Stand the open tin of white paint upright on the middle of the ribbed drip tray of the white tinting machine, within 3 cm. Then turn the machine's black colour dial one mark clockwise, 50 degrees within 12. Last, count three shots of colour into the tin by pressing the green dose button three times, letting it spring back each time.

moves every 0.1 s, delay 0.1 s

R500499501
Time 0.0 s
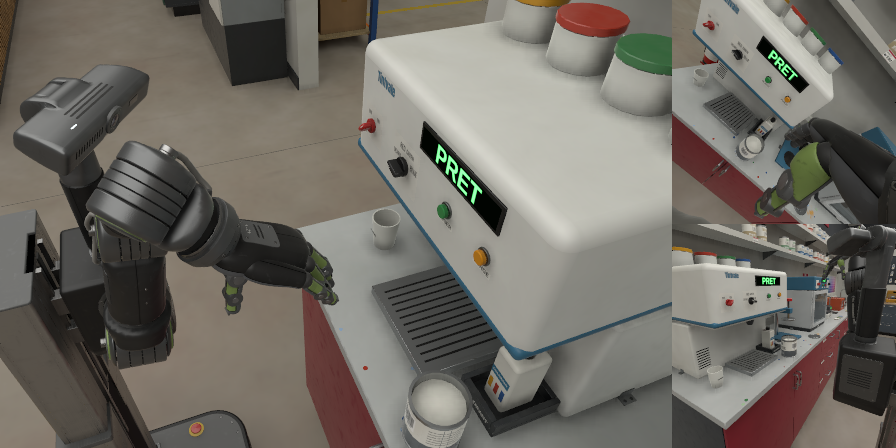C543 R490615345500600500593500536083t516498613i525600610m507602614r489602610l471598591e437622378

Rt500499500i500501500
Rt500496499i500506498m500503499r500502499
R499500502t500490497i500511494m500508496r500506497l499503498
Rt500487495i500513492m500513493r500509495l498507495
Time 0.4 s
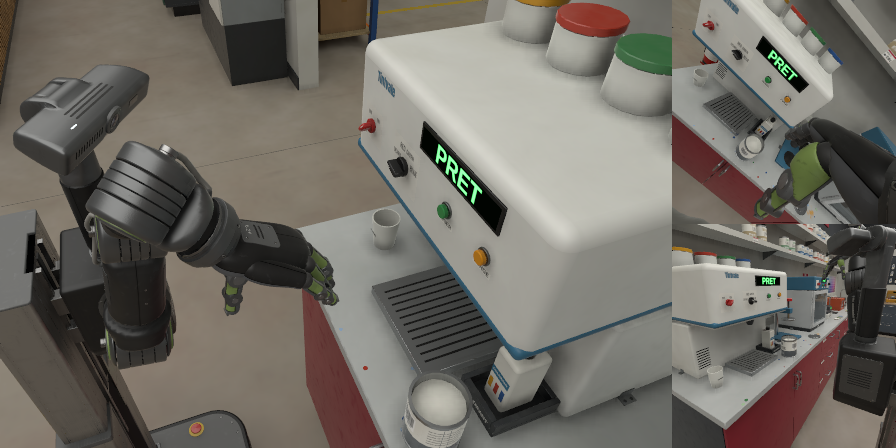C543 R490615345500600500593500536083t516496613i525603609m507604614r489602610l471598591e437622378

Rt500488495i500512492m500512492r500512492l498510493
Rt500492496i500506495r500509494l497511490
Rr500506495
Rm500502498r500504497
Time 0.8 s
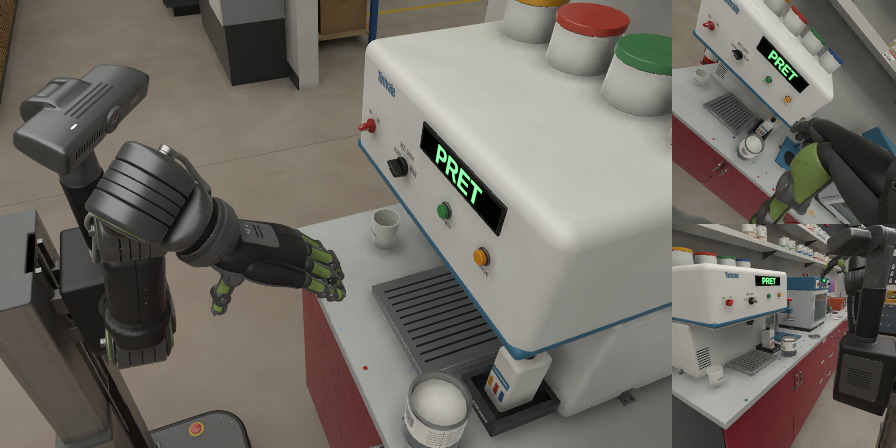C543 R490615345500600500593500536083t516483608i525615601m507616606r488614602l469606584e437622378

hold
R502503502501501500500
R506509502502503500500
R512519502505505500500
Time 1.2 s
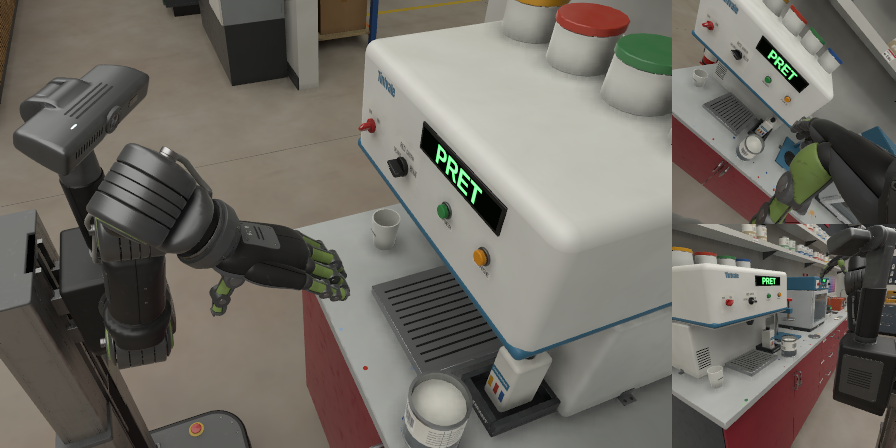C543 R490616345500600501594499535083t516482607i525615600m507617605r488617600l468608582e437622379

R519528502507507500500
R524537502510510500500
R528543502511512499500
R529547502512513499500
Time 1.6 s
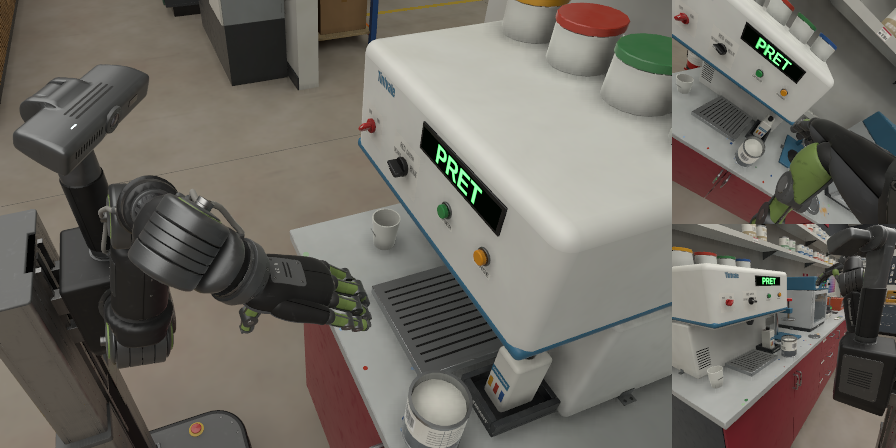C543 R498628346501599512597496524083t516482607i525615600m507617605r488617600l468609582e439623385

R529547502512513499500e519509517
R529547502512513500500
R530548502513513500500
R530548503513513499500
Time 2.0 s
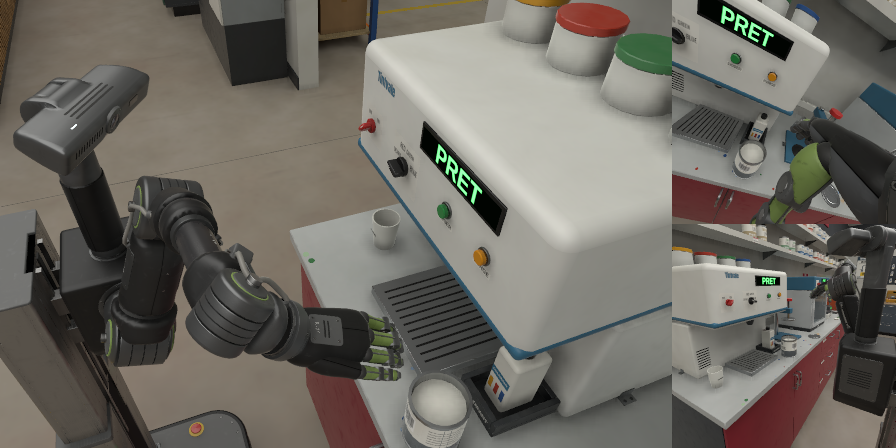C543 R511647347505596529600493506083t516482607i525615600m507617605r488617600l468609582e445626392

R529548502512513499500
R529547502512513499500
R529548503512513500500
R529548503512513500500
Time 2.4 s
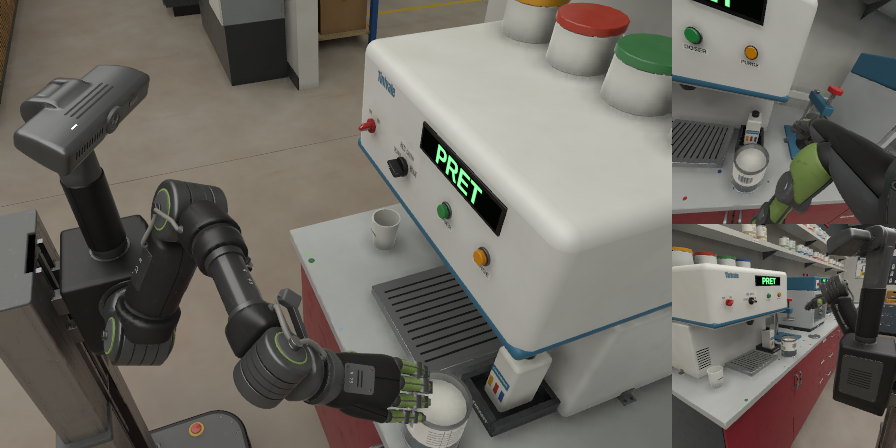C543 R523666348512589544599493487083t516482607i525615600m507617605r488617600l468609581e452629394

R529548502512513499500
R529548502513513499500
R529548502513513499500e519509488
R527545503512512499500e516508485
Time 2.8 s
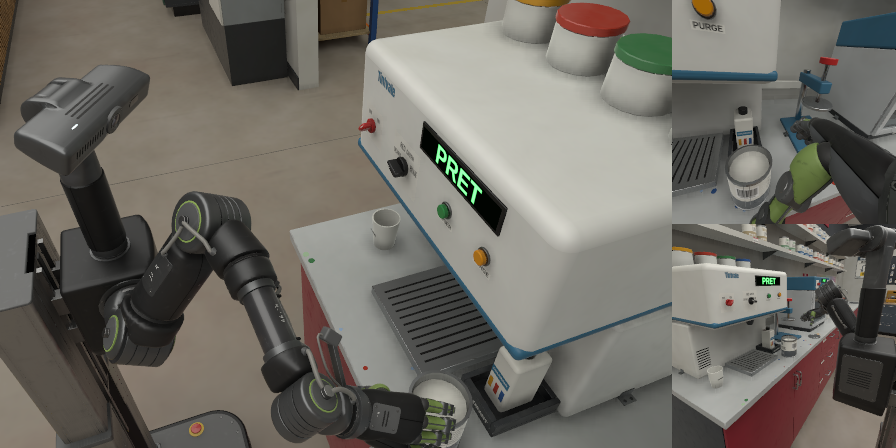C543 R535686349521580556595497469083t516482607i525615600m507617605r488617600l468610581e460633392

R524540503510511499500e515508486
R519531503508509499500
R514521502505506499500
R507511502503503499500
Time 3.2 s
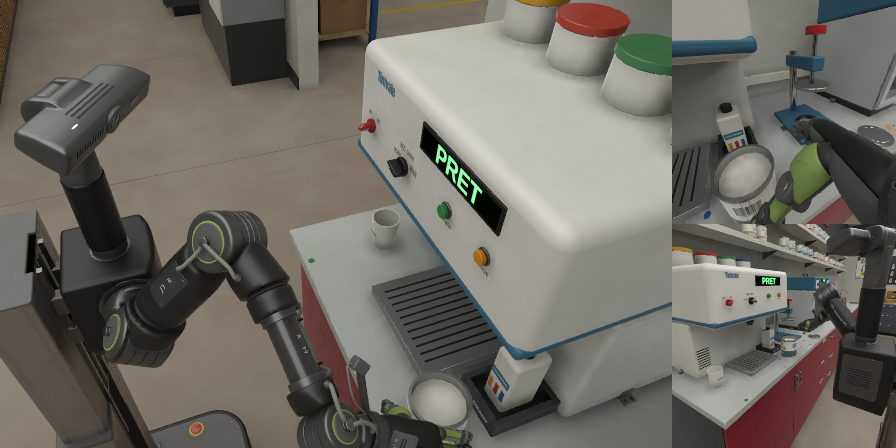C543 R544701349529572563590502456083t516482607i525615600m507617605r488617600l468610581e466636387

R502504501
hold
R499498501
hold
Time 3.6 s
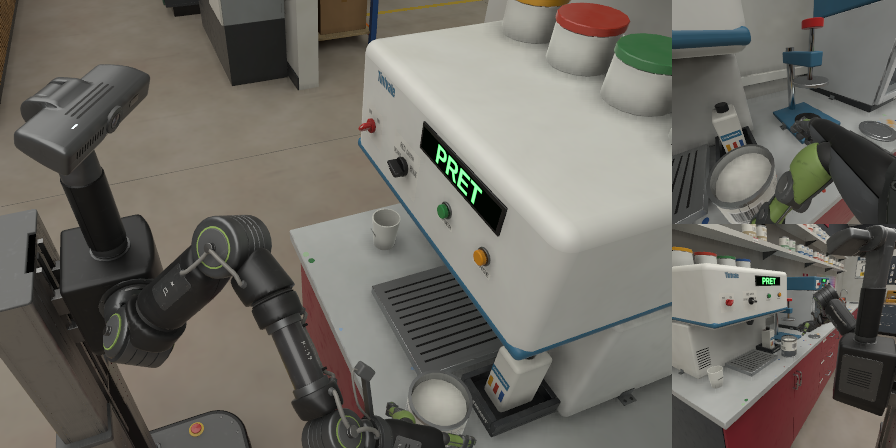C543 R546703350531571564589502454083t516482607i525615600m507617605r488617600l468610581e468638386

hold
hold
R499498501
hold
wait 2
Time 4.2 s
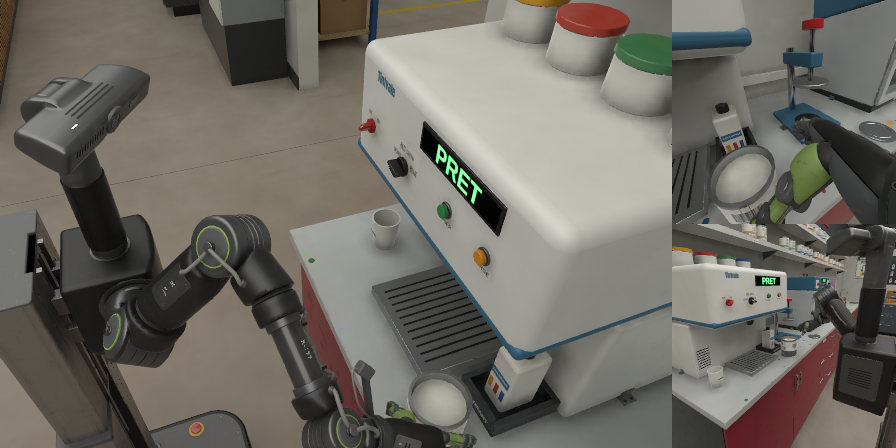C543 R546703350531571564589502454083t516482607i525615600m507617605r488617600l468610581e468638386

R500504505
R502510509
R505519515
R508524520
R510524524
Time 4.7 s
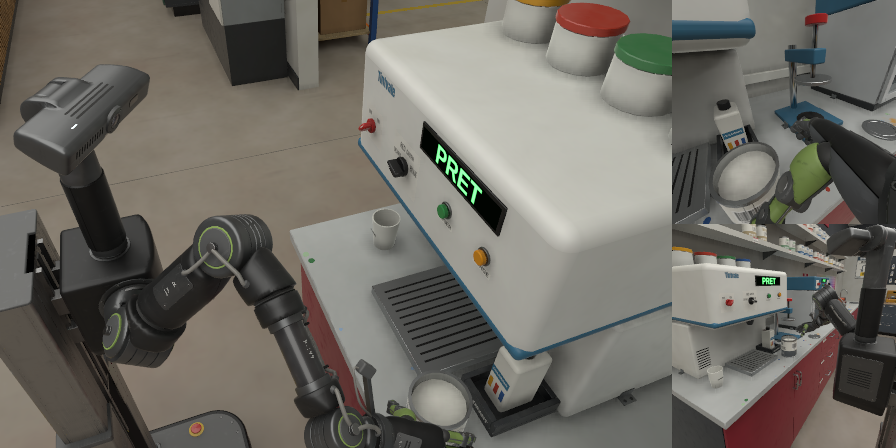C543 R547706353531571564589502454083t516482607i525615600m507617605r488617600l468610581e468639387

R511518525
R510512525500501500500
R510507524
R508504520
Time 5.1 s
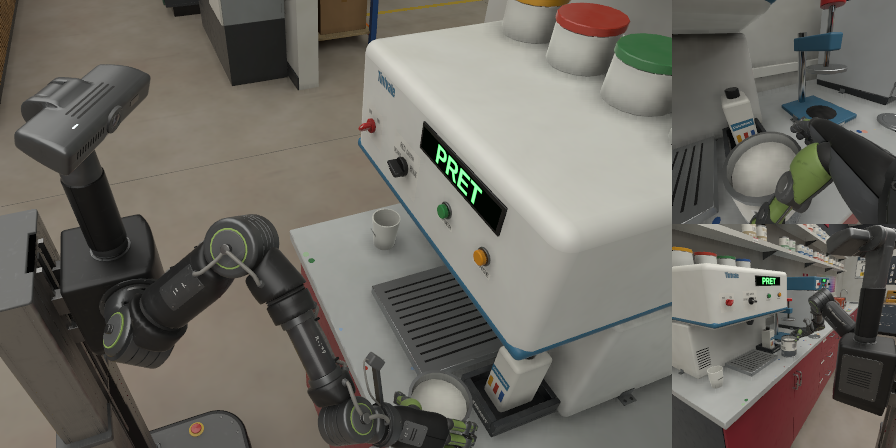C543 R551715362531571564589502454083t516482607i525615600m507617605r488617600l468610581e470642391

R507502515
R504501508
R501499504
hold
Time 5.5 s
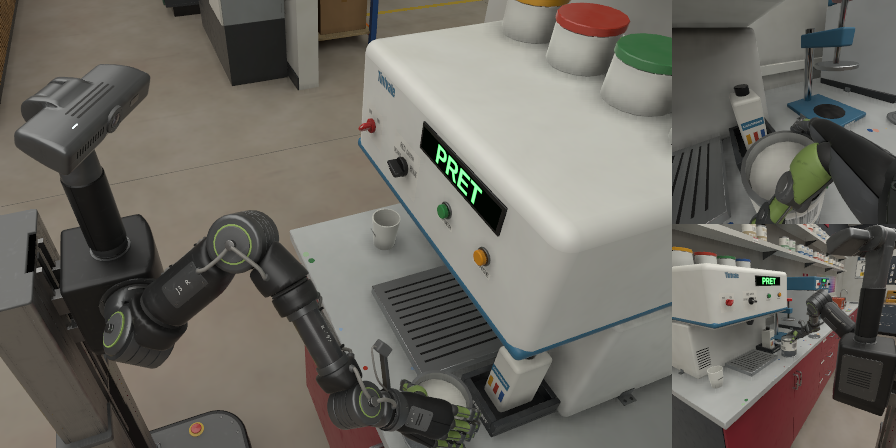C543 R554716368531571563589503454083t516482607i525615600m507617605r488617600l468610581e470643394

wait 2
Rt500506501i500496503m500495504r500495504l502495504
hold
Ri500495504r500495504l501495504
Rt500498499i500495503m500494503r500494504l501495504
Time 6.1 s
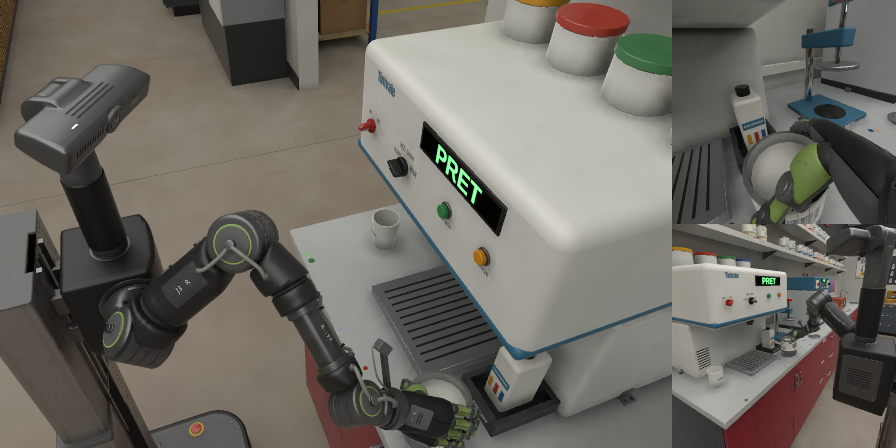C543 R554716368531571564589503454083t516486608i525612602m507614607r488614603l469605585e470643394

Ri500499500m500494503r500493504l502493505
Ri500500499m500495503r500493504l502493504
Rm500496503r500498501l501495503
Rt500515504i499494503m500498500r500496502l499503498
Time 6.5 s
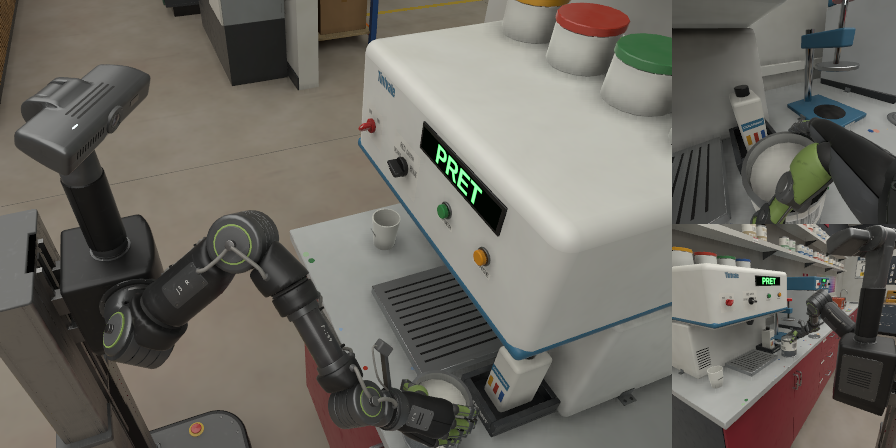C543 R555716368531571563589502454083t516485607i525610603m507609610r488608607l471597591e470643394

Rt500533506i499486506m500493501r500494502
Rt501546502i499480506m500489501r500492503
Rm500488502r501491503
Rt501544499i499478506m500484504r501492503l501500500
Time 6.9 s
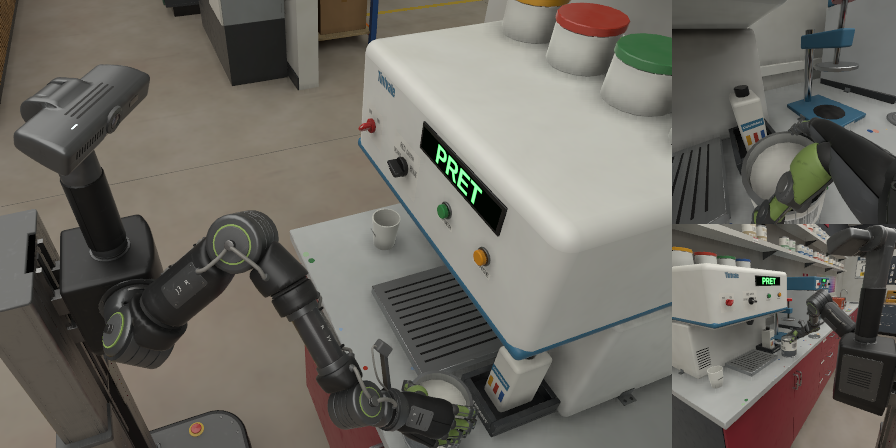C543 R554716368531571563589502454083t516490609i525608605m506609610r488607607l470598591e470643394

Rm500483504
hold
Rt500542499r502491503
R499500504
R499495504
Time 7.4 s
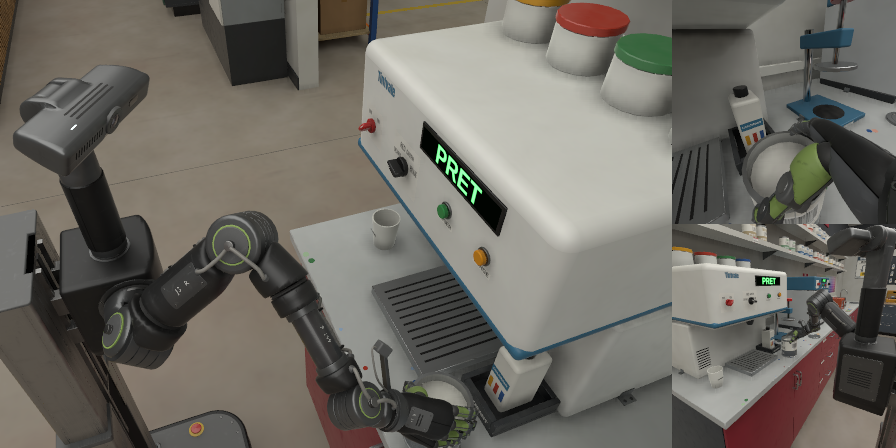C543 R554716367531571563588503453083t517492610i525609604m506610610r487608607l471598591e470643394

R499488504
R500478503
R499469501m501480504
R497468500l500498501
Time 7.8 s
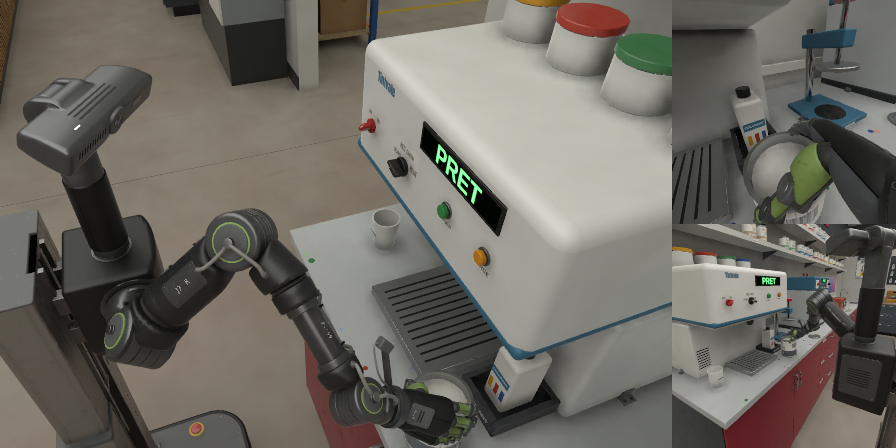C543 R555714368530571564589504454083t514492611i525609604m505610610r487609606l471598591e469641394

R496473499
R497482499
Rt503541499m502482503l499500500
hold
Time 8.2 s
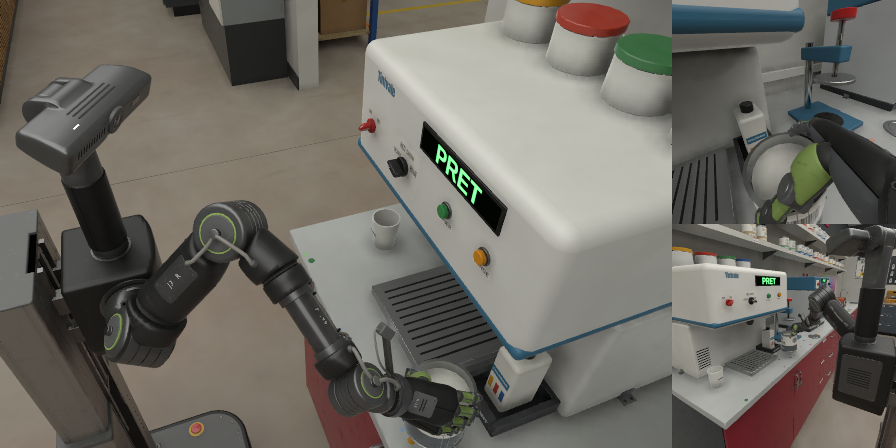C543 R554705368531571564589503454083t513491609i525607605m505609611r487607607l471597591e465638395

hold
Rt505541499i499480505l500501500
hold
hold
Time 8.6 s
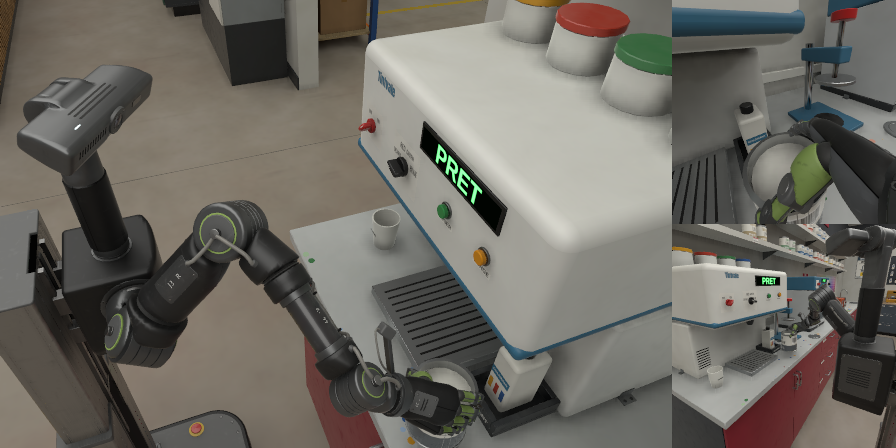C543 R555705368531571564589503454083t513491610i525607605m506609611r487607607l470598591e465638395

R496494501t505541499i498479506l501498501
hold
Ri498478506m501481504r503490504l501500500
hold
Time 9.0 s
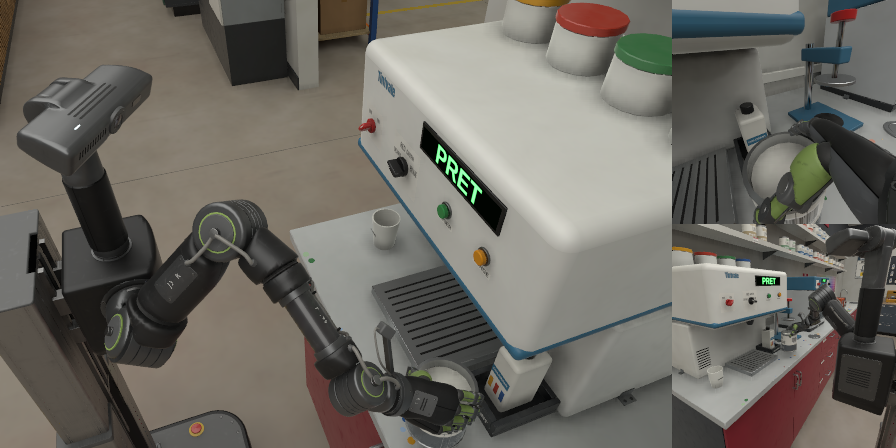C543 R554705368531571564589503454083t515491610i525608605m506609611r487607607l470596592e465638395

Rt504540499r503490503l500502499
Rr503489504
R497495503
R496494507499499500500r503490503l500499501e499502506
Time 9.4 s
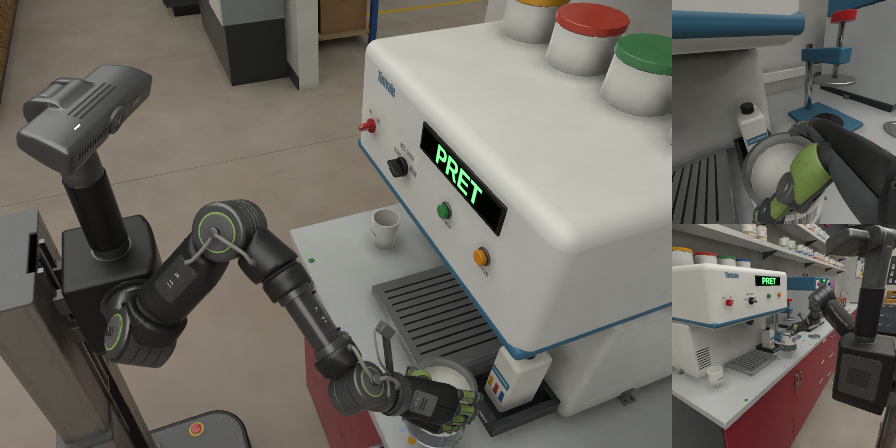C543 R554705368531571564589503454083t516491610i524608605m505609611r487607607l470598591e465638395

R495493514r503488504
R495493521500498500500
R495492529500498500500e488492504
R496491536500497500500t501539499e483487499
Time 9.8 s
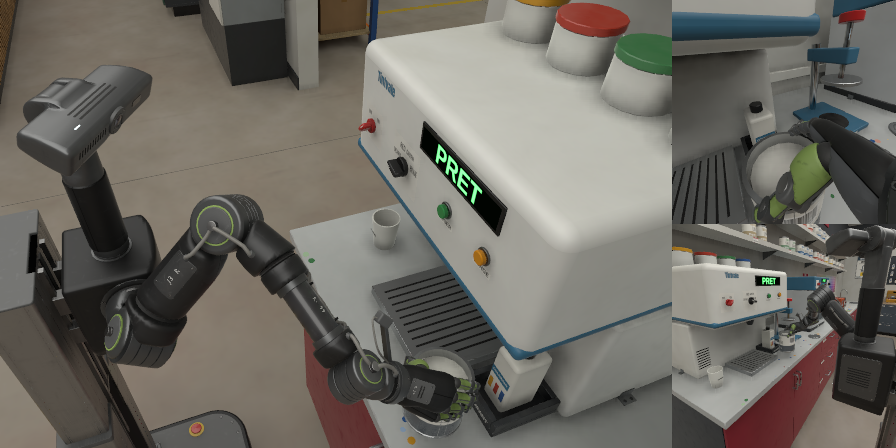C543 R554704375530571564589503455083t516492610i524608605m505609611r487607607l470597591e463638399

R497491542500497500500e482487499
R498491546500496500500e484489499
R501492548500496500500e488491497
R503494548499496500500e493494495
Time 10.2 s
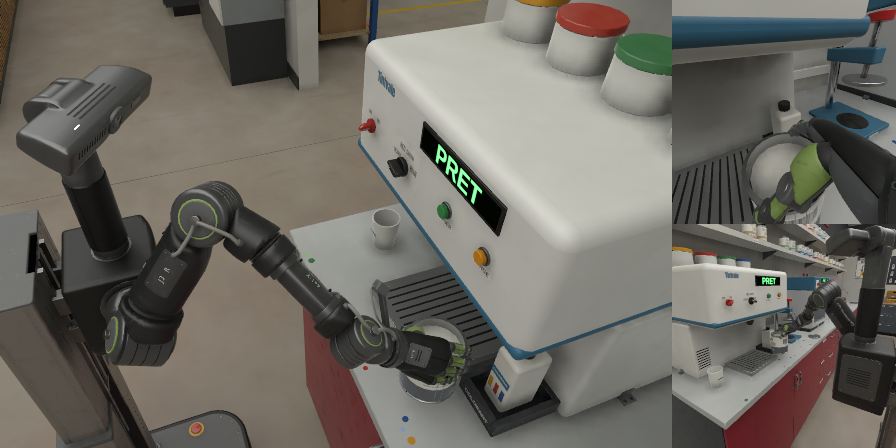C543 R554702392527571565591503459083t515491610i524607605m505608611r487607607l470597591e457634399

R506496548500496499500e498496493
R507498547500496499500e503501499
R509500546500496500500e508504499
R511501546499496500500e512507499
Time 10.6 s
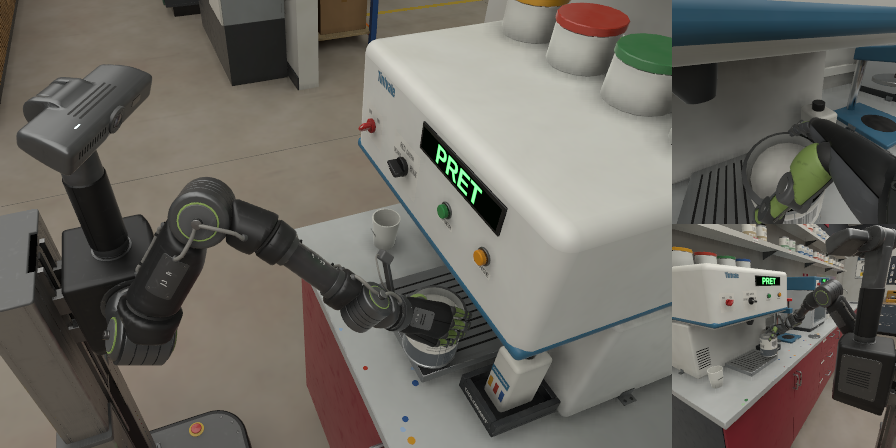C543 R557703411523571567593503464083t516491611i524608605m505609611r487607607l470597591e455632398

R512500543500496499500t501538499m502481504r503487504e513509501
R512498538500497499500e513511504
R510499531500497500500e513510499
R507499523e513508496
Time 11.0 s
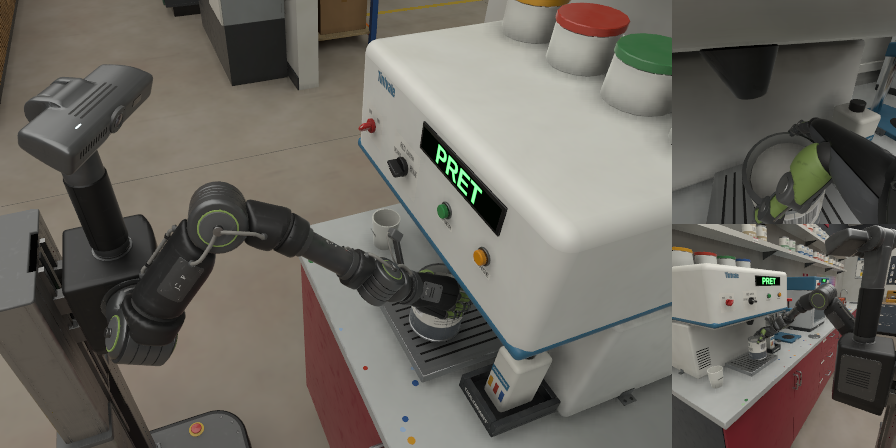C543 R563705428520571567595503469083t516492611i524608605m505609611r487607607l470597591e460636399

R504502514500499499500e511507498
R501503507
R498505502
R497504500
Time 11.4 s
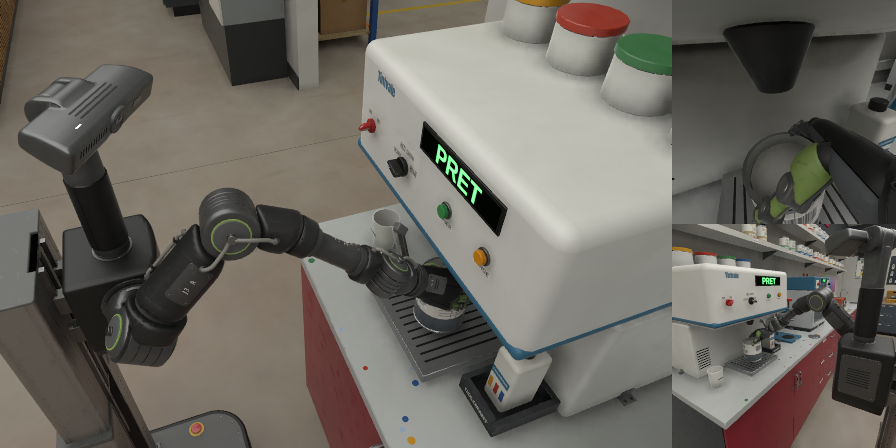C543 R565708433519571568595503470083t516492611i524608605m505609611r487607607l470597591e464638399

R497502499t500537499m502480503r503486504
hold
hold
hold
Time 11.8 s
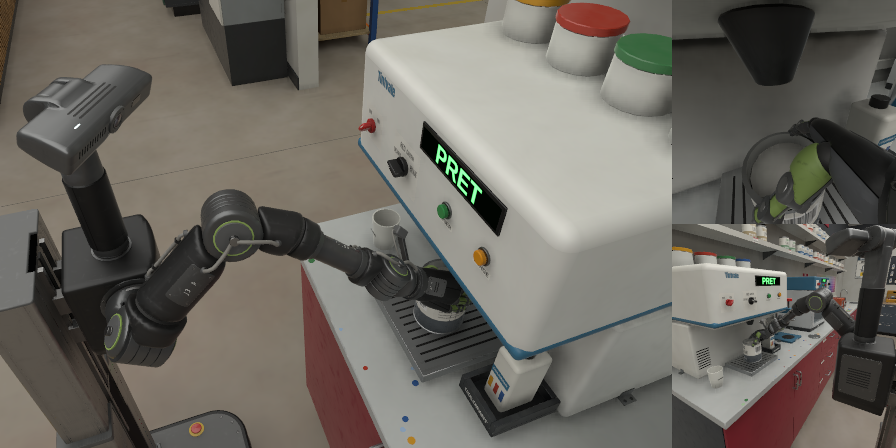C543 R565709433519571568595503470083t516492611i524608605m506609611r487607607l470597591e465639399

R497503502t499519502i499489504m501490503r502494502
Rt499500500i500499500m500500501r500500501
Rt499499500i500501500m500501500r500501500l500501499
R497502501t499498498i500500499m500500499r500500499l500502499
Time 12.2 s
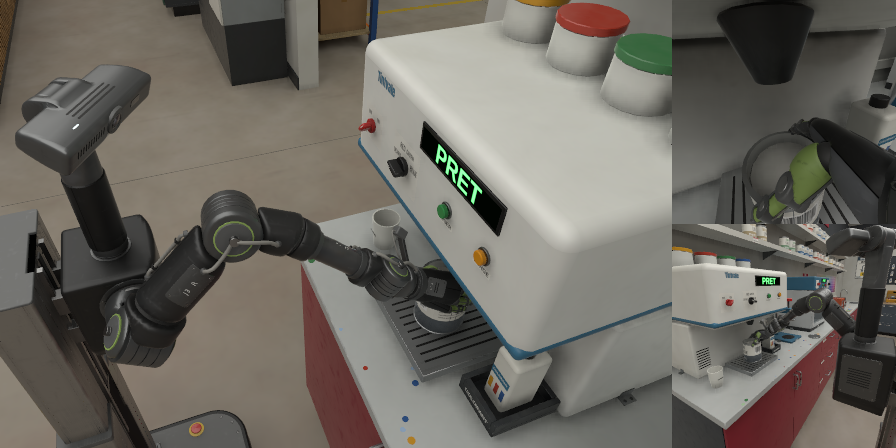C543 R565709433520571568595502470083t518491611i525610604m505612611r487610606l470597591e465640399

Rt499499498i499501499m500500498r500500499l499503498
R496502501t499499498i499502498m500502498r500501499l499503498
R496501500t499492496i500505496m500508494r501507493l498509493
R495500498t499492497m501506495r502507492
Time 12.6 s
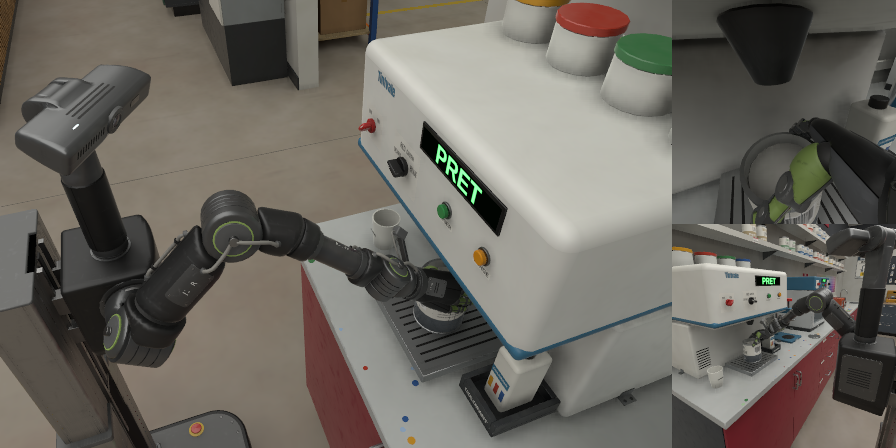C543 R565709433520571568595502470083t517488608i524612603m505612609r487611606l470598591e465640399

R493497491t499495499r502506493
R492493483m501501499r501503497
R490488472r500501500l499504497
R488485465r500499502l499504496
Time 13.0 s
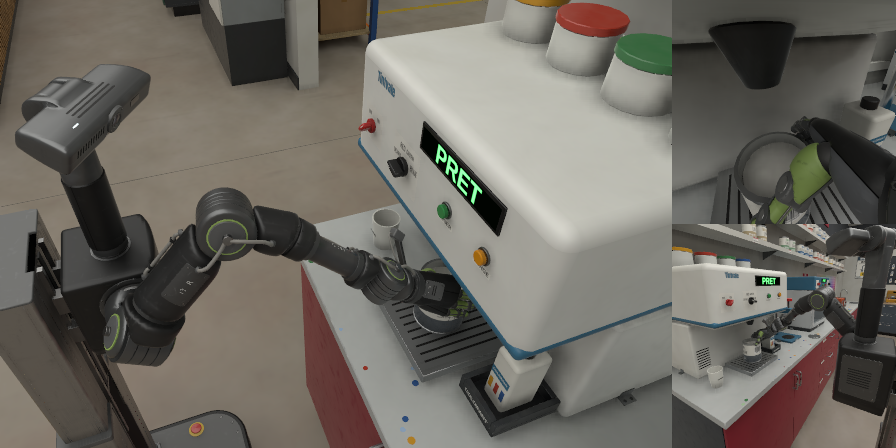C543 R563707427520571568595502470083t516482607i525615600m506617605r489618599l468607584e462636396

R488485467
R489487474
R493492486
R497497495
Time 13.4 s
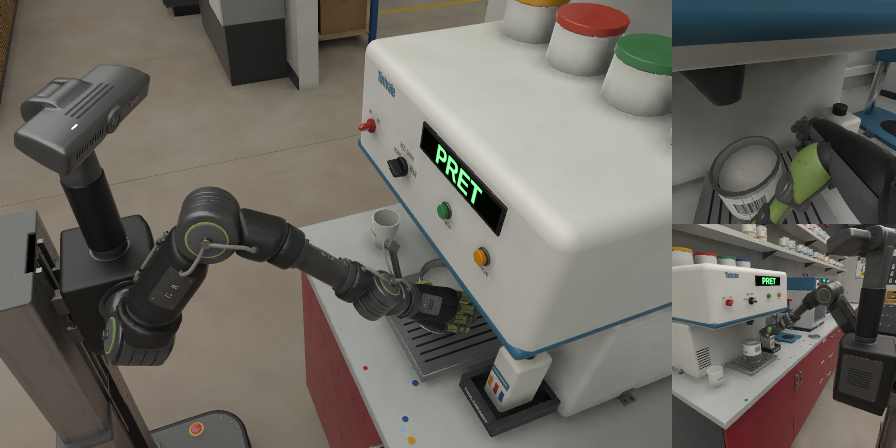C543 R559702416520571568595502470083t516482607i525615600m506617605r489617601l467610580e459632391

hold
hold
hold
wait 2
R500500500
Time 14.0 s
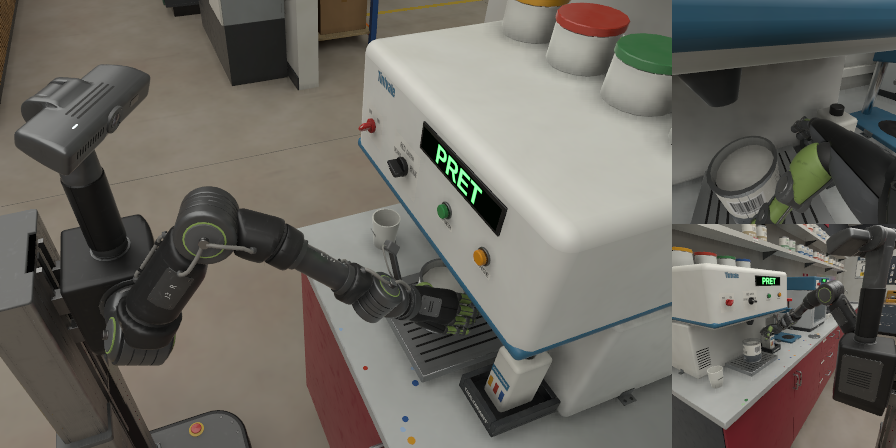C543 R559702415519571568595502470083t516482607i525615600m506617605r489617601l467611580e459632391

hold
hold
hold
R497497496506499497500t500504500i500497502m500497502r500497502l501498502
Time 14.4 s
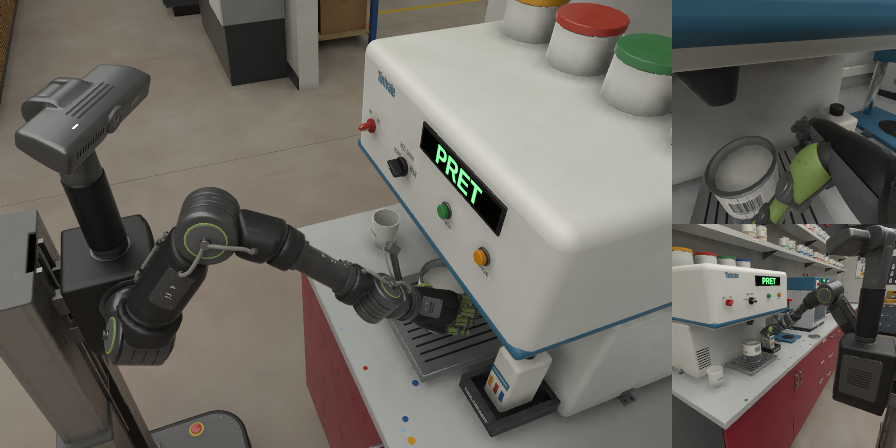C543 R560702415519571568595502470083t516482607i525615600m506617605r489617601l467611580e459632391

R494496492512498494500t500509503i500492506m500492506r500491506l502493506
R491497489516499491500t500512505i500489508m500488508r500488508l503490509
R488499491516500489500t500511505i500490507m500488507r500488507l503490508
R483502496516503488500t500507503i500488506m500487505r500487506l502490507
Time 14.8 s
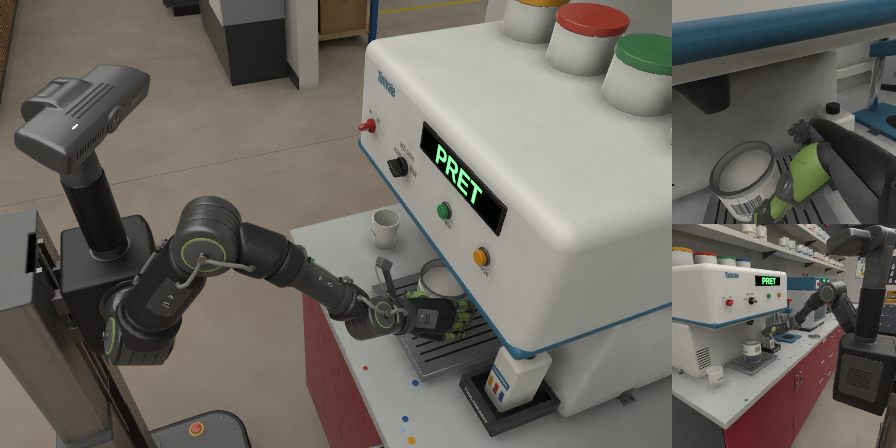C543 R558701412524557579596499472083t516491610i525608606m506609611r489608607l469603587e460631384

R479504502515505488500t500503501i500487505m500487502r500487503l502491505
R476504506514507488500i500489504m500489501r500490502l501491505
R474503509514509489500t500501500i500492502m500489500r500491500
R472502512513511490500t500506501i500495501m500494500r500495500
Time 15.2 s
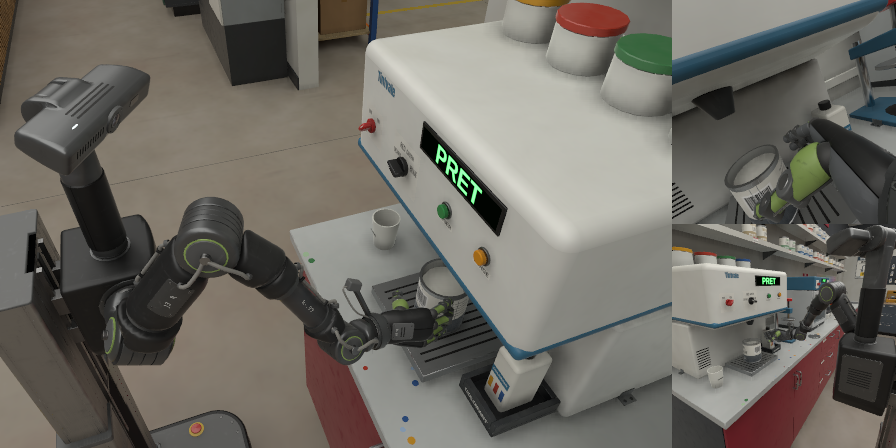C543 R550702413537535586593490464082t516496612i525594612m506594614r489593611l471592594e461632384

R470500516512513491500t500511501i500493501m500495500r500495500l500497501
R470495519511515492500t500511501i501500500m500496500r500496500l500496501
R471490522511516494500t500511500i500501500
R473483525510517497500t500505500l500501500
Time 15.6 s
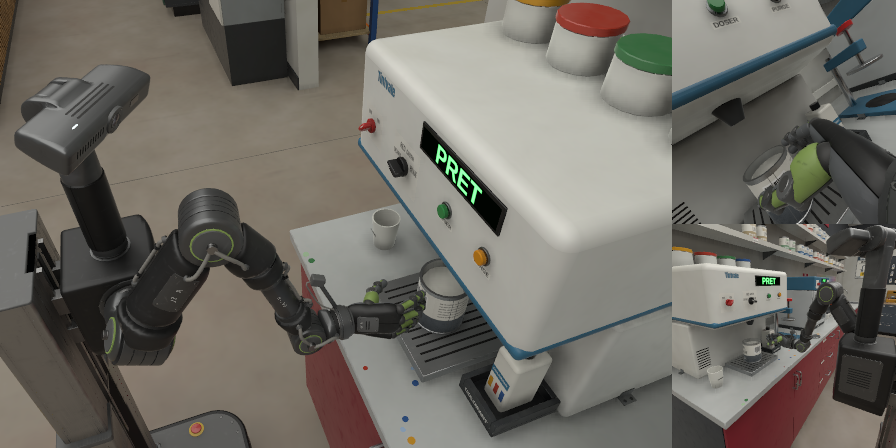C543 R539701419556516581583486445066t516506613i525589612m506588614r489587611l471588595e460632390

R474478526509518500500t500505500i500501500l500504499
R474470526508518503500t500505500i500497501
R474465524507517505500t500505500i500502500m500499500l501497501e468483490
R476458522507516508500t501519498i500494501m500495500e478485470
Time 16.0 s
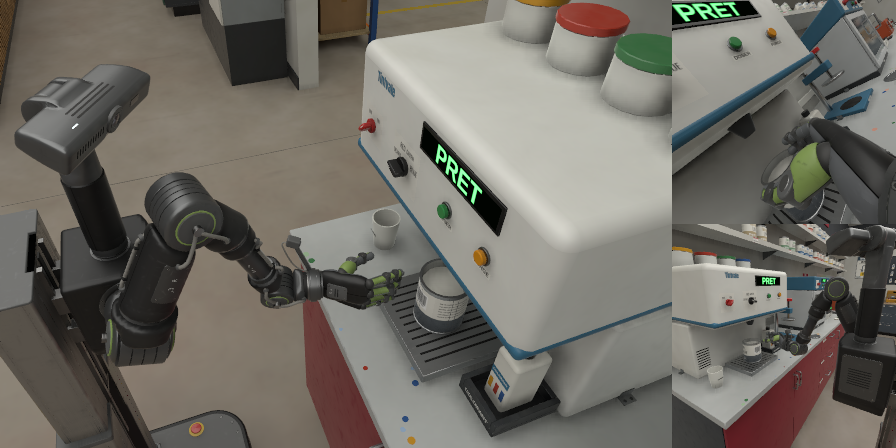C543 R529691428575508566566494425060t516512613i525590613m506586614r489586611l471591594e450628393

R479453520506515510500t500501500i500498500m500499500l500497501e493491457
R483447517505514513500t500506500i500496501m500499500l500498501e504498451
R487443514505512514500t500493501m500502500e512504456
R493440510505509515500m500502500e518509464
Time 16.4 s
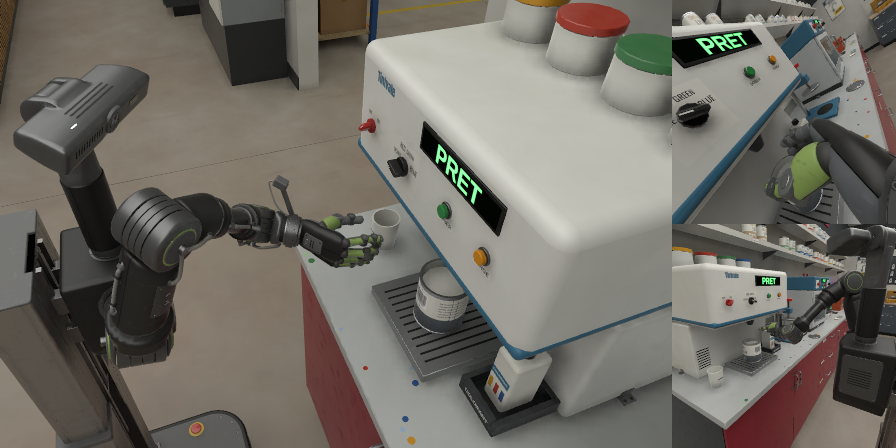C543 R520670436585518549547511413049t516519613i525586613m506584614r489586611l472587596e447624375

R498440506504507514500t500495500e522511475
R502444502503506513500e522512484
R504452500503504511500e518510493
R505464499503503508500e511506498
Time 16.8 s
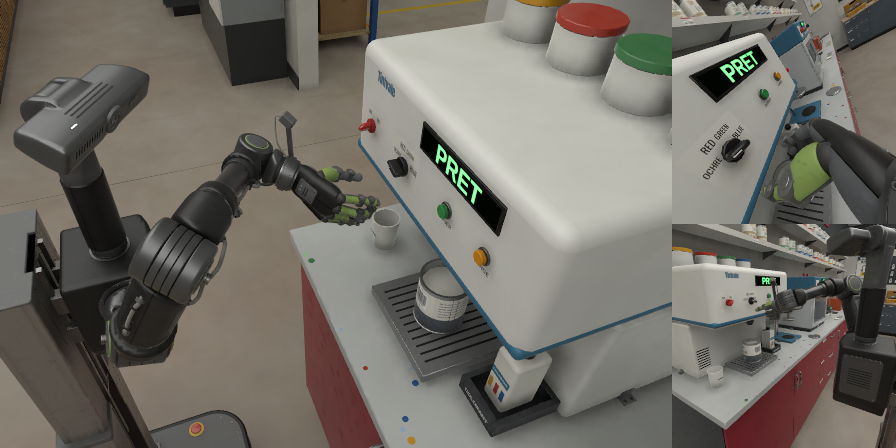C543 R519651437585531543538521410055t516515613i525586613m506586614r489586611l472586596e453628368

R503475499502501506500
R501488500
R500495500
hold
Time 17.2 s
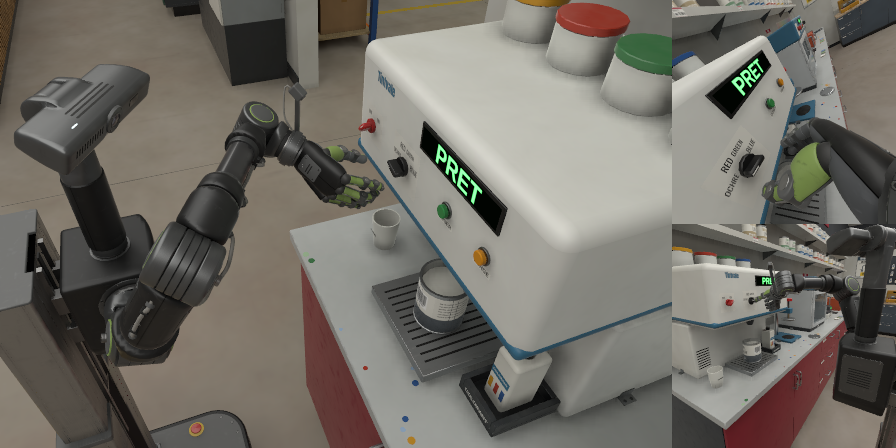C543 R520643437583537542535526410055t516514613i525586613m506586614r489586611l472586596e455629368

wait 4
R500500501
hold
hold
hold
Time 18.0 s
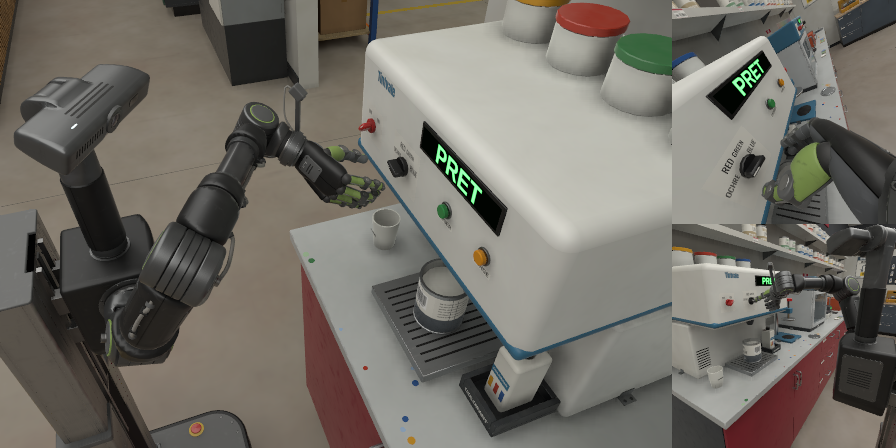C543 R521643437583536542535526410055t516514613i525586613m506586614r489586611l472586596e455629368

R505500504
R512500507
R521501511501501500500
R526501513
R524501511501500500500
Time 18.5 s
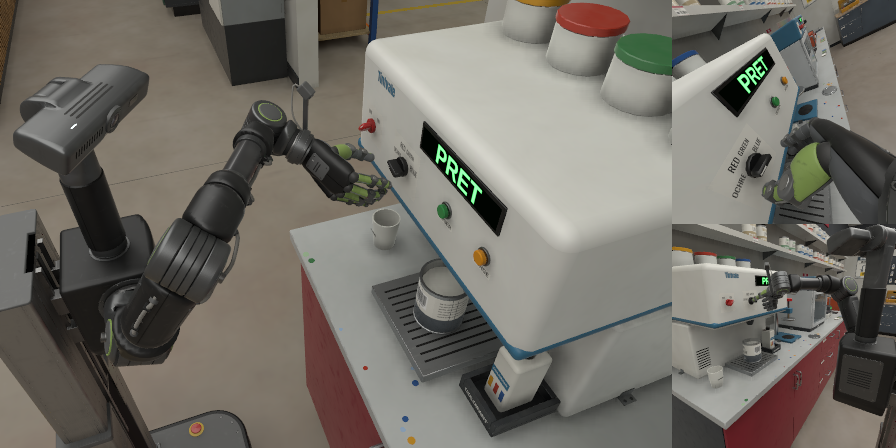C543 R525643439583536542534526410055t516514613i525586613m506586614r489586611l472586596e457629371

R517500508
R508499504
hold
hold
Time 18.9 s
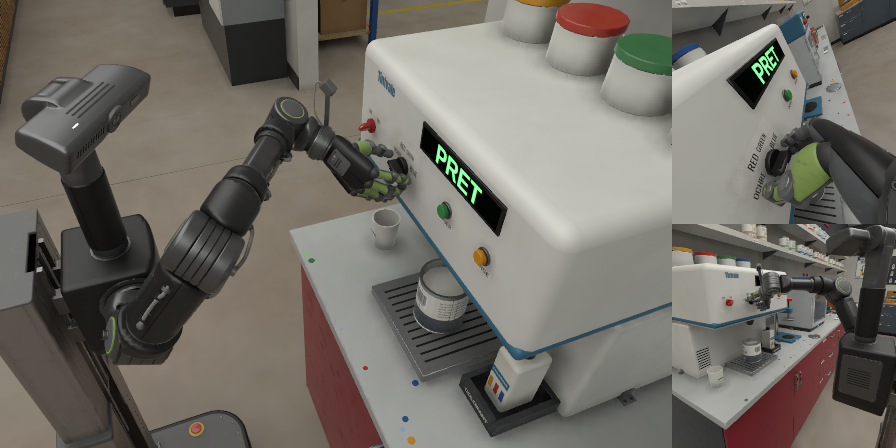C543 R533643442583536542534527410055t516514613i525586613m506586614r489586611l472586596e460631376

hold
hold
Rt500503500i500498500m500497500r500497500l500498501
Rt500509500i500493501m500492500r500491500l500493502
Rt500512500i500490501m500488500r500487500l500489503
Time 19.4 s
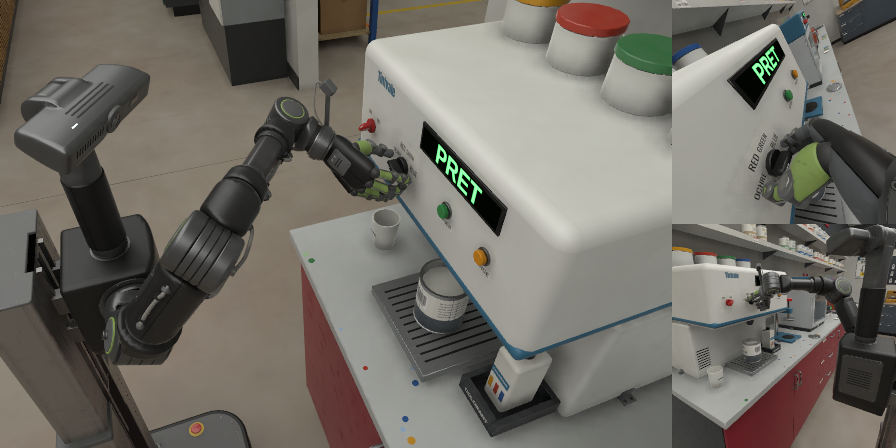C543 R533643442583536543534527410053t516515613i525585613m506585614r489585611l472585597e460631376

Rt500511500m500488500r500488500l500489502
Rt500509500i500490500m500495500r500495500l500496501
Rt500503500i500499500m500495500r500496500l501497500
Rt500503499i500497500m500499500r500497500l501497500
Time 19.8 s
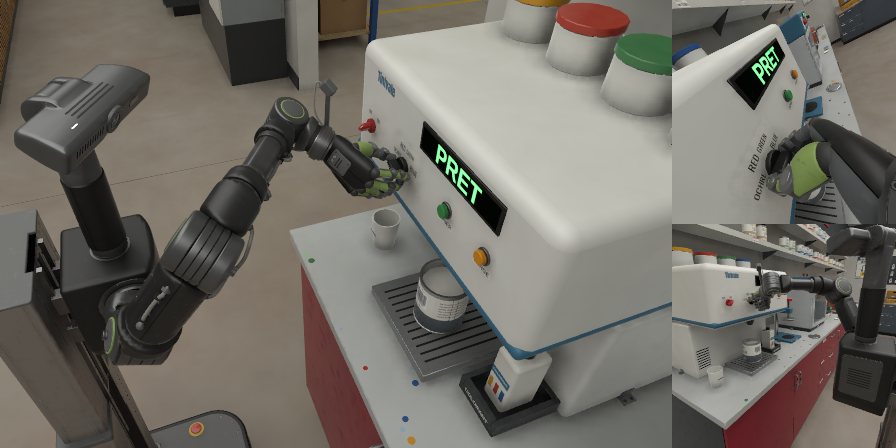C543 R533643442583536542534527410033t516525614i525576614m506573614r489573611l472575599e460631376

Rt502515495i499492499m500497499
Rt503525491i499486499m500495499
Rt503527490i499485498m500494498
R498499500501500501500t502522492i499486498m500496499
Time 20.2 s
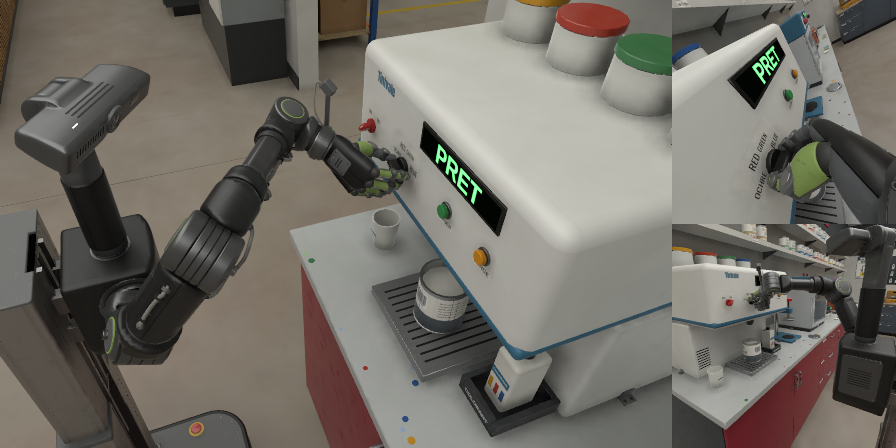C543 R533643442583536543534527410029t516528613i525577614m506571614r489570611l473572599e460631376

R499499499505500502500t503523491i499483498
R499499499510500504500
R499500498515500505500
R499500498519500507500
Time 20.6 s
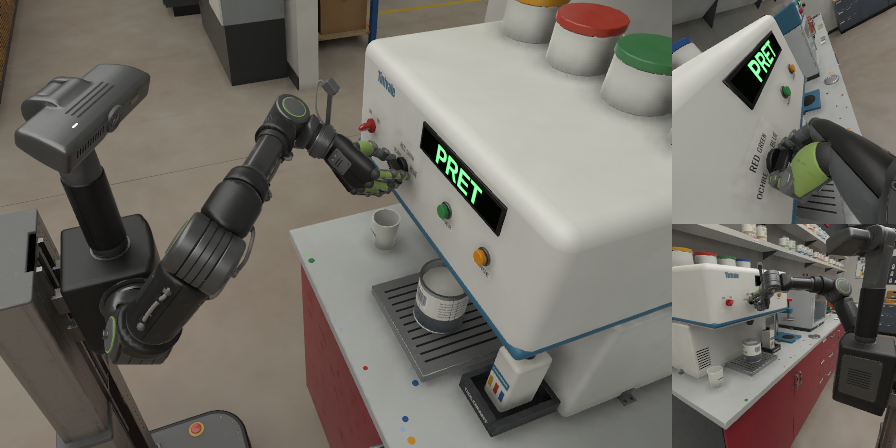C543 R533643442582534547532540414028t515529612i526576614m506570613r489570611l473572599e461632374

R499500498520500508500
R499501498520500508500
R499501498520499507500
R499501499521499507500
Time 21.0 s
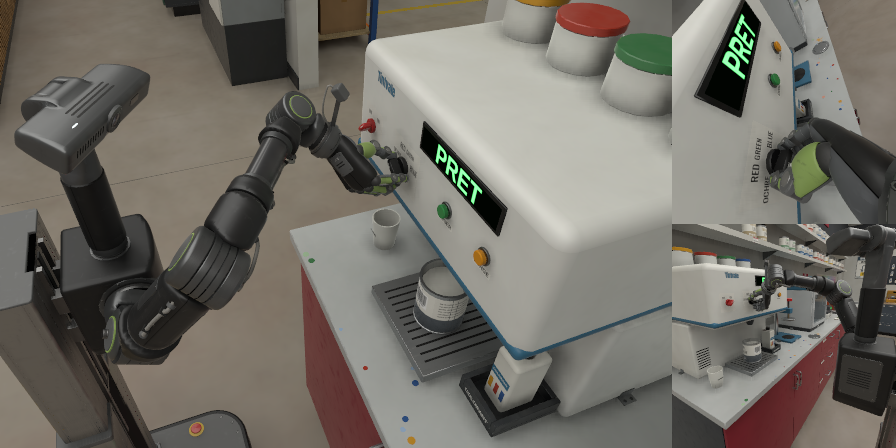C543 R533643442579530554527562426028t515528612i526576614m506569613r489570611l473571599e463633370

R499501499521499508500t506524491
R499501499520500508500
R499501499520500508500
R499502499519500507500
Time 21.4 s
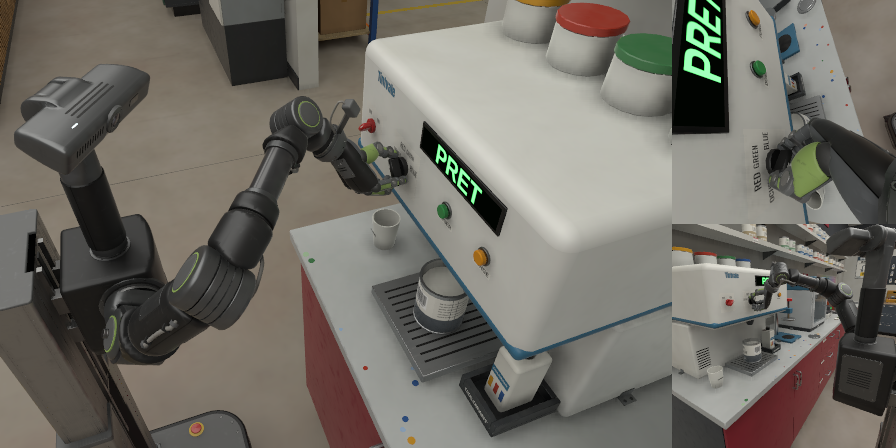C543 R533643442576522561520582446028t516528613i526576614m506569613r489570611l473571599e465636364

R499502499516499506500
R499502499512499505500
R499501499507500503500
hold
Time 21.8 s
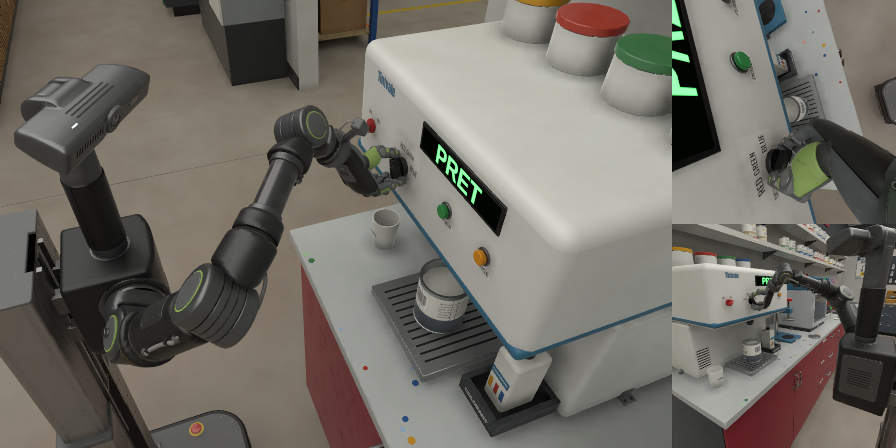C543 R533643442574514565513593465028t516528613i526576614m506568613r489570611l473571599e466639359

hold
R498501499t504519494i498488499m500499500l500499500
Rt501506499i499496500m500499500l500500501
R497501499t500499500i500501500m500501500r500501500l500501500
R495501498t500499500m500502500r500502500l500502500
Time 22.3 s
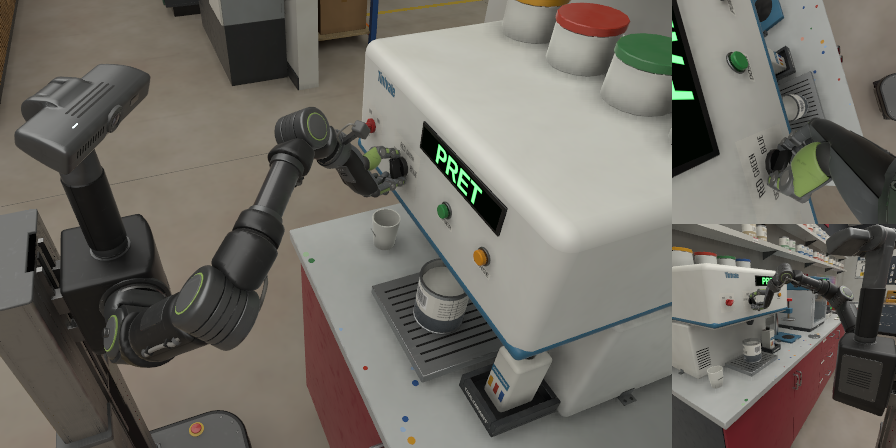C543 R533643442574514565513593466030t516526613i526576614m506568613r489570611l472572599e466640358

R489500497t500500499i500503500m500503500r500503500l500504499
R484499493t500500499i500503500m500503500r500503500
R481498485498501501500t500496499i500506499m500508500r500507500l500505499
R484496475495503503500t500494500i500506500m500510501r500509500l499510498
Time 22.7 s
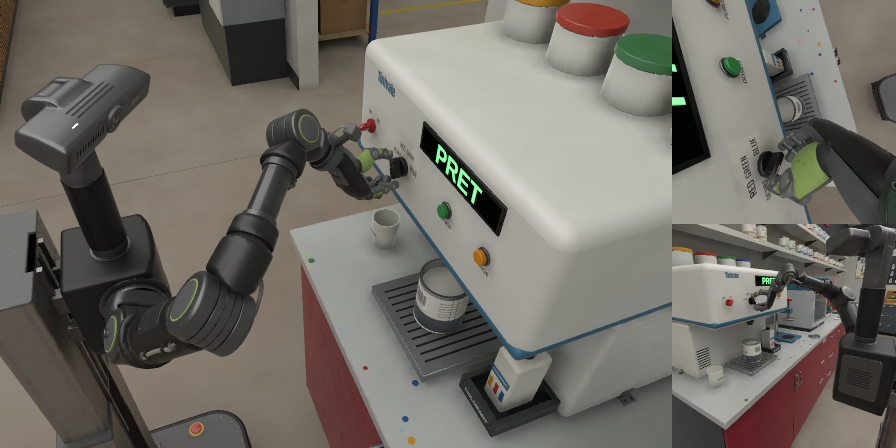C543 R529643440575514565513593465035t516523613i526578614m506571613r489573611l473573599e465640356

R496494465491506506500i499503500m500509501r500508500l499509498
R509492458487508508500t500497501
R517492455485509510500
R519492455486508510500
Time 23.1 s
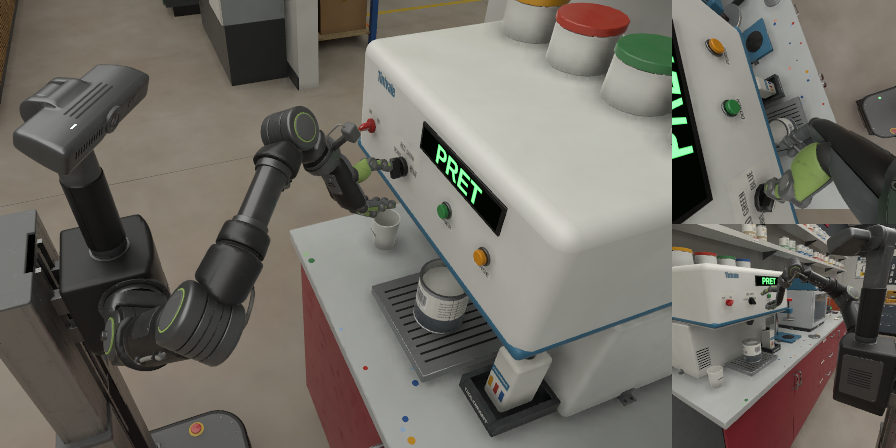C543 R530641422578532554499587450047t516518613i525582614m506581614r489582611l472579598e463639353

R517492458487508509500l499504499
R515492463488508507500m500501500
R510494473491506505500
R507496483493504504500l500503499
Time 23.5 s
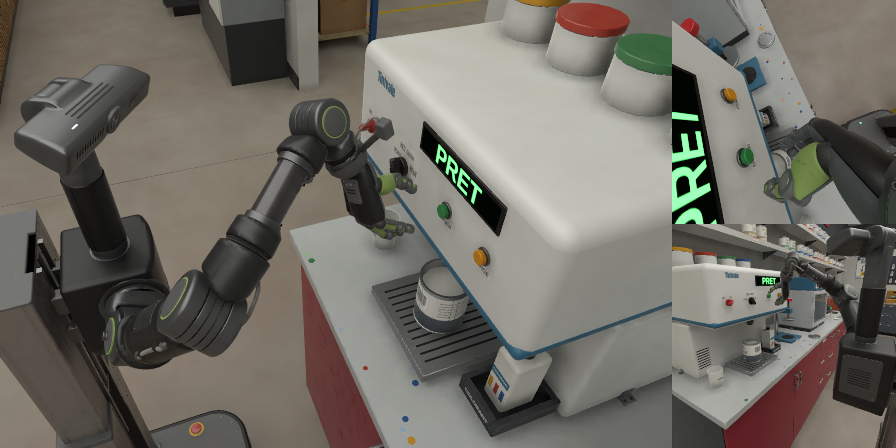C543 R536639408578546542486578439048t516518613i525582614m506581614r489582611l472580598e463638355

R503498492
hold
hold
R499499501
hold
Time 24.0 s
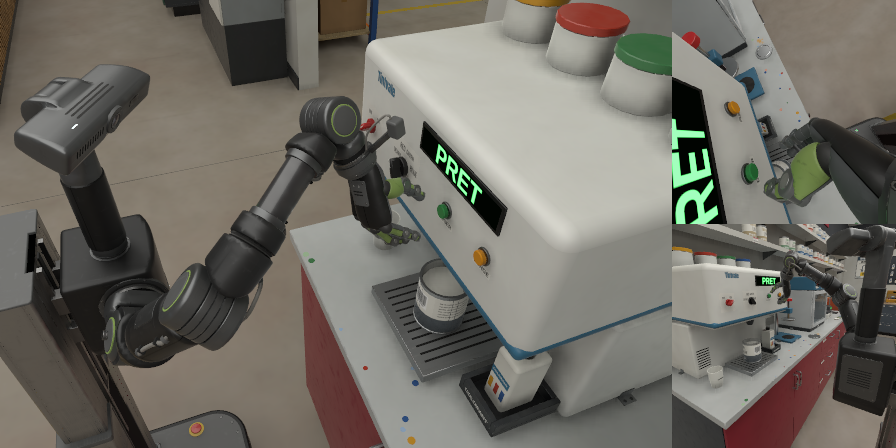C543 R537639404578550538483575436048t516518613i525582614m506582614r489582611l473580598e463637357

Rt504502500i500503500
Rt527515498i501517496m500510500r500504500l499504499
Rt545534487i503536487m500529497r498517498l497508498
Rt545551472i503543477m499543489r496531492l492519492
Rt521559461i503536476m499548477r494539483l489527485
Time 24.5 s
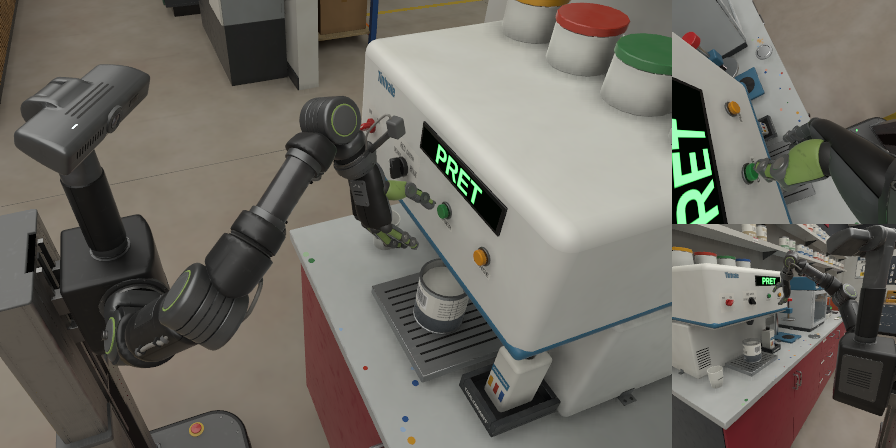C543 R537639405578550538483575436049t550536609i526604608m506599614r488591611l471583597e463637357

Rt497548465r495531482l489526481
Rt487529479i501507492
Rt489511493i499498501m499504496l496508491
Rt494497505i494481516m499483512r499495504l498503497
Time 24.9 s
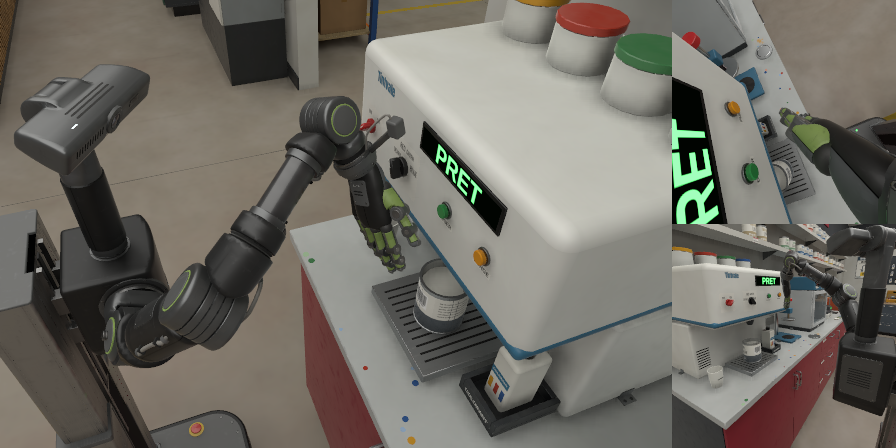C543 R537639405578550538483575436028t559590571i529630588m505639593r483627593l460609581e463637357

Rt492484511i491455524m499444517r501464515l501485509
Rt484473511i494432519m501418493r504430500l508452509
Rt474465503i497440508m502430469r506428471l513436488
Rt473469497i500464499m504462465r504453461l511450470
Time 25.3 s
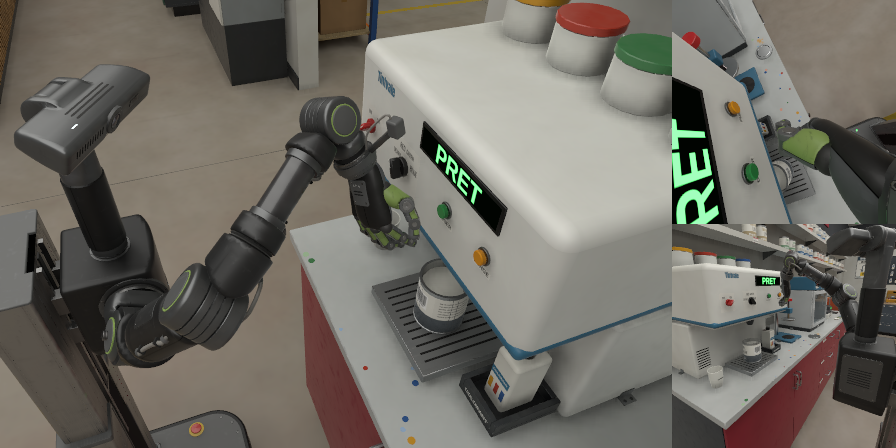C543 R537639405578550538483575436000t547574581i520580613m501571603r485576604l464581593e463637357

Rt481479497l508477471
Rt490490496l504496485
Rt494497496m500499495r500499495
R502499502t499499497i501497499r500500495l501500496
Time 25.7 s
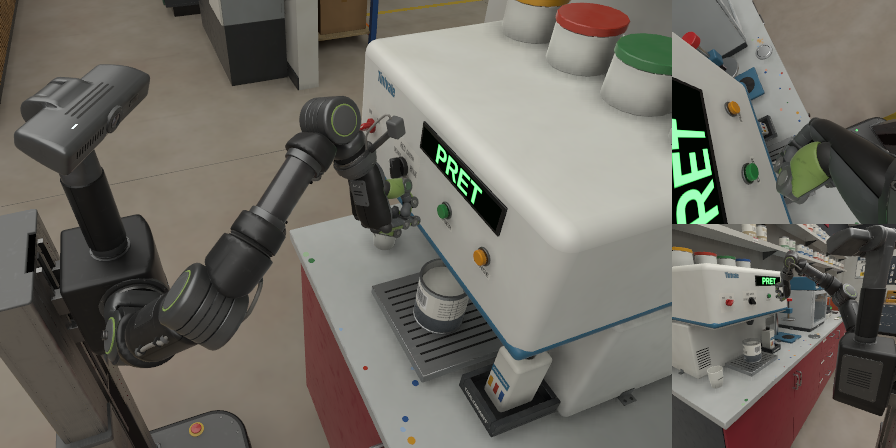C543 R537639405578550538483575436000t524547578i520556611m506550575r488546568l473544562e463637357

R508498504t499500498i500497499
R514498506m500500499
R517499508l500500499
R516499508
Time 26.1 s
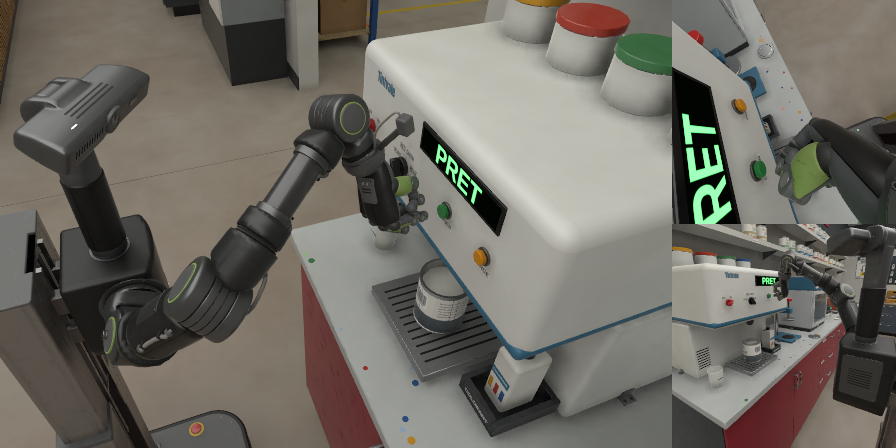C543 R541638406578550538483575436000t523545577i521553610m506550571r488546563l474544558e464637360

R513499506
R509499505
R506499503
R504499503
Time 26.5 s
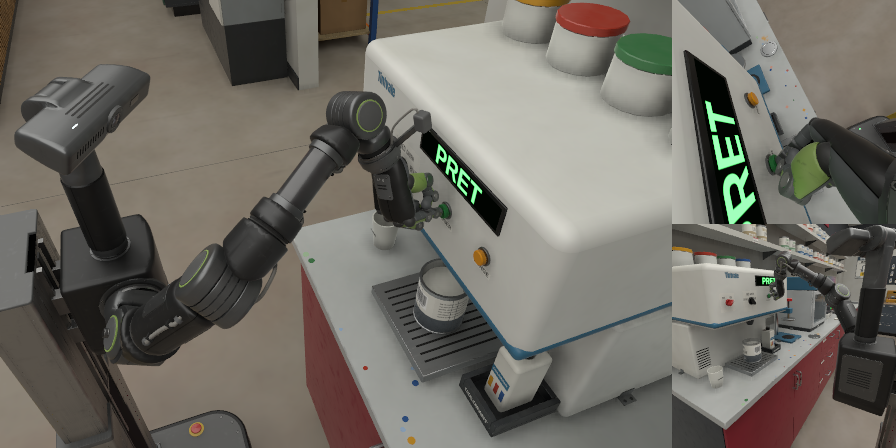C543 R546638408578550538482575436000t523545577i521553610m506550571r488546563l473544558e466637366

hold
R498500501
R492500499i500499500
R488500497
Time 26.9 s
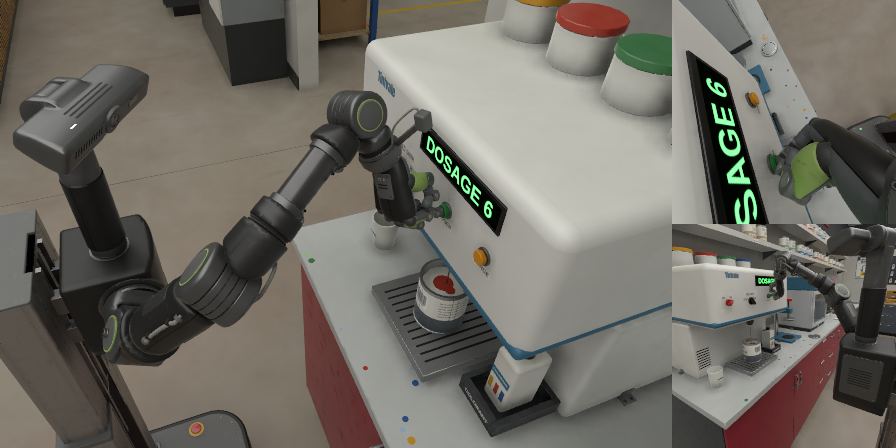C543 R546638408578550538483575436000t523545577i521553610m506550571r488546563l473544558e467637367

R486499496
R488499497
hold
hold
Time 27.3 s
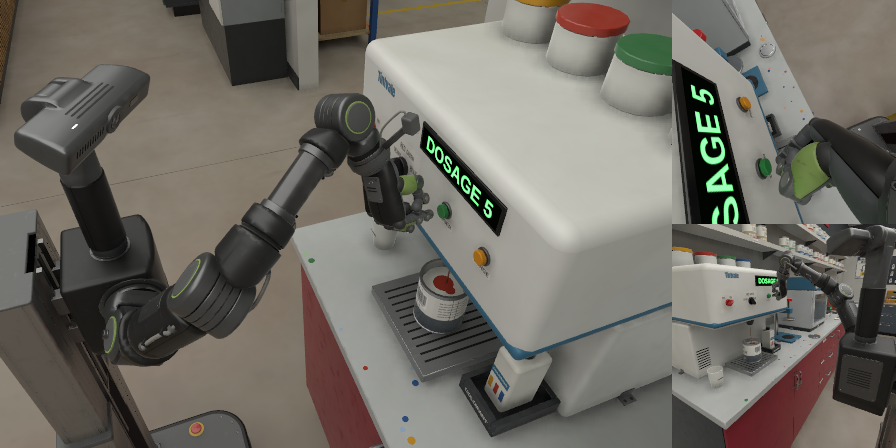C543 R542638406578550538483575436000t523546577i521553610m506550571r488546563l473544558e465637362

hold
hold
hold
hold
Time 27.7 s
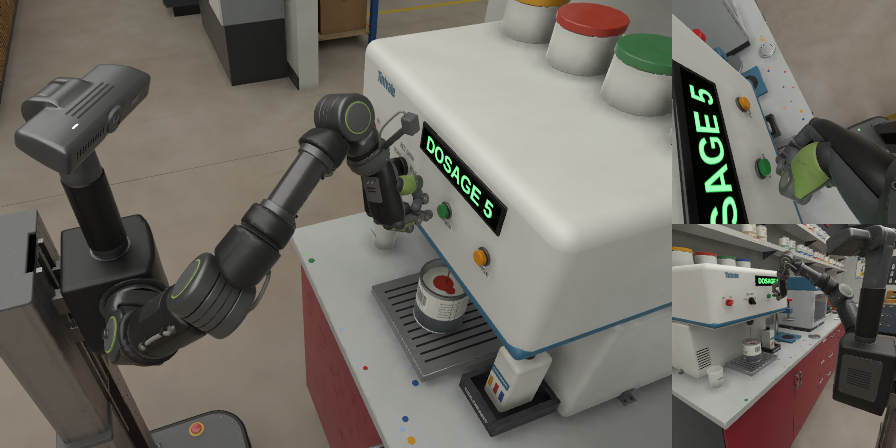C543 R542638406578550538483575436000t523546577i521553610m506550571r488546563l473544558e465637361

hold
hold
hold
hold
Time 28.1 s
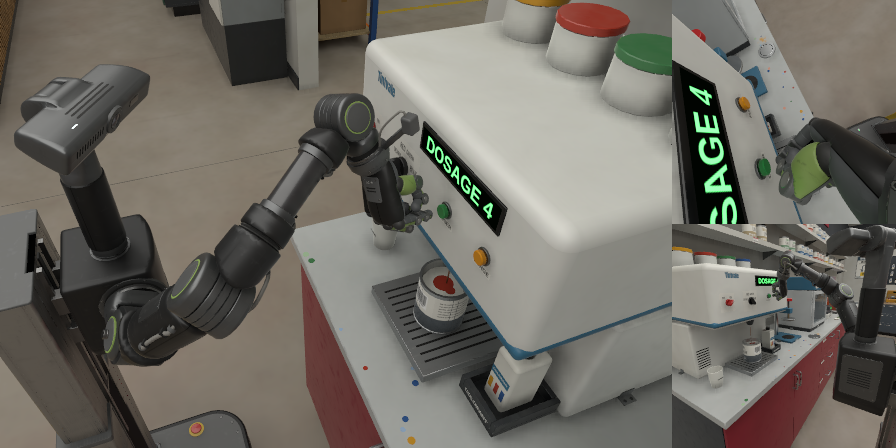C543 R542638406578550538483575436000t523546577i521553610m506550571r488546563l473544558e465637362

hold
hold
hold
hold
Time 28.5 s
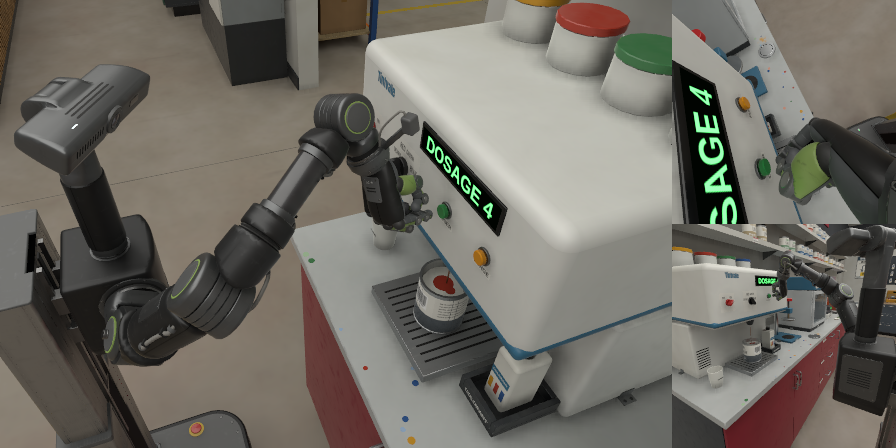C543 R542638406578550538483575436000t523546577i521553610m506550571r488546563l473544558e465637362

hold
hold
hold
hold
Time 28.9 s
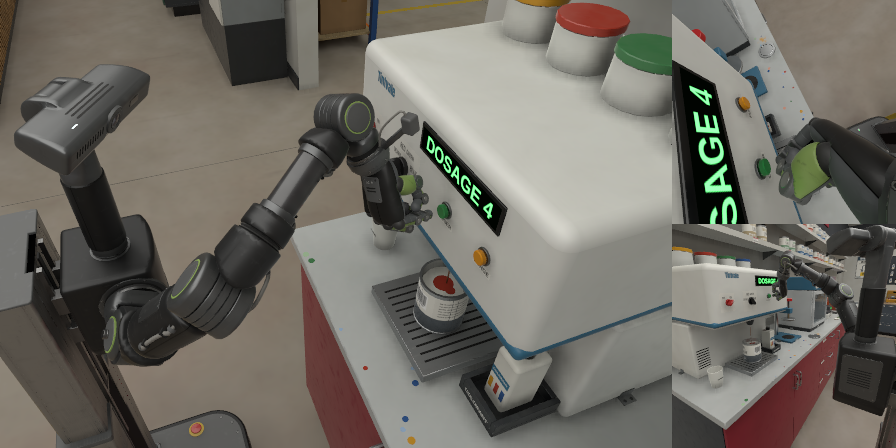C543 R542638406578550538483575436000t523546577i521553610m506550571r488546563l473544558e465637362

hold
hold
hold
hold
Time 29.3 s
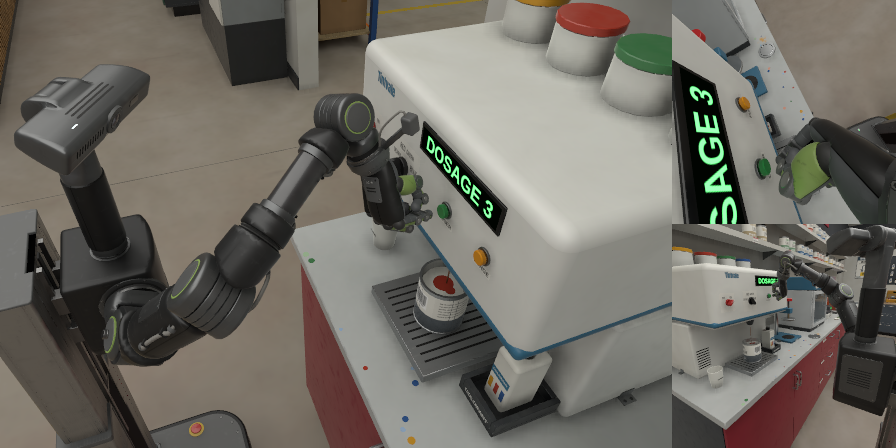C543 R542638406578550538483575436000t523546577i521553610m506550571r488546563l473544558e465637362

hold
hold
hold
hold
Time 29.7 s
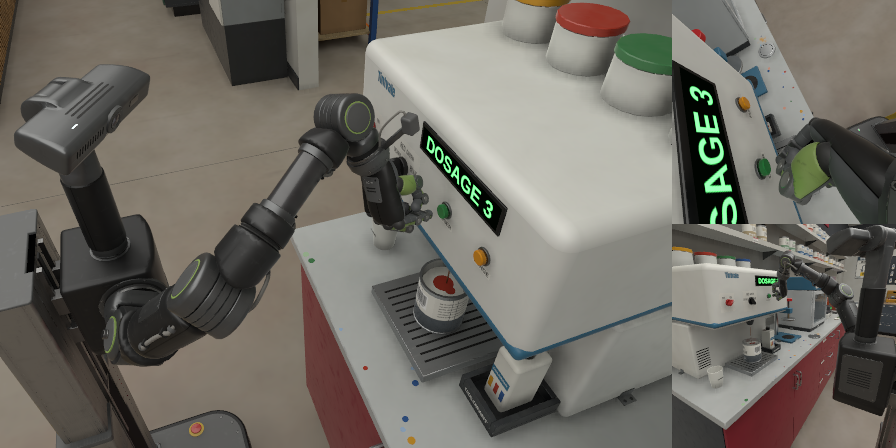C543 R542638406578550538483575436000t523546577i521553610m506550571r488546563l473544558e465637362

hold
hold
hold
hold
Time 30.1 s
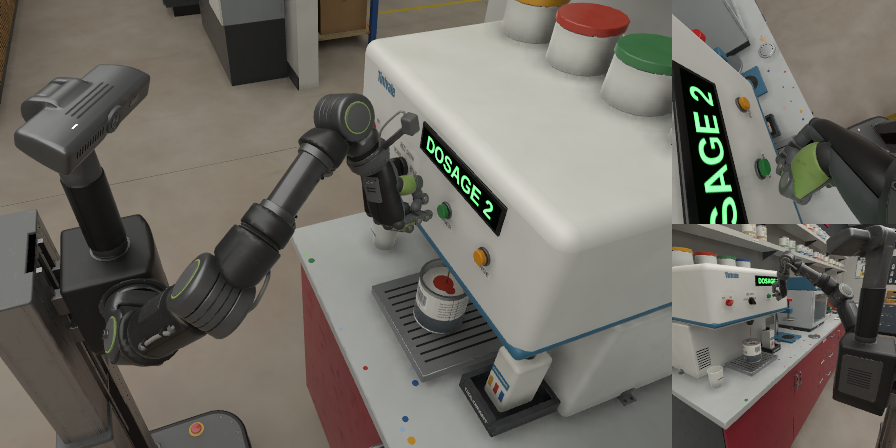C543 R542638406578550538483575436000t523546577i521553610m506550571r488546563l473544558e465637362

hold
hold
hold
hold
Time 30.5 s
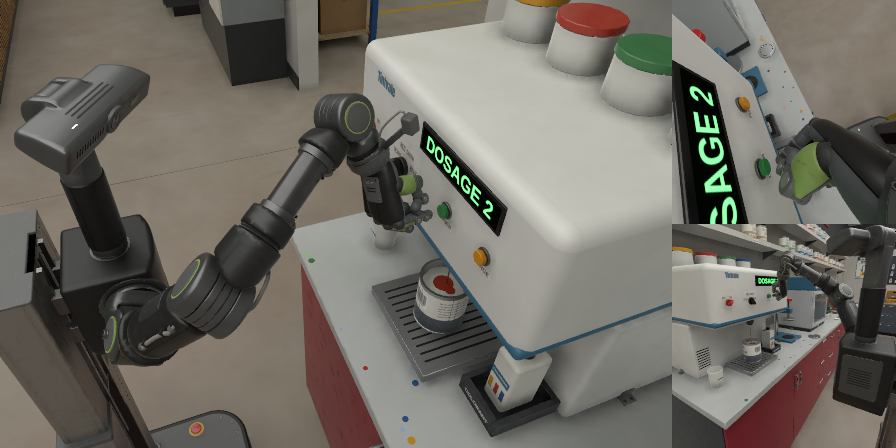C543 R542638406578550538483575436000t523546577i521553610m506550571r488546563l473544558e465637362

hold
hold
hold
hold
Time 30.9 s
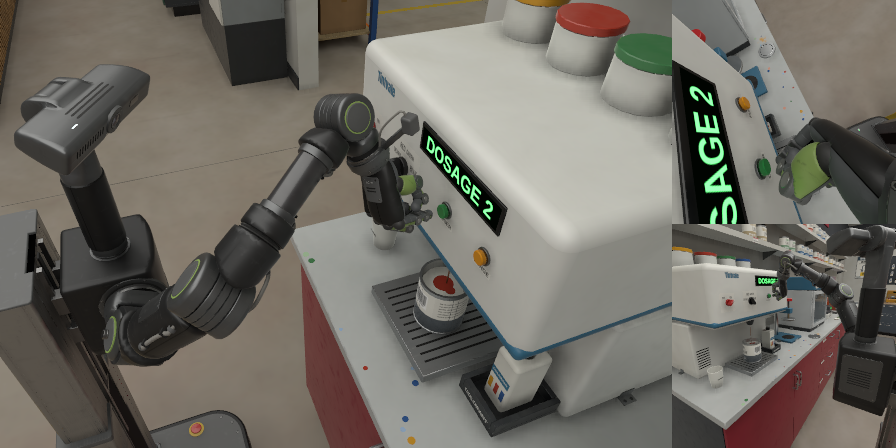C543 R542638406578550538483575436000t523546577i521553610m506550571r488546563l473544558e465637362

hold
hold
hold
hold
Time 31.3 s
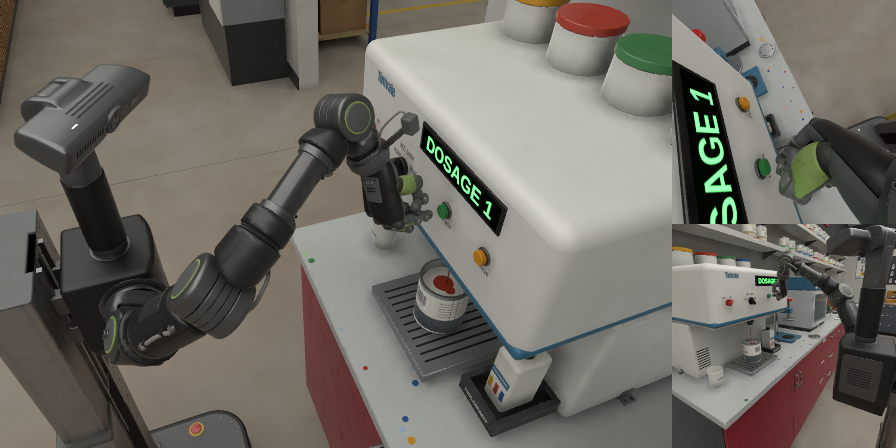C543 R542638406578550538483575436000t523546577i521553610m506550571r488546563l473544558e465637362

hold
hold
hold
hold
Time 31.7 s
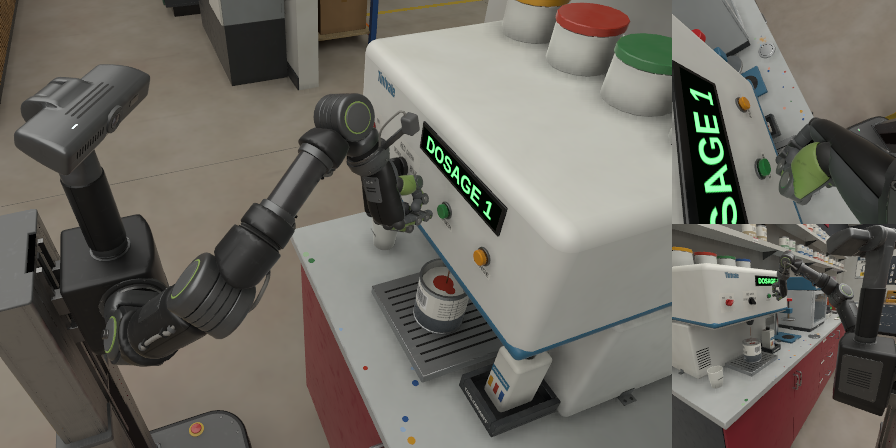C543 R542638406578550538483575436000t523546577i521553610m506550571r488546563l473544558e465637362

hold
hold
hold
hold
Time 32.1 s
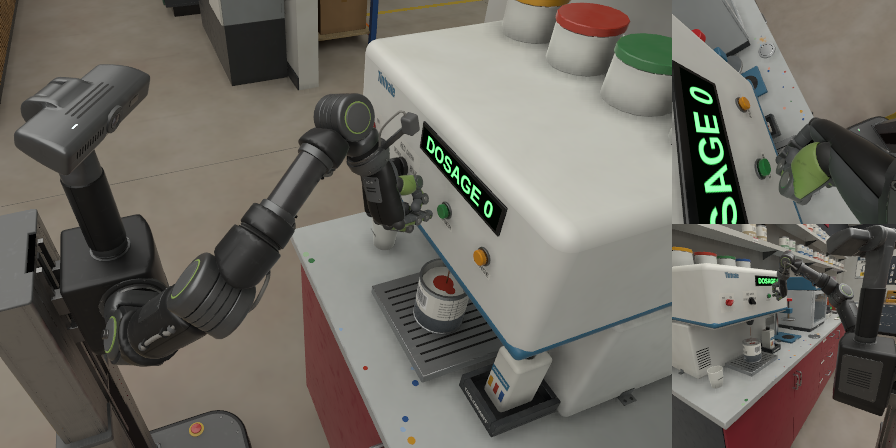C543 R542638406578550538483575436000t523546577i521553610m506550571r488546563l473544558e465637362

hold
hold
hold
hold
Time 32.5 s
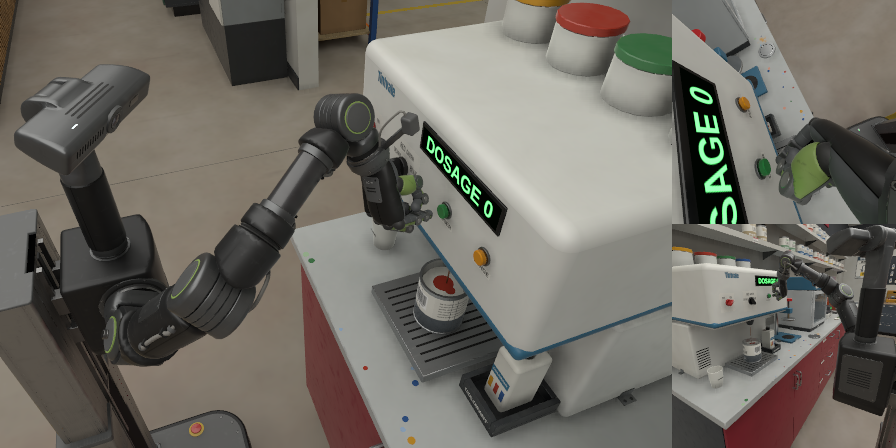C543 R542638406578550538483575436000t523546577i521553610m506550571r488546563l473544558e465637362

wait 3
R503499503
R507499504
R509499505
R509499505
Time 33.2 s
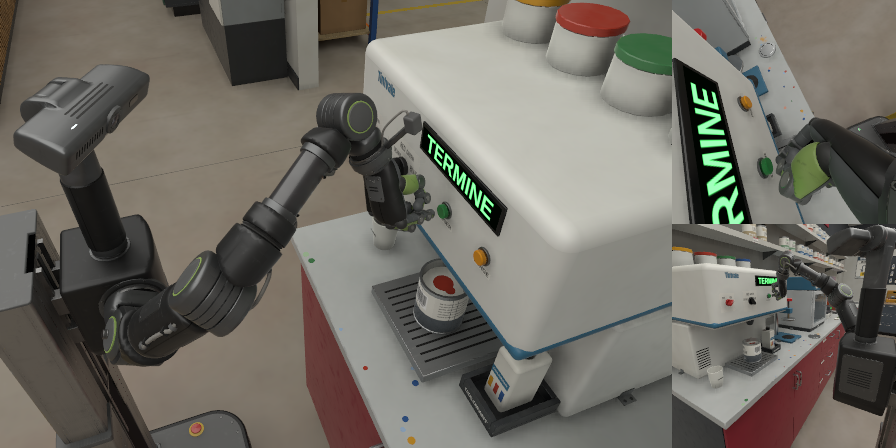C543 R543638407578550538483575436000t523546577i521553610m506550571r488546563l473544558e465637363

R508500504
R506499504
hold
R501500502
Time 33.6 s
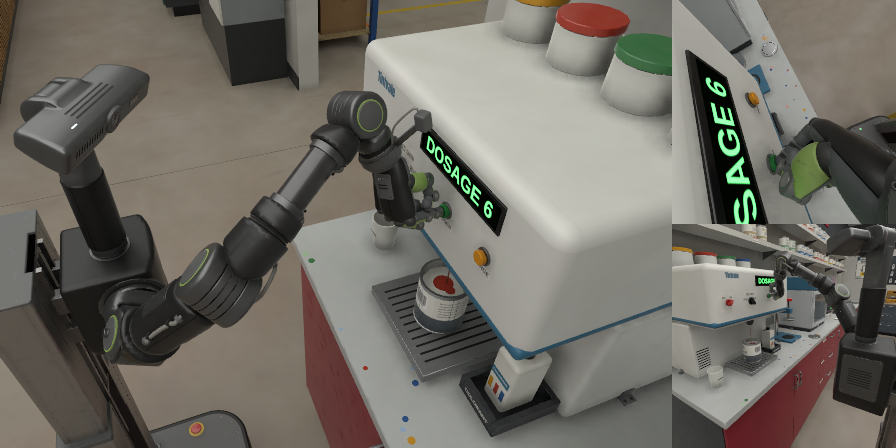C543 R546638408578550538483575436000t523546577i521553610m506550571r488546563l473544558e467637367

R495501499
R490500497
R487500496
R487499497
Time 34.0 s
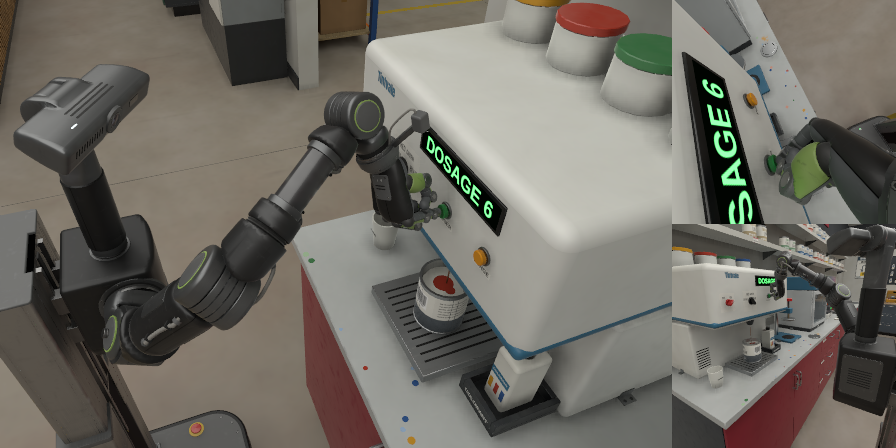C543 R545638407578550538483575436000t523546577i521553610m506550571r488546563l473544558e466637364

R491499499
hold
hold
hold
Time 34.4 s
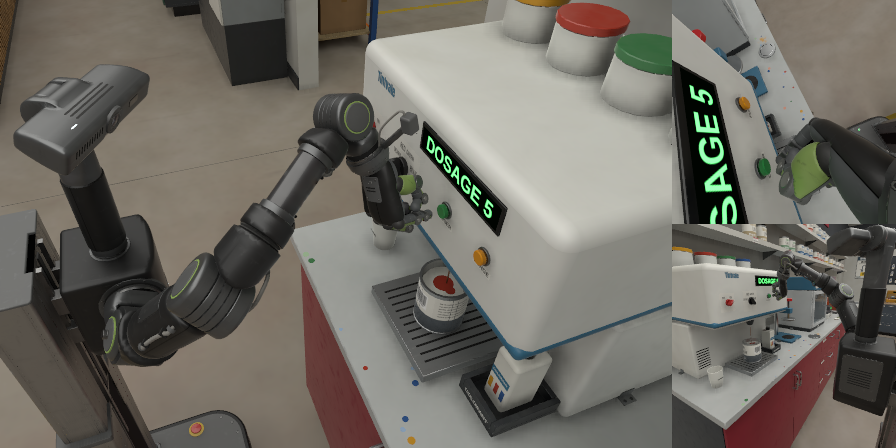C543 R542638406578550538483575436000t523546577i521553610m506550571r488546563l473544558e465637362

hold
hold
hold
hold
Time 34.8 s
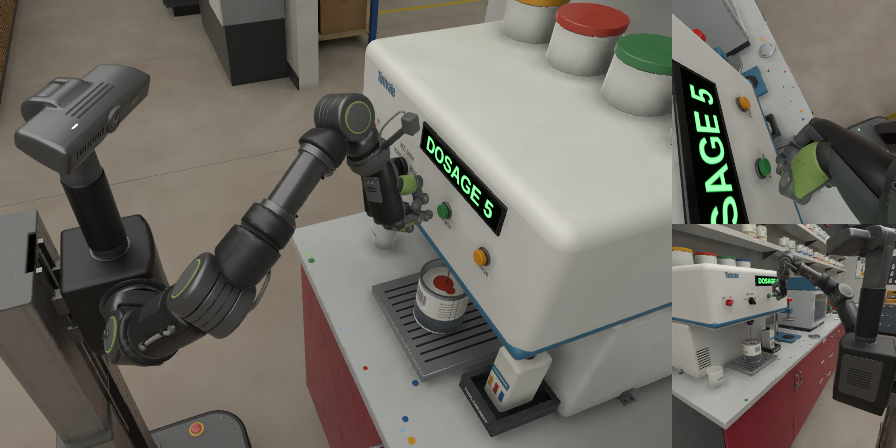C543 R542638406578550538483575436000t523546577i521553610m506550571r488546563l473544558e465637362

hold
hold
hold
hold
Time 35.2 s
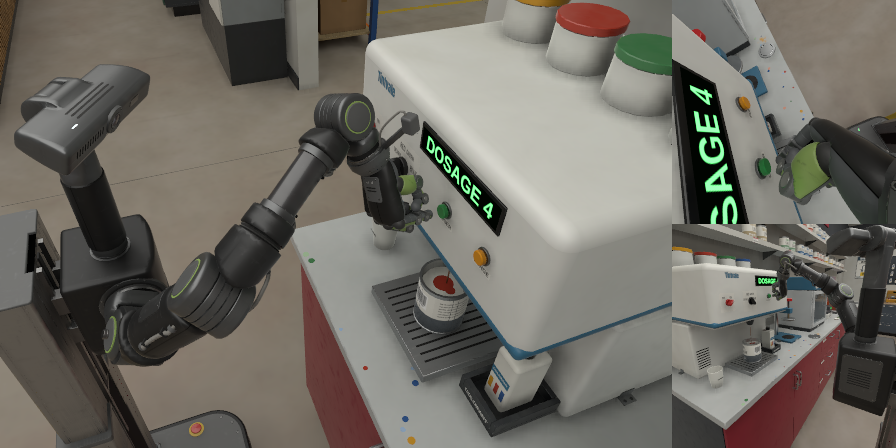C543 R542638406578550538483575436000t523546577i521553610m506550571r488546563l473544558e465637362

hold
hold
hold
hold
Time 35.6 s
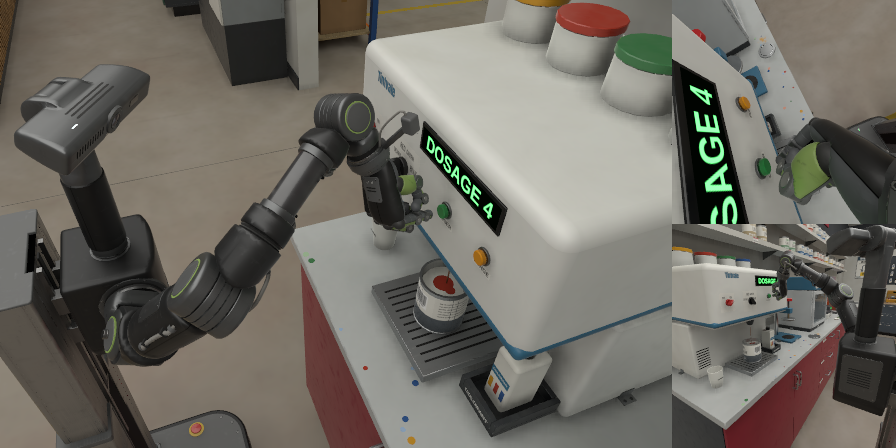C543 R542638406578550538483575436000t523546577i521553610m506550571r488546563l473544558e465637362

hold
hold
hold
hold
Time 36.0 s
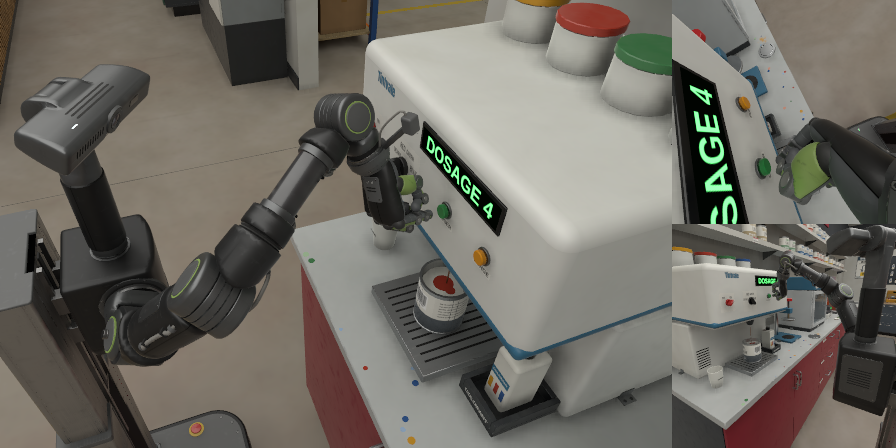C543 R542638406578550538483575436000t523546577i521553610m506550571r488546563l473544558e465637362

hold
hold
hold
hold
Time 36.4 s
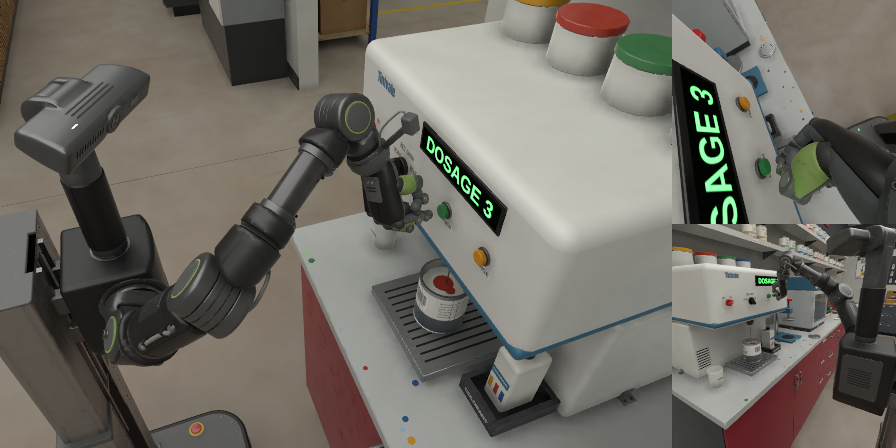C543 R542638406578550538483575436000t523546577i521553610m506550571r488546563l473544558e465637362

hold
hold
hold
hold
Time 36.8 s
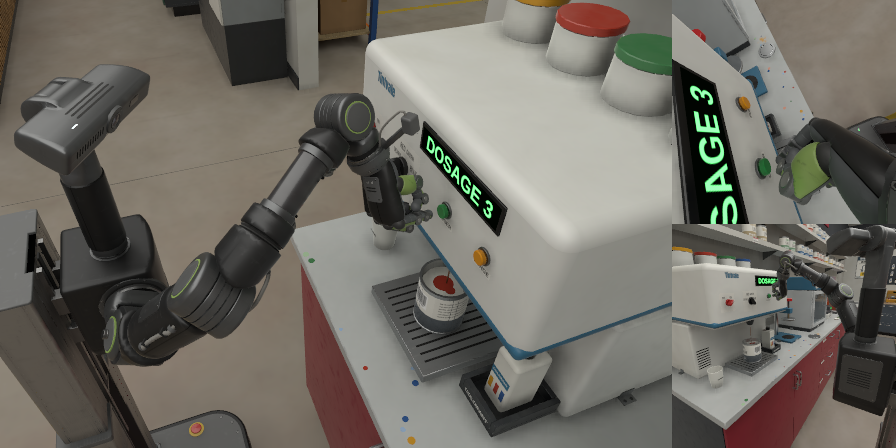C543 R542638406578550538483575436000t523546577i521553610m506550571r488546563l473544558e465637362

hold
hold
hold
hold
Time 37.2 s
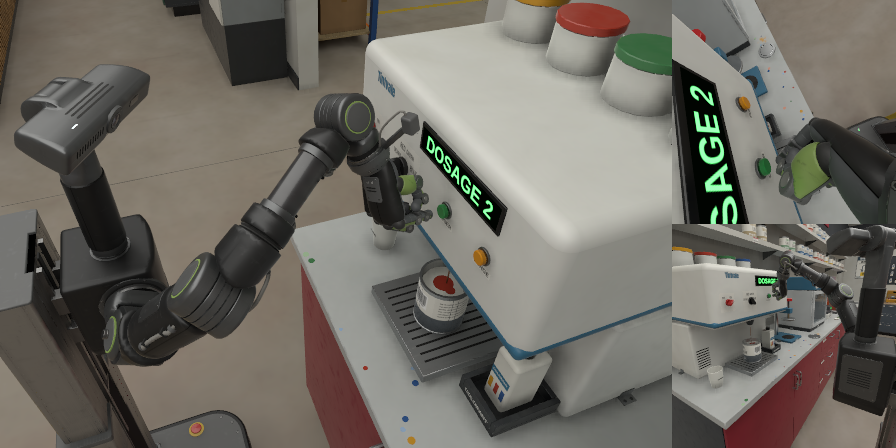C543 R542638406578550538483575436000t523546577i521553610m506550571r488546563l473544558e465637362

hold
hold
hold
hold
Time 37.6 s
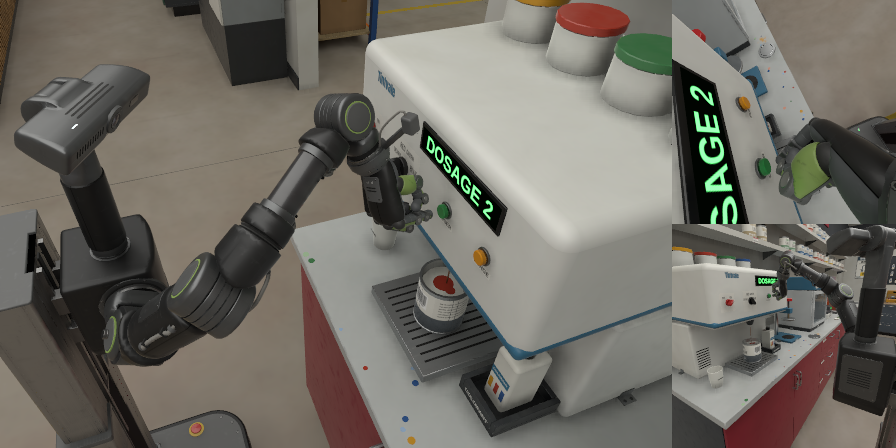C543 R542638406578550538483575436000t523546577i521553610m506550571r488546563l473544558e465637362

hold
hold
hold
hold
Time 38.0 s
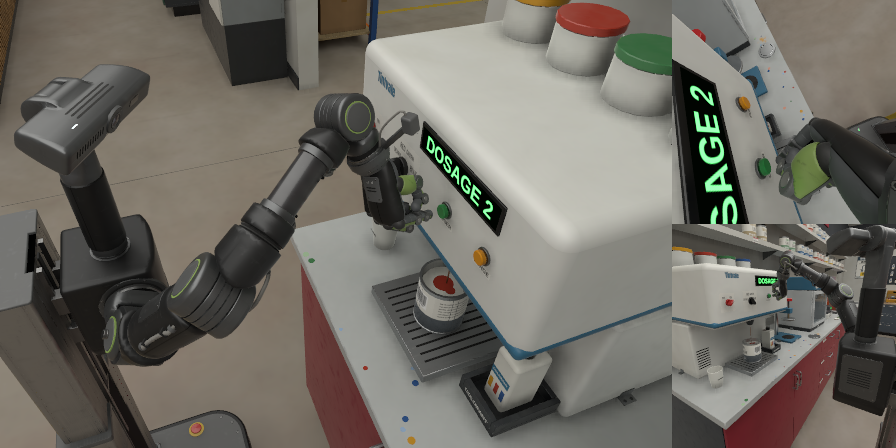C543 R542638406578550538483575436000t523546577i521553610m506550571r488546563l473544558e465637362

hold
hold
hold
hold
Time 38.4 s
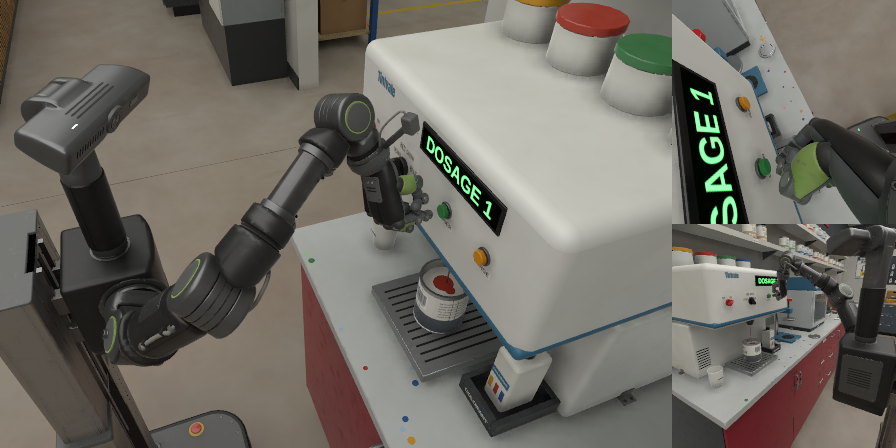C543 R542638406578550538483575436000t523546577i521553610m506550571r488546563l473544558e465637362

hold
hold
hold
hold
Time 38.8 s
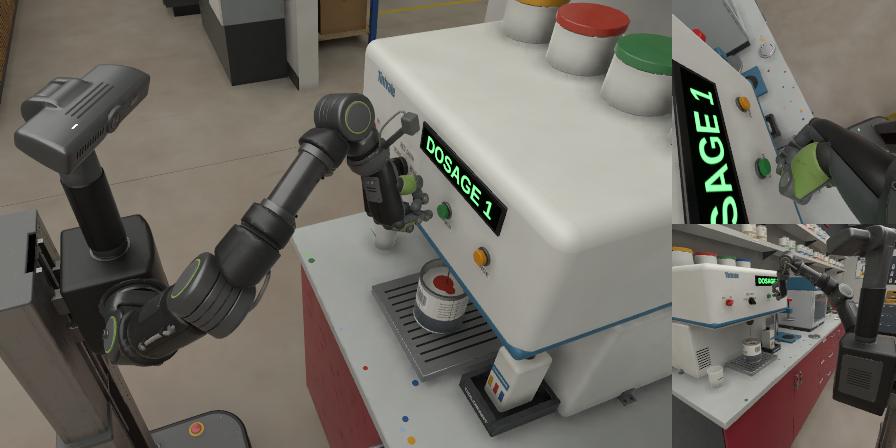C543 R542638406578550538483575436000t523546577i521553610m506550571r488546563l473544558e465637362

hold
hold
hold
hold
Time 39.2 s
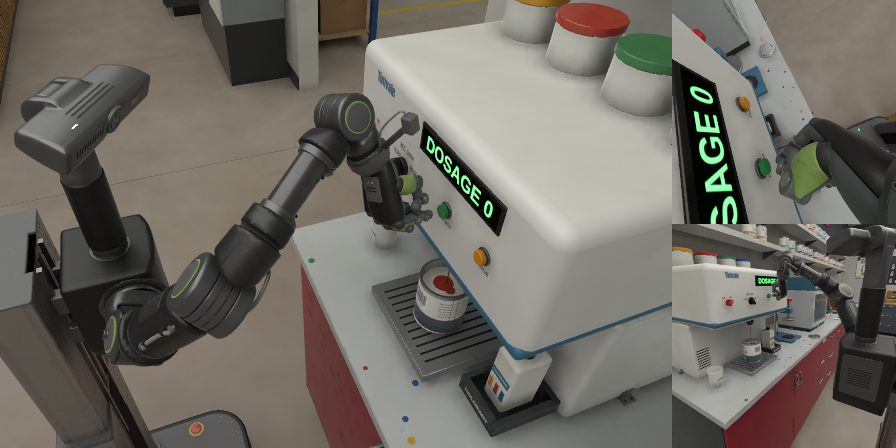C543 R542638406578550538483575436000t523546577i521553610m506550571r488546563l473544558e465637362

hold
hold
hold
hold
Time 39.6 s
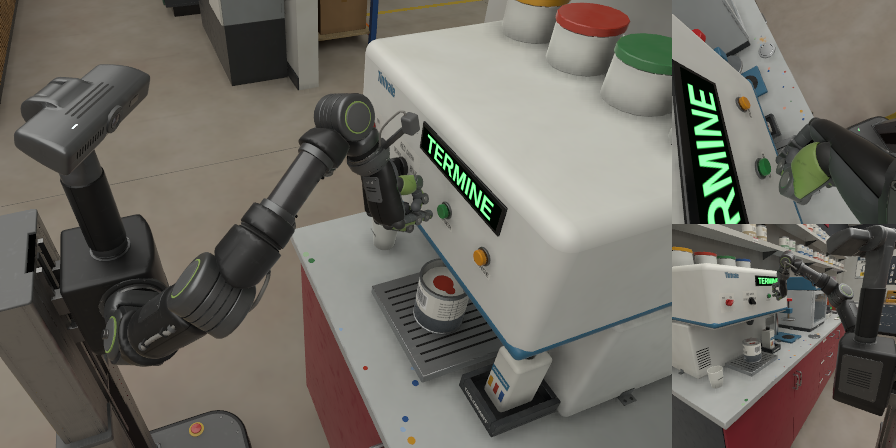C543 R542638406578550538483575436000t523546577i521553610m506550571r488546563l473544558e465637362

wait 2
R503499502
R507499504
R509500505
R509500505
R508499504
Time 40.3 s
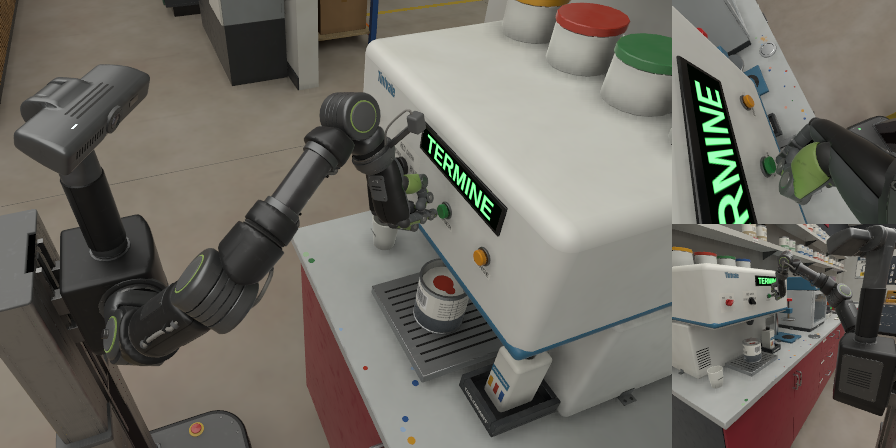C543 R544638407578550538483575436000t523546577i521553610m506550571r488546563l473544558e466637364

R505498503
R503499503
R501500502
R496500500
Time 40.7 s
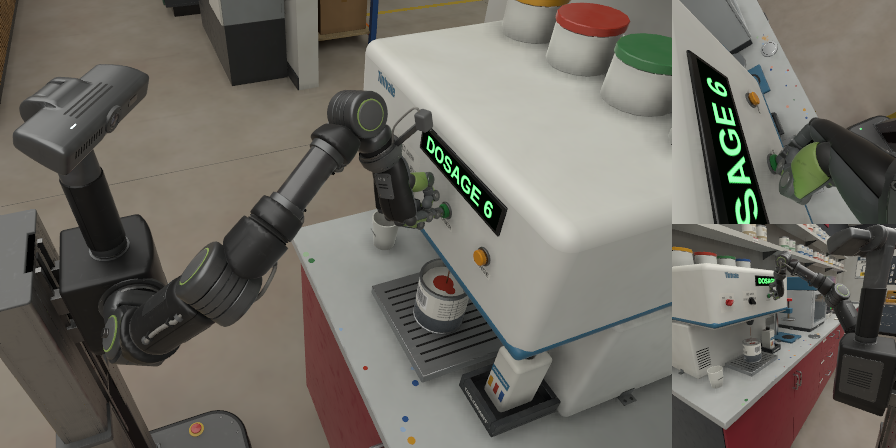C543 R547638408578550538483575436000t523546577i520554610m506550571r488546563l473544558e467637367

R489500497
R487500496i500497499
R487499497i500499500
R491499499
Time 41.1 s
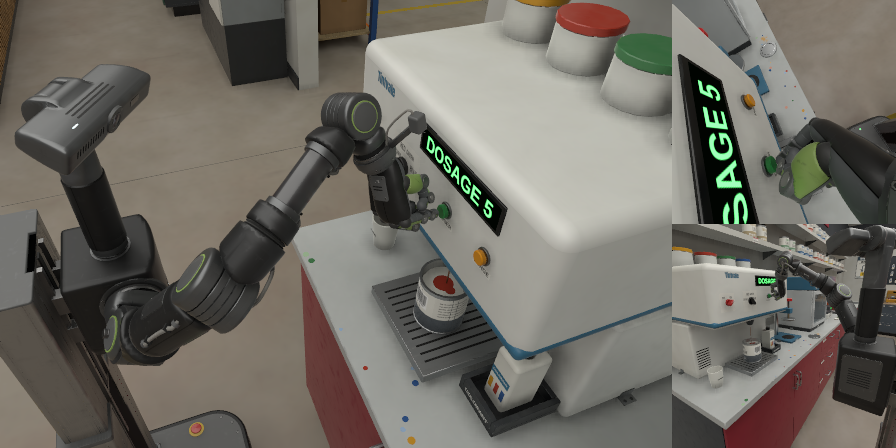C543 R544638407578550538483575436000t523546576i521553610m506550571r488546563l473544558e465637363

hold
hold
hold
hold
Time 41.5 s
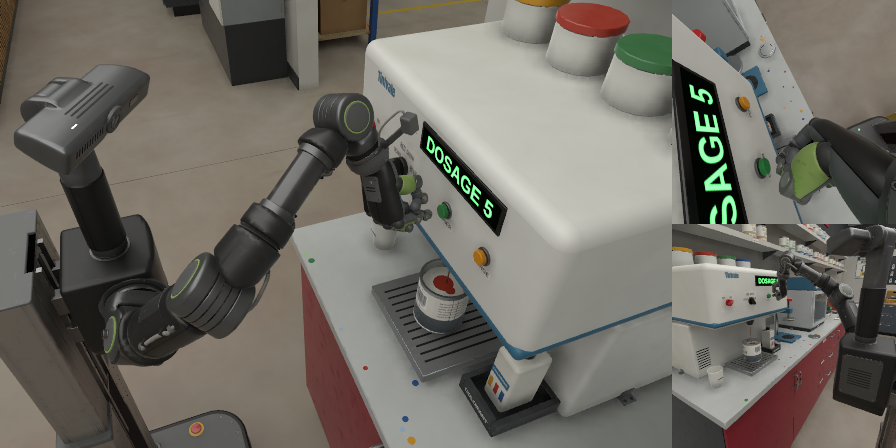C543 R542638406578550538483575436000t523546576i521553610m506550571r488546563l473544558e465637362

R492499498
R484499495
R474499491
R468499489
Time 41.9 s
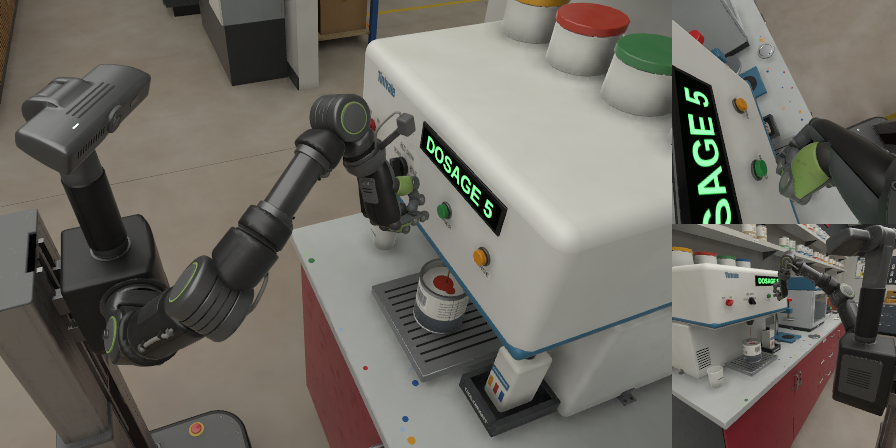C543 R540638405578550538483575436000t523546576i521553610m506550571r488546563l473544558e464637359

R465499489
R467499490
R473499492
R481499494
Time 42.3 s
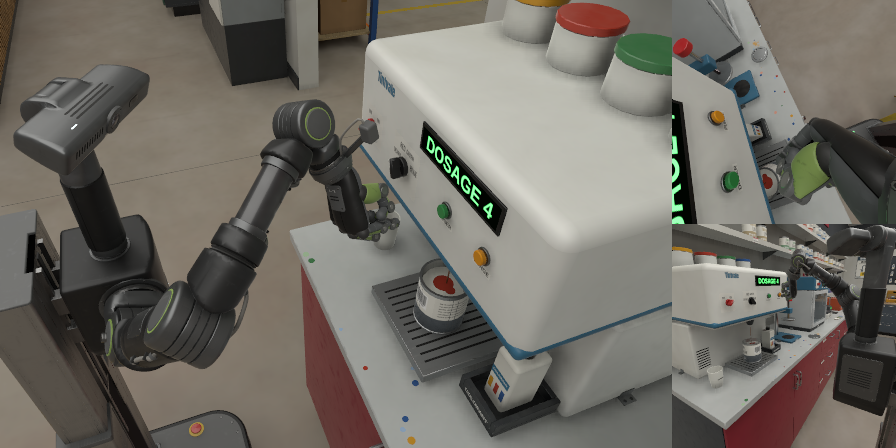C543 R525638400578549538483575436000t523546576i521553610m506550571r488546563l473544558e458639348

R490500498
R496500500
hold
hold
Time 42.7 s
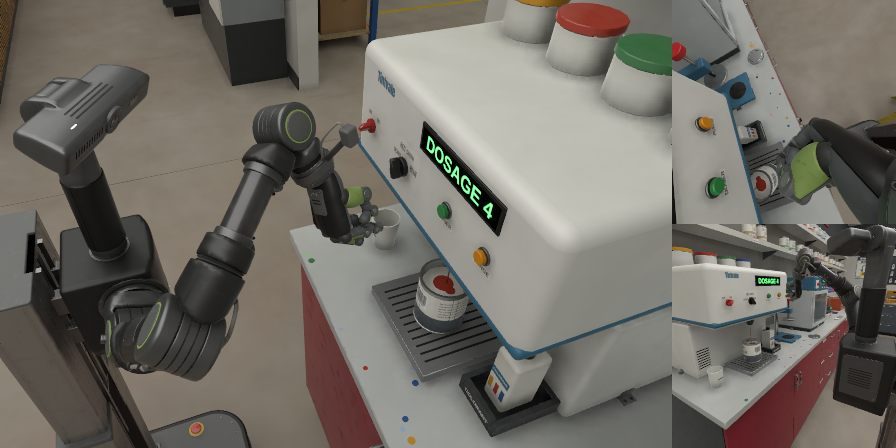C543 R522638399578550538483575436000t523546576i521553610m506550571r488546563l473544558e458639346

hold
Rt499500506i499507502m500500503r500499501
Rt497492523i498522504m499503519r500497513l500499504
Rt495475534i502537502m499522538r500506535l500501521
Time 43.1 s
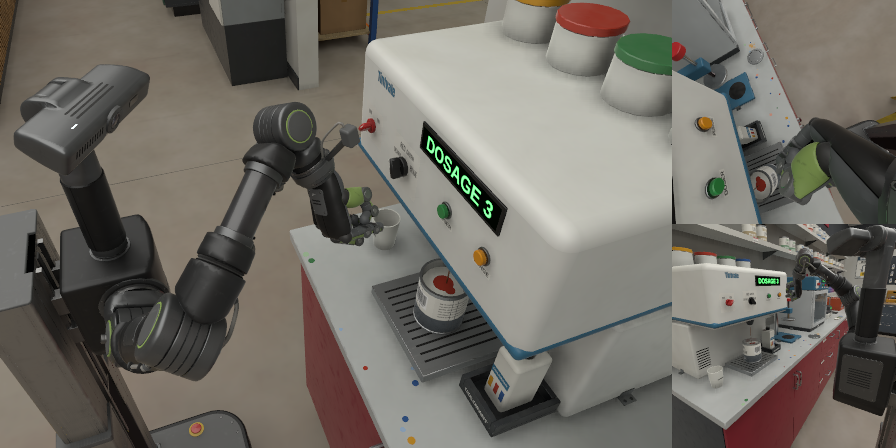C543 R522638399578550538483575436000t523546577i520554610m506550572r488546564l473544558e458639346

Rt495457531i504538499m501546539r500533546l498521536
Rt496460518i503526498m503548525r500553535l495547531
Rt498471505i502516496m500532507r501547515l497550514
Ri502507498m500516499r501528499l500533500
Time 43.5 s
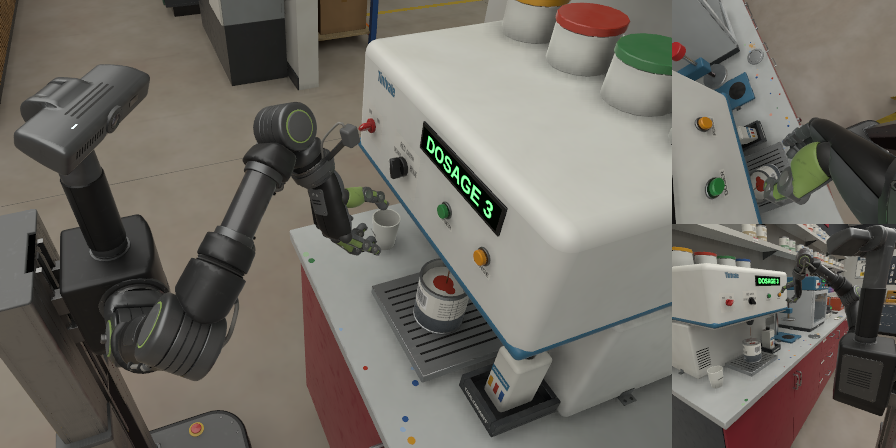C543 R522638399578550538483575436070t517507614i523595611m507592615r488582614l469571597e458639347

Rr501513497l502517494
Rm500504500
hold
Rl500502499
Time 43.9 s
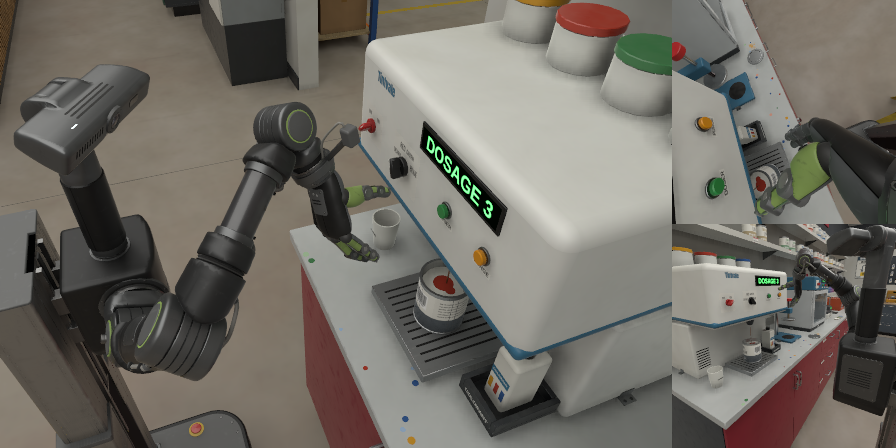C543 R522638399578550538483575436083t516499614i525600610m507602614r489600611l471596592e458639347

hold
hold
hold
hold
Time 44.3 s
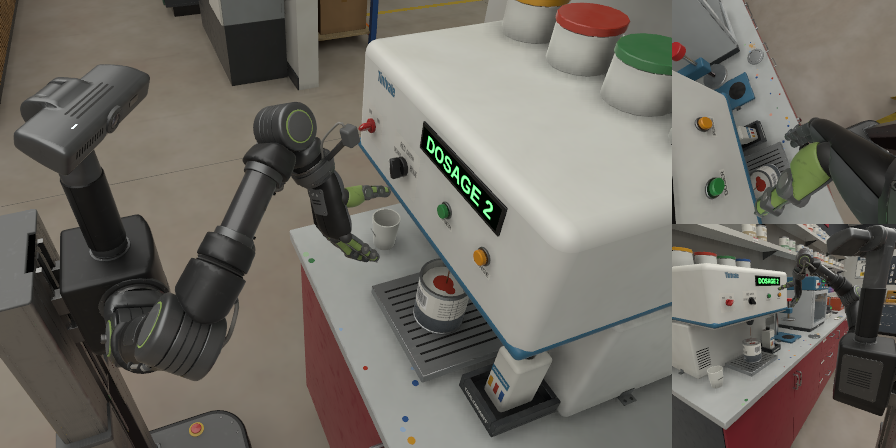C543 R522638399578550538483575436083t516498614i525600610m507602615r489602610l471598591e458639347

hold
hold
hold
hold
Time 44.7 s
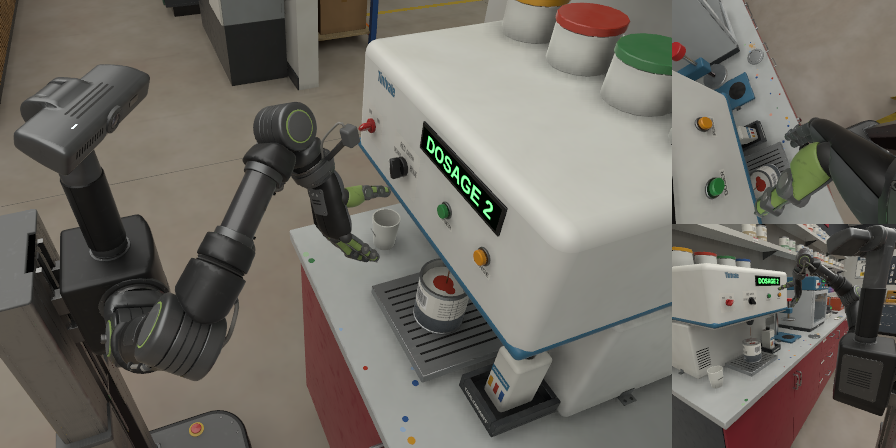C543 R522638399578550538483575436083t516498614i525600610m507602615r489602610l471598591e458639347

hold
hold
hold
hold
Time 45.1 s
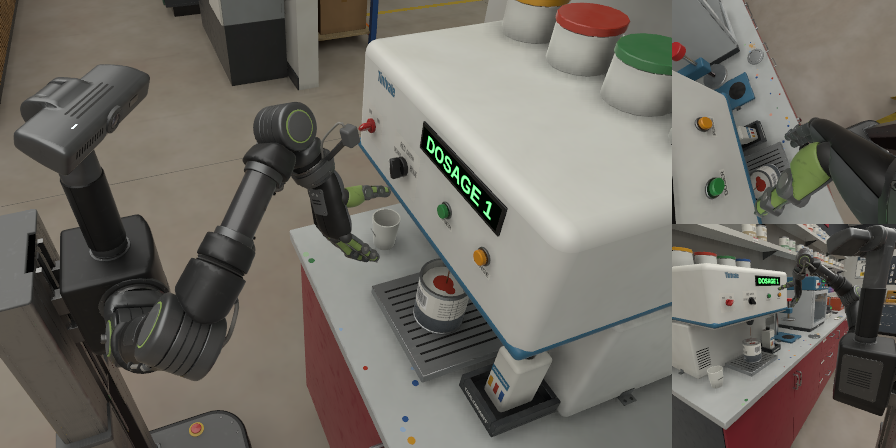C543 R522638399578550538483575436083t516498614i525600610m507602615r489602610l471598591e458639347

hold
hold
hold
hold
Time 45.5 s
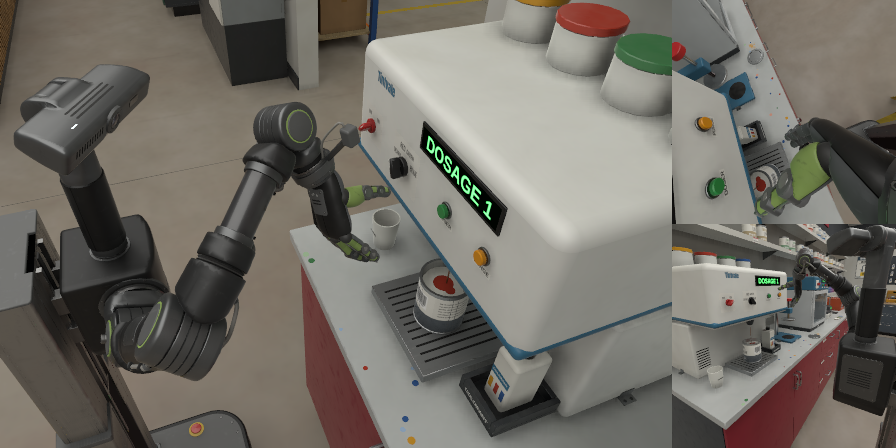C543 R522638399578550538483575436083t516498614i525600610m507602615r489602610l471598591e458639347

hold
hold
hold
hold
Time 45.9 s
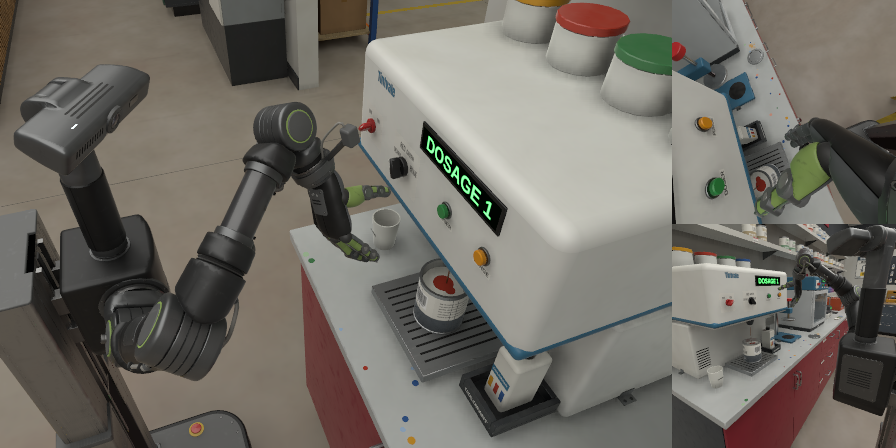C543 R522638399578550538483575436083t516498614i525600610m507602615r489602610l471598591e458639347

hold
hold
hold
hold
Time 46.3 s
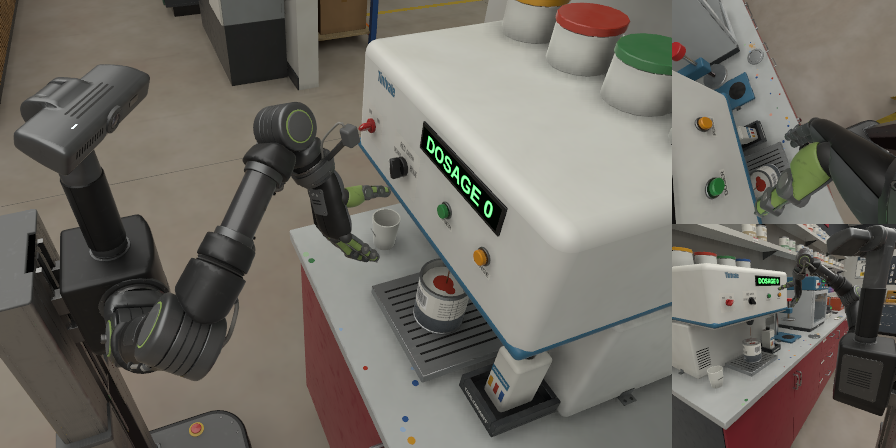C543 R522638399578550538483575436083t516498614i525600610m507602615r489602610l471598591e458639347

hold
hold
hold
hold
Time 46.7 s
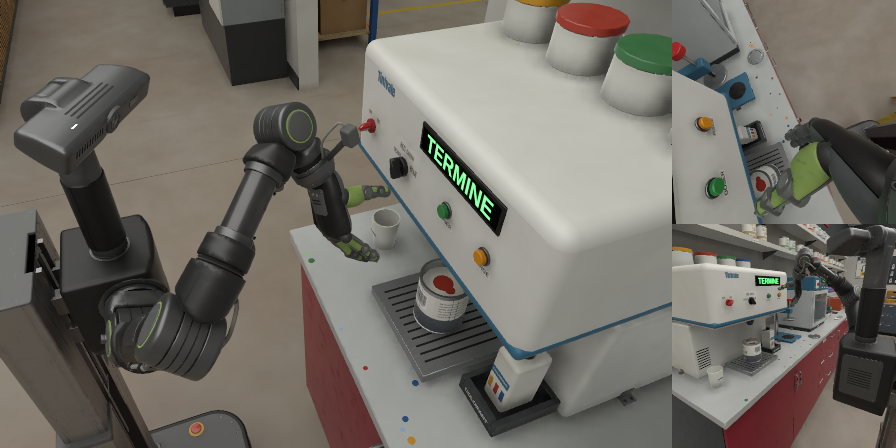C543 R522638399578550538483575436083t516498614i525600610m507602615r489602610l471598591e458639347

hold
hold
hold
hold
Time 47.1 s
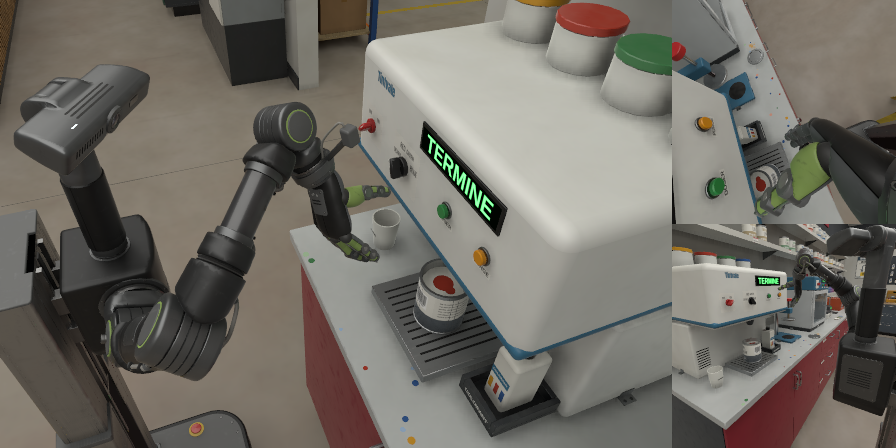C543 R522638399578550538483575436083t516498614i525600610m507602615r489602610l471598591e458639347

hold
hold
hold
hold
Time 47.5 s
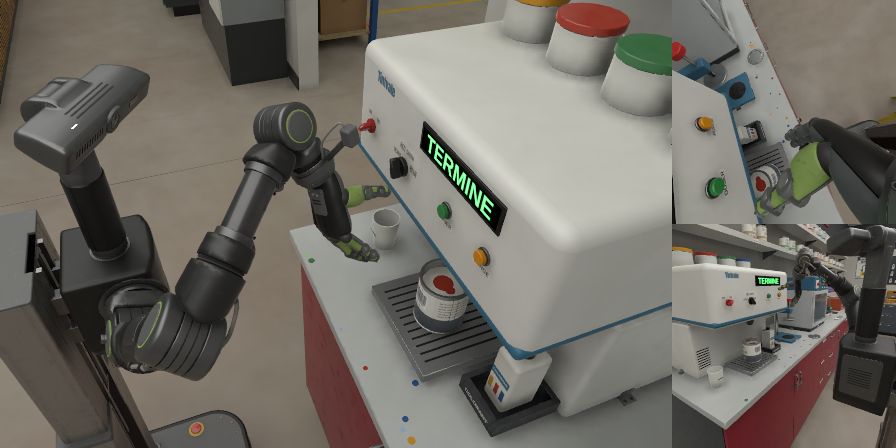C543 R522638399578550538483575436083t516498614i525600610m507602615r489602610l471598591e458639347

done
